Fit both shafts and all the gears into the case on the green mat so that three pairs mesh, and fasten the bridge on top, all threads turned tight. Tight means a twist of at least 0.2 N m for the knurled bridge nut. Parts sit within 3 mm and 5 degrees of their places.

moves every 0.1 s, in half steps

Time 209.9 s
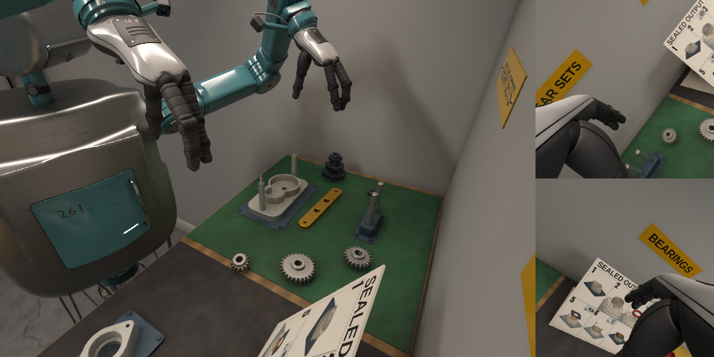C533 R471532328500600500568500427096t515488623i521606624m504606625e394505309 L527542398500600500432500573096t515512623i523394624m506394625e496542467

hold
hold
Li501500500
Li502500500m501500500
Li502500500m502500500
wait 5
B499501505
B497503518
B495506534
B492509549
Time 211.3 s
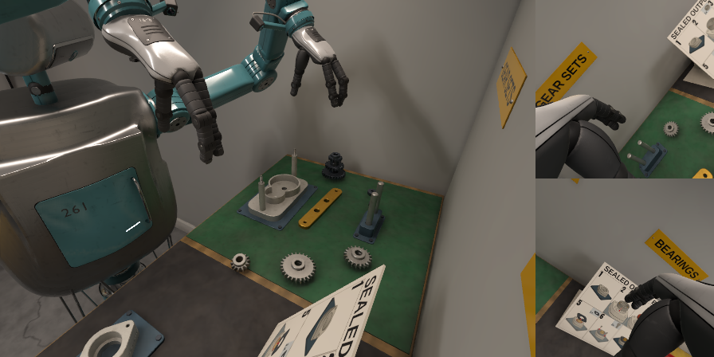C533 R475533334500600500572500431096t515488623i521606624m504606625e399505311 L527542407500600500428500569096t515512623i523394624m506394625e493542475

B490511560
B490512566
B490512566
B490511561
B491509552
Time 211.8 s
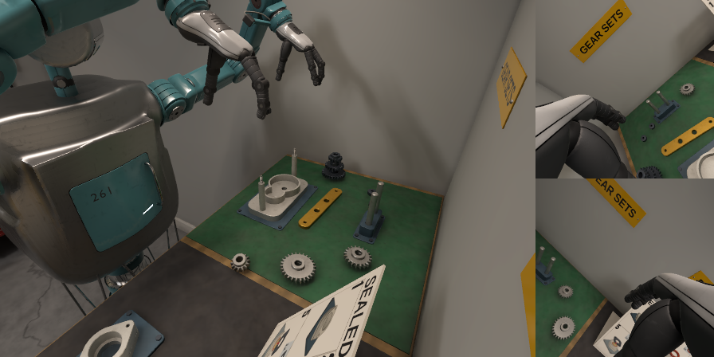C533 R487533367500600500586500450096t515488623i521606624m504606625e419505327 L520542451500600500413500550096t515512623i523394624m506394625e471543508

B494507539
B497504523
hold
hold
hold
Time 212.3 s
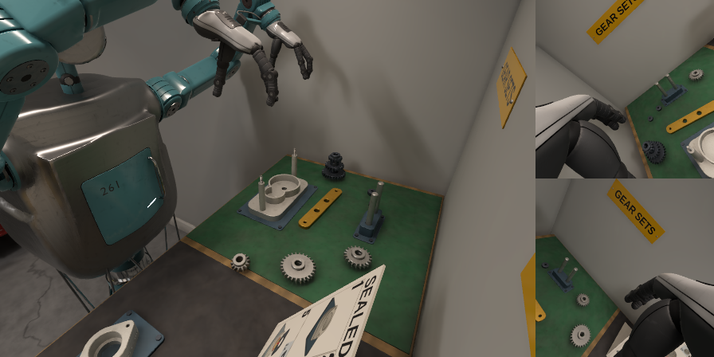C533 R489533378500600500590500457096t515488623i521606624m504606625e424505333 L516542464500600500410500543096t515512623i523394624m506394625e462543518

hold
hold
hold
hold
R488504476 L510494483t500496501i500507501m500504500
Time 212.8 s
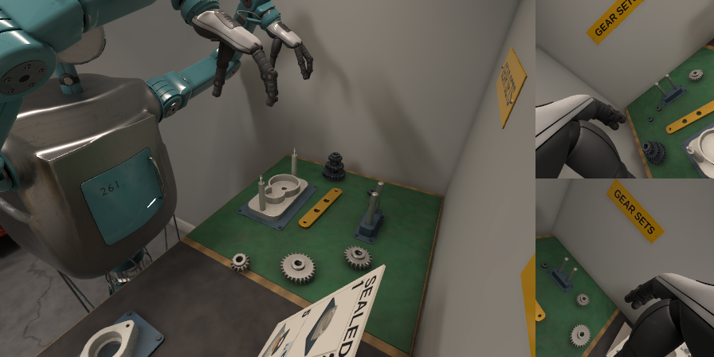C533 R489533378500600500590500457096t515488623i521606624m504606625e424505333 L516542464500600500410500543096t515512623i523394624m506394625e462542517

R476510452 L524490463500502500500t500491501i500513501m500510500
R468516428 L538504437500504500500t500488501i501514501m500512500
R461518415 L548524420500504500500t500487500i501511500m500512500
R458518412e458512412 L555540414500504500500t500488500i500511500m500512500
R458518412e452514415 L557546414t500488500i500511500m500512500
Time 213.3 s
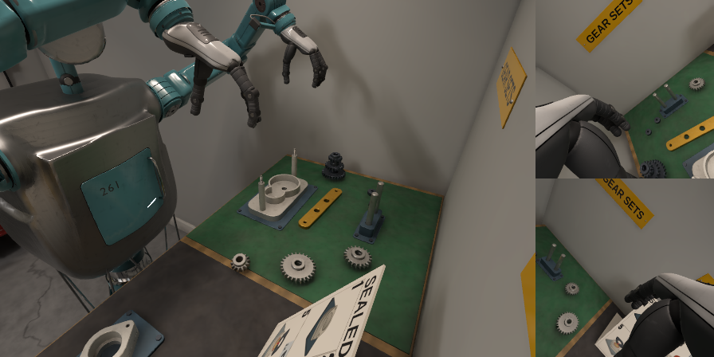C533 R481536360501600500590500457096t515488623i521606624m504606625e417508312 L526546448499600500411499546069t515496624i524414626m506410625e470536509

R458518412e449520420 L555550414500504498500t500487500i500511500m500512500
R458518412e446524425 L555552414500504498500t500488500i500512500m500512500
R458518412 L555554414498504499500t500490500i500505500m500512500
R458518412 L553556415498504499500t500493500i500505500m500505500e539490441
R456520412 L552558417500504498500t500498500m500504500e540492435
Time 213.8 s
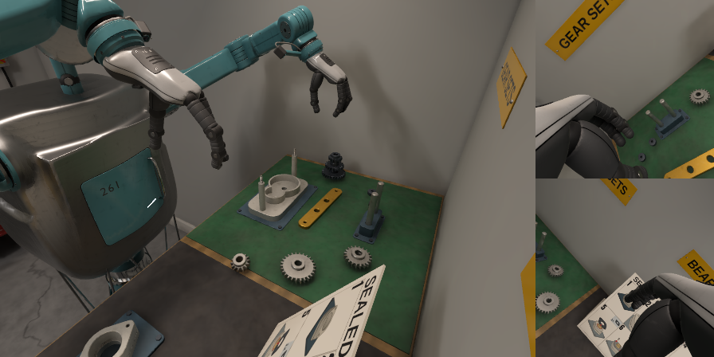C533 R469541336501600500590500457096t515488623i521606624m504606625e402515292 L541560425499600500413499549037t515479624i524427626m506428625e481532495

R456518412 L554556417500504498500t500501500i500502500m500501500e540498428
R458518412 L554558419500504498500t500493499i499505499m500505499
R460518411 L552562419500504498500t500498500i500501500m501501500
R460518411 L552562419498504499500t500494499i500503499m500503499
R459518417 L552562419498504499500t500501500i500498500m500499500
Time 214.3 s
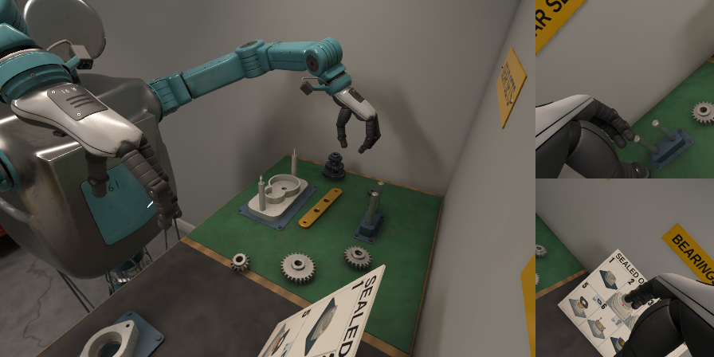C533 R458546312500600500590500457096t515488623i521606624m504606625e384526279 L555575403500600500415500552029t515475624i524431625m506431625e491534474

R465516432 L549564424500504498500
R475510450 L545564431500504498500
R489504474 L535554450
R496502493 L523540468500502500500e505520452
R500500500e494494501 L511522487e501506477
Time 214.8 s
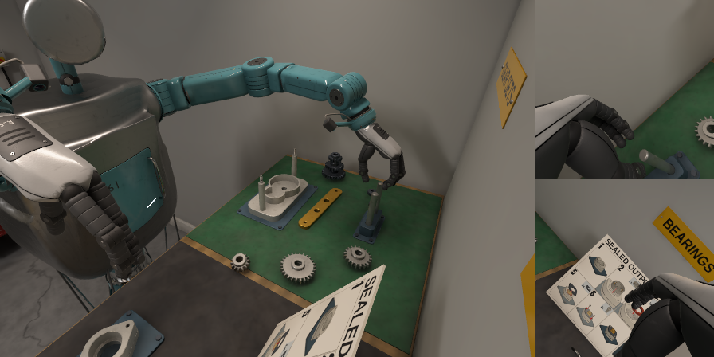C533 R453549301500600500590500457096t515488623i521606624m504606625e375532275 L565590388499600500416499555031t515476624i523430625m506430625e496542455

hold
L500498500500500498500
hold
L500504500t500498500i500502500m500502500
R500500500 L500522502t500496500i500504500m500504500
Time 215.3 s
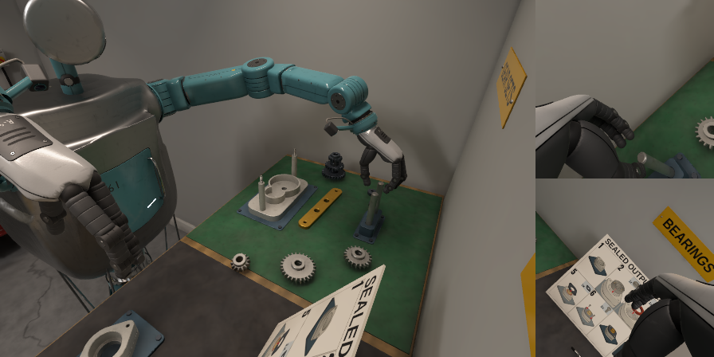C533 R453549301500600500590500457096t515488623i521606624m504606625e374531275 L565591387500600500417500555031t515476624i523430625m506431625e496543454

L499540502
L500548502t500499500i500501500m500501500
L500544500t500492498i500504499m500504499
L500528500t500500501i500501500m500501500
Lt500493498i500503499m500503499
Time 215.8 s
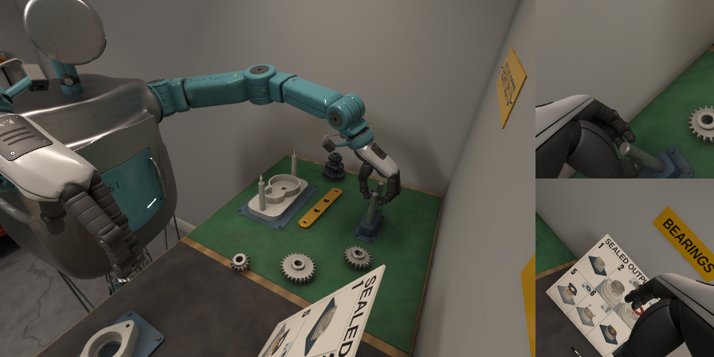C533 R453549301500600500590500457096t515488623i521606624m504606625e374531275 L565601387500600500417500555019t515469623i523435625m506436624e496547455

Lt502481494i499510498m500509497
Lt500499500i500499500m500500501
Lt501493498i500503499m500503499
Lt499506502i500498501m500497502
Lt500499500i500502500m500501500
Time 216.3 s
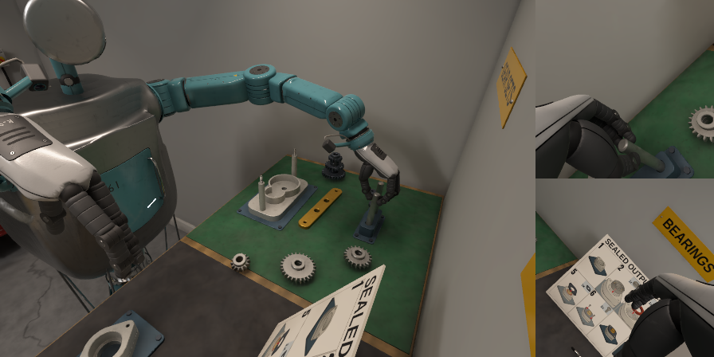C533 R452549301500600500590500457096t515488623i521606624m504606625e374531275 L565601387500600500417500555011t516464622i524437624m506439624e496547455

Lt501493498i499505499m500504499
Lt501488496i499507498m500507497
hold
Li499506498m500505498
hold
hold
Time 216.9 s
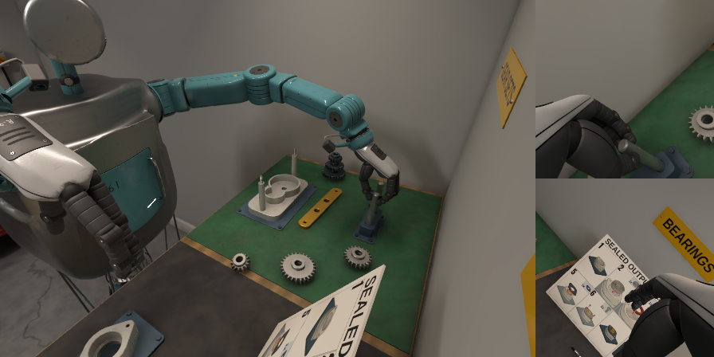C533 R453549301500600500590500457096t515488623i521606624m504606625e374531275 L565602387500600500417500555008t516463622i523439624m506441624e496547455

L500478500t500495499i500504500m500502500
L500454500
L500436500t500494498i500504499
L497434503
L480438517t501492497i499504498m500503498e491462531
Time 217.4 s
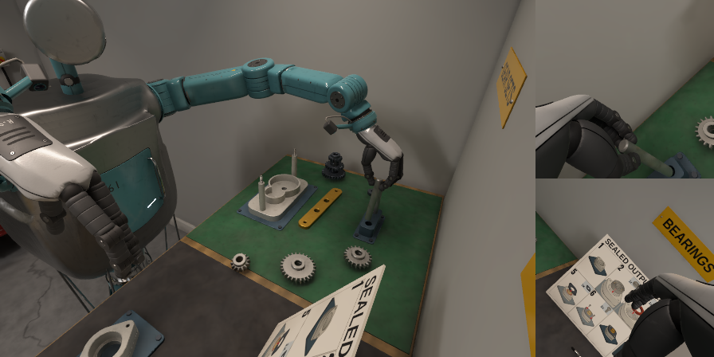C533 R453549301500600500590500457096t515488623i521606624m504606625e374531275 L564589388500600500417500555009t515463623i524439625m507440625e496543455

L461446534t501491497i499505498m499504498e489462563
L439460554t501490497i499506498e484468593
L426474568500500500500m500505498e475476607
L419482573t501490496i499507498e469484609
L415492574t501490497e464500606
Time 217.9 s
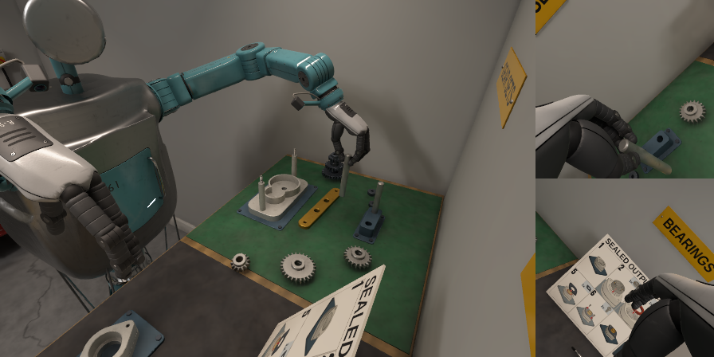C533 R453549301500600500590500457096t515488623i521606624m504606625e374531275 L547581404501600500417501555007t516462623i524439625m506441624e490535478

L415494572e460508598
L415498572498500500500e455514593
L417504574e450522591
L417506574e446526583
L417512574
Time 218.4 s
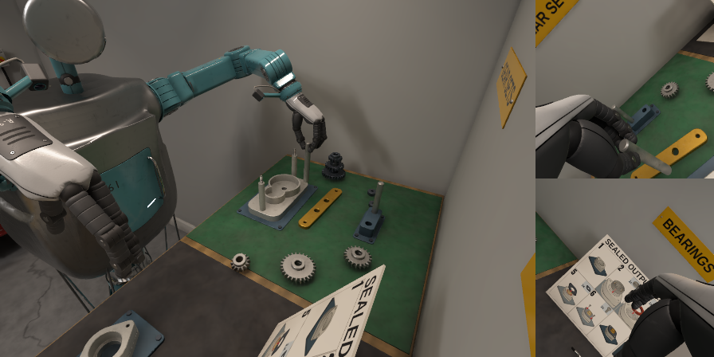C533 R453549301500600500590500457096t515488623i521606624m504606625e374531275 L524581423502600499417502555007t516462623i524439625m506441624e478540503

L418518570
L434528557
L453534542
L475540523
L492540508
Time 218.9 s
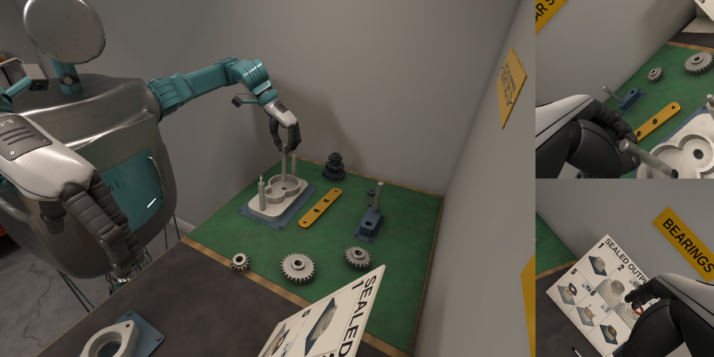C533 R452549301500600500590500457096t515488623i521606624m504606625e374531275 L511590434502600499417502555007t516462623i524439625m506441624e465550516

L500528500
hold
Lt502489496i498508498m500504499
hold
hold
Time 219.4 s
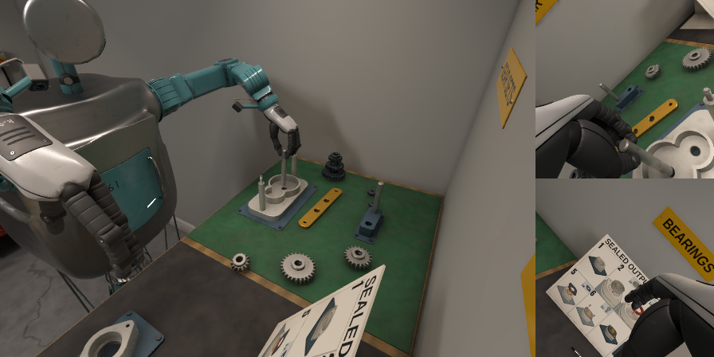C533 R453549301500600500590500457096t515488623i521606624m504606625e374531275 L511592434501600499417501555007t516463623i524439625m507441624e465551517

L499502502500500498500
L499508502
L499510502501500496500
L499510502
L498512500
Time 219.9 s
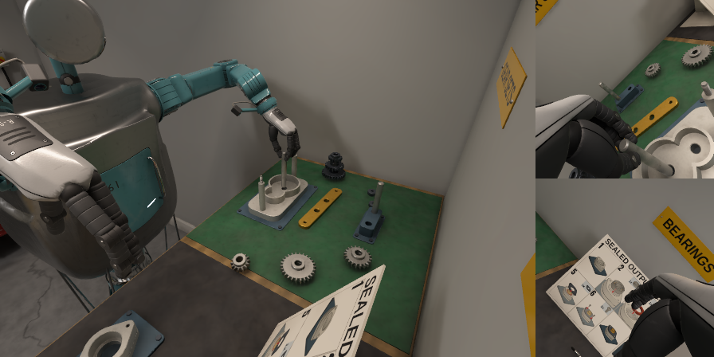C533 R453549301500600500590500457096t515488623i521606624m504606625e374531275 L511595435504600499417503555007t516463623i524439625m507442624e464552517

L500512500
L500510500
L500510500
L500512500
L500512500
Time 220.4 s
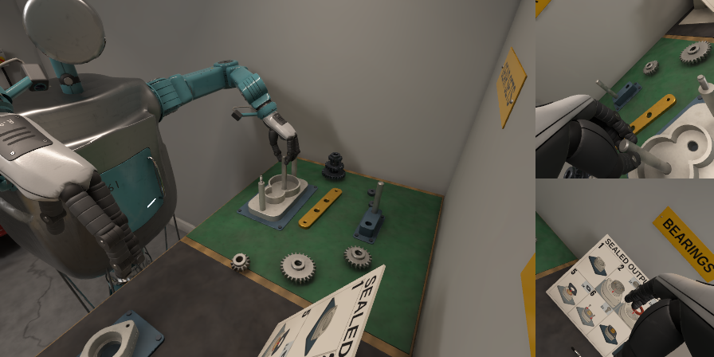C533 R453549301500600500590500457096t515488623i521606624m504606625e374531275 L511598435503600499417503555007t516463623i524439625m507442624e464552517

L500510500
L500510500
L500510500
L500510500
L500508500
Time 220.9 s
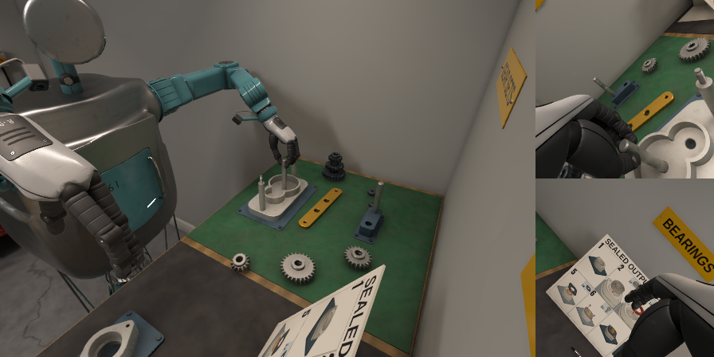C533 R453549301500600500590500457096t515488623i521606624m504606625e374531275 L511601435504600499417503555007t516463623i524439625m507442624e464553517

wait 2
Lt501491497i498506498m500503499
Lt500497499i499502499m500501500
L500498500t500501500i500499500m500499500
L500494500t500501500m500499500
L500476500t500502500i500498500m500498500
L502456500t500502500i500498500m500497500
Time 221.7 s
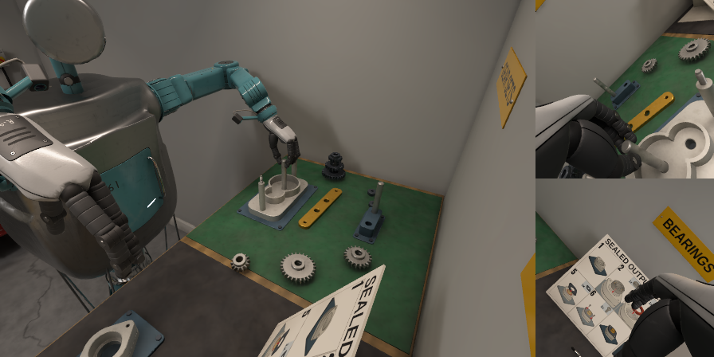C533 R453549301500600500590500457096t515488623i521606624m504606625e374531275 L511599435503600499417503555012t516465623i524437625m507440625e464553517

L511434493500498500500t500505500i500495500m500494500
L525422486500494502500t500509501i500493500m500491500
L549430472500494502500t500509501i500495500e540454461
L569446461500494502500e549446449
L583466453500494500500t500504500
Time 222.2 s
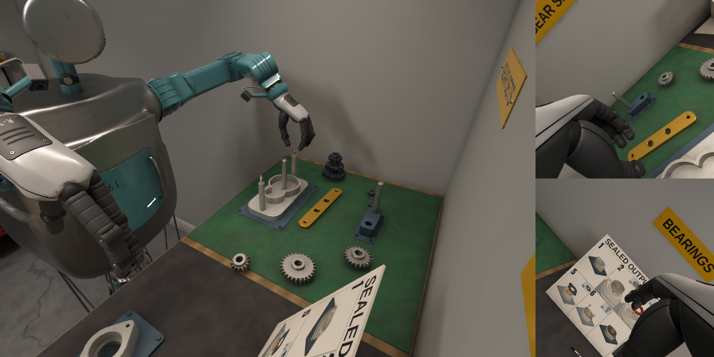C533 R452549301500600500590500457096t515488623i521606624m504606625e374531275 L521582429502600500415502552029t516474624i524430625m507430625e472543510

L588486447500492500500
L590500447500492500500
L592508447500494500500
L590516449500494500500e544488421
L590520447500494498500e540490418
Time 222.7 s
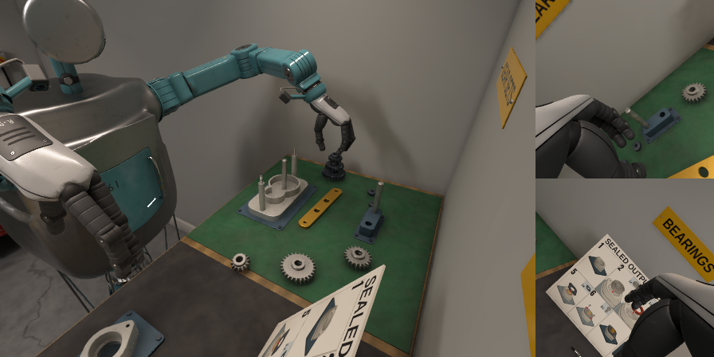C533 R453549301500600500590500457096t515488623i521606624m504606625e374531275 L544582415500600500411500546032t515476624i524430625m507430625e486537490

L590524449500494498500
L588528449500492500500
L585532452500492500500
L577532454500494498500
L561526464500496498500
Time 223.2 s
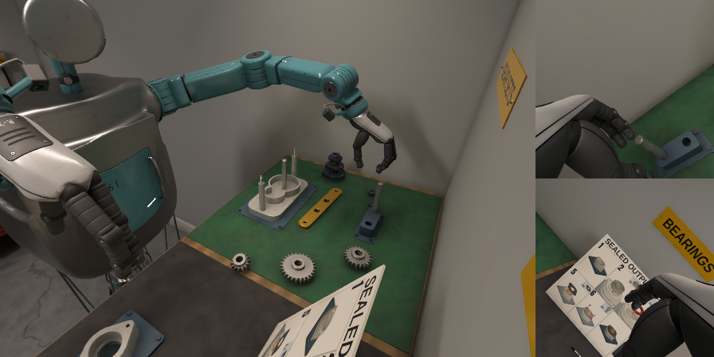C533 R453549301500600500590500457096t515488623i521606624m504606625e374531275 L567588402500600500409500541032t515476624i524430625m507430625e494540465

L542520477
L522512490
hold
hold
hold
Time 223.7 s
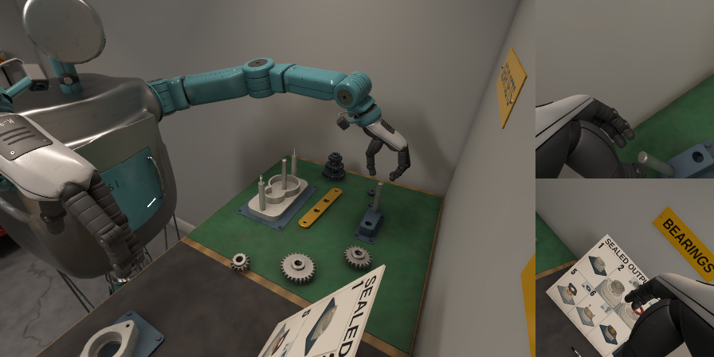C533 R453549301500600500590500457096t515488623i521606624m504606625e374531275 L573591399500600500408500540032t515476624i524430625m507430625e496543457

L500522500500498500500t500495500i500505500m500504500
L500542500
L500552500i500505500m500504500e500512502
L500546500i500502500m500501500e500512502
L500526500t500493498i499504499m500503499
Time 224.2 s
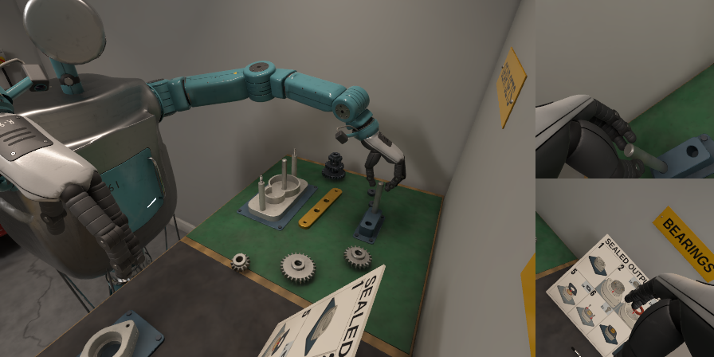C533 R453549301500600500590500457096t515488623i521606624m504606625e374531275 L573600399500600500408500540022t516472624i524435625m507434625e496546457

Lt499500500i500501500m500500501
Lt500495499i500503499m500502499
Lt500502501i500498500m500500501
Lt500501501i500502500m500502500
Lt500498501i500503501m500504501
Lm500505500
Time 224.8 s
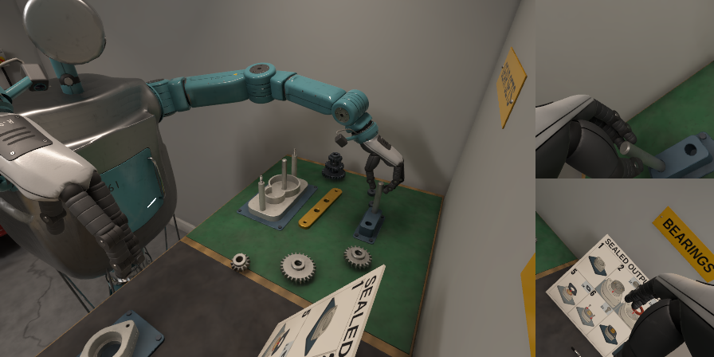C533 R453549301500600500590500457096t515488623i521606624m504606625e374531275 L573601399500600500408500539017t515469624i524438625m507437625e496547457

Lt500495500i500505500m500505500
Lt500495500i500506500m500505500
Lt499500500i500501500m500505500
Lt500501499m500505500
Lt501494498i499505498m500501499
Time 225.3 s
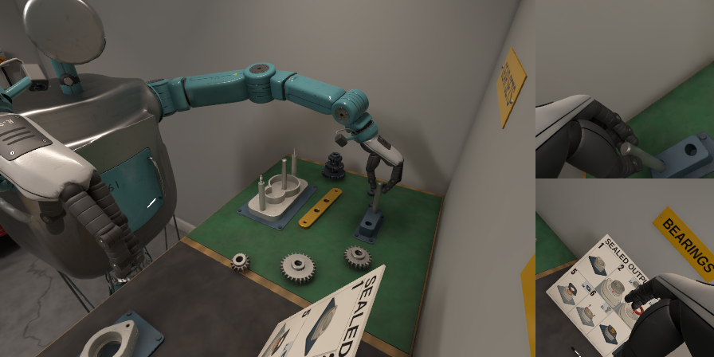C533 R452549301500600500590500457096t515488623i521606624m504606625e374531275 L573601399500600500408500539010t515468625i524441626m507444626e496547457

Lt501487497i499508498m499502498
Lt501484496i499508498m499503498
Lt502486496
Li498509497m500504498
Li497510497
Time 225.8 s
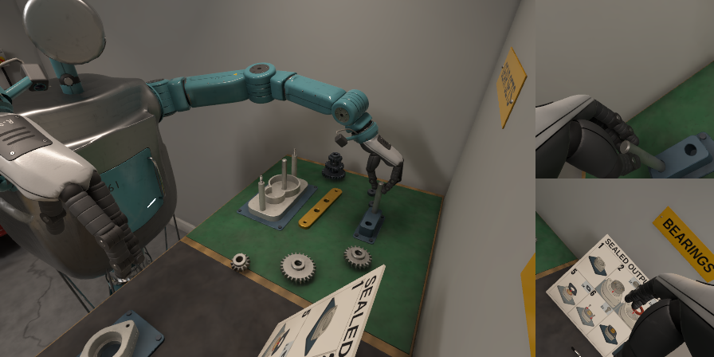C533 R452549301500600500590500457096t515488623i521606624m504606625e374531275 L573601399500600500408500539006t514464624i525442626m506444625e496547457

Lm500504498
Li497510496
L500496500t503487496
L500478500m500504498
L500454500t503486495
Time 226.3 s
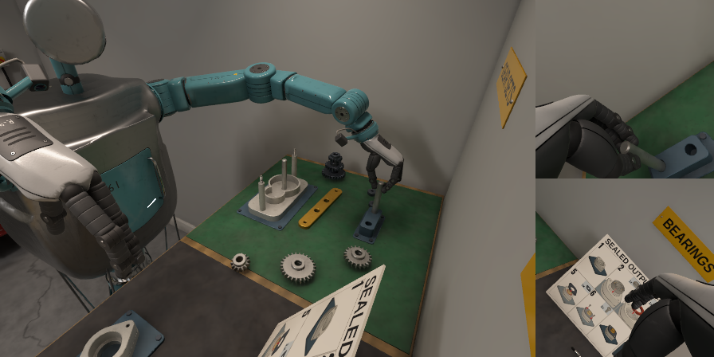C533 R453549301500600500590500457096t515488623i521606624m504606625e374531275 L573600399500600500408500539006t514465624i524442626m506445625e496546457

L498438500t503484495i498511496m500505498
L494434501i497512496
L473438509502508500500
L447446517500514500500t504484495
Re500500500 L420460528500518500500e481470591
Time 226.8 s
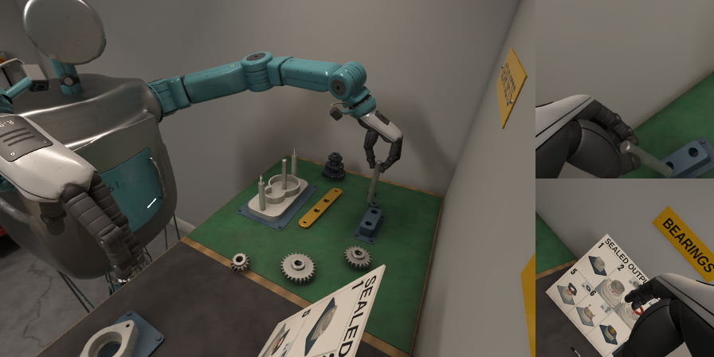C533 R453549301500600500590500457096t515488623i521606624m504606625e374531275 L567584401501600500410500544006t514464624i524442626m506445625e494539464

L401472533500522500500e471474602
L393484534500524500500
L391492535500522502500
L392496537499522502500
L392500537499522502500
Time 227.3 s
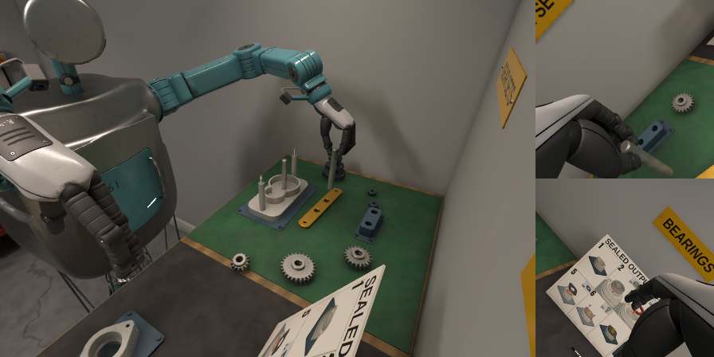C533 R453549301500600500590500457096t515488623i521606624m504606625e374531275 L540580410502600500421502561006t515464625i524441626m506445625e486537489

L392504537500522502500e458514574
L391506535500524502500e457514566
L391512535500524502500
L395520534500522502500
L412526528500518502500
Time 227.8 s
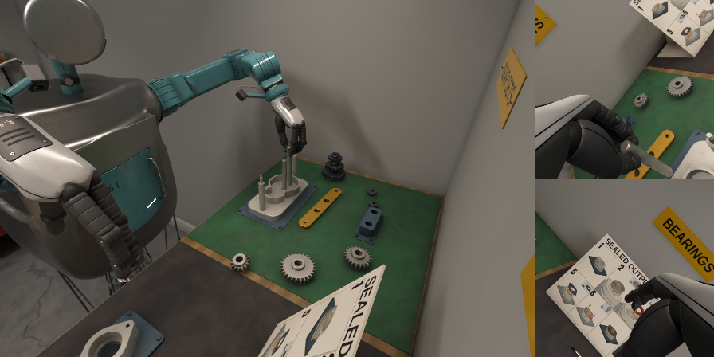C533 R453549301500600500590500457096t515488623i521606624m504606625e374531275 L512583419502600499435502576006t515464625i524441626m506445625e474543507

L435534520500516502500
L466542511
L489544505
L498528500i497514495
hold
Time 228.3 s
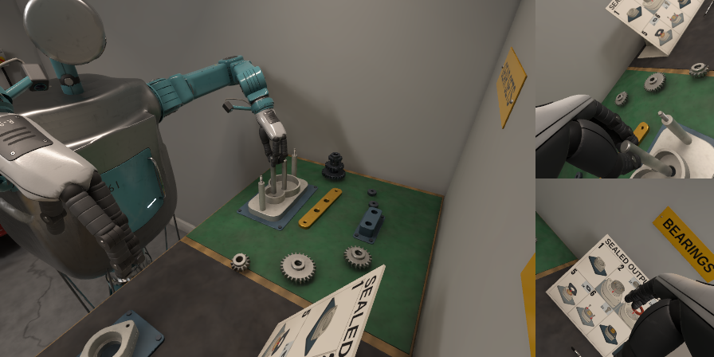C533 R453549301500600500590500457096t515488623i521606624m504606625e374531275 L503592422501600499440501580006t515464625i524441626m506445625e470548512

hold
hold
hold
L502504500498502500500
L504508499496500501500
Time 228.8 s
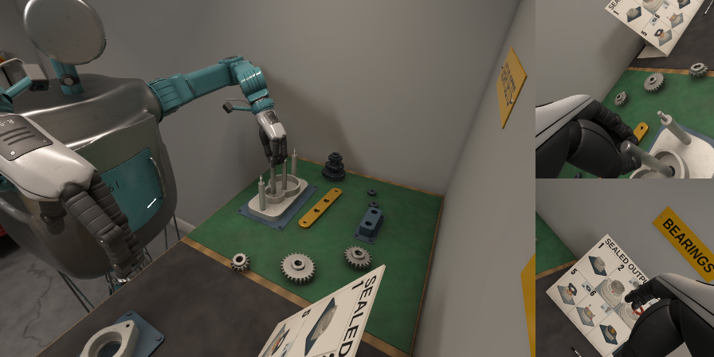C533 R453549301500600500590500457096t515488623i521606624m504606625e374531275 L503592422501600499440501580006t515464625i524442626m506445625e470549512

L504510501494500499500
L502510501
L500510500498500500500
L500510498
L500510500
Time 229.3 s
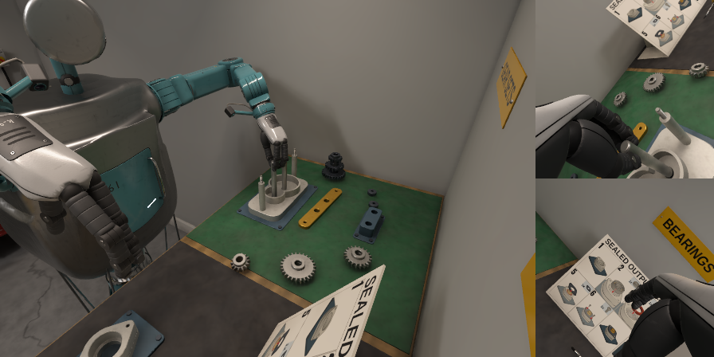C533 R453549301500600500590500457096t515488623i521606624m504606625e374531275 L504595422501600496440504580006t515464625i524442626m506445625e469550513

L500510500
L500512500
L500512500
L500510500
L500510500
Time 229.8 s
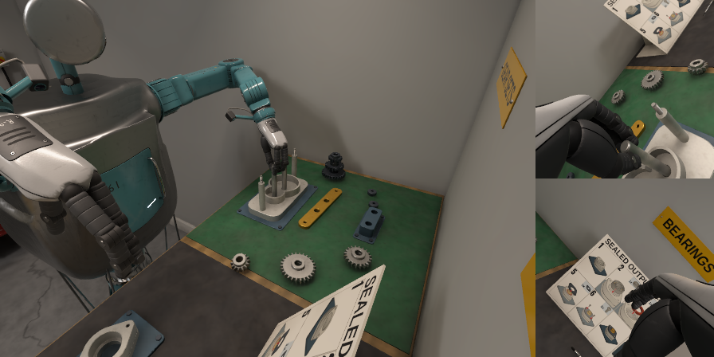C533 R453549301500600500590500457096t515488623i521606624m504606625e374531275 L504599422501600496440503580006t515464625i524442626m506445625e469551513

L498510500
L498510500
L500508500
Lm500504498
hold
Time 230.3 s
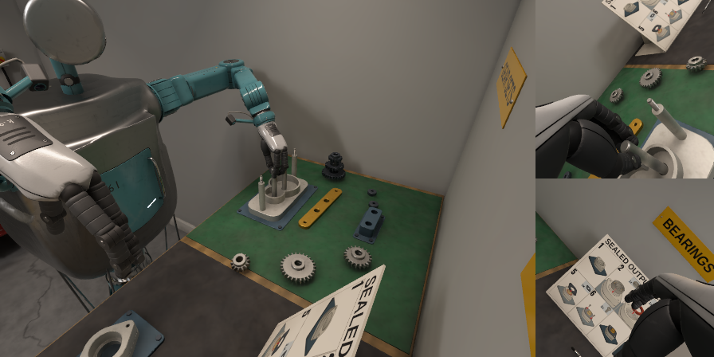C533 R453549301500600500590500457096t515488623i521606624m504606625e374531275 L504601422501600496440504580006t515464625i524442626m506445625e469551513

L500500500
hold
Lt502490497i498509497m500502499
Lt500498500i500502500m500501500
Lt500501500i500499500m500499500
L500498500t500501500i500499500m500498500
L500492500t500502500i499498500m500498500
L500472500t500502500i499498500m500497500
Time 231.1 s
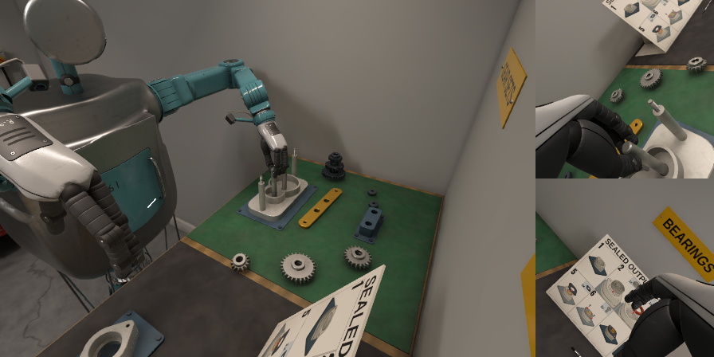C533 R453549301500600500590500457096t515488623i521606624m504606625e374531275 L504600422501600496440503580012t514467625i524439627m506442625e469551513

L499454494t500506499i499493499m500493500
L492446475t501510500i500490499m500488500e516472482
L482450453t501514500i500486499m500484500e532462463
L474468426502500500500t500516500i500485499m500483500e550452442
L467488409t500517499i500484499m500483500
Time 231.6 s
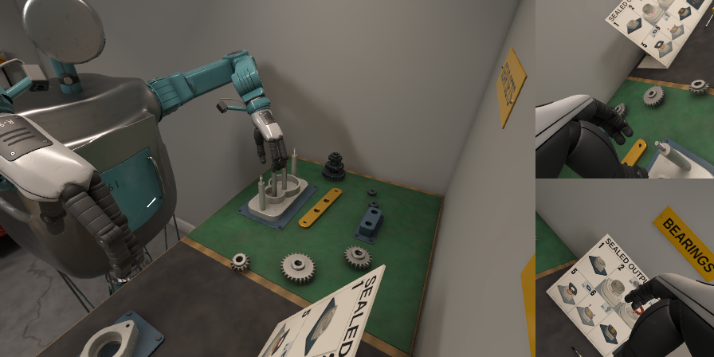C533 R452549301500600500590500457096t515488623i521606624m504606625e374531275 L500589410501600497440503580047t515484625i524422625m507422625e476543506

L466502403t500511500i500490500
L464514404500500502500t500506500
L464524406
L466530405500500500500e541480391
L467534407
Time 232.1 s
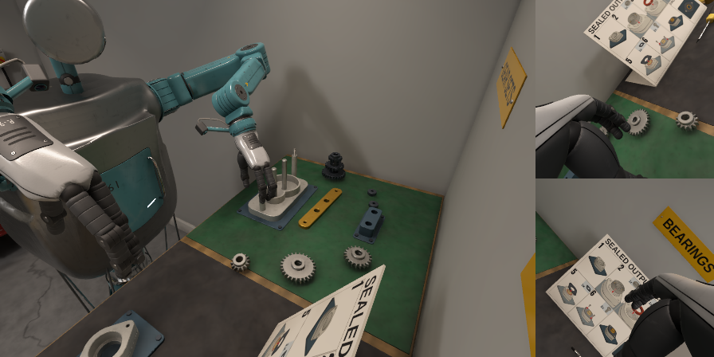C533 R453549301500600500590500457096t515488623i521606624m504606625e374531275 L491594385500600498440502580064t515493625i524414626m507414625e490536480

L465540410500500500500
L466548414
L470554421502502500500
L475562430e506528408
L480564445
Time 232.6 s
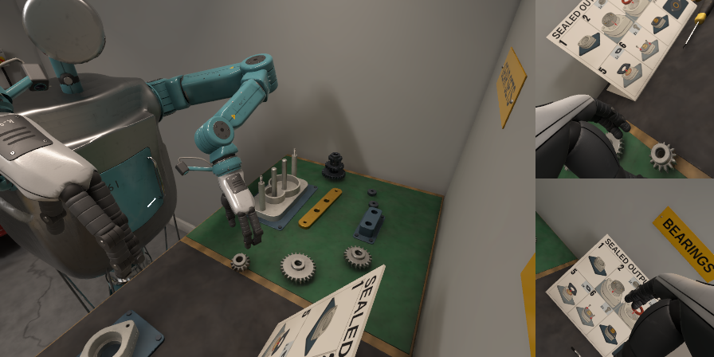C533 R453549301500600500590500457096t515488623i521606624m504606625e374530275 L483608363500600500441500581064t515493625i524414626m507414625e495540452

L488554466
L494540485
L499520496
hold
hold
hold
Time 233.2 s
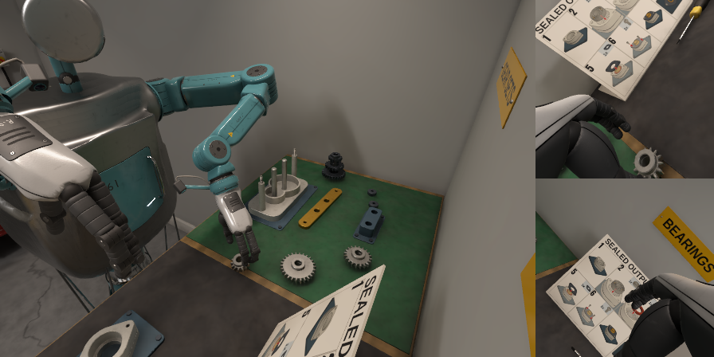C533 R452549301500600500590500457096t515488623i521606624m504606625e374530275 L482615360500600499441501581064t515493625i524414626m507414625e495546445

L501522504500500502500t500496500i500503500m500504500
L501544504502498501500t500495500i500504500m500505500
L501552504t500495500i500504500m500505500
L500544502500500500500t500498500i500501500m500501500e503524495
L500526500t501493499i500503499m500503499
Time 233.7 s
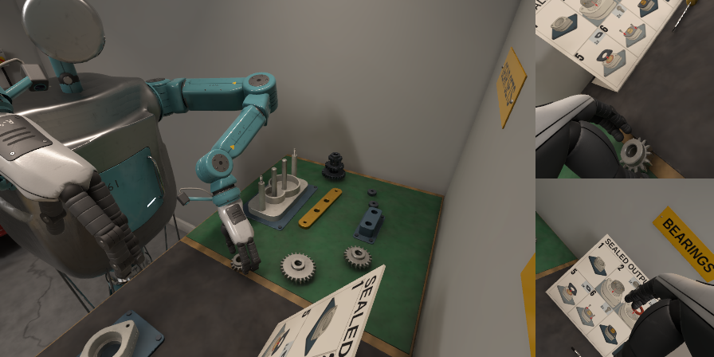C533 R452549301500600500590500457096t515488623i521606624m504606625e374531275 L482624361499600500440499580055t515488625i524418626m506419625e496552444

Lt500499500i500501500m500501500
L500500500t500494500i500504500m500504500
Lt500502500i500500501m500499500
Lt500499500i500502500m500502500
Lt500501500i500505500m500505500
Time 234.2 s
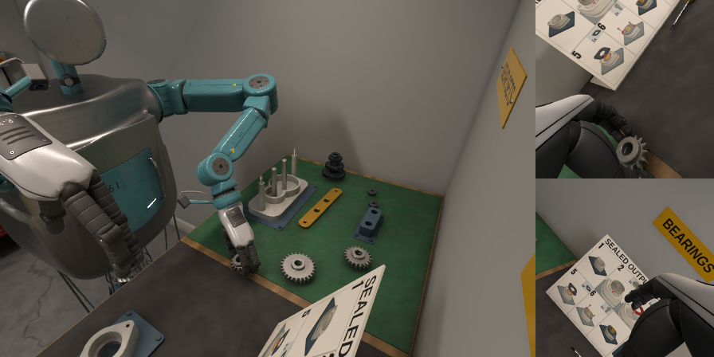C533 R452549301500600500590500457096t515488623i521606624m504606625e374531275 L482626361500600500440500580049t515485624i524420626m506421625e496552444

Lm500504500
Li500505500m500504500
Li500506500m500504500
Li500501500m500504500
Lm500504501
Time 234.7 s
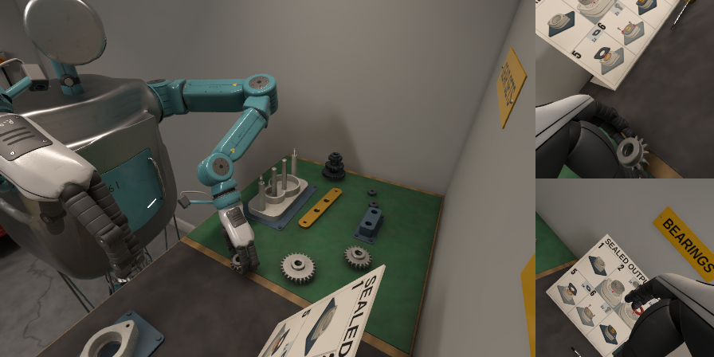C533 R453549301500600500590500457096t515488623i521606624m504606625e374531275 L482626361500600500440500580043t515486624i524427626m506428625e496552444

Lm500504501
Lm500505500
Lt500497500i500502500m500502499
Lt500492499i500504499m500502498
Lt500489499i500506499m500503498
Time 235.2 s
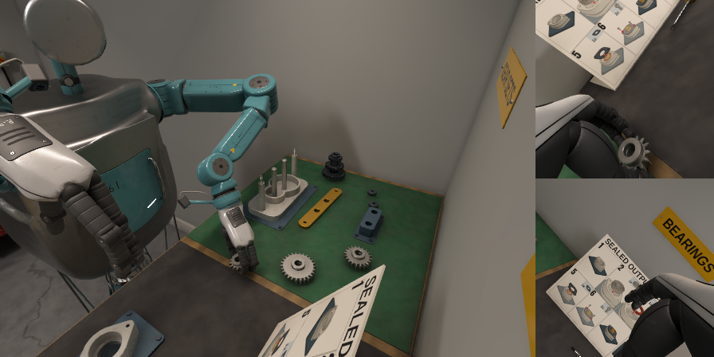C533 R452549301500600500590500457096t515488623i521606624m504606625e374531275 L482626361500600500440500580040t515484624i524427626m506431625e496552444

Lm500504499
Lt501490499i499506499m500506499
hold
hold
L500476502
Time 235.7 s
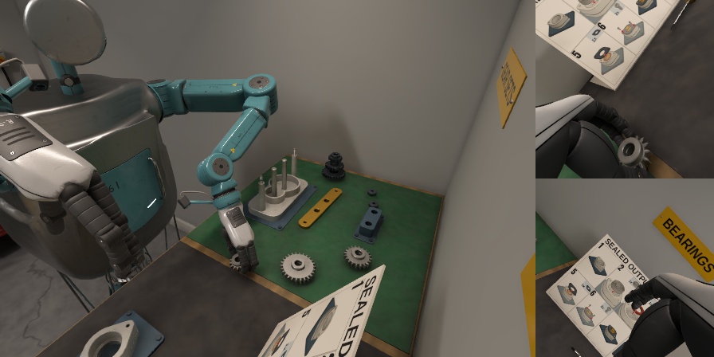C533 R453549301500600500590500457096t515488623i521606624m504606625e374531275 L482626361500600500440500580038t515483624i524428625m507432625e496552444

L501450504
L506424515t500489498
L511412528t500488498i500506499e496440544
L517410545t501487498i499507499m499506498e492436562
L521418559t501486498
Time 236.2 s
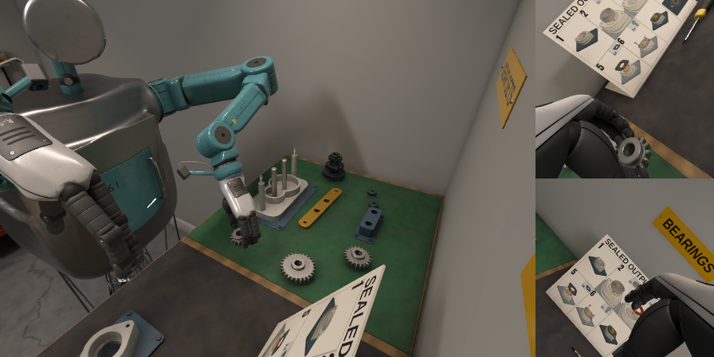C533 R453549301500600500590500457096t515488623i521606624m504606625e374531275 L484607367500600500440500580038t515483624i524428625m507432625e495540453

L525428570
L529436577
L533444583
L532452587e468490605
L533460591e461498600
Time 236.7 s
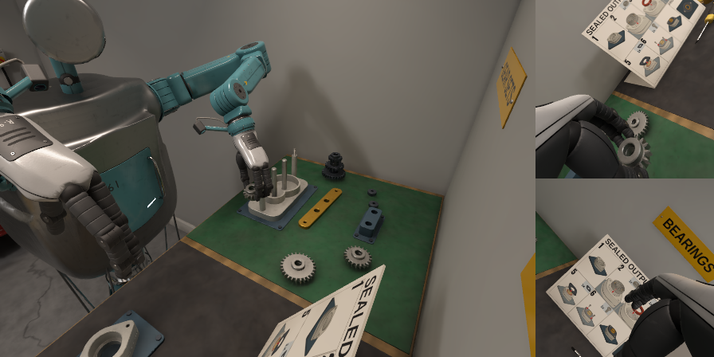C533 R453549301500600500590500457096t515488623i521606624m504606625e374531275 L492591388500600500440500580038t515483624i523428626m506432625e489534480

L535466592
L537474594
L536480594
L533494593
L531506585
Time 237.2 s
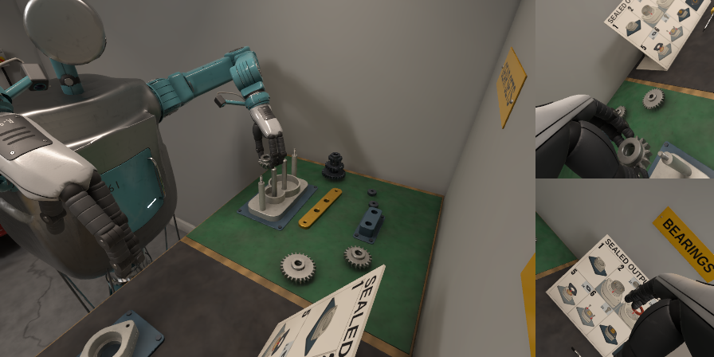C533 R452549301500600500590500457096t515488623i521606624m504606625e374531275 L501585413500600499440500580038t515483624i523428626m506432625e477542505

L523522560
L512530532
L505520511
L502506501
hold
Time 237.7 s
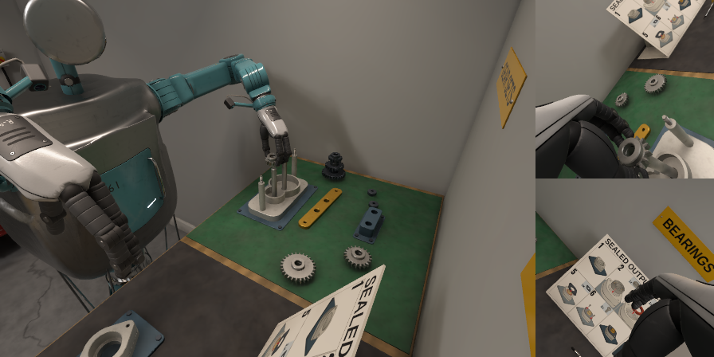C533 R452549301500600500590500457096t515488623i521606624m504606625e374531275 L504590421500600500440500580038t515483624i523428626m506432625e471547511

hold
L500506498
L501514498
L502516500
L500518500
L500522500
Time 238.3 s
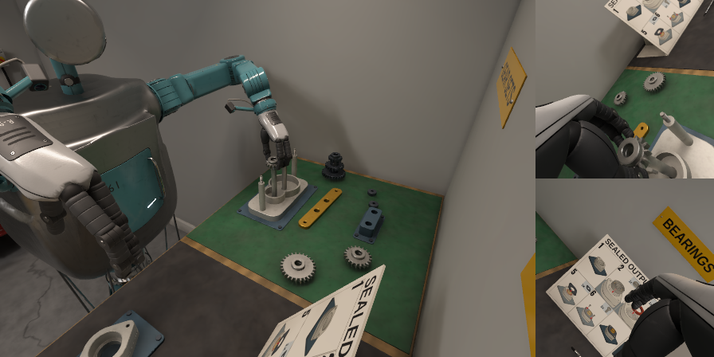C533 R453549301500600500590500457096t515488623i521606624m504606625e374531275 L504593421500600500440500580038t515483624i523428626m506432625e471548511

L498532500
L500546500e502506500
L500558500t500487498e502506500
L500564500
L500566500
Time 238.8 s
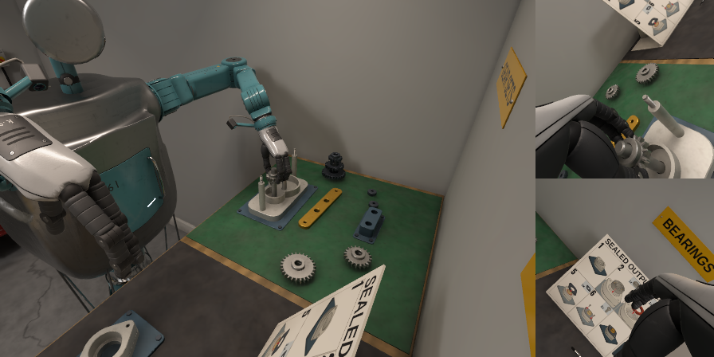C533 R452549301500600500590500457096t515488623i521606624m504606625e374531275 L504606421500600500440500580037t515483624i523428626m506432625e472550511

L500556500
L499542502
L499522502
hold
L500500500
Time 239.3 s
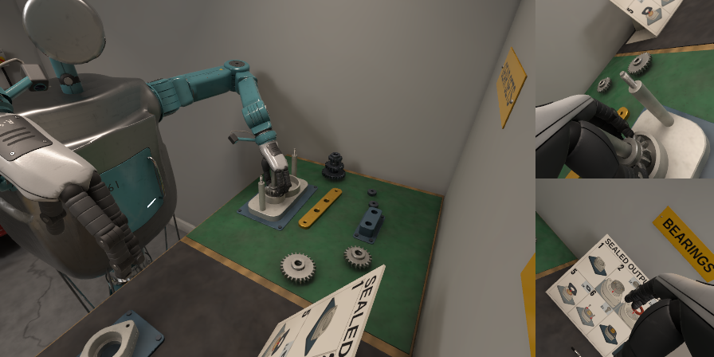C533 R453549301500600500590500457096t515488623i521606624m504606625e374531275 L504615421500600500440500580037t515482624i523428626m506432625e473552510

hold
Lt499490499i500506499m500504499
Lt500497500i500502500m500501500
Lt500501500i500499500m500499500
L500496502t500501500i499499500m500499500
L500492500t500502500i499498500m500498500
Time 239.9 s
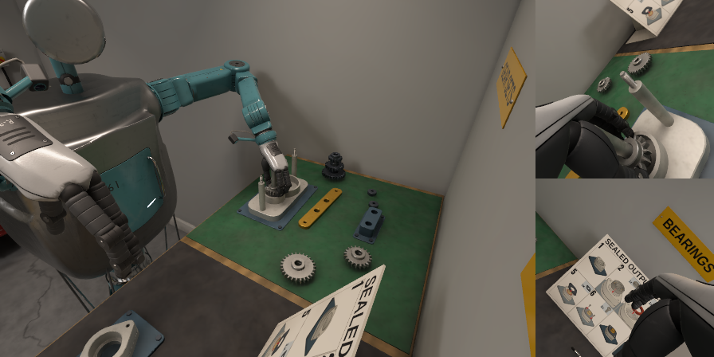C533 R453549301500600500590500457096t515488623i521606624m504606625e374531275 L504615421500600500440500580041t515484625i524427626m506430626e473552510

L500476500t500502500i500498500m500498500
L500458500t500505500i500494500m500491500
L508434506500496500500t500509500i500489500m500486500
L518422514500490500500i500490500m500487500
L538424528500488500500t500504500
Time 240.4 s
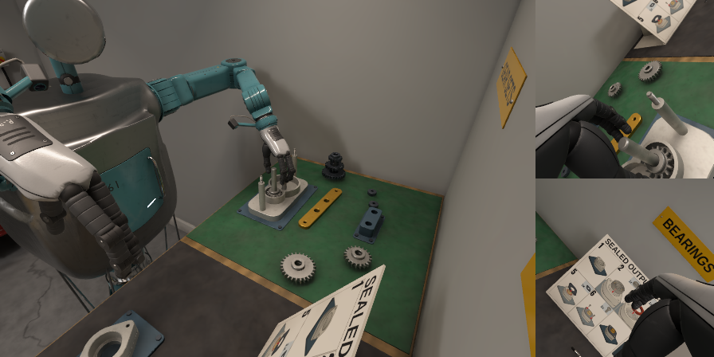C533 R452549301500600500590500457096t515488623i521606624m504606625e374531275 L506602423500600500438500578060t515492625i523416626m506417626e471550512

L558434541500488500500
L570452551500486500500
L578468557500486500500
L583484560502486500500
L583494560502488500500
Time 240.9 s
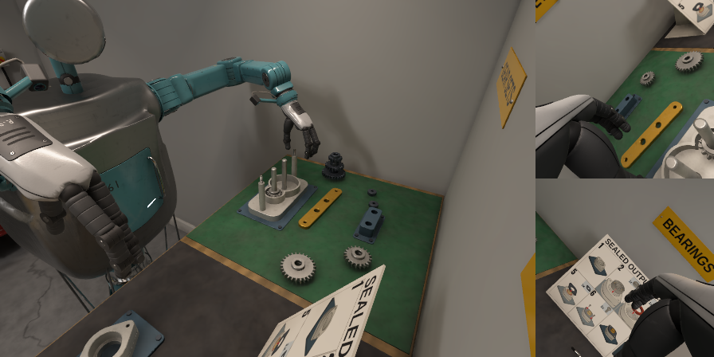C533 R452549301500600500590500457096t515488623i521606624m504606625e374531275 L524590436499600500429500570064t515493625i523414626m506414626e469550514

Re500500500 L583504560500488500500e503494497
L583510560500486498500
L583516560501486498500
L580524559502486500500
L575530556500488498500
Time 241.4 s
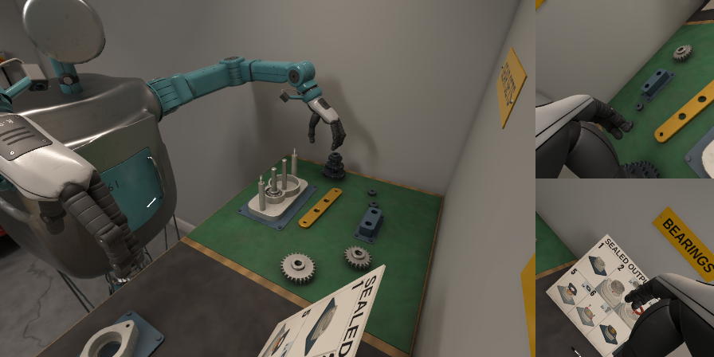C533 R452549301500600500590500457096t515488623i521606624m504606625e374531275 L546593452499600500421499561064t515493625i523414626m506414626e471549511

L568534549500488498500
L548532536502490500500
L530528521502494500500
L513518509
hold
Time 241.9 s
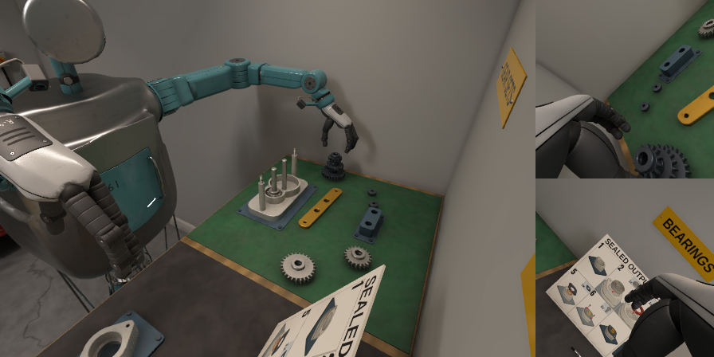C533 R453549301500600500590500457096t515488623i521606624m504606625e374531275 L557601460499600500417499556064t515493625i523414626m506414626e475550508

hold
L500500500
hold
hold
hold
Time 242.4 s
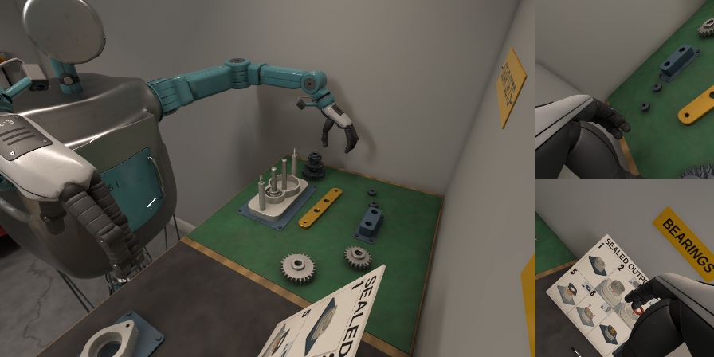C533 R453549301500600500590500457096t515488623i521606624m504606625e374531275 L557601460500600500417500556064t515493625i523414626m506414626e475550508

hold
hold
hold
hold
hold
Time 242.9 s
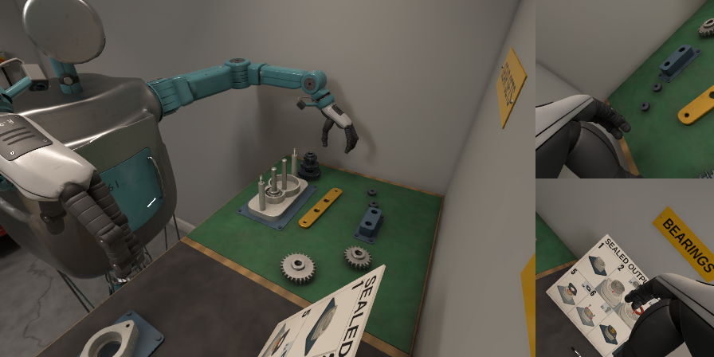C533 R453549301500600500590500457096t515488623i521606624m504606625e374531275 L557601460500600500417500556064t515493625i523414626m506414626e475550508

hold
L478492503500504500500
L452488506500510500500
L426494510500516498500
L414502511500520498500
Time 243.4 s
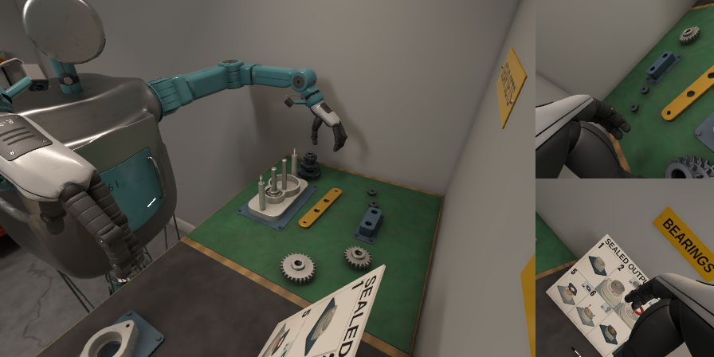C533 R452549301500600500590500457096t515488623i521606624m504606625e374531275 L546600462501600500422501562064t515493625i523414626m506414626e468552514

L426508510498518500500
L448508507499512502500
L474504502500506502500
hold
L498500500
hold
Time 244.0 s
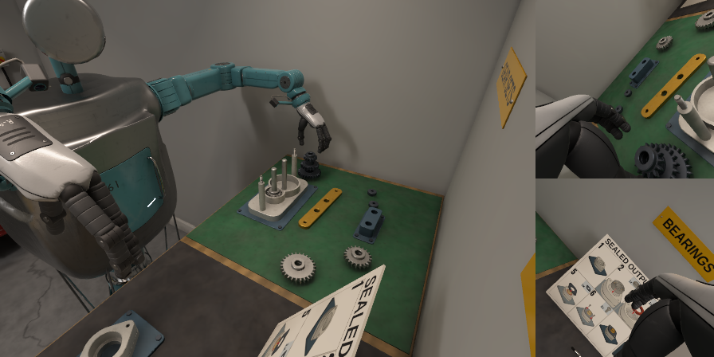C533 R453549301500600500590500457096t515488623i521606624m504606625e374531275 L536601463501600500427500568064t515493625i523414626m506414626e460555520

L500504500t500498500i500501500m500503500
L500522500498502500500t500496500i500503500m500505500
L498544500499502502500
L498550500t500496500i500503500
L500546500t500499500i500499500
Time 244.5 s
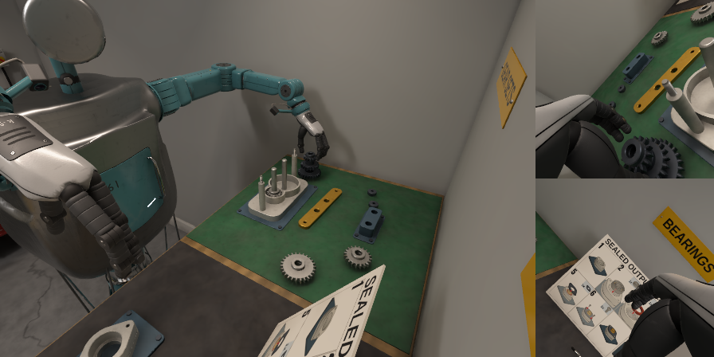C533 R453549301500600500590500457096t515488623i521606624m504606625e374531275 L536609463499600500427500569056t515489625i523417626m506419626e460555520

L500528500t500495500i500502500m500504499
Lt500500499i500500499m501501500
Lt500495499i500503499m500502499
Lt500501500m500498500
Lt500498500i500502500m500503500
Lt500496500i500505500m500505500
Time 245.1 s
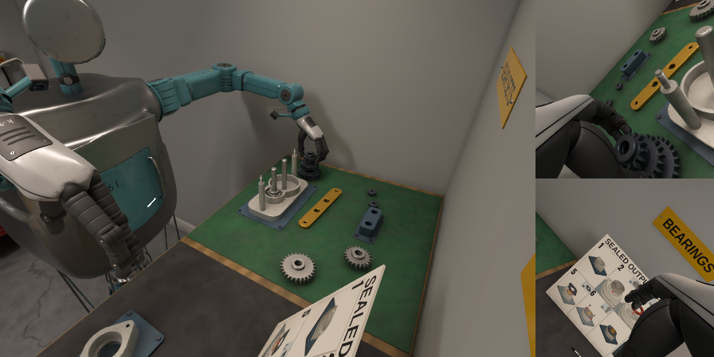C533 R453549301500600500590500457096t515488623i521606624m504606625e374531275 L536612463500600500427500569050t515486624i523420625m506422625e460556520

hold
Lt500496500i500504500m500505500
Lt500496500i500504500m500499500
Lt500501500i500504500m500499500
Li500501500
Lt501489498i500504499m500507498
Lt502476495i499510498m500513497
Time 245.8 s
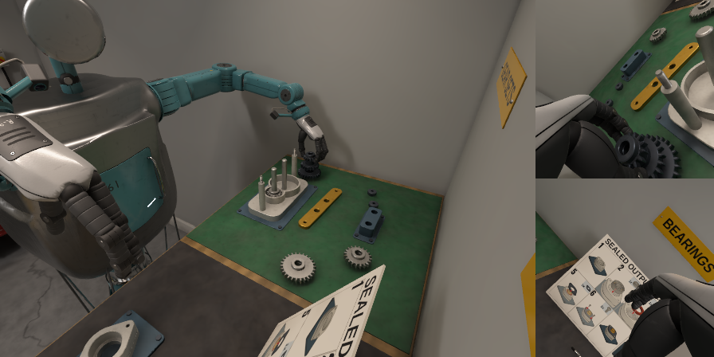C533 R453549301500600500590500457096t515488623i521606624m504606625e374531275 L536612463500600500427500569041t515481624i523426625m506425625e460556520

Lt503467491i499515497m500516495
hold
Lt503468491i499516497m499517495
Li498517496m499517495
Lt504470490m499517495
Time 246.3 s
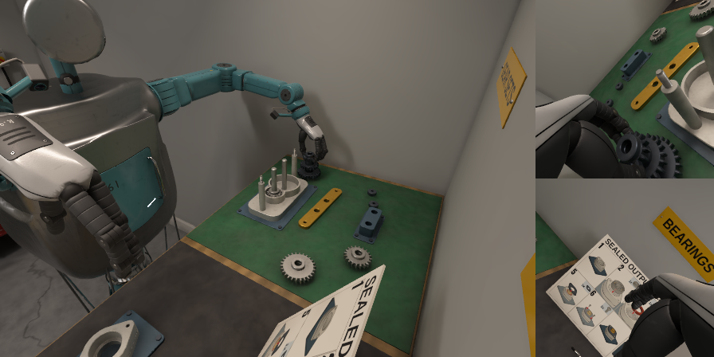C533 R453549301500600500590500457096t515488623i521606624m504606625e374531275 L536611463500600500427500569034t514478624i524429625m506428625e460556520

Lt505468490i498517496m500517495
L500496498
L503476497
L508448492
L516410482
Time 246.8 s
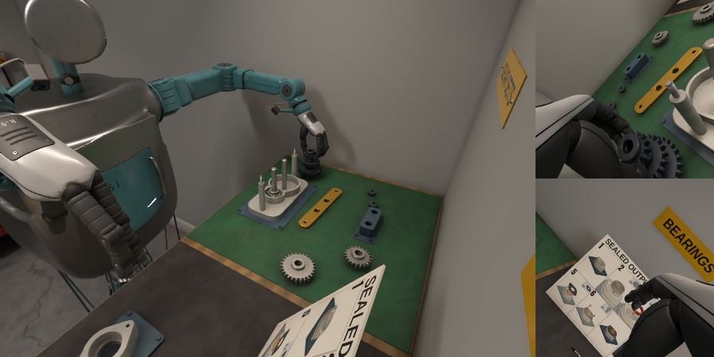C533 R453549301500600500590500457096t515488623i521606624m504606625e374531275 L537605462499600500427499569034t516478624i524429625m506429625e461555519

L514384474
L507378461
L496388451
L481402441
L464414430
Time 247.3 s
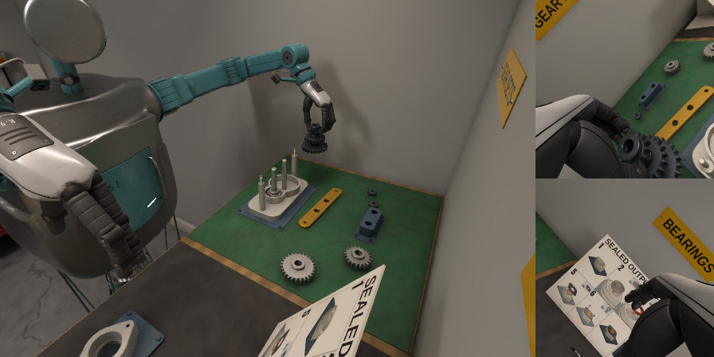C533 R453549301500600500590500457096t515488623i521606624m504606625e374531275 L536578450499600500427500569034t516478624i524429626m506429625e468549514

L445432425
L430454425e506478490
L416480436
L412500452
L428516476
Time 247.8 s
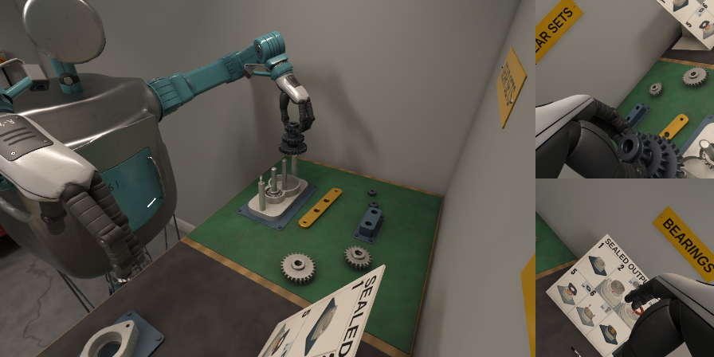C533 R453549301500600500590500457096t515488623i521606624m504606625e374531275 L517572433500600500427500569034t516478625i525429626m506429625e469546513

L452520495
L476512504
Lt502466488i496522494m500513496
hold
hold
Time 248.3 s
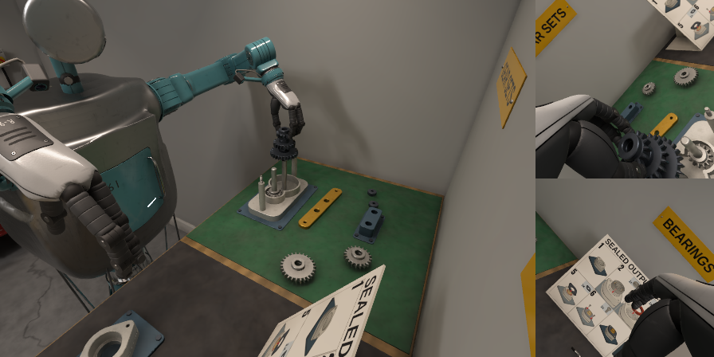C533 R453549301500600500590500457096t515488623i521606624m504606625e374531275 L512575434500600500427500569031t516477625i525428626m505433625e467548515

L503498505497506503500
L504504509495510503500
L504510507494506501500i496523493m501514495
L500512502
L498514500
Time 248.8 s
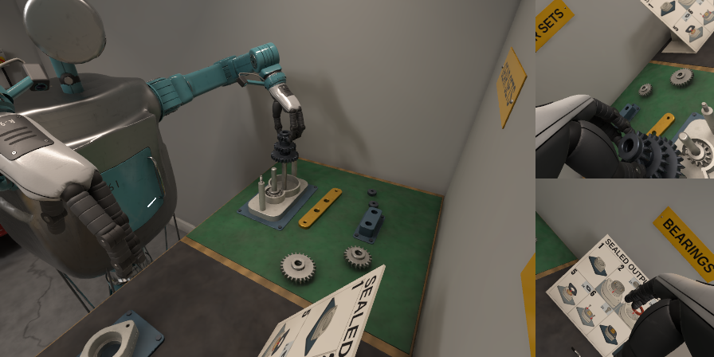C533 R453549301500600500590500457096t515488623i521606624m504606625e374531275 L513579435498600497430501572031t515477625i526429626m506433625e465549516

L498518500
L500534500
L500552500
L498564500
L498566500
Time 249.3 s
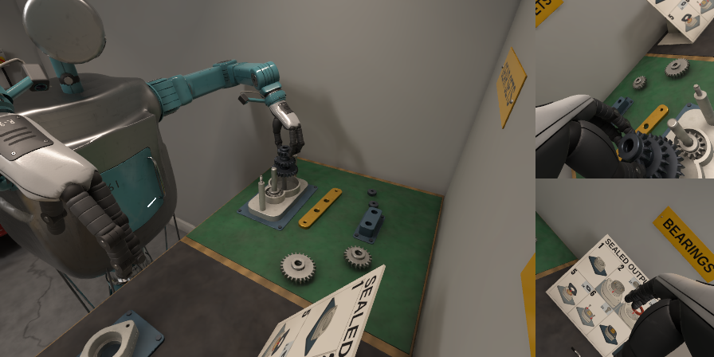C533 R453549301500600500590500457096t515488623i521606624m504606625e374531275 L513592435498600497430501572031t515477625i526429626m506433625e463552518

L498560500
L498548499
L498524499
hold
Lt504465487m500513495
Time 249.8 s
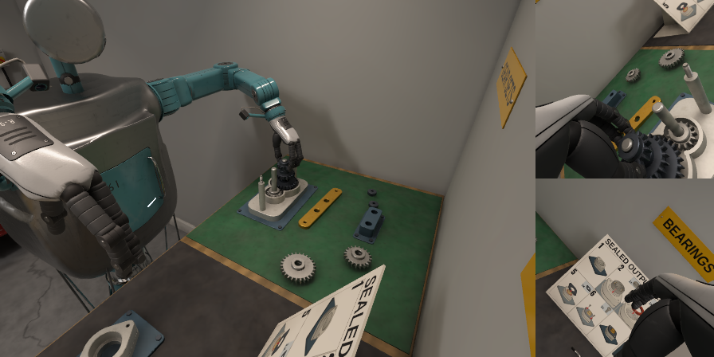C533 R453549301500600500590500457096t515488623i521606624m504606625e374531275 L513602435498600497430501572031t515477625i526429626m506433625e463554518

hold
L500494500
hold
L500494500
L500494500500494500500
Lt505465487i495523492
L498494500500496500500
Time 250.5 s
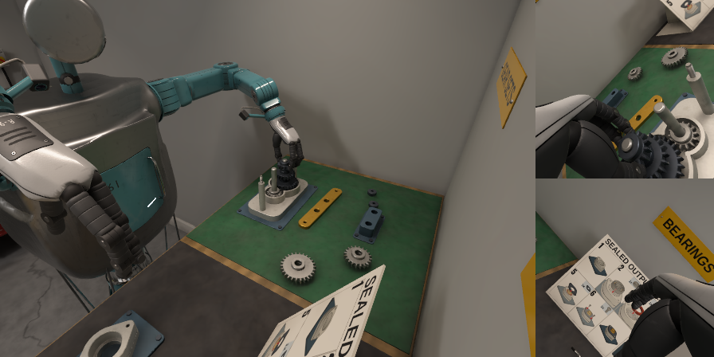C533 R453549301500600500590500457096t515488623i521606624m504606625e374531275 L513602435498600497428501570031t516477625i526429626m506433625e463554518

hold
hold
hold
L500496498
L500500498m501512496
L498504500
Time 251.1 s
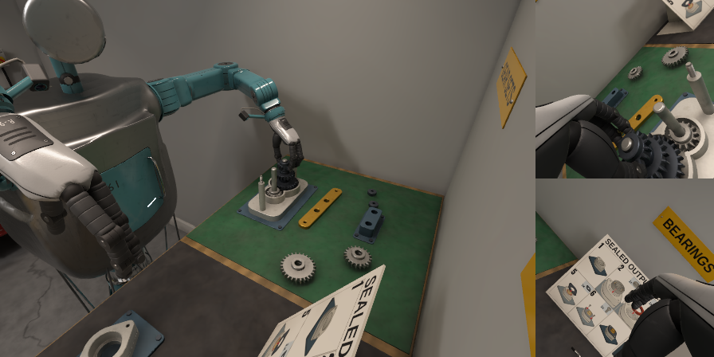C533 R453549301500600500590500457096t515488623i521606624m504606625e374531275 L513602435499600497428501569031t516477625i526429626m506433625e463554518

L498506500
L500506500
L500504498
hold
L498498500
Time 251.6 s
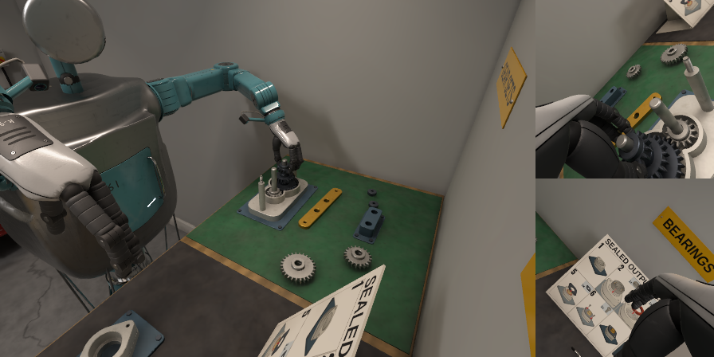C533 R453549301500600500590500457096t515488623i521606624m504606625e374531275 L513604435499600497428501569031t516477625i526429626m506434625e463554518

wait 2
L500502500t502476493i496515496m500507498
L500500500t500494499i499504499m500502499
Lt500501500i500499500m500499500
L500494500t500501500i500499500m500499500
L500476500t500501500i500498500m500498500
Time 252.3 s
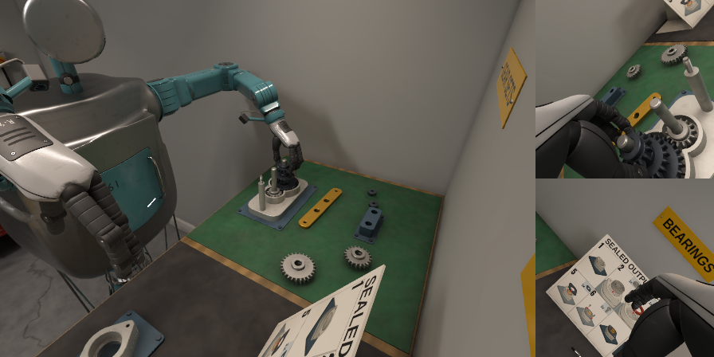C533 R453549301500600500590500457096t515488623i521606624m504606625e374531275 L513604435498600497428501569037t516480625i527426626m506432625e463554518

L501454498t500501500i499498500m501497500
L508432484t500505499i499495499m501492500
L519426467t499509499i499491499m500488500
Re500500500 L533442440t499512499i499487499m500484500e558462451
L544466417502500500500t499514500i499485500m500483500
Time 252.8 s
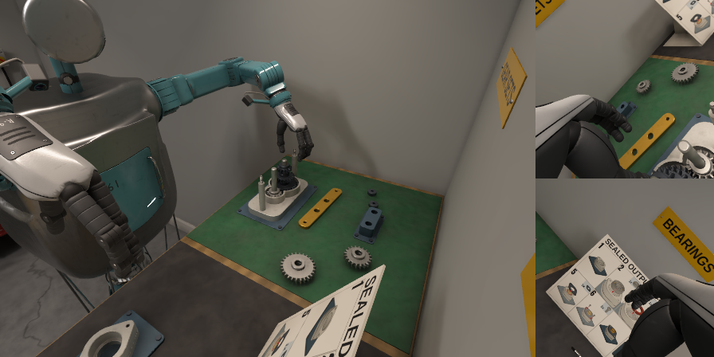C533 R452549301500600500590500457096t515488623i521606624m504606625e374531275 L518588426498600497428501569061t515491624i525414625m506416625e470549512

L549488408t500513500i499487500m500485500
L551508405502500500500t500509500i499493500m500491500
L551520405
L549528408e552488409
L549534408500500498500
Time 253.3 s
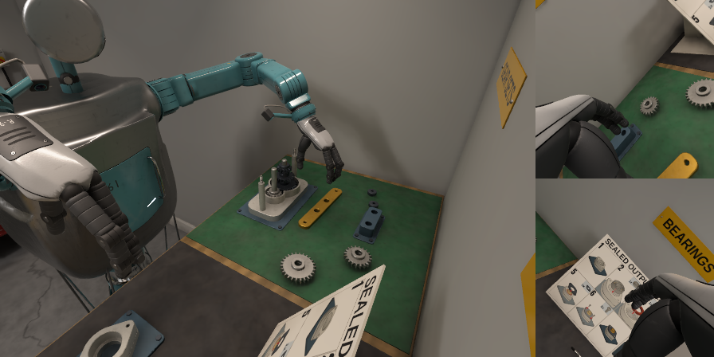C533 R453549301500600500590500457096t515488623i521606624m504606625e374531275 L532592401498600498428500570082t515502624i524405625m506405625e487543489

L550538409
L548544412501500498500
L549548414
L547550414
L547554416500498498500
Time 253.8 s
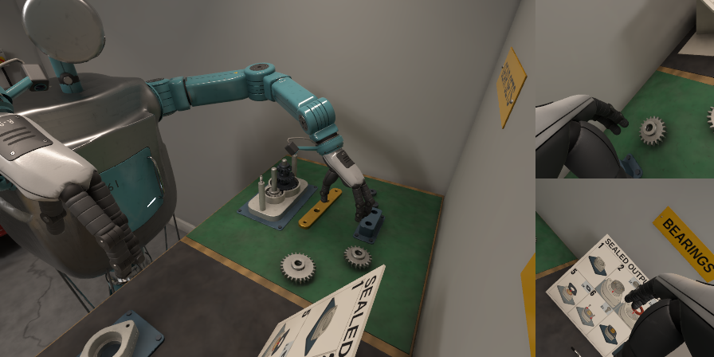C533 R453549301500600500590500457096t515488623i521606624m504606625e374531275 L544603378499600500428499569083t515502624i524405625m506405625e496547463

L544556419e503532396
L540558428
L531550449501500496500
L519540469
L509524487500500498500
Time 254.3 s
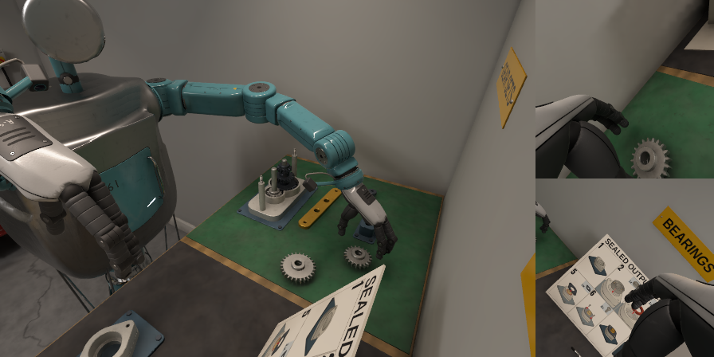C533 R453549301500600500590500457096t515488623i521606624m504606625e374531275 L552615363500600500428500569083t515502624i524405625m506405625e495556440

hold
hold
hold
L500522502t500494500i500506500m500505500
L499544502
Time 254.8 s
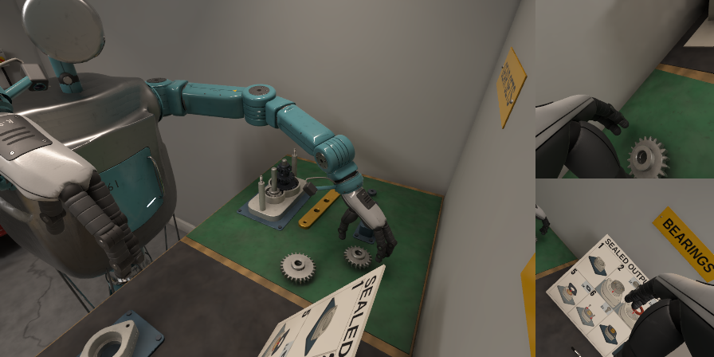C533 R452549301500600500590500457096t515488623i521606624m504606625e374531275 L552619363500600500428500569077t515499624i524408625m506407625e495558440

L499552502m500505500
L498544500t500492501i500504501m500504500
L500526500t500499500i500501500m500501500
L500510500
Li500499500
Li500499500
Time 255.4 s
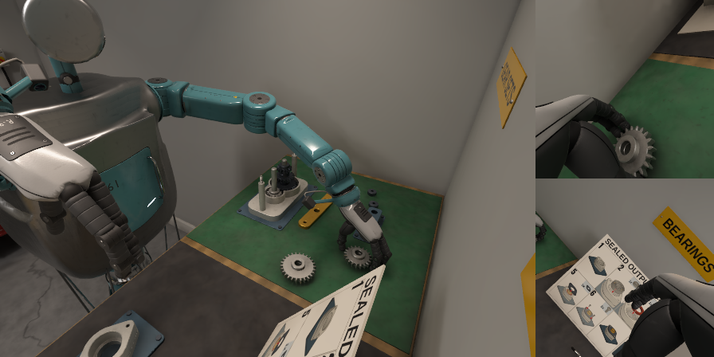C533 R452549301500600500590500457096t515488623i521606624m504606625e374531275 L552626364500600500428500569070t515496624i524411626m506411625e494563439

Lt500497500i500503500m500503500
Lt500494500i500504500m500505500
Li500505500m500505500
Lt500495500i500505500m500505500
Lt499500500i500505500m500505500
Lt500499500i499500500m500501500
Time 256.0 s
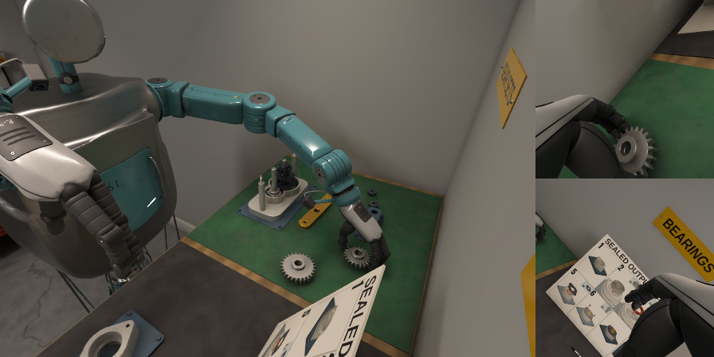C533 R453549301500600500590500457096t515488623i521606624m504606625e374531275 L552626363500600500428500569060t515492624i524416626m506417625e494563439

Lt500493500i500502500m500502500
Lt501486499i500504500m500504499
Lt501482499i500507500m500506499
Li499508500m500507499
Lt501483498i499510499m500508498
Lt501484498m500509498
hold
L498496500
L495478505
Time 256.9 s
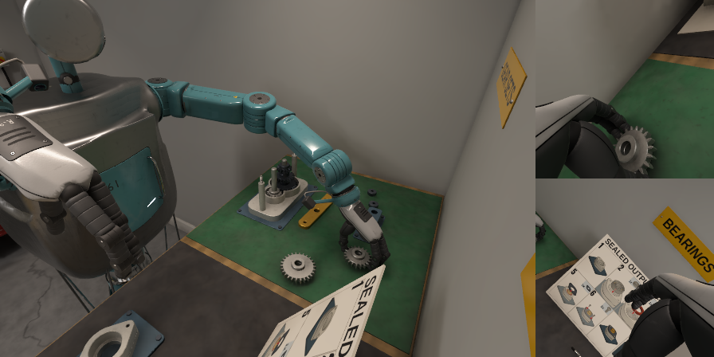C533 R453549301500600500590500457096t515488623i521606624m504606625e374531275 L552626364500600500428500569056t515489624i524417625m507418625e494563439

L491454513e509466529
L475436533500502500500e513450561
L457432552500506500500e511450588
L448434566500506500500e504452600
L443440570500506502500e496458600
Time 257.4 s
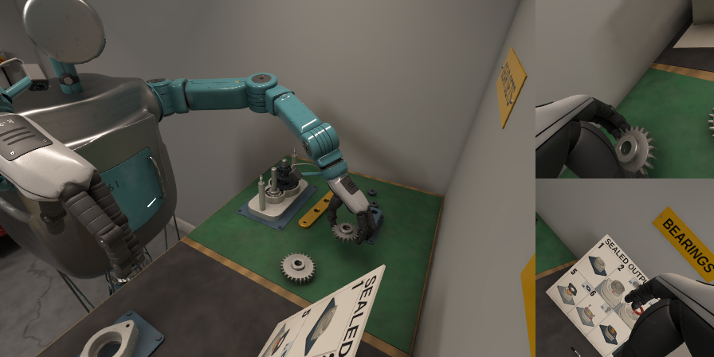C533 R453549301500600500590500457096t515488623i521606624m504606625e374531275 L544612373501600500430501571056t515489624i524417625m507418625e496552456

L440446573500506502500e489464597
L438450573500506502500e482472595
L438452575500506502500e475474593
L437454577500508502500
L437458577500508502500
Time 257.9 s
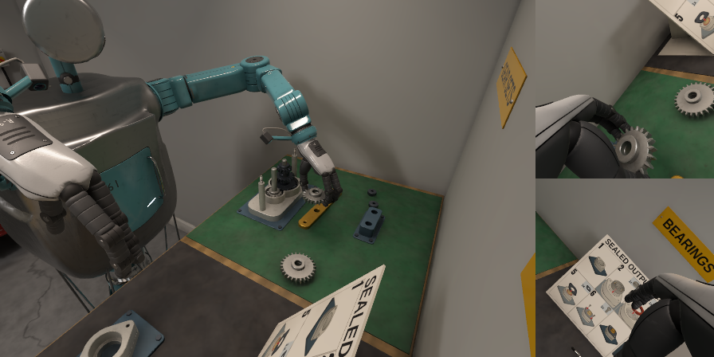C533 R452549301500600500590500457096t515488623i521606624m504606625e374531275 L528599393501600500434500575056t515489624i524417625m507418625e491544481

L436458575500506500500
L437462577500506502500
L435464578500506502500
L437470577500506502500
L441478572500506502500
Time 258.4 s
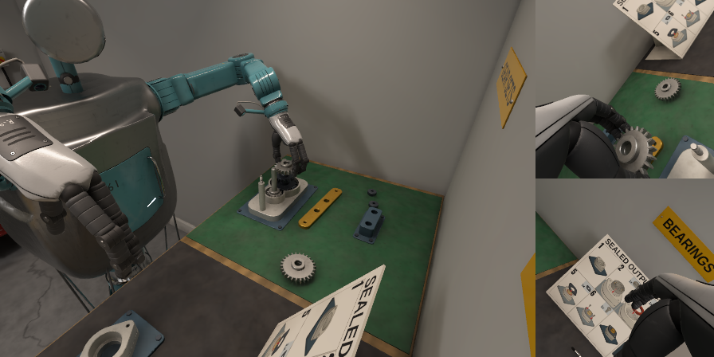C533 R453549301500600500590500457096t515488623i521606624m504606625e374531275 L511590413501600500438501579056t515489624i524417625m507418625e478546503

L456494554500506502500
L473506533
L487508515
hold
Li500508500m499507499
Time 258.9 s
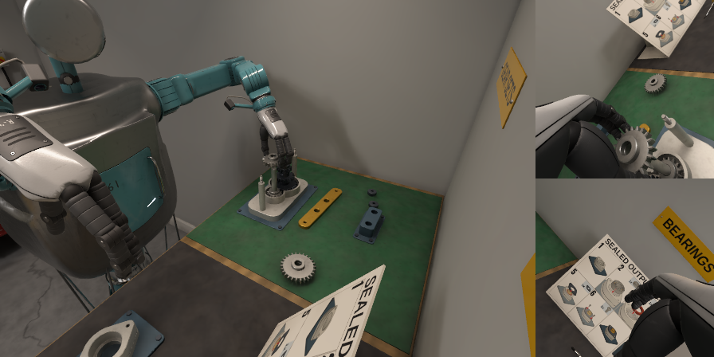C533 R453549301500600500590500457096t515488623i521606624m504606625e374531275 L504590421500600500440500580056t515489624i524417625m507418625e471549511

hold
L500500500
L502506500500504500500
L502512501500506500500
L502514501500506500500
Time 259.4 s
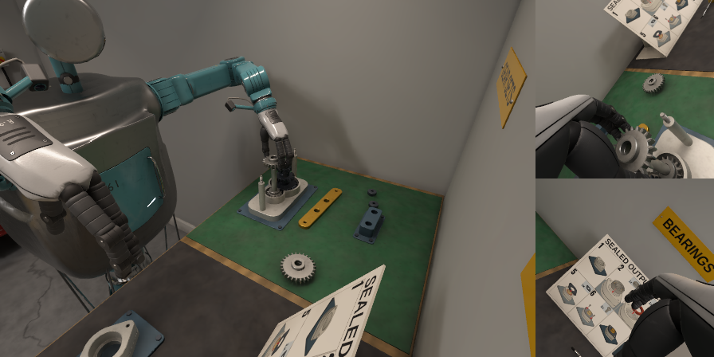C533 R453549301500600500590500457096t515488623i521606624m504606625e374531275 L504592421500600500442500582057t515489624i524416626m506418625e471549511

L500516502500506500500
L500520500500506500500
L500528500500506500500
L500542500500508500500
L500554500500510500500
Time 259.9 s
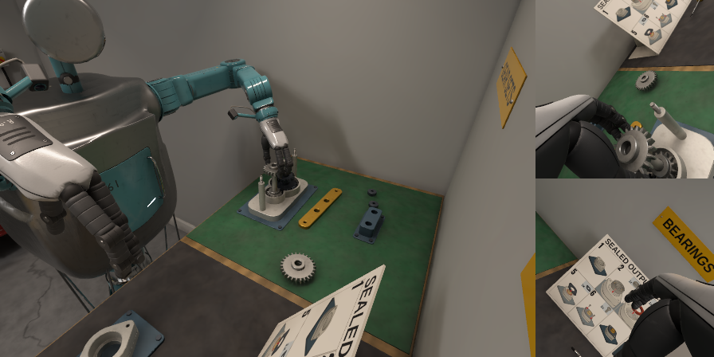C533 R453549301500600500590500457096t515488623i521606624m504606625e374531275 L504599422500600500447500585057t515489624i524416626m506418625e471551512

L500554500500510498500
L500544500500510498500
L498524500
hold
L500500500
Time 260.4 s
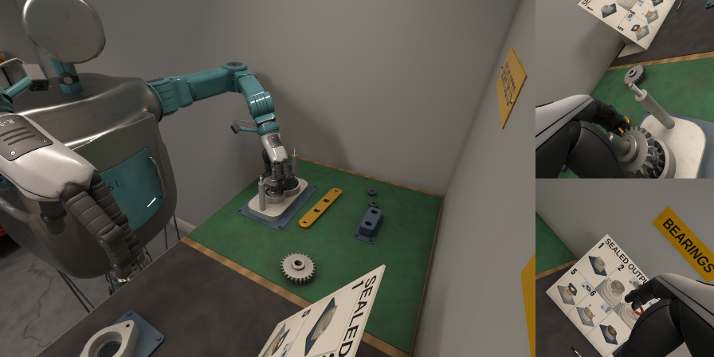C533 R453549301500600500590500457096t515488623i521606624m504606625e374531275 L504609422500600500453500588057t515489624i524416626m506418625e471553512

hold
hold
L500502498e503492497
L500506498
L500508500
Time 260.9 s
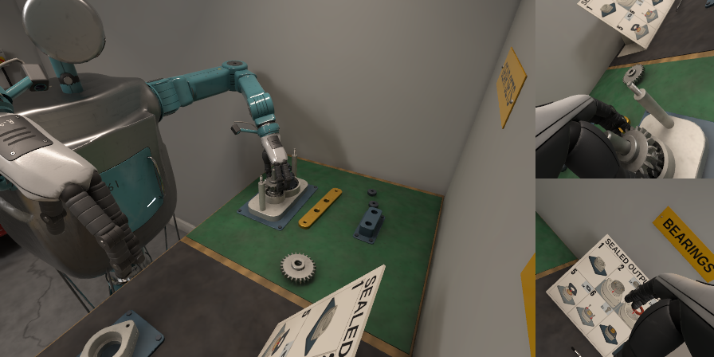C533 R453549301500600500590500457096t515488623i521606624m504606625e374531275 L504610421500600500453500588057t515489624i524416626m506418625e471553512

L500510500
L500510500
L500508500
hold
hold
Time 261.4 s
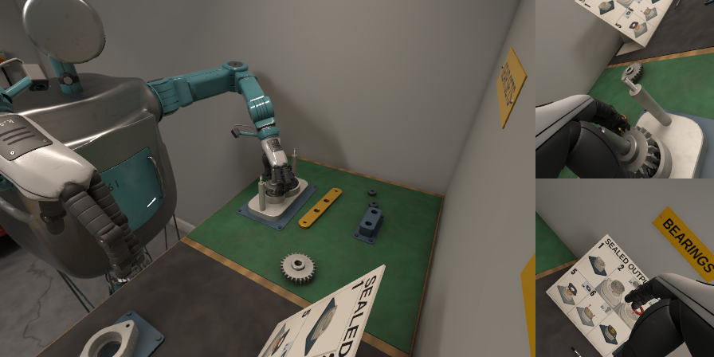C533 R452549301500600500590500457096t515488623i521606624m504606625e374531275 L504612421500600500453500588057t515489624i524416626m506418625e472553511

Lt501486498i500508499m500507499
Lt500494500i500503500m500503500
Lt500501500i500499500m500499500
L500494500t500501500
L500474500t500501500i500498500m500498500
L500452498t500501500i500498500m500498500
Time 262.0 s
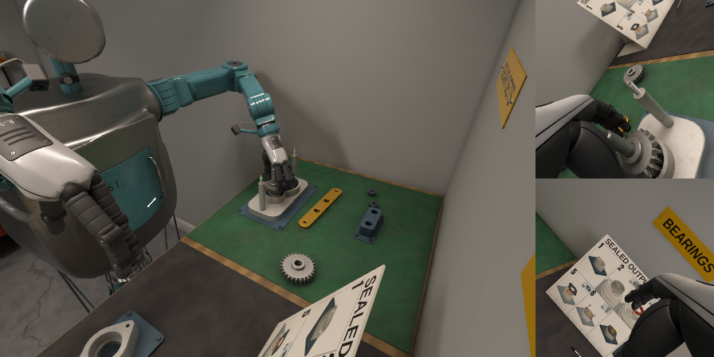C533 R453549301500600500590500457096t515488623i521606624m504606625e374531275 L504609421501600500453501588061t515491624i524414626m506416625e471553512

L502428491500498500500t500504500i500495500m500495500
L503414479500496502500t500510500i500490500m500490500
L508418451500494502500t500514500i500486500m500486500
Re500500500 L514434424500494500500t500515499i499489500m500485500e554454435
L516464405t500510499
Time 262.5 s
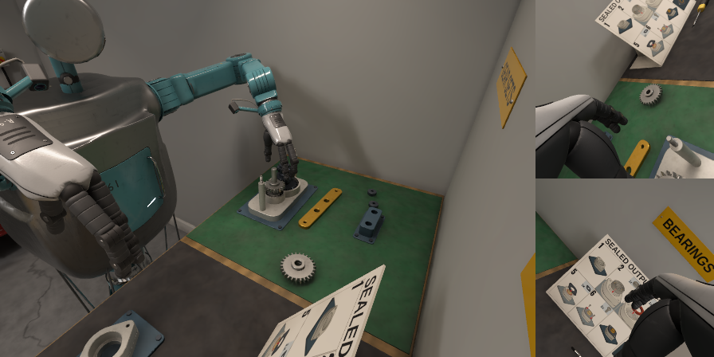C533 R453549301500600500590500457096t515488623i521606624m504606625e374531275 L507589409500600500449500586094t515508624i524398626m506399626e478545504

L518494397500496500500i500497499
L519518394500494500500
L517530395500494498500
L516540397500494498500i500497499e539498398
L517548401500494498500
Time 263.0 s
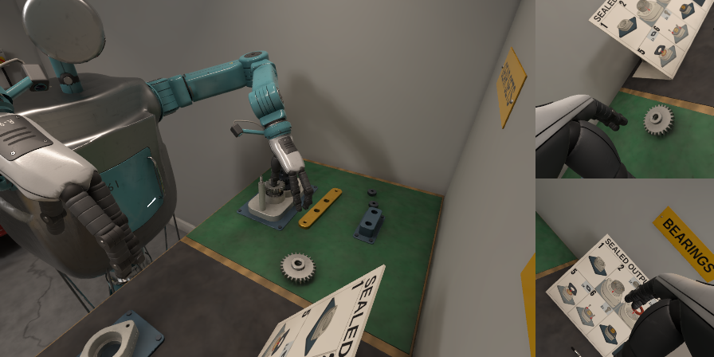C533 R453549301500600500590500457096t515488623i521606624m504606625e374531275 L511596382500600501445499583096t515511624i524399626m506396626e492541477

L518554405
L517560409498496500500
L516564414498494500500
L514564424500494498500
L511556446e500524440
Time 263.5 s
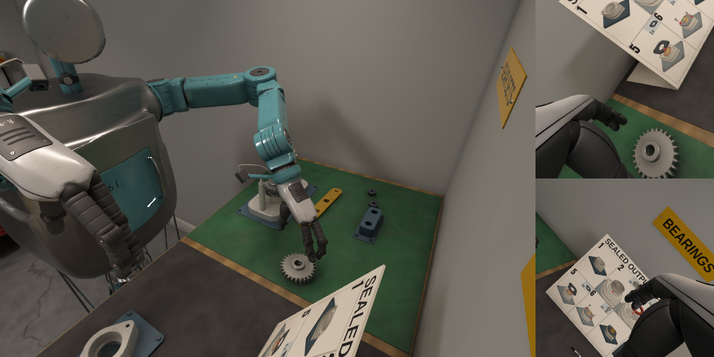C533 R453549301500600500590500457096t515488623i521606624m504606625e374531275 L515611359500600501441499581096t515511624i524398626m506396626e496548452

L506544468500498498500e499520461
L505526486
hold
hold
hold
L499522502498500500500t500494501i500503500m500504500
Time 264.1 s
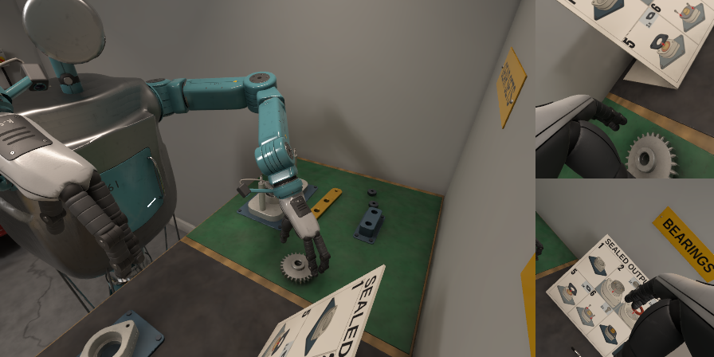C533 R452549301500600500590500457096t515488623i521606624m504606625e374531275 L516616356500600501441500581096t515511624i524398626m506396626e496551447

L497544505498498500500i500503500
L497550505m500505500
L499544502t500499500
L500528500i501496498m500501500
Lt500499500i500493498
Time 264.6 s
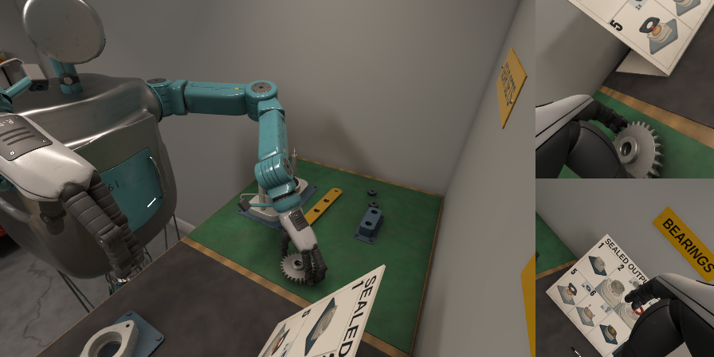C533 R452549301500600500590500457096t515488623i521606624m504606625e374531275 L516626357500600500440500580087t515505625i524404627m506401625e496557447

Lt500493501i500496499m500503500
Lt500487502i500499500m500506500
Lt500487501i500502500m500506500
Lt500483500i500506501m500508500
Lt500483500i499508502m500508500
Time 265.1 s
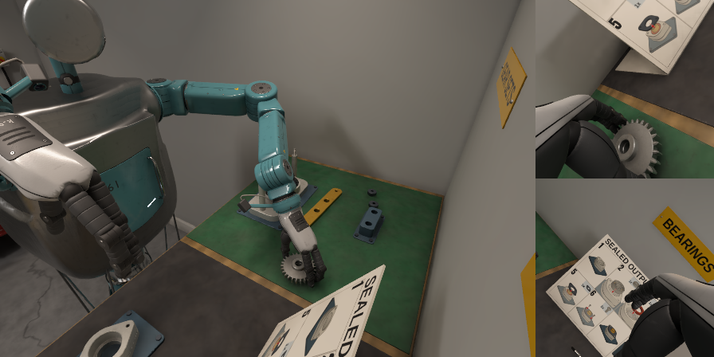C533 R452549301500600500590500457096t515488623i521606624m504606625e374531275 L515626357500600500440500580076t516495626i524402627m506406625e496558447

Lt500483499i499509501m500510499
Li499510501m500510499
hold
Li500508501
Li500507501
hold
hold
L500496498
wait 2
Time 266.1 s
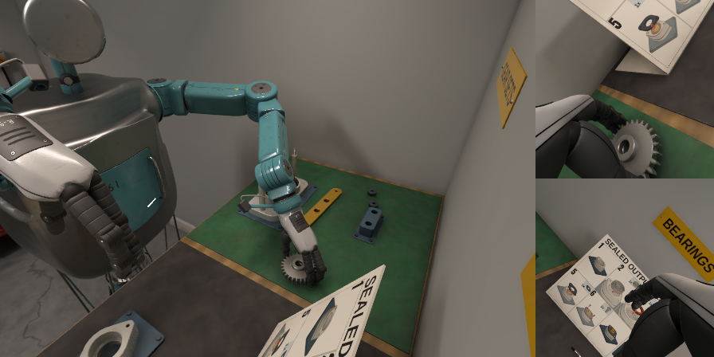C533 R453549301500600500590500457096t515488623i521606624m504606625e374531275 L516626357500600500440500580075t515495625i524404627m506407625e496558447

hold
L499474504
L497450513e502466518
L494432534e502454543
L489424554e501456562
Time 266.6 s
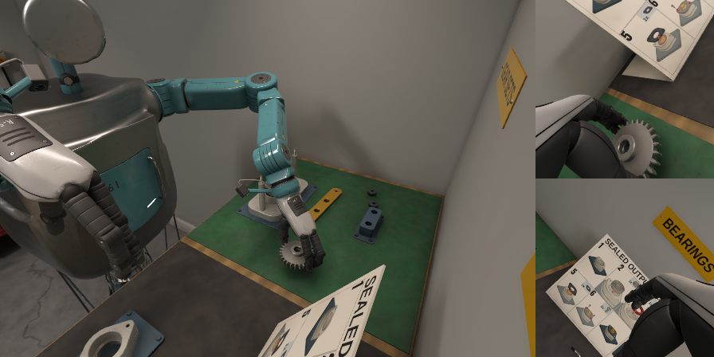C533 R453549301500600500590500457096t515488623i521606624m504606625e374531275 L515616362500600500440500580075t515495625i524404627m506407625e496552451

L488422569e496456577
L486428578e491460580
L485434582e485468590
L486436584e479472592
L486440586500502500500t501483500i499507501e474476587
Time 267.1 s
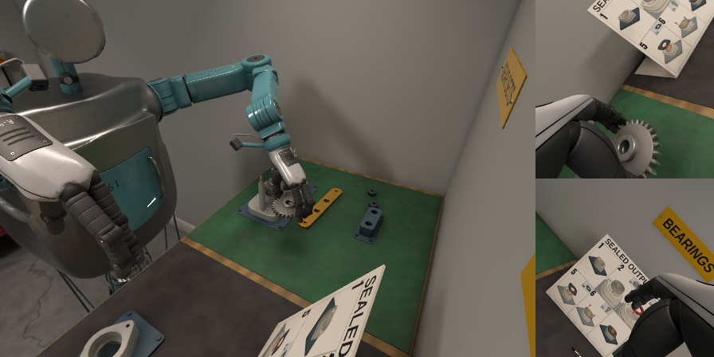C533 R453549301500600500590500457096t515488623i521606624m504606625e374531275 L511599383500600499440501580075t515495625i524404627m506407625e493543473

L484444586e468482588
Re500500500 L483448589e462490590
L483450591e456494587
L484456595
L484464595
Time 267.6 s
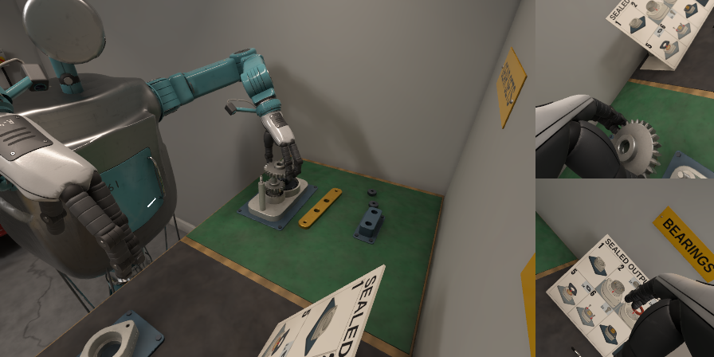C533 R453549301500600500590500457096t515488623i521606624m504606625e374531275 L507586407501600499441501581075t516495625i524404627m506407625e483541497

L483482591
L485500582
L491518554
L496528526
L499520506
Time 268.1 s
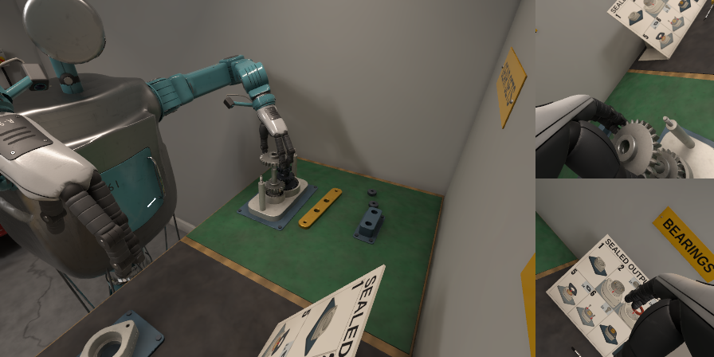C533 R453549301500600500590500457096t515488623i521606624m504606625e374531275 L504590421500600499441501581075t516495625i524404627m506407625e471548511

hold
hold
hold
L499504502
L497512505500502500500
L497516505
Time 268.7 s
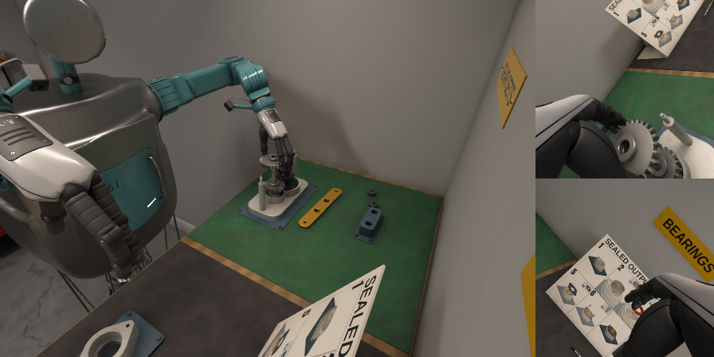C533 R453549301500600500590500457096t515488623i521606624m504606625e374531275 L504592422500600499441501581075t516495625i524404627m506407625e471549512

L499516502500502500500
L498520500500502500500
L500524500500502500500
L500530500500502500500
L500532500500504500500
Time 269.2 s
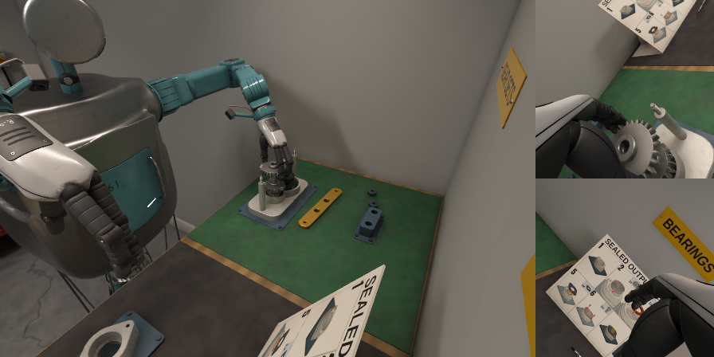C533 R453549301500600500590500457096t515488623i521606624m504606625e374531275 L504598422500600500443501582074t516495625i524404627m506407625e470551512

L500522500
hold
hold
hold
L498500500
L498504500
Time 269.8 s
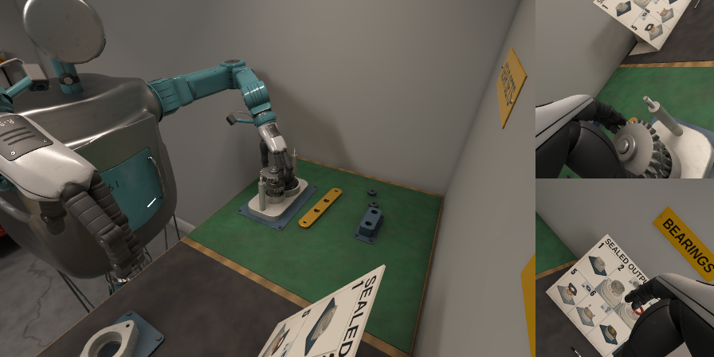C533 R453549301500600500590500457096t515488623i521606624m504606625e374531275 L503602422500600500444500583074t516495625i524404627m506407625e470551512

L500508500
L500508500
L500508500
L500508498
hold
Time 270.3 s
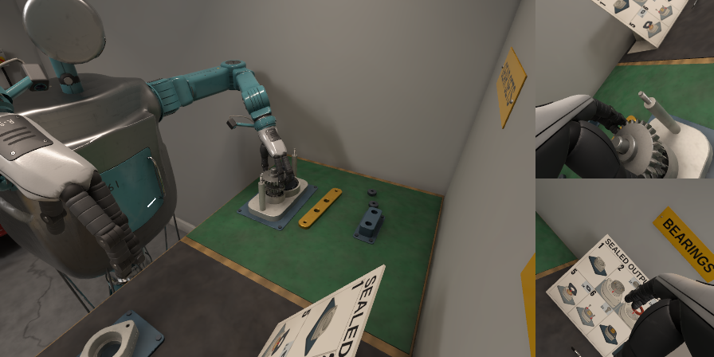C533 R453549301500600500590500457096t515488623i521606624m504606625e374531275 L504605422500600500444500583074t516495625i524404627m506407625e470552512

L500500500
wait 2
L498500500t500490500i499504500m500505500
L498498500t500499500i500501500m500501500
Lt500501500i500499500m500499500
L500492500t500501500i500498500m500499500
L500474500t500502500m500498500
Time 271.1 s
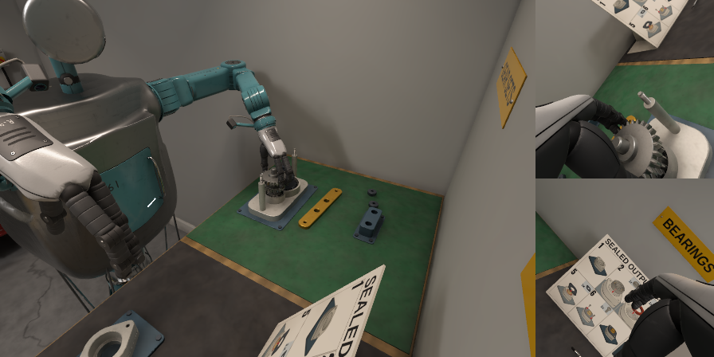C533 R453549301500600500590500457096t515488623i521606624m504606625e374531275 L503604422500600500444500583079t516497625i524402626m506406625e470552512

L500458500t500502500i500498500m500497500
L500450500t500507500i500496499m500493500
L500454500t500508500i500496499
L500472500i500498499
L500490500t500503499i500501500m500499500
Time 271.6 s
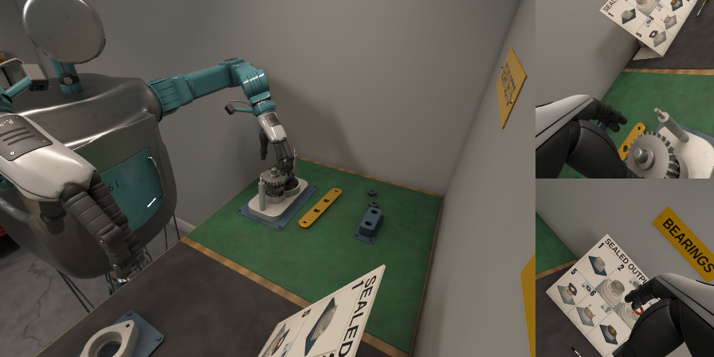C533 R452549301500600500590500457096t515488623i521606624m504606625e374531275 L503594422500600500444501583093t516506625i524398625m506399625e470550512

Li500501500
hold
hold
hold
L502502500
hold
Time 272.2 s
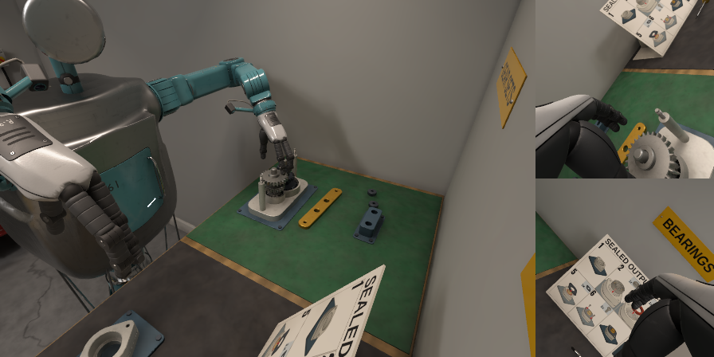C533 R452549301500600500590500457096t515488623i521606624m504606625e374531275 L504594422500600500444501583094t516507624i524399625m506398625e470550512

hold
hold
Re500500500 L516486496500496500500t500494500i500506500m500506500e506486492
L537474493500492500500t500488500i500512500m500511500
L567478488500488500500t499488500i500512500m500512500
L588494482500486500500t499488500i500511500m500512500
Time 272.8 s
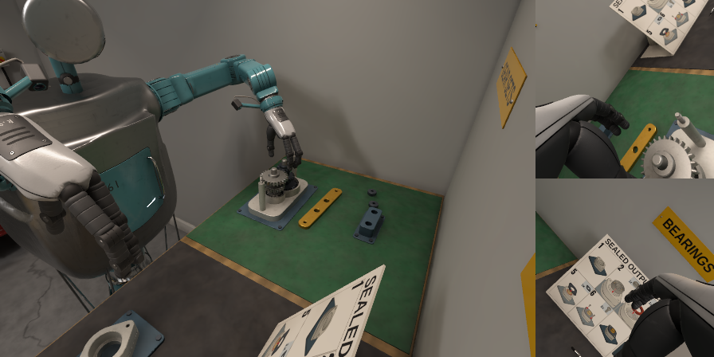C533 R452549301500600500590500457096t515488623i521606624m504606625e374531275 L511590421500600500440500580073t516497624i524410625m506408625e474547509

L598516480500484500500t500498500i500501500m500503500
L596536481500482500500t500493500i500503500m500503500
L586558483500482500500t500498500i500502500m500502500e536502454
L573574486501484498500t500496500i500505500m500505500
L553586491501484498500t500497500i500504500m500505500
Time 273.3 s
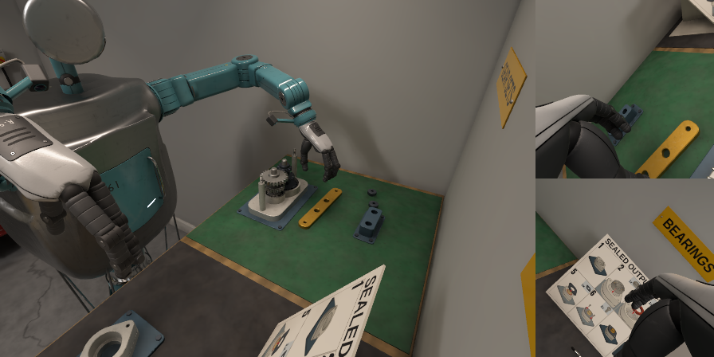C533 R453549301500600500590500457096t515488623i521606624m504606625e374531275 L535601416499600500429499570059t515490624i524416625m506416625e484547497

L533590494500484498500t500492500i500503500
L516574498500488498500t500499500
L506552501500492500500t500495500i500504500m500503500
L502526500t500502500i500501500m500501500
L500510500t500502500
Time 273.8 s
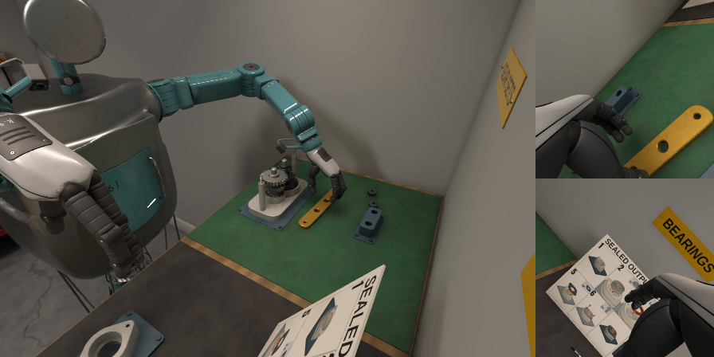C533 R453549301500600500590500457096t515488623i521606624m504606625e374531275 L540617415499600501422499563049t515484625i524421626m506420625e487552492

Li500498500m500499500
Li500499500
L500504500t500497500i500503500m500503500
L500522500500500498500t500495500i500505500m500505500
L498540500t500495500i500505500m500505500e501510498
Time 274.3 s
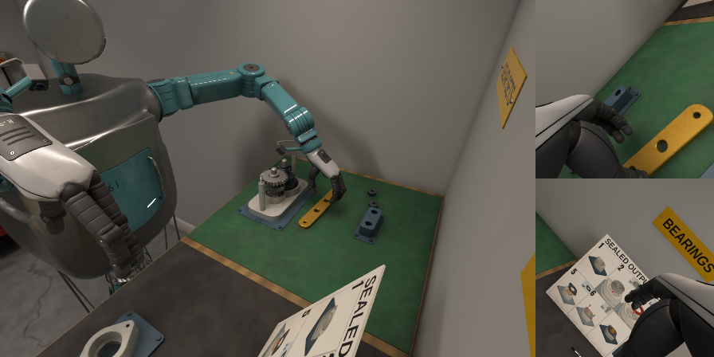C533 R452549301500600500590500457096t515488623i521606624m504606625e374531275 L540619415500600500422500563047t515484625i524422626m506422625e487553492

L498548500i500502500m500501500e503512495
L500544500498498500500t501490498i500505499m500504499e504514493
L500528500t500498500i500502500m500502500
Lt500501500i500501500m500501500
Li500498500
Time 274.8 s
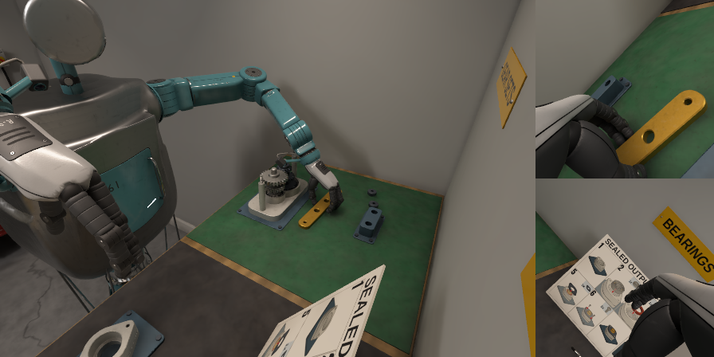C533 R452549301500600500590500457096t515488623i521606624m504606625e375531275 L539627415500600499422500562038t515479624i524426625m506426625e488556491

Lt500503500i500499500
Lt500500501i500503500m500502500
Lt500497500i500504500m500505500
Lt500496500i500505500
Lt500495500i500505500m500505500
Li500499500m500499500
Lt500494499i500503499m500503499
Lt501482495i499509498m500509497
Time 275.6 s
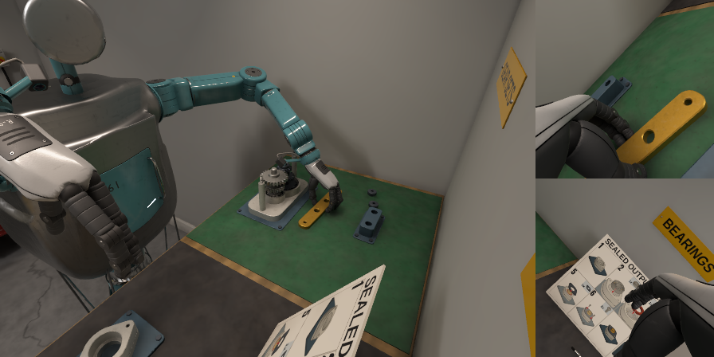C533 R452549301500600500590500457096t515488623i521606624m504606625e375531275 L539627415500600499422500562033t515477624i524429625m506429625e488555491

Lt503471490i498515496m500515494
Lt503469489i498516496m500516494
Lt503469489i498517495m499516494
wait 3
L498476500
L496446501
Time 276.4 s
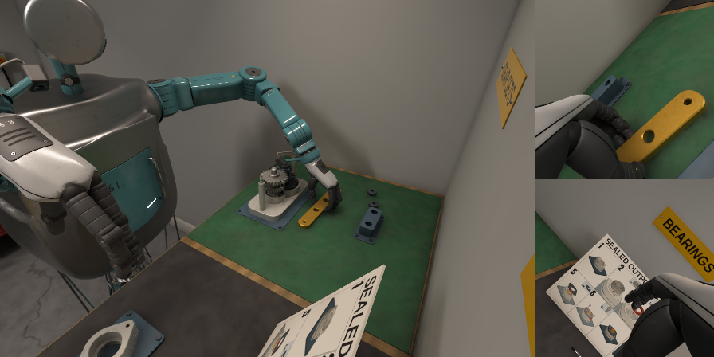C533 R453549301500600500590500457096t515488623i521606624m504606625e374531275 L539626416499600500422499562030t515475624i524431625m506430625e487555492

L486410503499498496500
L470388512500494498500
L453388518500494500500e472464538
L442396523500496500500e467468543
L431408527500496500500e463478544
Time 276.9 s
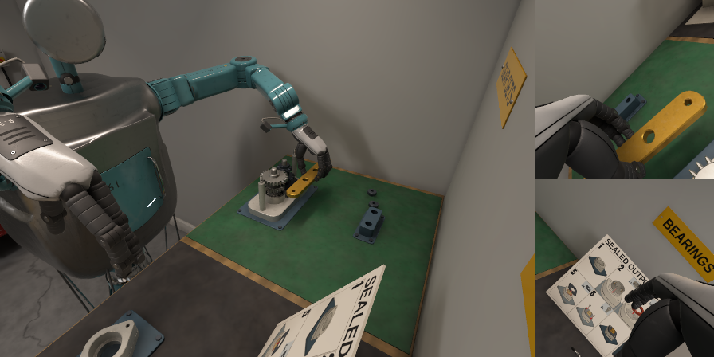C533 R453549301500600500590500457096t515488623i521606624m504606625e374531275 L528600420501600500419501559030t515475624i524431625m506430625e481547501

L423418529500494500500e461490544
L417430533500494500500e457494543
L417448533e461502541
L438478524500496502500e470506530
L463502515e483508516
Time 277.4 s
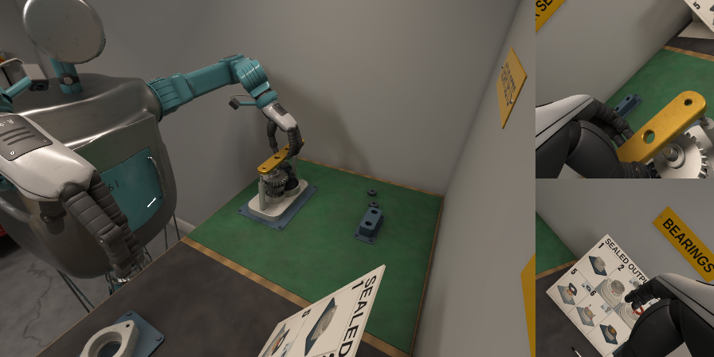C533 R452549301500600500590500457096t515488623i521606624m504606625e374531275 L509588427501600500417501555030t515476624i524431625m506431625e471547511

L483506506e492504508
L494500501e497500503
hold
hold
L500496500
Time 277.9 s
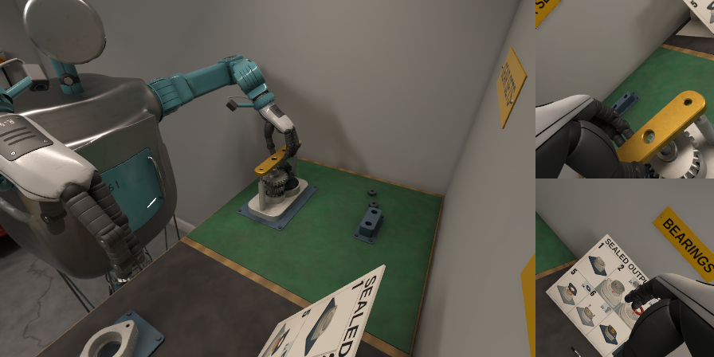C533 R453549301500600500590500457096t515488623i521606624m504606625e374531275 L508589428500600500417500555030t515476624i524431625m506431625e470548512

L498500500498500500500
L498506500
L498508500499500502500
L498508500
L500506500
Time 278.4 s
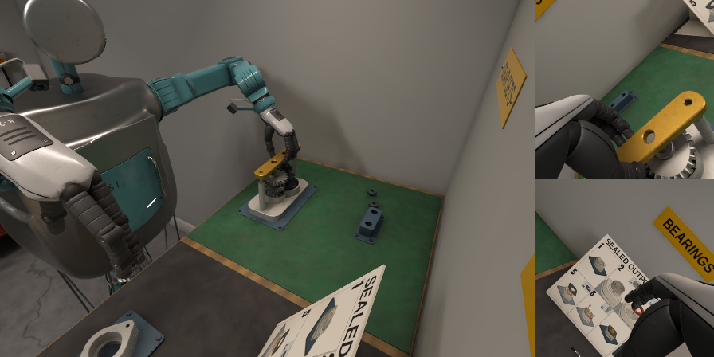C533 R453549301500600500590500457096t515488623i521606624m504606625e374531275 L508592428499600499417500555030t515476624i524431625m506431625e469549513

L500506498
L500508500
L498508500
L498508500
L500506498
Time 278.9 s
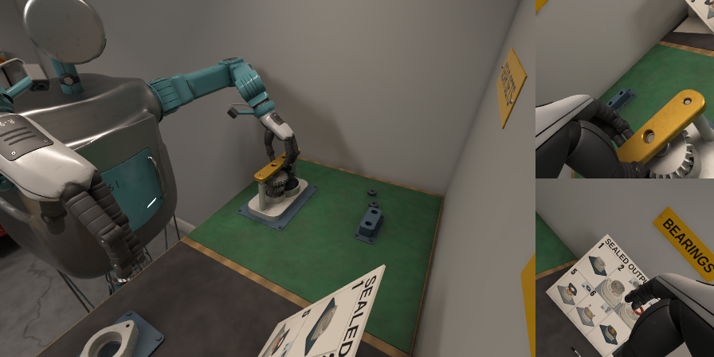C533 R453549301500600500590500457096t515488623i521606624m504606625e374531275 L508595428499600499417500555030t515476624i524431625m506431625e469550513

L500506500
L500506500
L500508500
L500506500
L500502500
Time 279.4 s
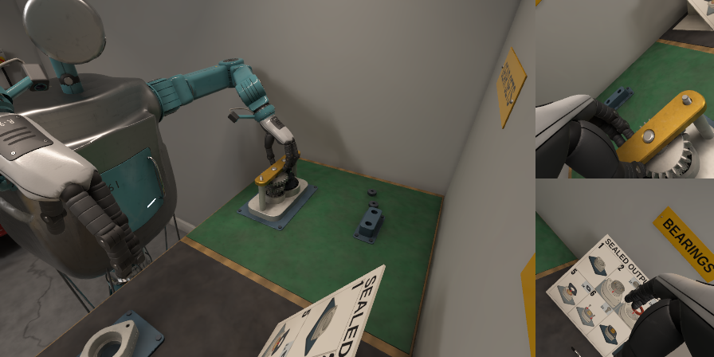C533 R453549301500600500590500457096t515488623i521606624m504606625e374531275 L508598428499600499417500555030t516476624i524431625m506431625e469550513

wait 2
L500502498t501484496i499508498m500508498
L500500498t500499500i500501500m500501500
Lt500501500i500499500m500499500
L500496500t500501500i500498500m500498500
L498478500t500501500i500498500m500498500
L504460499500498500500t500502500i500497500m500497500
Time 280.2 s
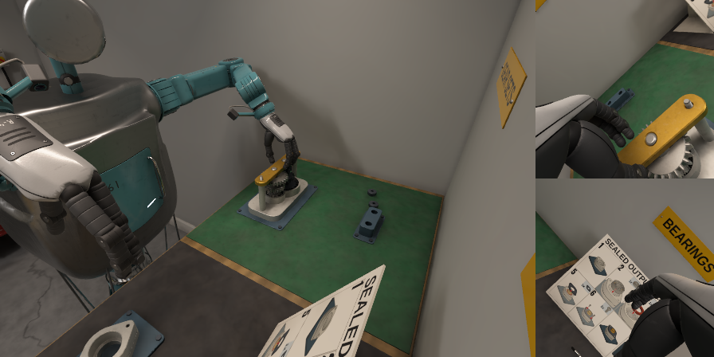C533 R453549301500600500590500457096t515488623i521606624m504606625e374531275 L508595428499600499417500555036t515479625i524428625m506428625e469550513

L526460496500496500500t500508500i500492500m500493500
L551472491500492500500t500506500i500494500m500494500
L577492485500490500500
L593510483500488500500e541484457
L600524481502486500500e542486453
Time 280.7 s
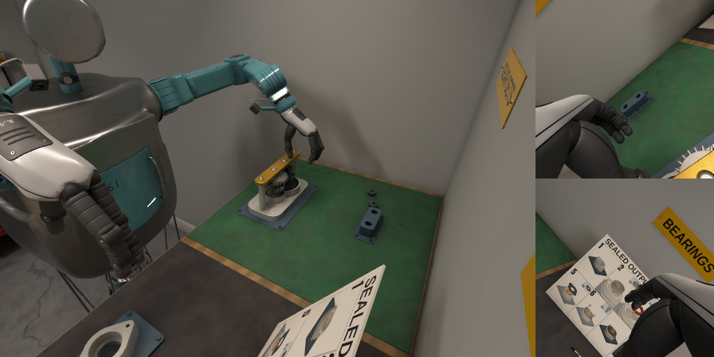C533 R453549301500600500590500457096t515488623i521606624m504606625e374531275 L526592424499600499412499548048t515485625i524422625m506422625e476546506

L602530481501486498500e541490449
L602536481500486498500e540498445
L600536481500486498500e539500441
L599540484501486498500
L599542482501486498500
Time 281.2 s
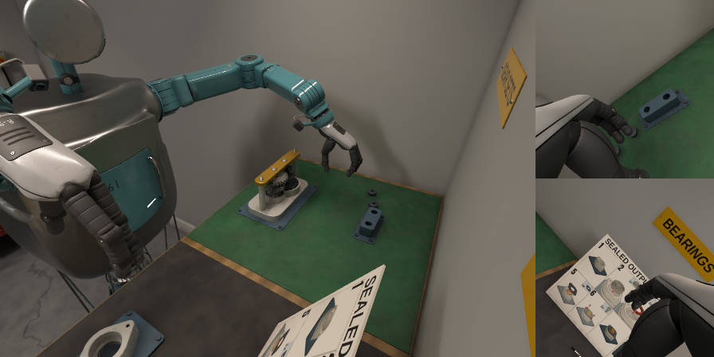C533 R452549301500600500590500457096t515488623i521606624m504606625e374531275 L552601420499600500407499536048t515485625i524422625m506422625e487545491

L597546482501486498500
L595548483500488498500
L591550484500488498500
L583550486501488498500
L561546489501490498500
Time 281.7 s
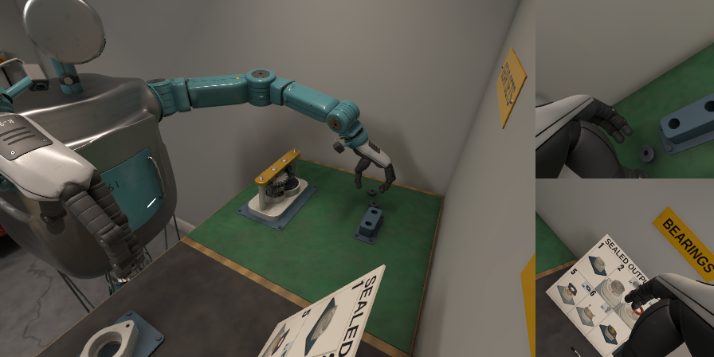C533 R453549301500600500590500457096t515488623i521606624m504606625e374531275 L575613415499600500403499526048t515485625i524422625m506422625e495553469

L537538493501492498500
L516522498
hold
L502500500500500498500
hold
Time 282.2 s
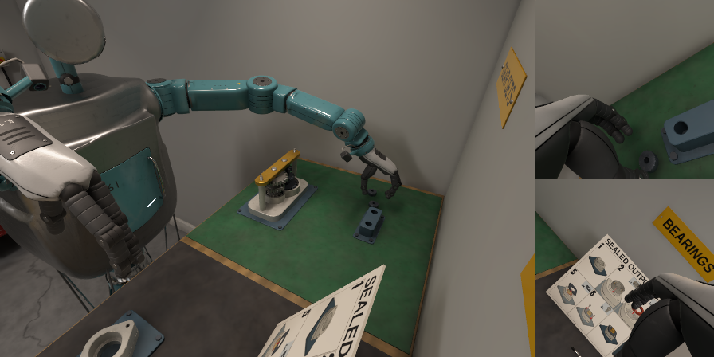C533 R452549301500600500590500457096t515488623i521606624m504606625e374531275 L579617415500600500403500523048t515485625i524422625m506422625e496557462

L500504500t500496500i500503500m500503500
L498522500t500494500i500505500m500505500
L499542502t500494500i500505500m500505500e497514497
L500550502t500495500i500505500m500505500e498518490
L500542500i500502500m500502500
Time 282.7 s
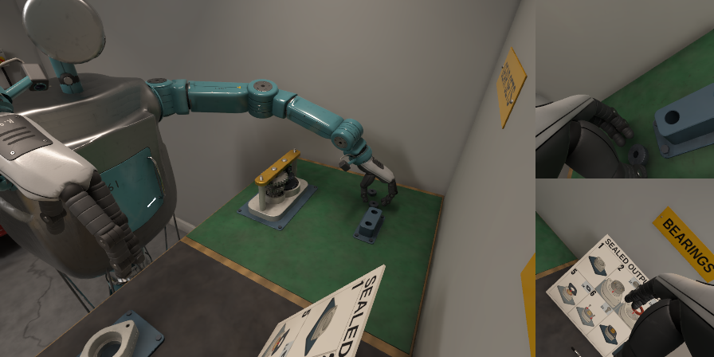C533 R453549301500600500590500457096t515488623i521606624m504606625e374531275 L579625415500600500403500523035t515478625i524428625m506428625e496560461

L500526500t501487497i499506499m500506498
L500510500t500497500i500502500m500502500
Lt500489497i500506499m500506498
Lt499506501i501499501m500499501
Lt499504501m500501501
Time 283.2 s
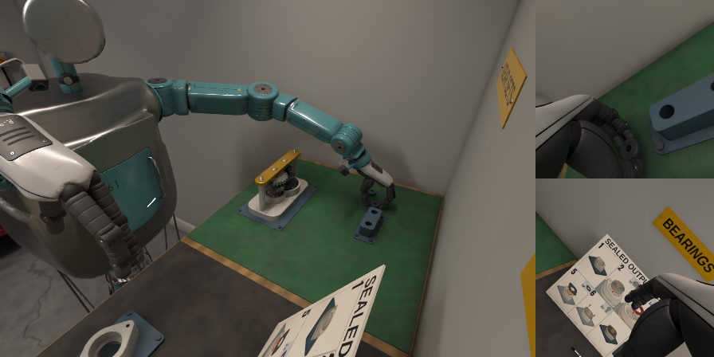C533 R452549301500600500590500457096t515488623i521606624m504606625e374531275 L579628415500600500403500523026t515472624i524432625m506432625e496561460

Lt500504501m500503501
Li500499500
Lm500505500
Lm500505500
Lm500505500
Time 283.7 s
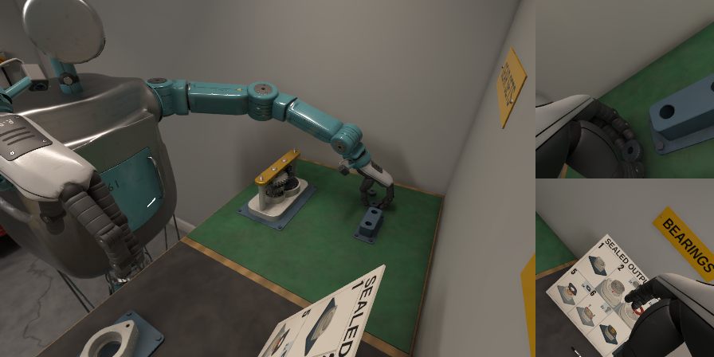C533 R452549301500600500590500457096t515488623i521606624m504606625e374531275 L579627415500600500403500523025t515475624i524431625m506438626e496561460

Lm500505500
Lt500498500i500502500m500501500
Lt500493499i499504500m500502499
Lt501489498i499505499m500503498
hold
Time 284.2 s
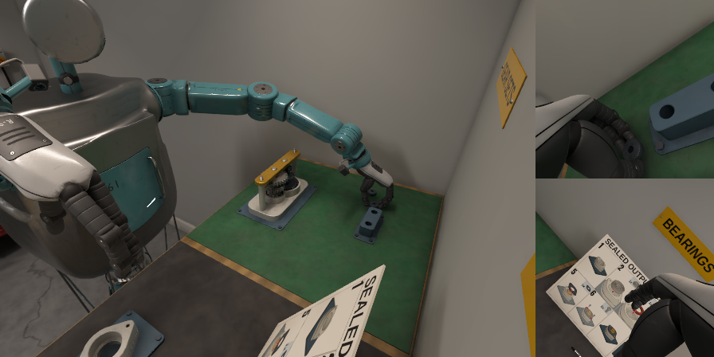C533 R452549301500600500590500457096t515488623i521606624m504606625e374531275 L579627415500600500403500523020t516472624i523434625m506439625e496561460

Lt500492498i500504499m500506498
hold
hold
L495476503t500492498
L485450508500498500500
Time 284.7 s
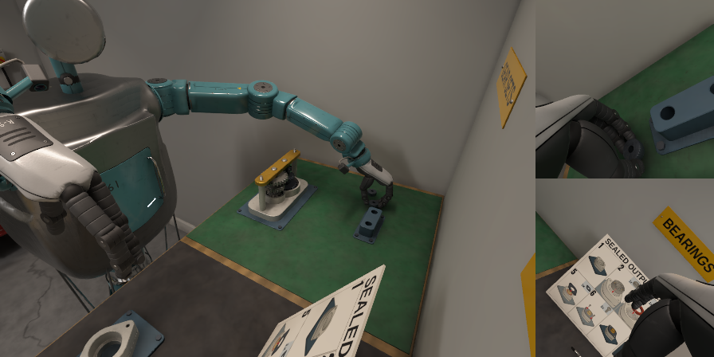C533 R453549301500600500590500457096t515488623i521606624m504606625e374531275 L578624416500600500403500523019t516472624i524435625m506440625e496560461

L464432523500496498500t500491498
L443428535500494500500
L428430542498492500500t500490498i499504499m500506497
L420434544498492500500e467456593
L417440547500492502500
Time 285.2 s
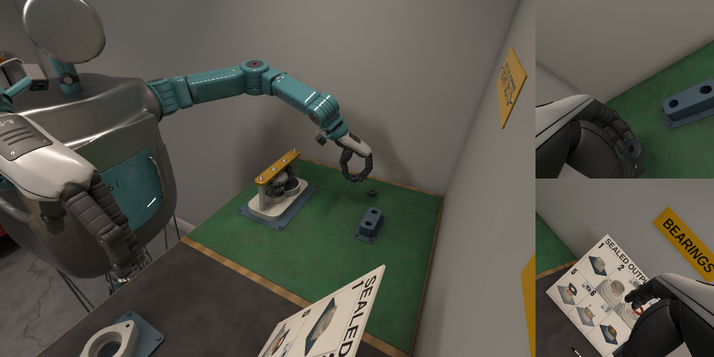C533 R453549301500600500590500457096t515488623i521606624m504606625e374531275 L561607425501600499401502517019t516472624i523435625m506440625e491548483

L415444548500494502500
L413448550500494502500
L413450550500492502500
L413452550500492502500
L412456551500494502500
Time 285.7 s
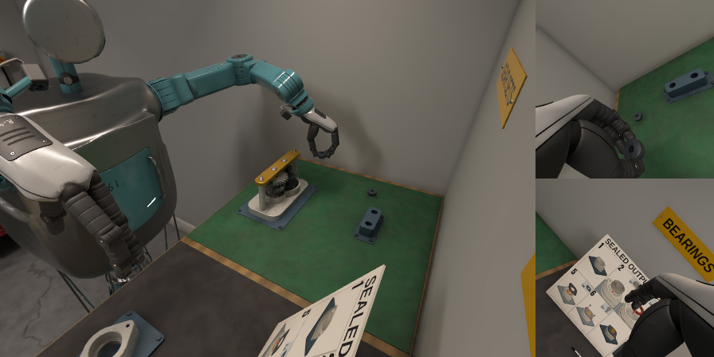C533 R453549301500600500590500457096t515488623i521606624m504606625e374531275 L538593438502600499401502511019t516472624i523435625m506440625e478546504

L412462551500494502500
L417470547501494504500
L437488536501494504500
L460506522500496502500
L482510511
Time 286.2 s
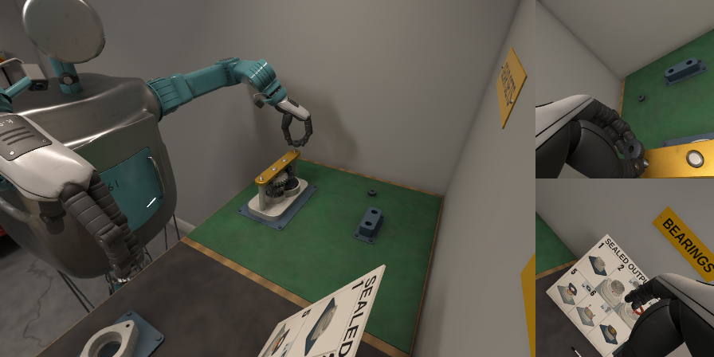C533 R452549301500600500590500457096t515488623i521606624m504606625e374531275 L522590447501600499400501506019t516472624i523435625m506440625e466550515

hold
hold
hold
L500502502
L499506504
L497508505
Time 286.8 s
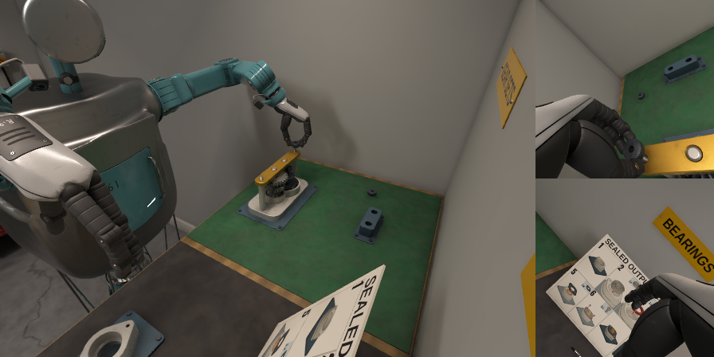C533 R453549301500600500590500457096t515488623i521606624m504606625e374531275 L521591448501600500400501506019t516472624i523435625m506440625e466551516

L497510505
L499510502
L498512500
L500512500
L500510500
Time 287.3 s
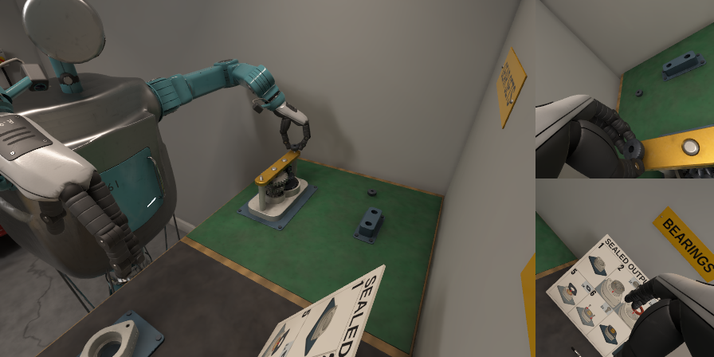C533 R453549301500600500590500457096t515488623i521606624m504606625e374531275 L521594449500600500400501506019t516472624i523435625m506440625e465552517

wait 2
L500500500t499491498i500503500m500505499
Lt500496499i500501499m500502499
Lt500501500i500499500m500500499
L500502502m500499500
L501502520t500502500i500498500m500498500
L499500531502500501500t500502500i500498500m500498500
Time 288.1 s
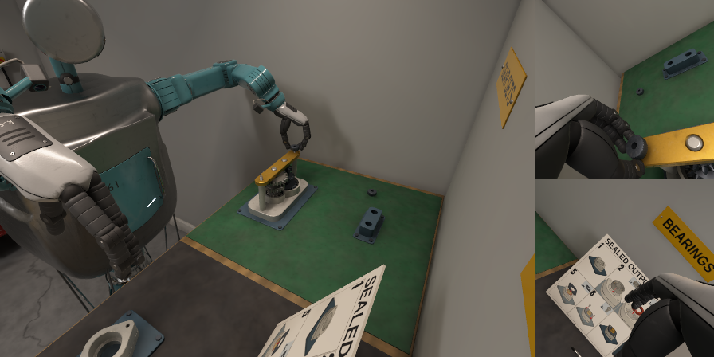C533 R453549301500600500590500457096t515488623i521606624m504606625e374531275 L521594451500600500400500506023t516473624i524433625m507438625e463552518

L483500506t500503500i500496500m500496500
L472500468i500498500m500493500
L491500445
Re500502500 L517500444i500507499e548472461
L532500480i500506500e524482480
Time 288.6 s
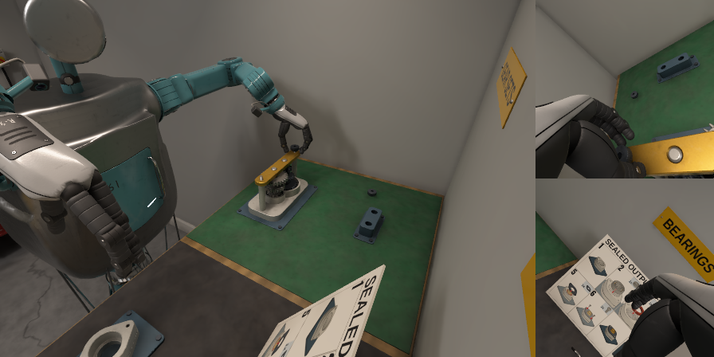C533 R453549301500600500590500457096t515488623i521606624m504606625e374531275 L521594443500600501400500506031t516476624i524431625m506430625e469550514

L538498528i500502500
L511502555
L483502556t496496500i500499500
L465502517t494492499
L462500472t498497499
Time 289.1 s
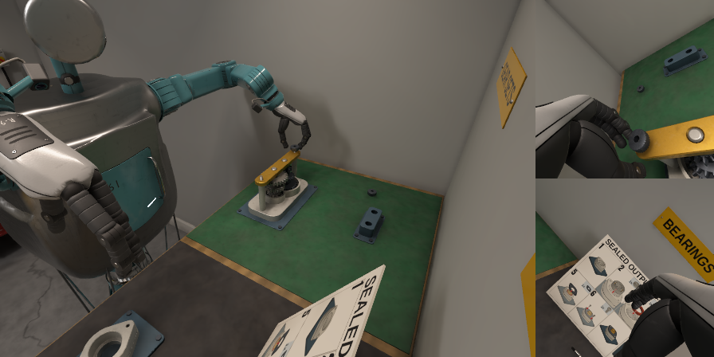C533 R453549302500600500590500457096t515488623i521606624m504606625e374531275 L519594451500600500400500506031t515475624i524428626m507431625e462553519

L489500445
L515502443i500506499
L535500481t501501500i500505499
L538500528i500501500
L511500555
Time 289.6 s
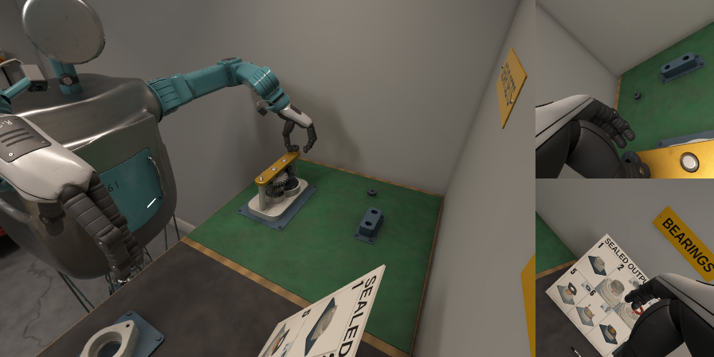C533 R452549301500600500590500457096t515488623i521606624m504606625e374531275 L524594447499600501400499506036t521481625i524431625m507431625e468550514

L483500556t496496500
L465502519t494493499
L462502470t498497500
L489500445
L517500442t501500500
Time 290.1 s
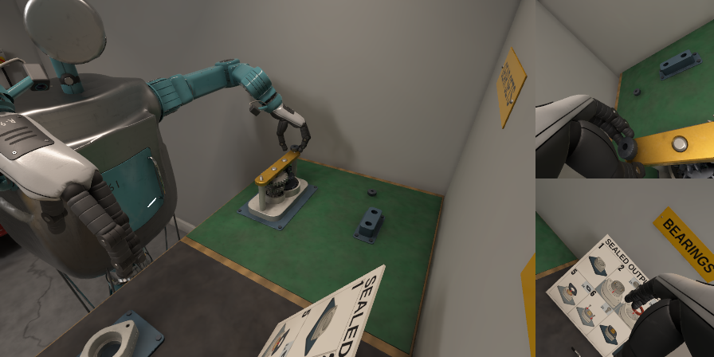C533 R453549301500600500590500457096t515488623i521606624m504606625e374531275 L519594445500600501400500506032t515475624i524429626m506428626e466551516

L533500482i500505499
L538500528i500501500
L511502555
L483502556t495497500
L465502519t493493499
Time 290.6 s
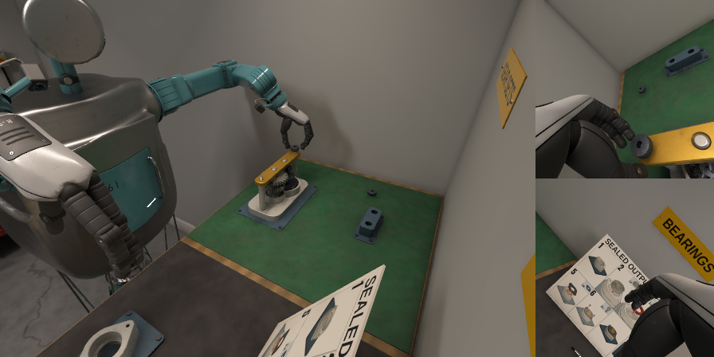C533 R453549301500600500590500457096t515488623i521606624m504606625e374531275 L521594452500600500400500506031t515477625i524431626m507431625e463553518

L462500472t498497500
L489500445t500499500e540478472
Re498498500 L515502443t501500500i500506499e548470461
L533500482
L538500528
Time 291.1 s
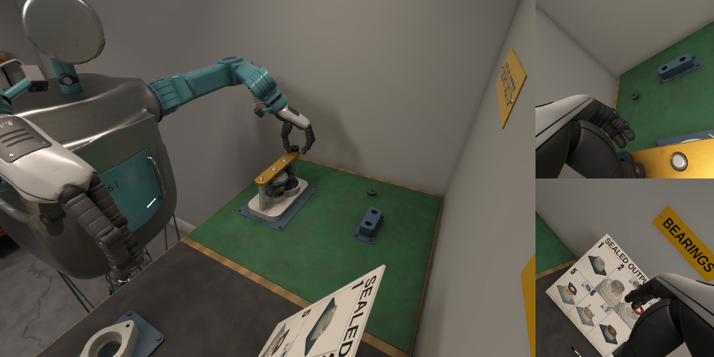C533 R452549301500600500590500457096t515488623i521606624m504606625e374530275 L523594444500600501400500506031t516476625i524431625m507430625e469549513

L513500554
L483502556
L465502519t495493499
L462500472
L489500445t500499500
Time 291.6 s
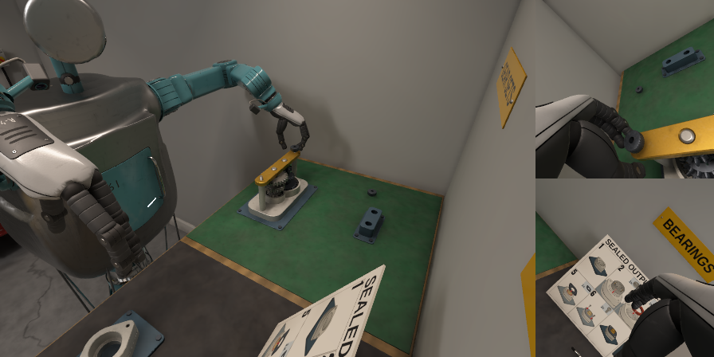C533 R453549302500600500590500457096t515488623i521606624m504606625e374530275 L518594449501600501400501506033t515475624i524425626m506430626e463552518

L515502443
L534502479i500505499
L537500526i500501500
L511500555
L483500558i500499500
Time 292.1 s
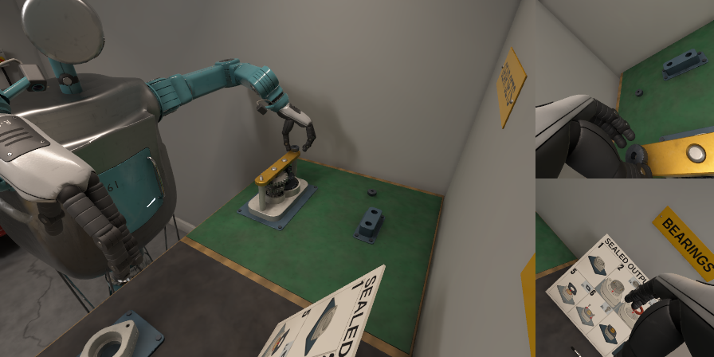C533 R452549301500600500590500457096t515488623i521606624m504606625e374530275 L523594450500600501400500506034t518480625i524431625m507431625e466551516

L466502521t494493499
L462502472t498497499
L488500443t500499500
L515500443t501501500i500506499e550472461
L535500481e526484479
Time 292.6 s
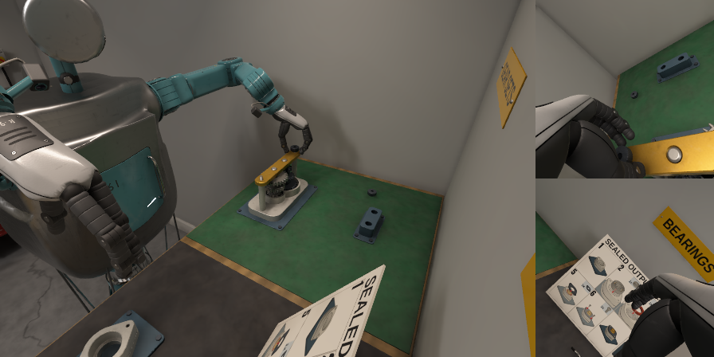C533 R453549301500600500590500457096t515488623i521606624m504606625e374530275 L521594443500600501400500506030t515475624i524431625m507430625e469550514

L538500528i500501500e493504506
L511502555e464522529
L483502556t496496499e451524537
L465502519t494492499
L462498472t498497500
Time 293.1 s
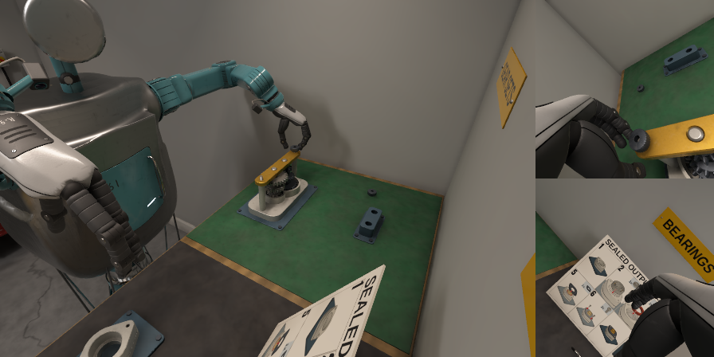C533 R453548302500600500590500457096t515488623i521606624m504606625e374530275 L519595451500600500400500506031t515475624i524428626m507431625e462553519

L488498443
L517502442
L533502482t501501500i500505499
L536500528i500501500
L511500555
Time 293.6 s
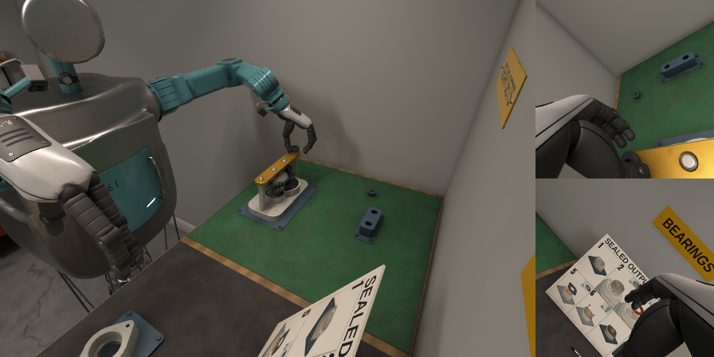C533 R452549301500600500590500457096t515488623i521606624m504606625e374530275 L524595447499600501400499506036t521481625i524431625m507431625e468550514

L483500556t496496499
L465500519t494493499
L462500472t498497500
L488500443
Re500502500 L517502442t501500500e548470461
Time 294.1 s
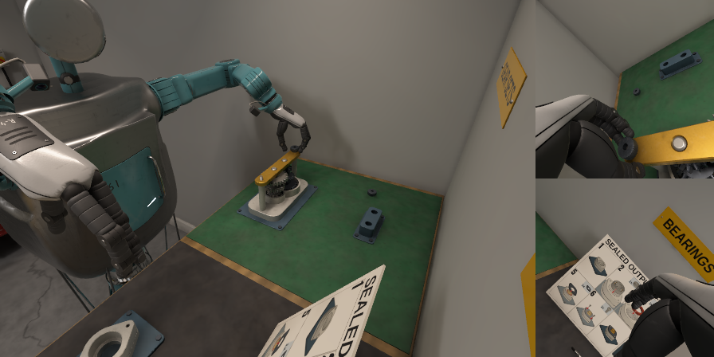C533 R453549301500600500590500457096t515488623i521606624m504606625e374530275 L519595445500600501400500506032t514475625i524429626m506427626e466551516

L535502481i499505499
L538498528i500501500
L509502555
L483502558
L465502519t493493499
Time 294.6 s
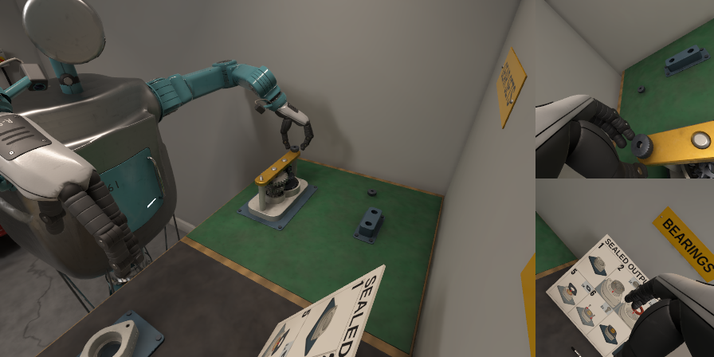C533 R453549302500600500590500457096t515488623i521606624m504606625e374530275 L521595452500600500400500506031t516477624i524431626m507431625e463552518

L462500470t498497500
L489498445t500499500
L515502445t501501500
L535502481i499505499
L538500528i500501500
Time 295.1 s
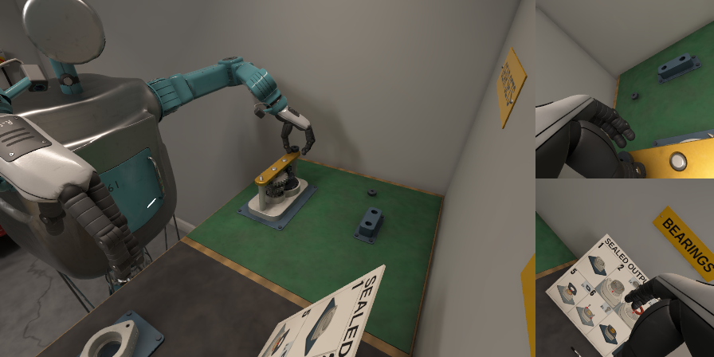C533 R452549301500600500590500457096t515488623i521606624m504606625e374530275 L523595444500600501400500506031t516477625i524431625m507430625e469549513

L511500555
L486500559t496496499
L485500539t494492499
L493500514t498497500
L498500500t500499500
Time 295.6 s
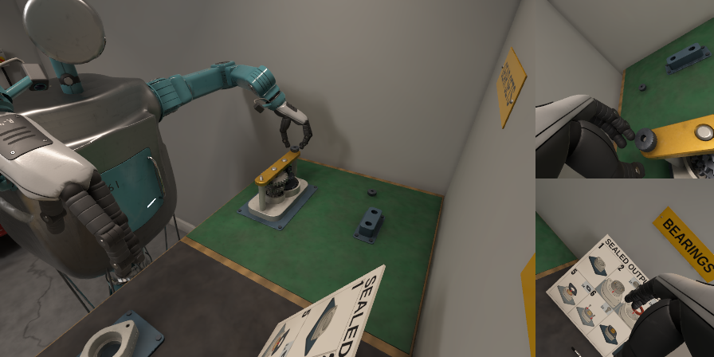C533 R452549301500600500590500457096t515488623i521606624m504606625e374530275 L521595454500600501400500506029t514475624i524431626m507431625e461553519

Lt501501500
L497500497
L482500478
L469500456
L489500445
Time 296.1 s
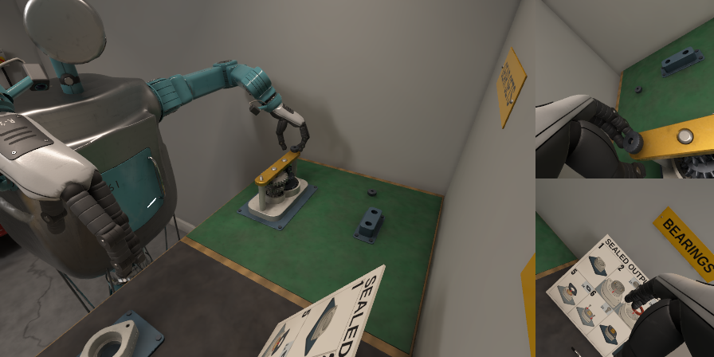C533 R453549301500600500590500457096t515488623i521606624m504606625e374530275 L518595448501600501400500506034t515476624i524425627m506429626e463552518

L516502447
L535502481i499505499
L537500526i500501499
L511500555
L483500558t496496500i500499500
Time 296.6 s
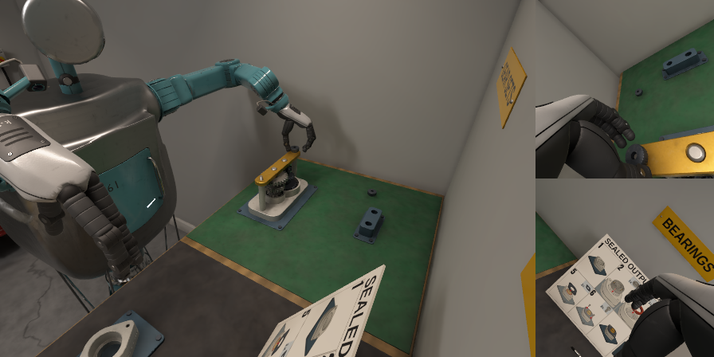C533 R452549301500600500590500457096t515488623i521606624m504606625e374530275 L523595450500600501400500506034t517480625i524431625m507431625e466551516

L465500519t494493499
L462500470t498497500
L489500445t500499500e540476472
Re498498500 L515502445t501500500i500506499e548468461
L533500482i500505499
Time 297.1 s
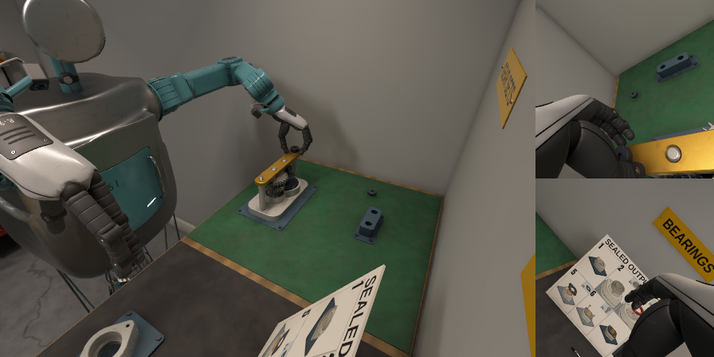C533 R452549301500600500590500457096t515488623i521606624m504606625e374530275 L521595443500600501400500506030t515475624i524431625m507430625e468549514

L538500528i500501500
L513500554
L483500558
L465502519t494493499
L462502470t498497500
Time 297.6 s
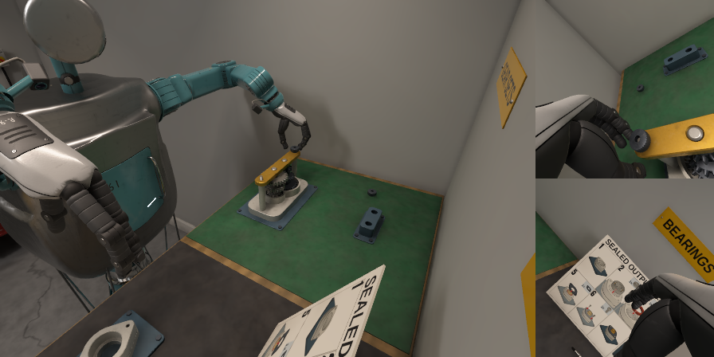C533 R453549302500600500590500457096t515488623i521606624m504606625e374530275 L519595451500600500400500506031t515476624i524428626m507431625e462553519

L488500443t500499500
L515500445
L535500481i500505499
L538500528i500501500
L511502555
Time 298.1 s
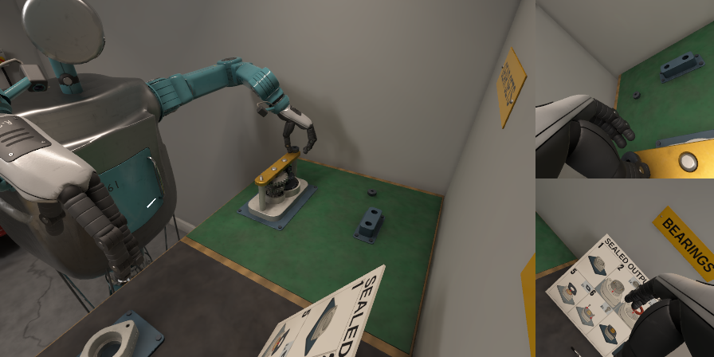C533 R452549301500600500590500457096t515488623i521606624m504606625e374530275 L524595447499600500400499506035t521481625i524431625m507431625e468550514

L483500558
L465500519t494493499
L462500470
L489500445t500499500
L515502445t501500500
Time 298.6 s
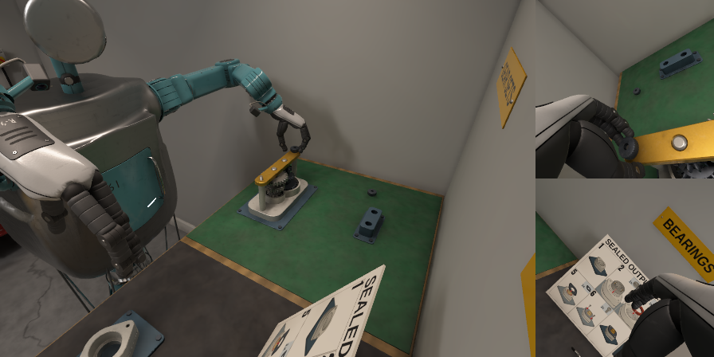C533 R453549301500600500590500457096t515488623i521606624m504606625e374530275 L519595445500600501400500506032t515475624i524429626m506428626e466551516

L534500479t501501500i500505499
L537500526i500501500
L511500555
L483500556
L466500521t492493499
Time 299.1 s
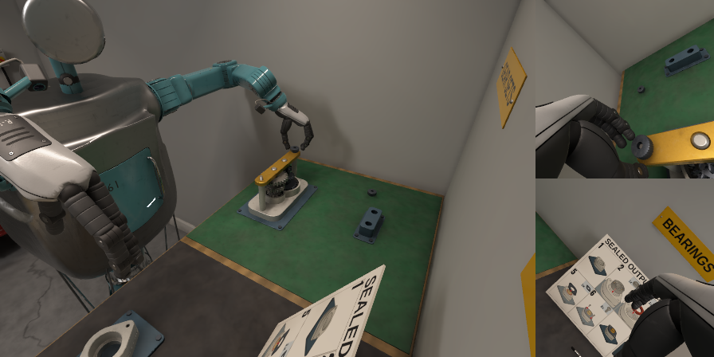C533 R452549301500600500590500457096t515488623i521606624m504606625e374530275 L521595452500600500400500506032t516477625i524431626m507431625e463552518

L462500472t497497500
L489500445t500499500e540478472
L515502443i500506499e548470461
Re501506498 L532500480i500505499
L538500528i500501500
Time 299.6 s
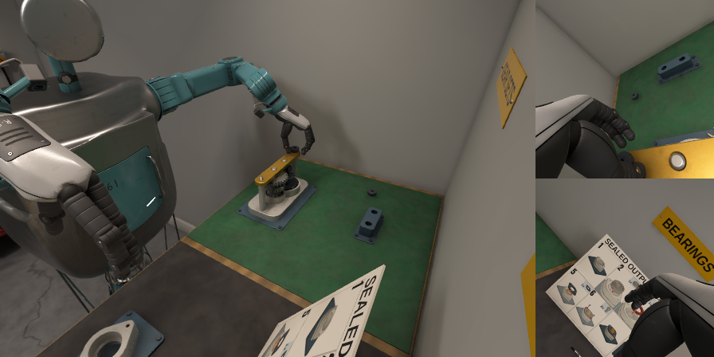C533 R452549301500600500590500457096t515488623i521606624m504606625e374530275 L523595444500600501400500506030t516476625i524431625m507430625e469549513

L513502554
L483500556t496497499
L466500521t492493499
L462500472
L489500445t500499500
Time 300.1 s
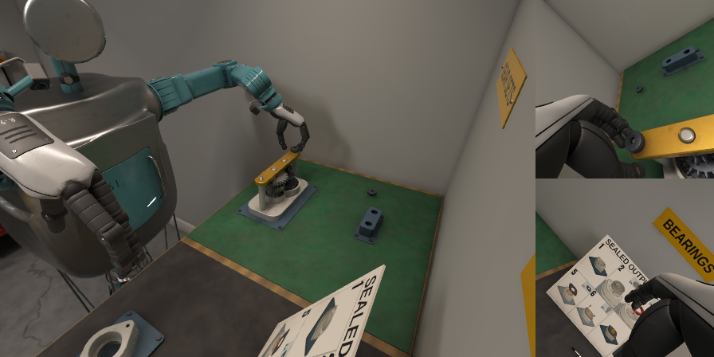C533 R453549302500600500590500457096t515488623i521606624m504606625e374531275 L518595449500600501400500505033t514475624i524424627m506430625e463552518

Re500502500 L515502443i500506499e548470461
L534500479i500505499
L537498526
L511502555i500499500
L487500557i500499500
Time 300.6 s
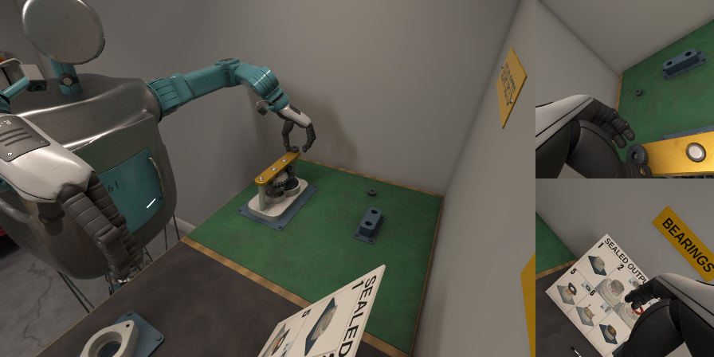C533 R452549301500600500590500457096t515488623i521606624m504606625e374531275 L523595450500600501400500506034t518480625i524431625m507431625e466551516

L483498516t494493499
L489498472
L496498468t500499500
Lt501500500
L500500500
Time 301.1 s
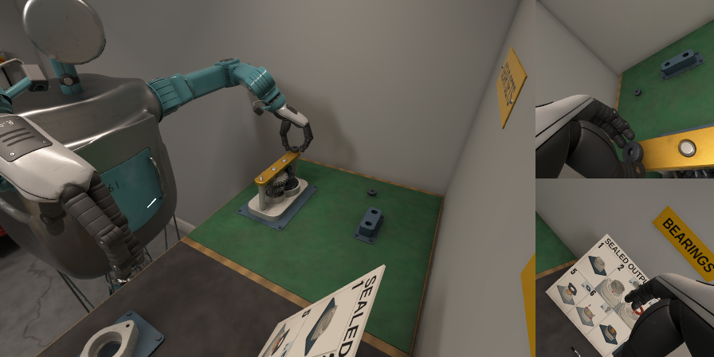C533 R453549301500600500590500457096t515488623i521606624m504606625e374531275 L521594448500600501400500506030t515475624i524430625m507431625e466551516

hold
Lt500497500i500503500m500503500
Lt500495500i500505500m500505500
Li500505500m500505500
Lt500501500i500505500m500505500
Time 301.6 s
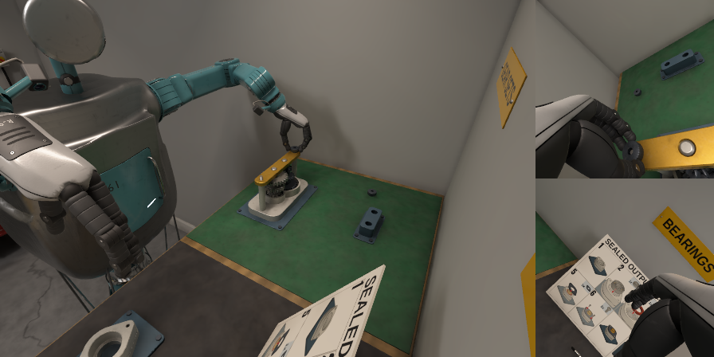C533 R452549301500600500590500457096t515488623i521606624m504606625e374531275 L521594448500600501400500506023t515473625i524435626m507435625e466551516

L500500500i500501500m500505500
Lt500498500i500501500m500501500
Lt501482495i499507498m499506497
Lt503471490i498514495m499512494
L500500500500502500500t502475491i498513495
L502500500500514500500t503473490i497514495m500513494
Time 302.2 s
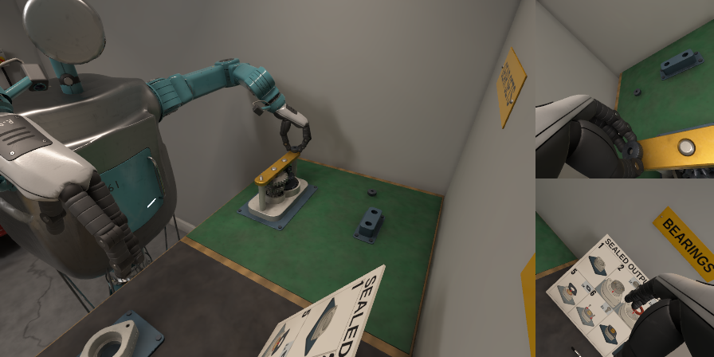C533 R452549301500600500590500457096t515488623i521606624m504606625e374531275 L521595448500600501400500507019t515471624i524437625m506438625e466551516

L502500500500528500500
L500498500500534500500
L500498500500534500500
L500500500500536500500
L500500500498536500500
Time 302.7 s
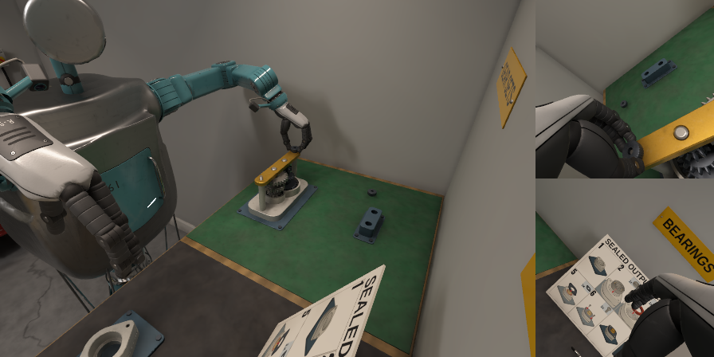C533 R453549301500600500590500457096t515488623i521606624m504606625e374531275 L521595448500600501406500535019t516471624i523436625m507438625e461553519

L500500500498536500500
L500498500500536500500
L500498500500534500500
L500500500500534500500t500473489
L500500500500536500500
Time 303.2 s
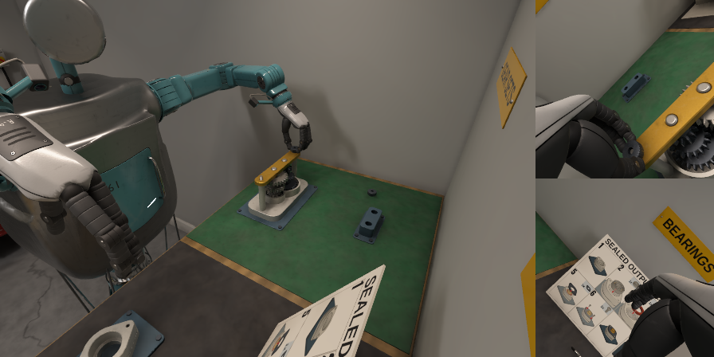C533 R453549301500600500590500457096t515488623i521606624m504606625e374531275 L521595448500600500422500563018t517471624i523436625m507439625e459555521

L500498498500536500500t499471488i498515494
L500498498500536500500t499468486i498518493m499514493
L498498499500534498500t499464483i498520492m499516492
L498498499500522498500t499463482i497521492
hold
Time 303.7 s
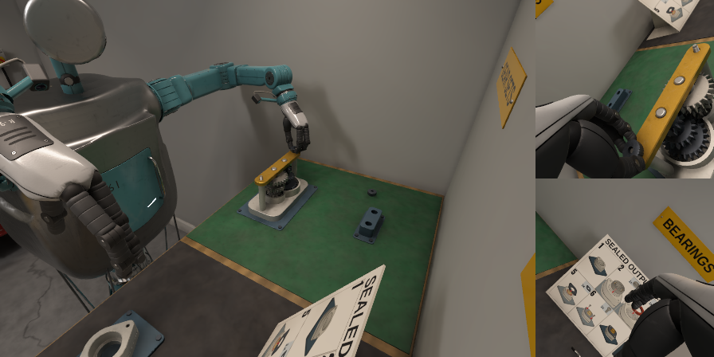C533 R453549301500600500590500457096t515488623i521606624m504606625e374531275 L521595448501600500443500582018t518470624i524436625m507439625e460554520

hold
Lt498472488i498516494m499513494
Lt499490497i500506498m500504498
L500496498t500501500i501500500m500499500
L500492498t500501500i500499500
L498472499t499501500i500498500m500498500
L504456499500498502500t500501500i500497500m500498500
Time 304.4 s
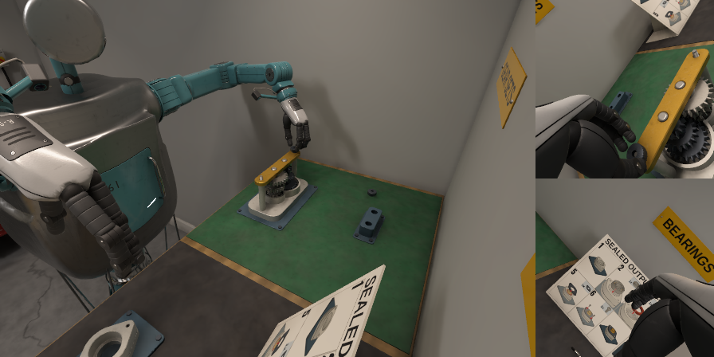C533 R452549301500600500590500457096t515488623i521606624m504606625e374531275 L521591447501600500443500582023t518472624i524434625m506436625e460554520

L529462493502490501500t499505500i500494500m500494500
L556480486500480500500t498510500i500489500m500488500
Re500500500 L581506478500474500500i500492500e548468461
L599524474500470500500t498506500i500496500
L604536472501468498500
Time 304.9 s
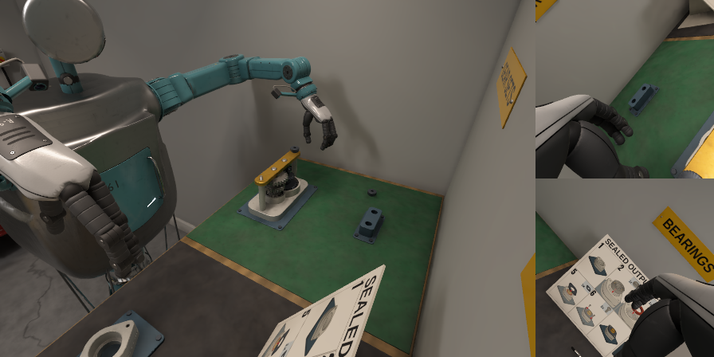C533 R452549301500600500590500457096t515488623i521606624m504606625e374531275 L540590443499600500427499569043t516482624i524424625m506424625e471547512

L602546471501466498500
L601550473500466498500t499500500
L599552474500466498500
L599556474500468498500e555500414
L597558474500468498500
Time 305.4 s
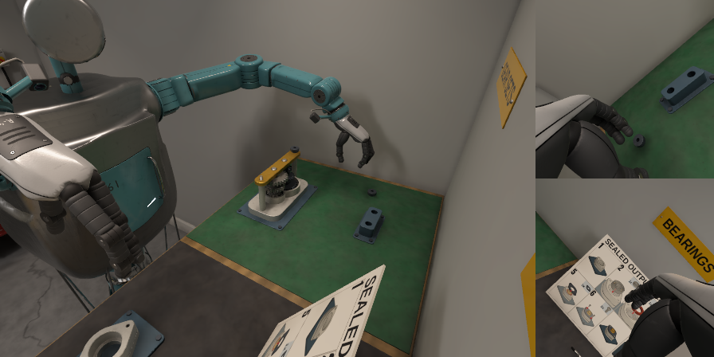C533 R453549301500600500590500457096t515488623i521606624m504606625e374531275 L566603435499600500410499544044t515483624i524424625m506424625e486546492

L593560475501468498500
L583564478501468498500
L562556483500474498500
L537544491500484498500
L518524498500492498500
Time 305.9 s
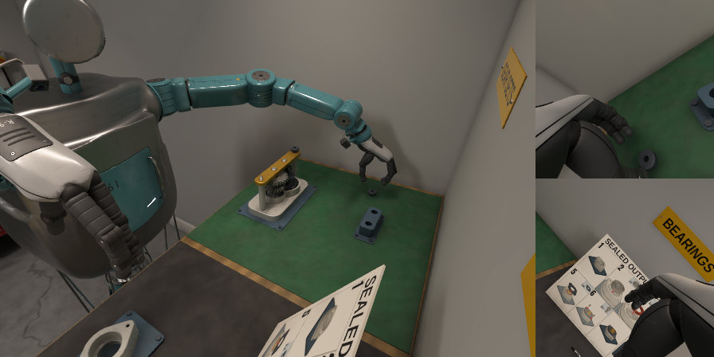C533 R453549301500600500590500457096t515488623i521606624m504606625e374531275 L582617431499600500403499524044t515483624i524424625m506424625e495554469

hold
hold
hold
L500522502t500495500i500505500m500504500
L500542502501498498500
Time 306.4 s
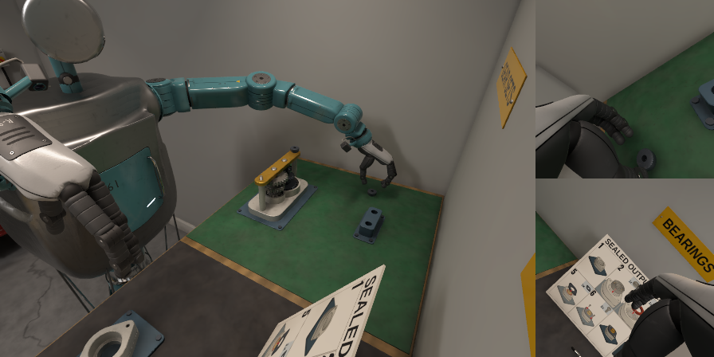C533 R452549301500600500590500457096t515488623i521606624m504606625e374531275 L582620431500600500403500523039t515480624i524426625m506426625e495555468

L500552500i500505500m500504500
L500544498500500500500t500497500i500502500m500501500
L500528500t501485497i499507499m500507499
Lt500499500i500501500m500501500
Lt501489498i499506499m500506499
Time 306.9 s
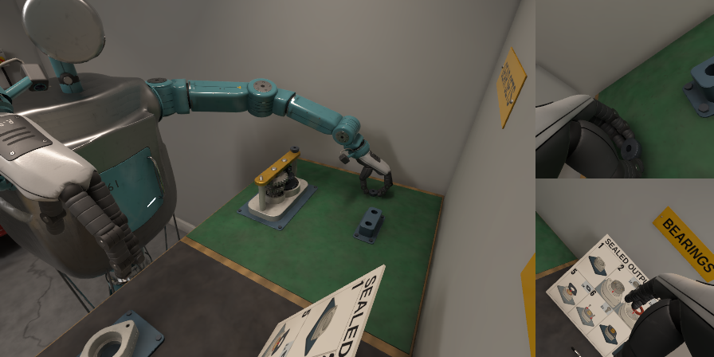C533 R452549301500600500590500457096t515488623i521606624m504606625e374531275 L583628431500600500403500523026t516472623i524432625m506431624e496560466

Lt499506501i500498500m500498501
Lt499504501i500499500m500501501
Lm500503501
Li500499500
Lm500505500
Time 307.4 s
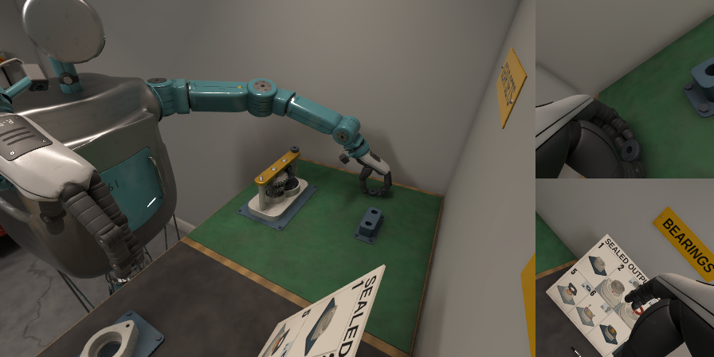C533 R452549301500600500590500457096t515488623i521606624m504606625e374531275 L583627431500600500403500523027t515475624i523431625m506435625e496560466

Lt500501500m500505500
Li500499500m500505500
Lm500506499
Lt500497500m500501499
Lt501493499i500502500m500501499
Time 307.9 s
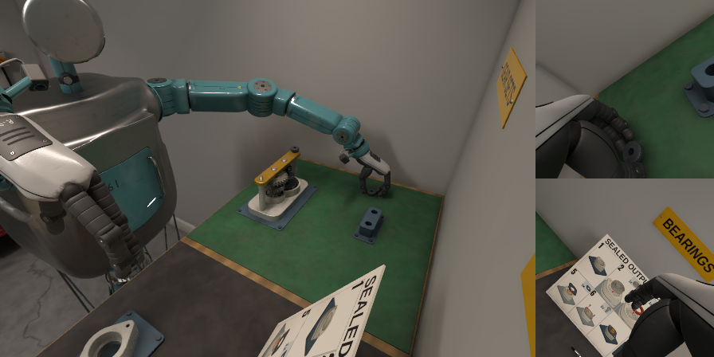C533 R452549301500600500590500457096t515488623i521606624m504606625e374531275 L583627431500600500403500523026t515475624i524430625m506439625e496560466

Lt501489497i500504499m500503498
Li500504499
L500500500t500495499i500502500
Lt499498500
Lt499497500m500505498
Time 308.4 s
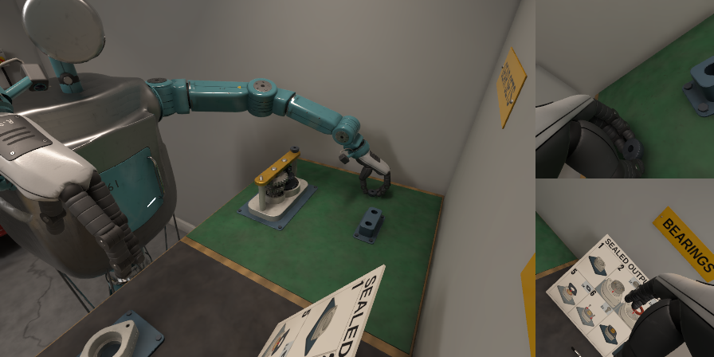C533 R452549301500600500590500457096t515488623i521606624m504606625e374531275 L582628431500600500403500523021t516472624i524433625m506439625e495560466

Lt499497500m500504499
Lt499498500i500499500m500503499
hold
Lt499496499i500501500m500504499
Li500501500
hold
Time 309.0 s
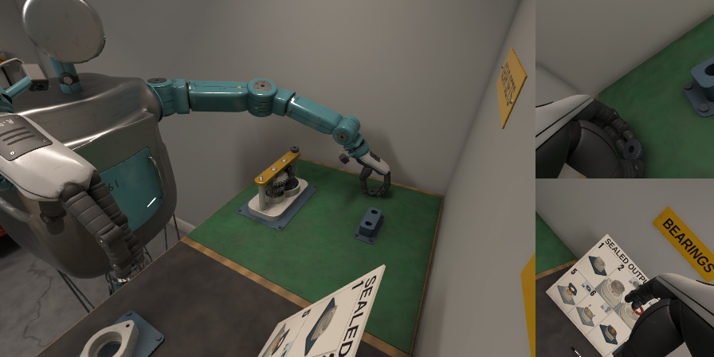C533 R452549301500600500590500457096t515488623i521606624m504606625e374531275 L582627431500600500403500523021t516472624i524433625m507440625e495560466

hold
hold
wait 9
L493478498500506500500
L482454494500512500500e494462534
L456438488500520500500i500501500e488446559
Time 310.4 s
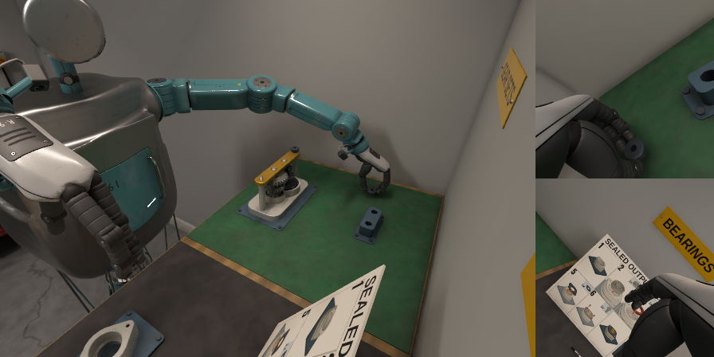C533 R453549301500600500590500457096t515488623i521606624m504606625e374531275 L581623430500600500404500527020t515472624i524433625m507441625e495557470

L428438483500528500500t500495499i500502500e481446575
L412442478500532500500t500494499m499504499
L406448476500532500500t500493498i500503499
L403452474500532502500t500492498m500505498
L403454474500534502500t501491498i499504499
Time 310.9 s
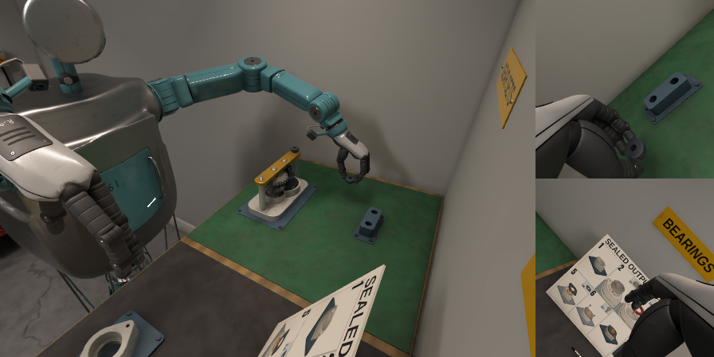C533 R453549301500600500590500457096t515488623i521606624m504606625e374531275 L559608425501600501415501552018t515471624i524434625m506441625e488546489

L401456475500534502500
L401458475499534502500m499505498
L401458473499534502500t500491498e478488534
Re498498500 L401462473500534502500e478486528
L399464473500534502500
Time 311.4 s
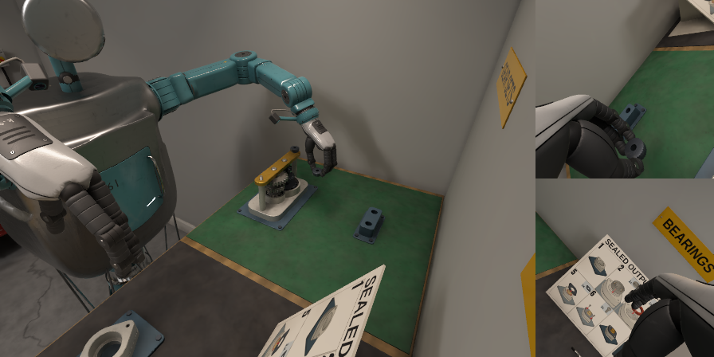C533 R453549301500600500590500457096t515488623i521606624m504606625e374530275 L533597418501600500434501575018t515470624i523434625m506442625e481543499

L398468471500534502500
L398466471500534502500
L397468474500532502500
L399474473500532502500
L407482473500530502500
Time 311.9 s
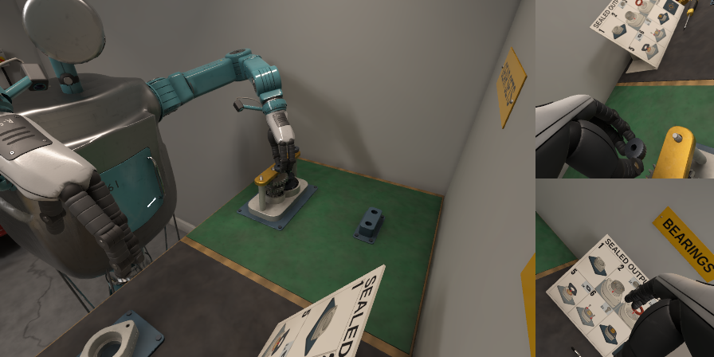C533 R452549301500600500590500457096t515488623i521606624m504606625e374530275 L506589411501600500460500591018t515470624i523434625m506442625e478542503

L429496480499524502500e499490496
L454508489498516500500
L478510495500508500500
hold
L500500498
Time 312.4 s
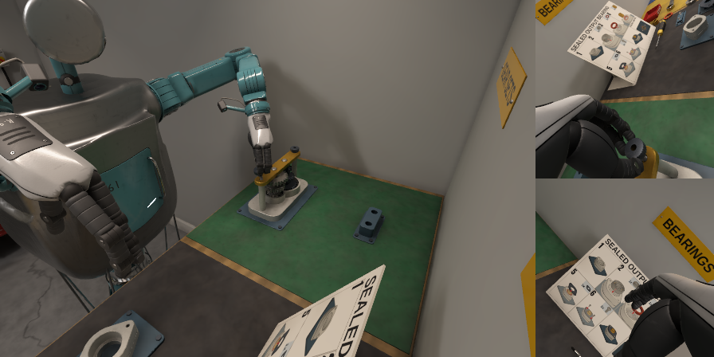C533 R453549301500600500590500457096t515488623i521606624m504606625e374531275 L495590408501600500472500596018t515470624i523434625m506442625e478541503

hold
L502500500
L504504501
L507506502
L507508502
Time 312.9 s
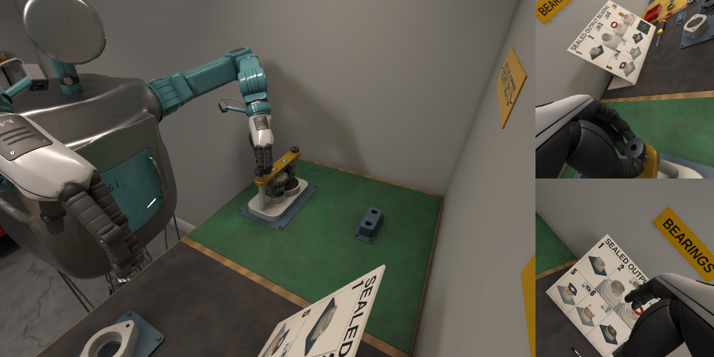C533 R453549301500600500590500457096t515488623i521606624m504606625e374531275 L495590408501600500472500596018t515470624i523434625m506442625e478541503

L504510501
L502512500t499492498i500505499m500504499
L500512500
L500510500
hold
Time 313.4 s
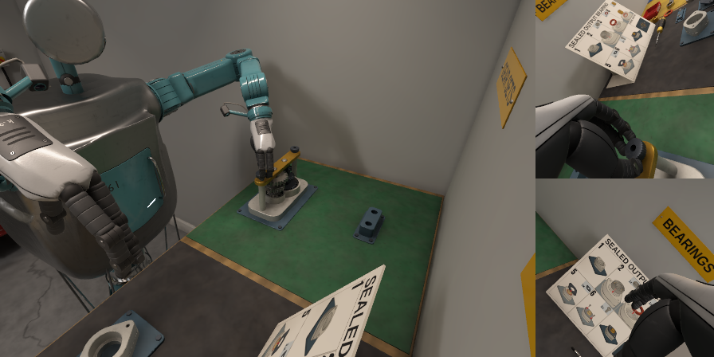C533 R453549301500600500590500457096t515488623i521606624m504606625e374531275 L496593408501600500471500596017t514470624i524434625m506442625e478542503

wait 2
L500498500t501493498i499503499m500502499
Lt500497500i500501500m500501500
Lt500501500i500499500m500499500
L502500501t500501500i500499500m500499500
L516504506499500502500t500502500i500498500m500498500
L526506512t500502500i500498500m500497500
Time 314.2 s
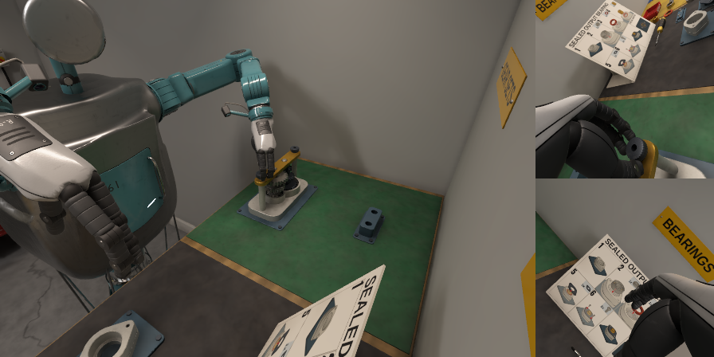C533 R452549301500600500590500457096t515488623i521606624m504606625e374531275 L497594408500600500472500596021t514473624i524433625m506441626e478543503

L498504517t500504500i500496500m500494500
L461500516t501502500i500497500m500491500
L444498491
L455500466i500505500
L492502461i499505500m501503498
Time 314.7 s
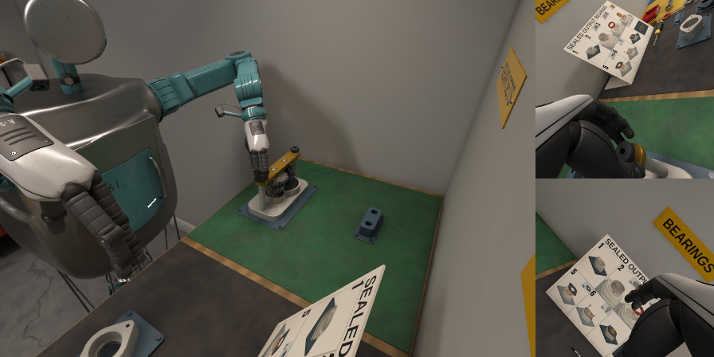C533 R453549301500600500590500457096t515488623i521606624m504606625e374531275 L491594408500600499471501596032t515475624i524429625m506429626e478543503

L536502473m501502499e520486472
L553502507i500501500
L546500536
L506502540t494492499
L461500526t499497500
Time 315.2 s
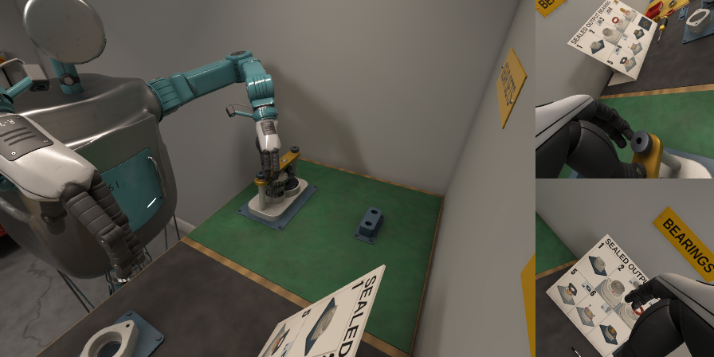C533 R453549301500600500590500457096t515488623i521606624m504606625e374531275 L498594410499600499471500596030t515476624i524431626m506431625e477544504

L445498493t500499500
L455500466t501501500i500507499
L494502460
L538500472i500501500m500503499e521484468
L553502507m500501500
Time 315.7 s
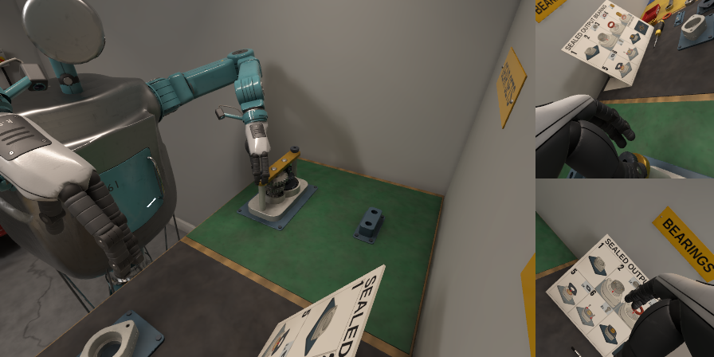C533 R452549301500600500590500457096t515488623i521606624m504606625e374530275 L494594404499600500472500596034t519480625i524431625m506431625e481542500

L546500536t496496499
L506502542t493492499
L461500526t498497500
L445498493t500499500
L453502466
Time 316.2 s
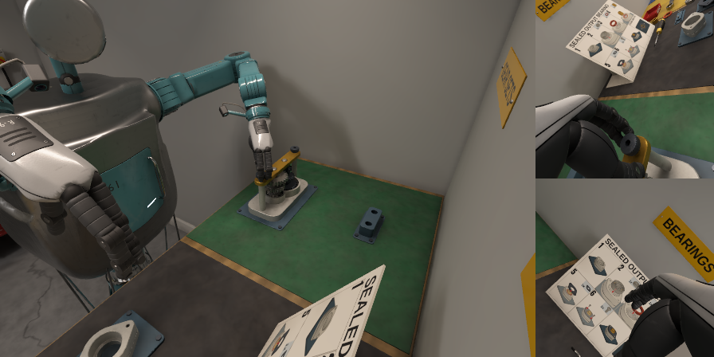C533 R453549301500600500590500457096t515488623i521606624m504606625e374530275 L493594410500600499471501596033t514475624i524427626m506427626e477544505

L494502460i499505499
L538500472i500501500e521484468
L553500507
L546500536
L506502540t494492499
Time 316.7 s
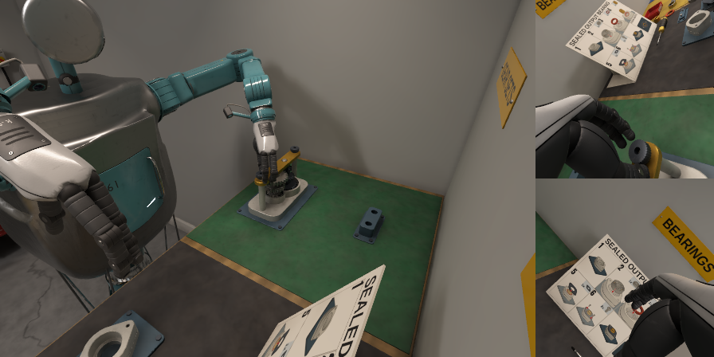C533 R452549301500600500590500457096t515488623i521606624m504606625e374531275 L499594408500600500471500596032t516478625i524431626m506431626e479543502

L461502526t498497500
L445498493t500499500
L455500466t501501500
L494502460i499505499
L539500474i500501499m500502499
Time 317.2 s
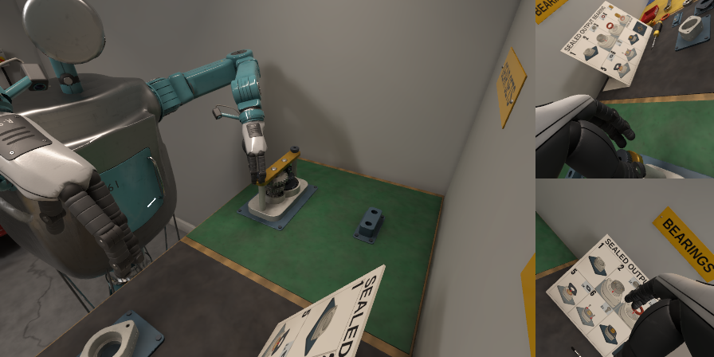C533 R452549301500600500590500457096t515488623i521606624m504606625e374530275 L491594405500600500471500596030t515476624i524431626m506430626e480542501

L553500507e500496498
L546500536t496496499i500499500
L506502540t494492499
L459502527t498497499
L445498493t500499500
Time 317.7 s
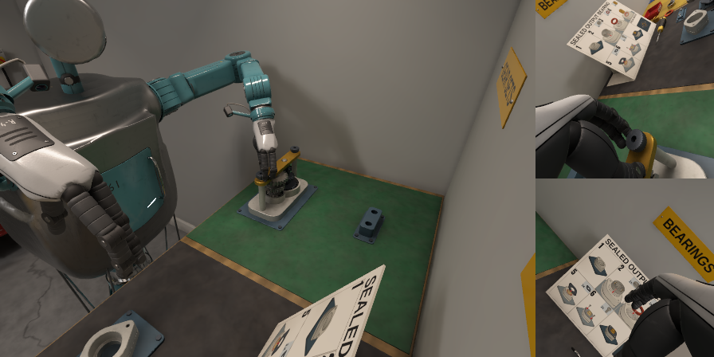C533 R453549301500600500590500457096t515488623i521606624m504606625e374531275 L496594411500600499471501596032t515475624i524425626m506431625e476544506

L455500466i500507499
L494502460
L538500472i500501500
L553500507
L546500536
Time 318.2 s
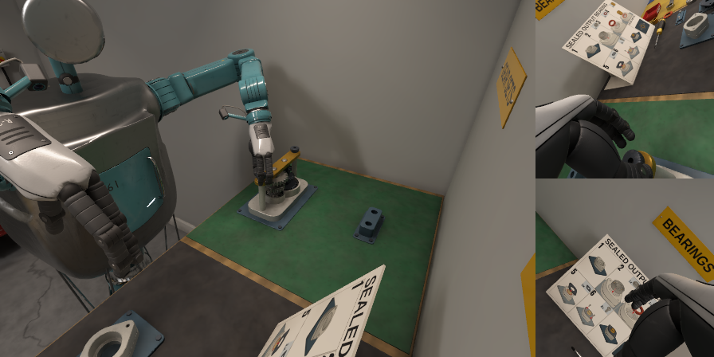C533 R452549301500600500590500457096t515488623i521606624m504606625e374530275 L496594406499600500471500596036t521482625i524431625m506431625e480542500

L506502540t493492499
L461500526t498497500
L445498493e495488503
L455502466t501501500e519478475
L495502462i500505499e526482465
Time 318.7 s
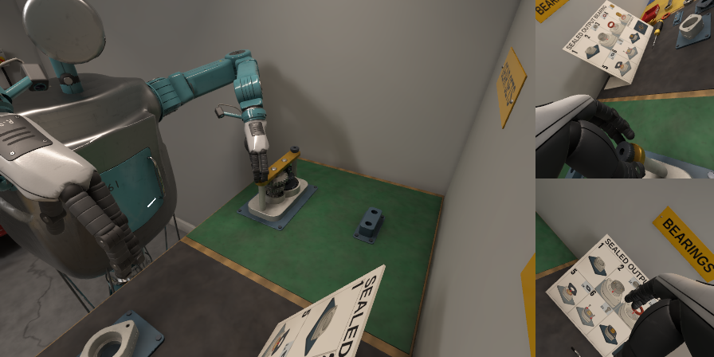C533 R452549301500600500590500457096t515488623i521606624m504606625e374530275 L491594407500600499471501596031t515475625i524430626m506429626e478542503

L539500474i500501500e521492470
L553500506e501500498
L546500536e483516525
L506500540t494492499e473518540
L462502528t498497500
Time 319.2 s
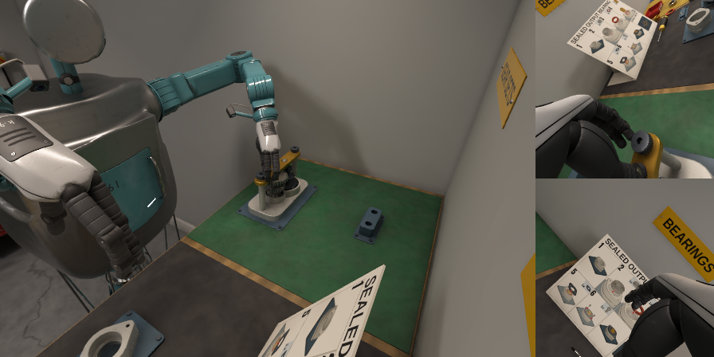C533 R453549301500600500590500457096t515488623i521606624m504606625e374531275 L498595410499600499471500596031t515476624i524431626m506431625e477544504

L445500493
L455500466
L494502460i500505499
L538500472i500501500
L553502506
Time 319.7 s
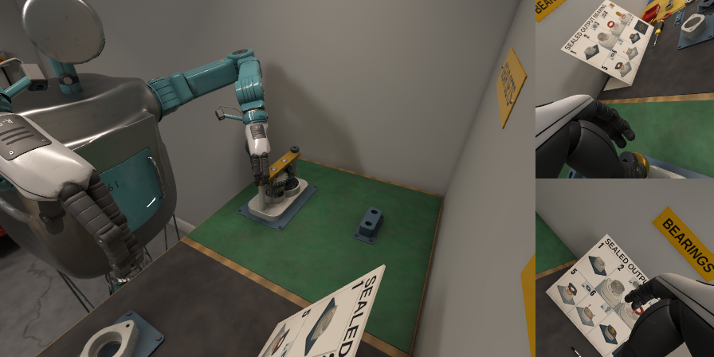C533 R452549301500600500590500457096t515488623i521606624m504606625e374530275 L494595404499600500472500596034t518480625i524431625m506431625e481542500

L546500536
L506502542t495492498
L461500526t499497499e474502529
L445498493e496488501
L453500466t500501500
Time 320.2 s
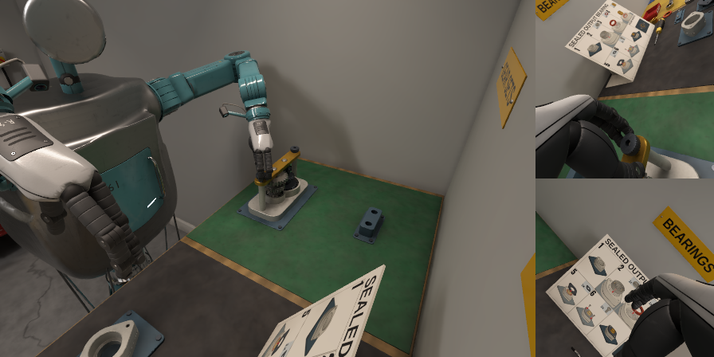C533 R453549301500600500590500457096t515488623i521606624m504606625e374530275 L493594410500600499471501596033t515475624i524427626m506427626e477543505

L494502460i500505499
L538502472i500501499
L553502507
L546500536i500499500
L506502542t495492499
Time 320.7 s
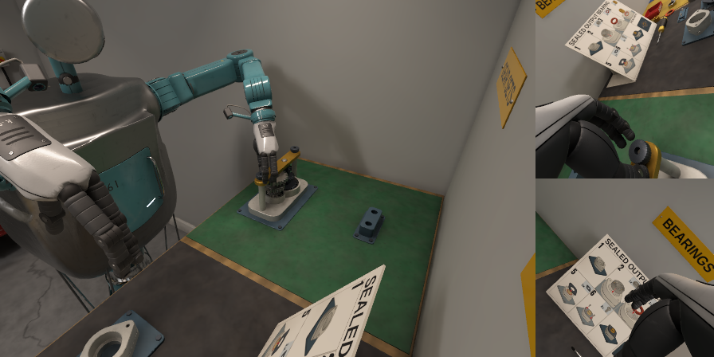C533 R452549301500600500590500457096t515488623i521606624m504606625e374530275 L499595408500600499471500596032t516478624i524431625m506431625e479543502

L461500526t499497500
L445498493
L455502466i500507499
L494502460e527478460
L538500472i500501500
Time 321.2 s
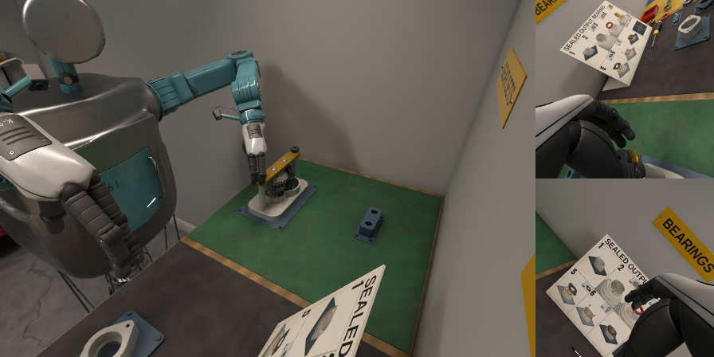C533 R452549301500600500590500457096t515488623i521606624m504606625e374530275 L491595405500600500471500596030t515475624i524431625m506430625e480542501

L553500507
L550500535
L534502531t494492499
Lt498497499
Lt500499500
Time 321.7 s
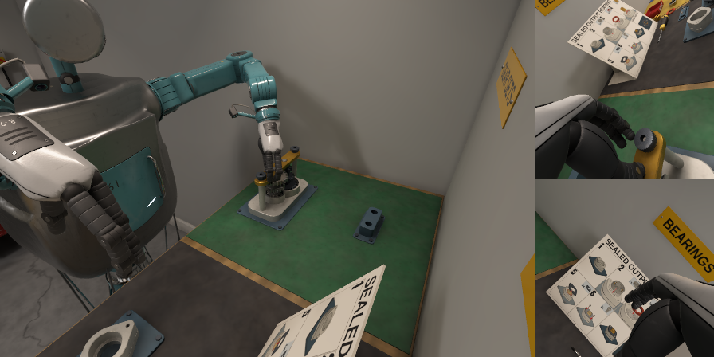C533 R453549301500600500590500457096t515488623i521606624m504606625e374530275 L501595409500600499472501596029t514475624i524431625m506431625e478544503

hold
L497500503t501501500
L472500511
L448500515
L444500491
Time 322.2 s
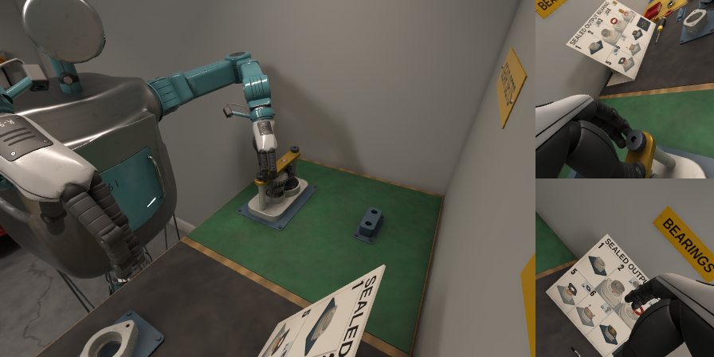C533 R453549301500600500590500457096t515488623i521606624m504606625e374530275 L496595411500600499471501596033t515476624i524425626m506431625e476545506

L455500466
L494502460i499505499e527480460
L538500472i500501500e521484468
L555500507
L546498536t496496500
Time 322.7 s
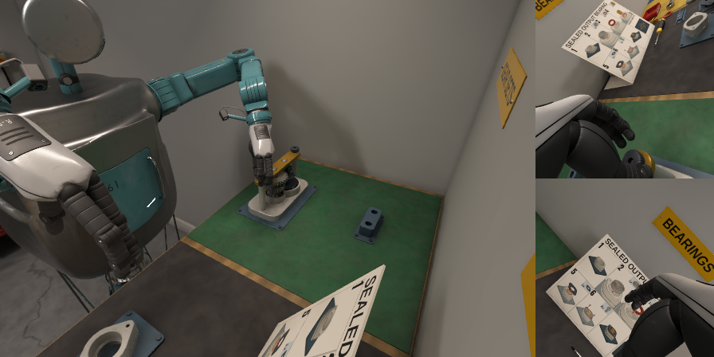C533 R452549301500600500590500457096t515488623i521606624m504606625e374531275 L496595406499600500471500596037t520482625i524431625m506431625e480542500

L506500540t493492499
L461502526t498497500
L445500493
L453500466t501500500
L494502460i499505499
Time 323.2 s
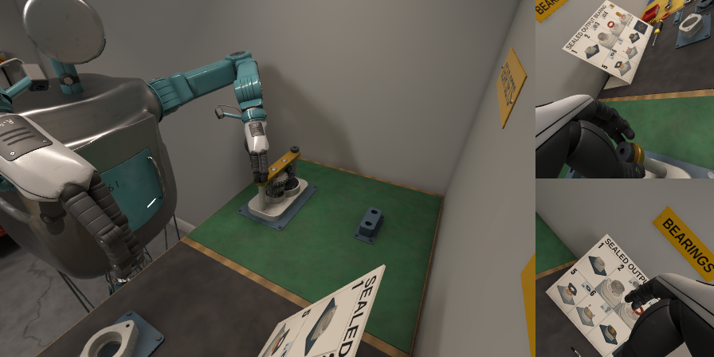C533 R453549301500600500590500457096t515488623i521606624m504606625e374531275 L491595407500600499471501596031t514475624i524430626m506429626e478543503

L539500474i500501500e521488468
L553502507e500500500
L546500536e481508525
L506500540t494492499
L461500526t498497500
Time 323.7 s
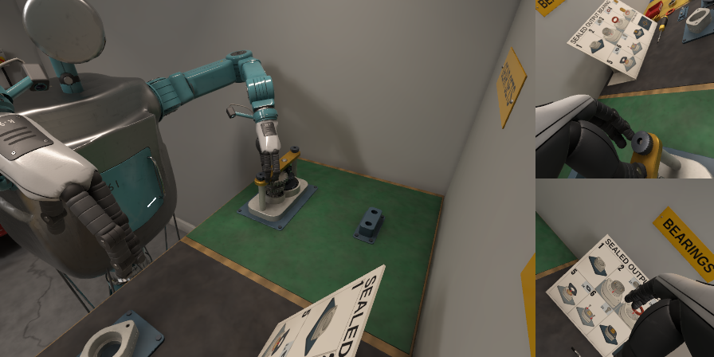C533 R453549301500600500590500457096t515488623i521606624m504606625e374530275 L498595410499600499471500596030t515476624i524431626m506431625e477544504

L445500493
L455500466t501501500
L494502460i499505499
L538500472i500501500
L553500507
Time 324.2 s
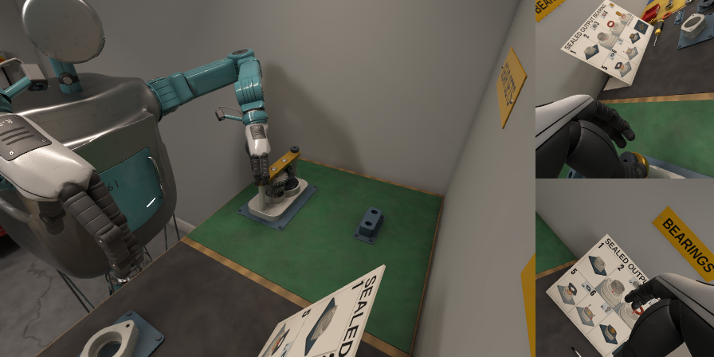C533 R452549301500600500590500457096t515488623i521606624m504606625e374530275 L494595404499600500472500596033t519479625i524431625m506431625e481542500

L546500536t496496499
L506502540t493492499
L461500526t498497499
L445498493t500499500e496492501
L453500466t501501500e518478473
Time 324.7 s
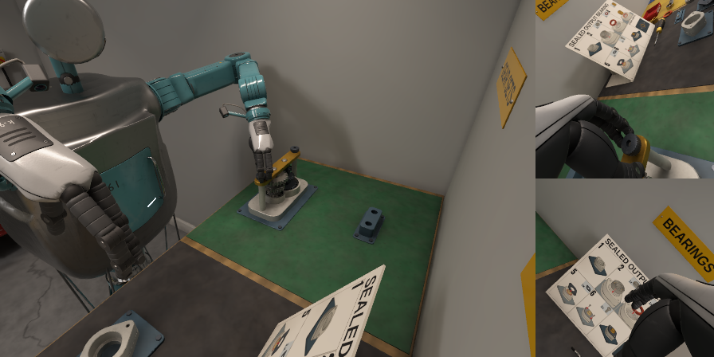C533 R453549301500600500590500457096t515488623i521606624m504606625e374530275 L493595410500600499471501596033t514475624i524427626m506428626e477544505

L492502461i499505499
L539500474i500501499
L553500507
L546500536t496496500i500499500
L508500539t493492499
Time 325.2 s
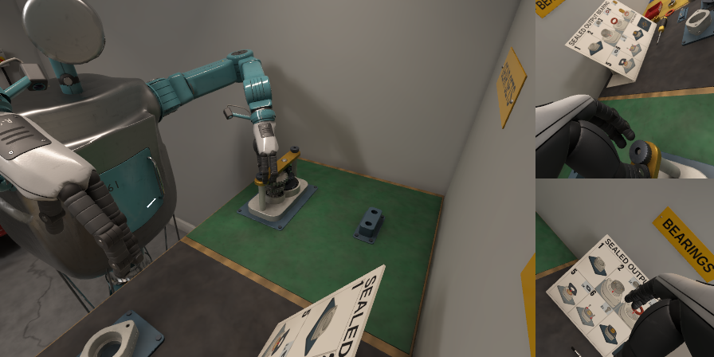C533 R452549301500600500590500457096t515488623i521606624m504606625e374531275 L499595408500600499471500596032t517478625i524431625m506431625e479543502

L461500526t498497500
L445500493
L453502466i500506499e520482470
L490502459i500506499e527476460
L536500473i500502500
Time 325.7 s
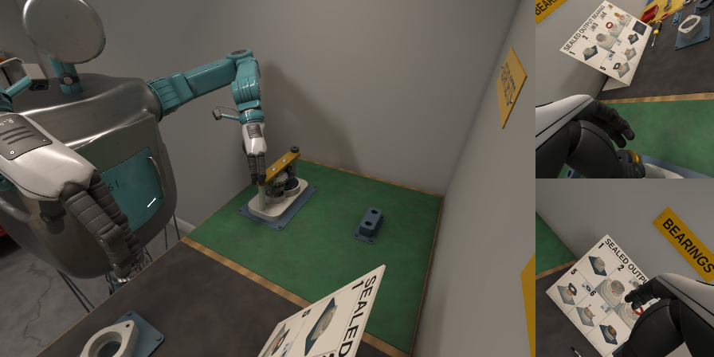C533 R452549301500600500590500457096t515488623i521606624m504606625e374530275 L491595405500600500471500596030t514475625i524431625m506430625e480542501

L555500507t501500500i500500501
L548500538t496496499i500499500
L508500541t493492499
L459500527t498497499
L444500491
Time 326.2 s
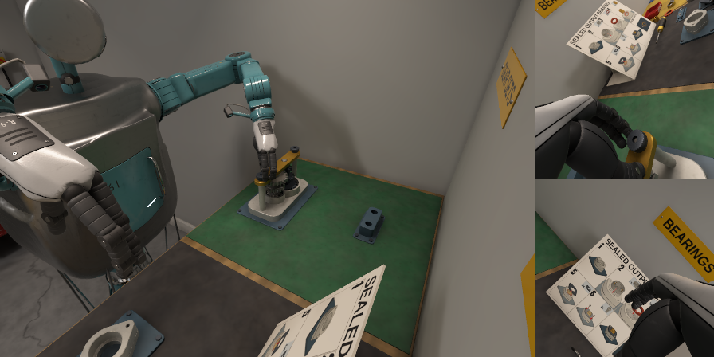C533 R453549301500600500590500457096t515488623i521606624m504606625e374530275 L496595411500600499471501596032t514475624i524425626m506431625e476545506

L452502464i500507499
L490502461t501501500i500506499
L537500474i500501500e520486470
L555500507
L547498532
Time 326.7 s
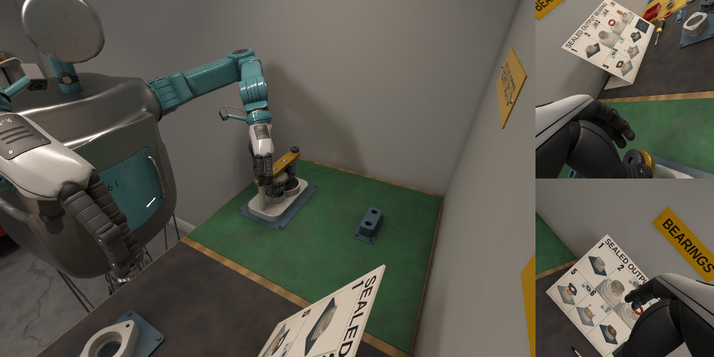C533 R452549301500600500590500457096t515488623i521606624m504606625e374530275 L496595406499600500471500596036t520482625i524431625m506431625e480542500

L512498524t494492499
L472498503t498497500
L469498493
hold
L500500498
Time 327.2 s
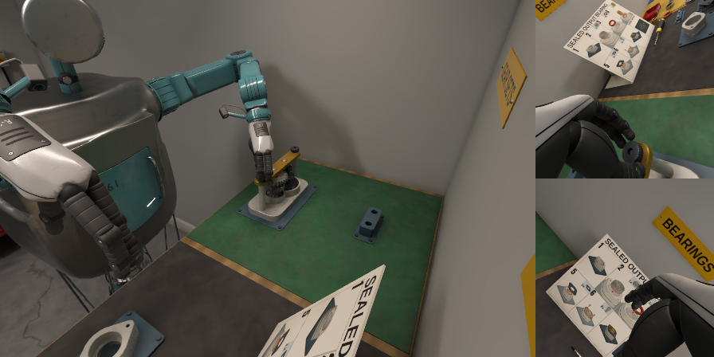C533 R452549301500600500590500457096t515488623i521606624m504606625e374530275 L495594408500600499472500596030t515475624i524431625m506431625e478543503

L500500500
Lt500497500i500502500m500502500
Lt500495500i500504500m500505500
Li500504500
Lt501500500i500504500m500505500
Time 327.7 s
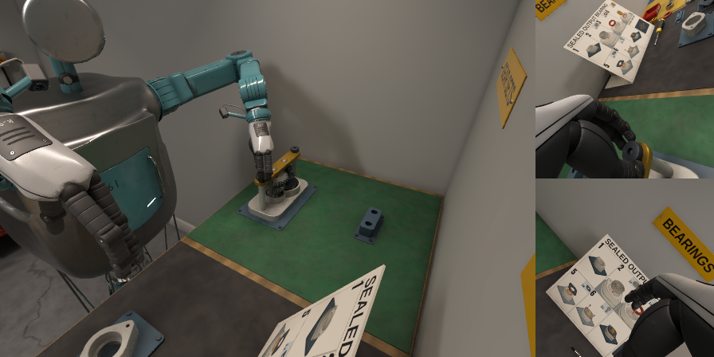C533 R453549301500600500590500457096t515488623i521606624m504606625e374530275 L495594408500600499472500596023t515473625i524434625m506435625e478543503

Lt500501500i500502500m500505500
Lt501492498i499503499m500503499
Lt502476492i498510497m500508496
Lt504463484i498516494m499514492
L500500500500502500500t503471489i498513495m499512494
L500498498500514500500
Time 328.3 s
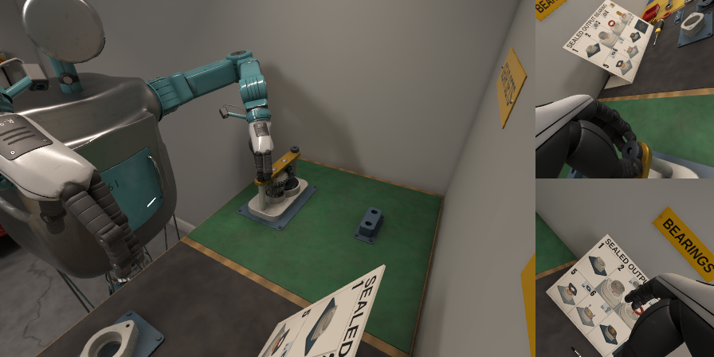C533 R452549301500600500590500457096t515488623i521606624m504606625e374530275 L495595408500600500473500596019t514470624i524436625m506437624e478543503

L501498498500528500500t504470488i497514495m500513494
L501498498500534500500t504469487m500514494
L500498498500536500500t504465484i498517494m500515493
L500498498500536500500t503462482i498519493m499516492
L498498499500536500500t501462482
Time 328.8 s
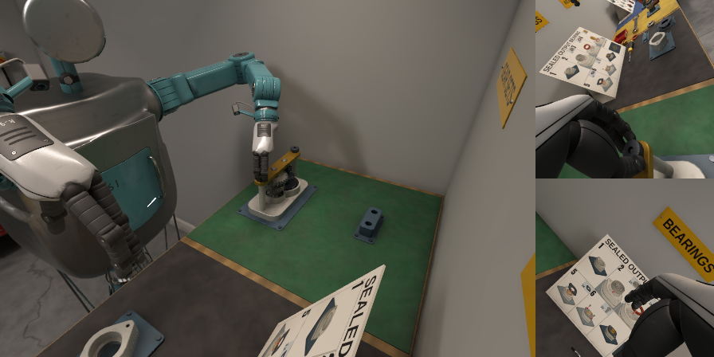C533 R453549301500600500590500457096t515488623i521606624m504606625e374530275 L495595408499600500504500600017t520470624i524436625m506439624e480544501

L498498499500536500500e511498487
L498498499500536500500t499463482
L498498499500536500500
L498498499500536500500t497463482
L498498499500538500500
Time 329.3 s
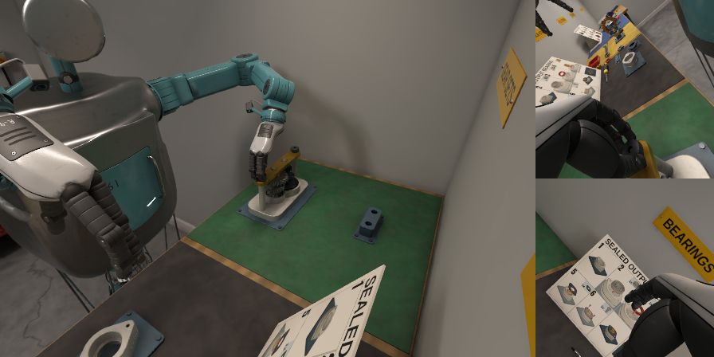C533 R453549301500600500590500457096t515488623i521606624m504606625e374530275 L495595408500600500535500594017t521469624i524435625m505439624e483545497

L496498499500536500500
L496498499500528500500t495464483
L496498499500518500500e507496488
L496498499500514500500t493464482i497521492m501514493
L498500500500498500500
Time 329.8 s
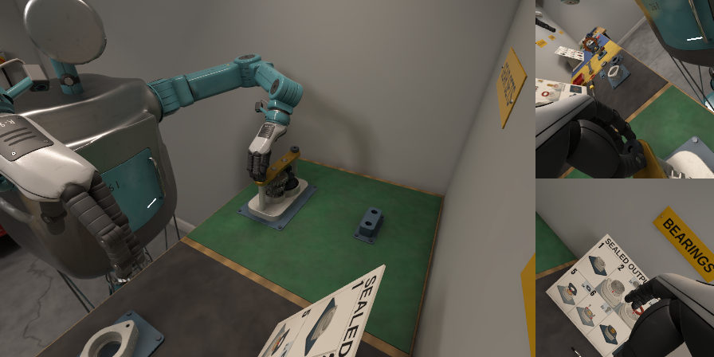C533 R453549301500600500590500457096t515488623i521606624m504606625e374531275 L495595408500600499551501586016t521469624i524435625m505440624e486545493

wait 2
L498500500t492464482i496520493
hold
Lt497476491i498513496m500509496
L498498500t498494498i500504499m500503499
Lt500501500i501500500m500499500
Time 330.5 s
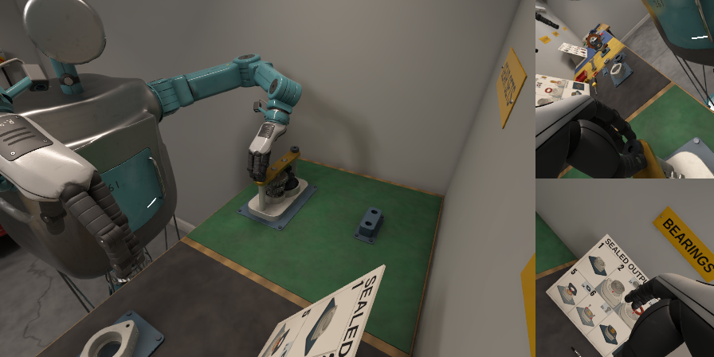C533 R453549301500600500590500457096t515488623i521606624m504606625e374531275 L495595408500600499548501588018t522470624i525434625m505439625e485545494

L498496500t499501500i500499500m500499500
L498490500t499501500i500498500m500498500
L498472500t499502500i500498500m500498500
L500452500t498507500i500494500m501493500
L500430500t496512500i500489500m501487500
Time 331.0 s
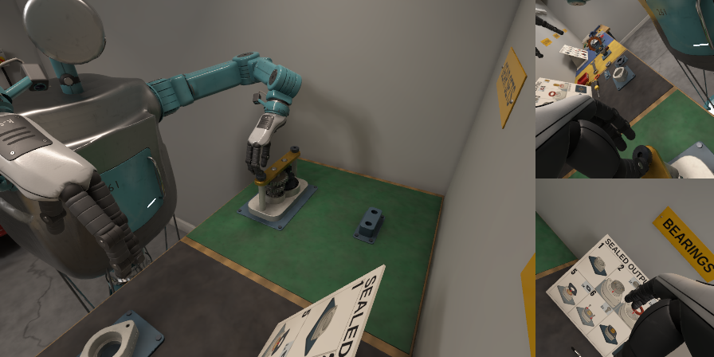C533 R452549301500600500590500457096t515488623i521606624m504606625e374531275 L495587408500600499549501587030t520475624i525429626m506432625e485543494

L500414500t496516500i499484500m501483500
L500406500t496513500m500486500
L500414500i499494500m500492500
L500434500e498470490
L500458500
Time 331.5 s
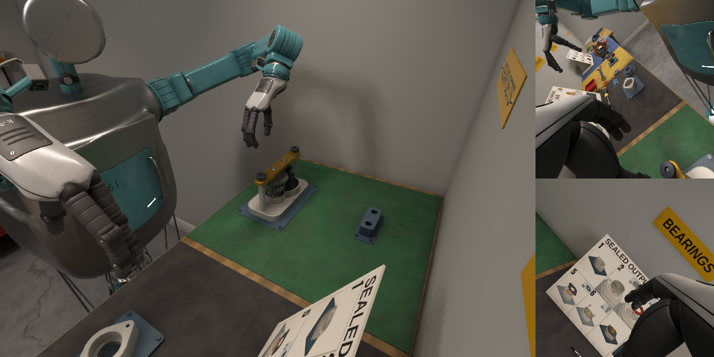C533 R453549301500600500590500457096t515488623i521606624m504606625e374530275 L495566408500600499549501587060t516490624i524415626m506416625e485536491

L500480500
hold
hold
L500500500
hold
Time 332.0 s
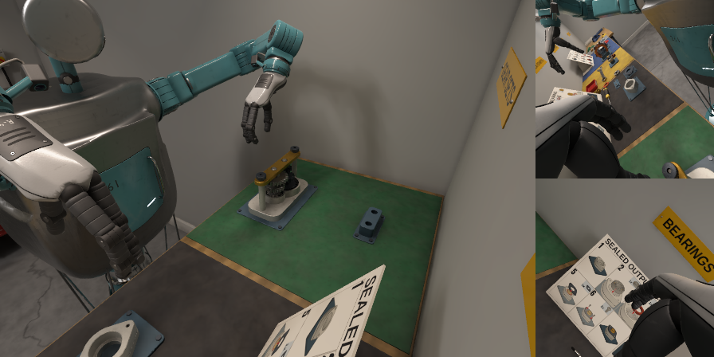C533 R452549301500600500590500457096t515488623i521606624m504606625e374530275 L495565408500600499549501587060t516491624i524415626m506416625e484535491

hold
hold
hold
hold
hold
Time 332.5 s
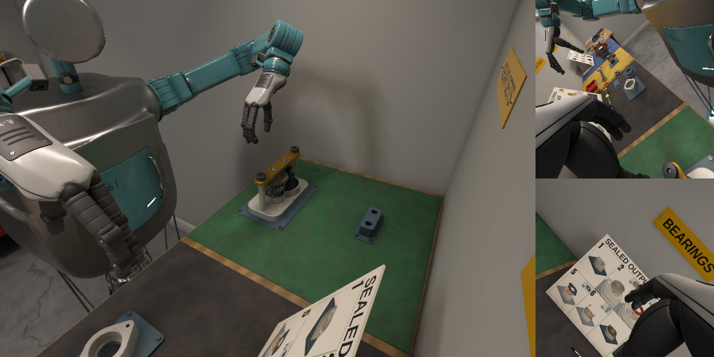C533 R452549301500600500590500457096t515488623i521606624m504606625e374530275 L495565408500600499549501587060t516491624i524415626m506416625e484535491

done
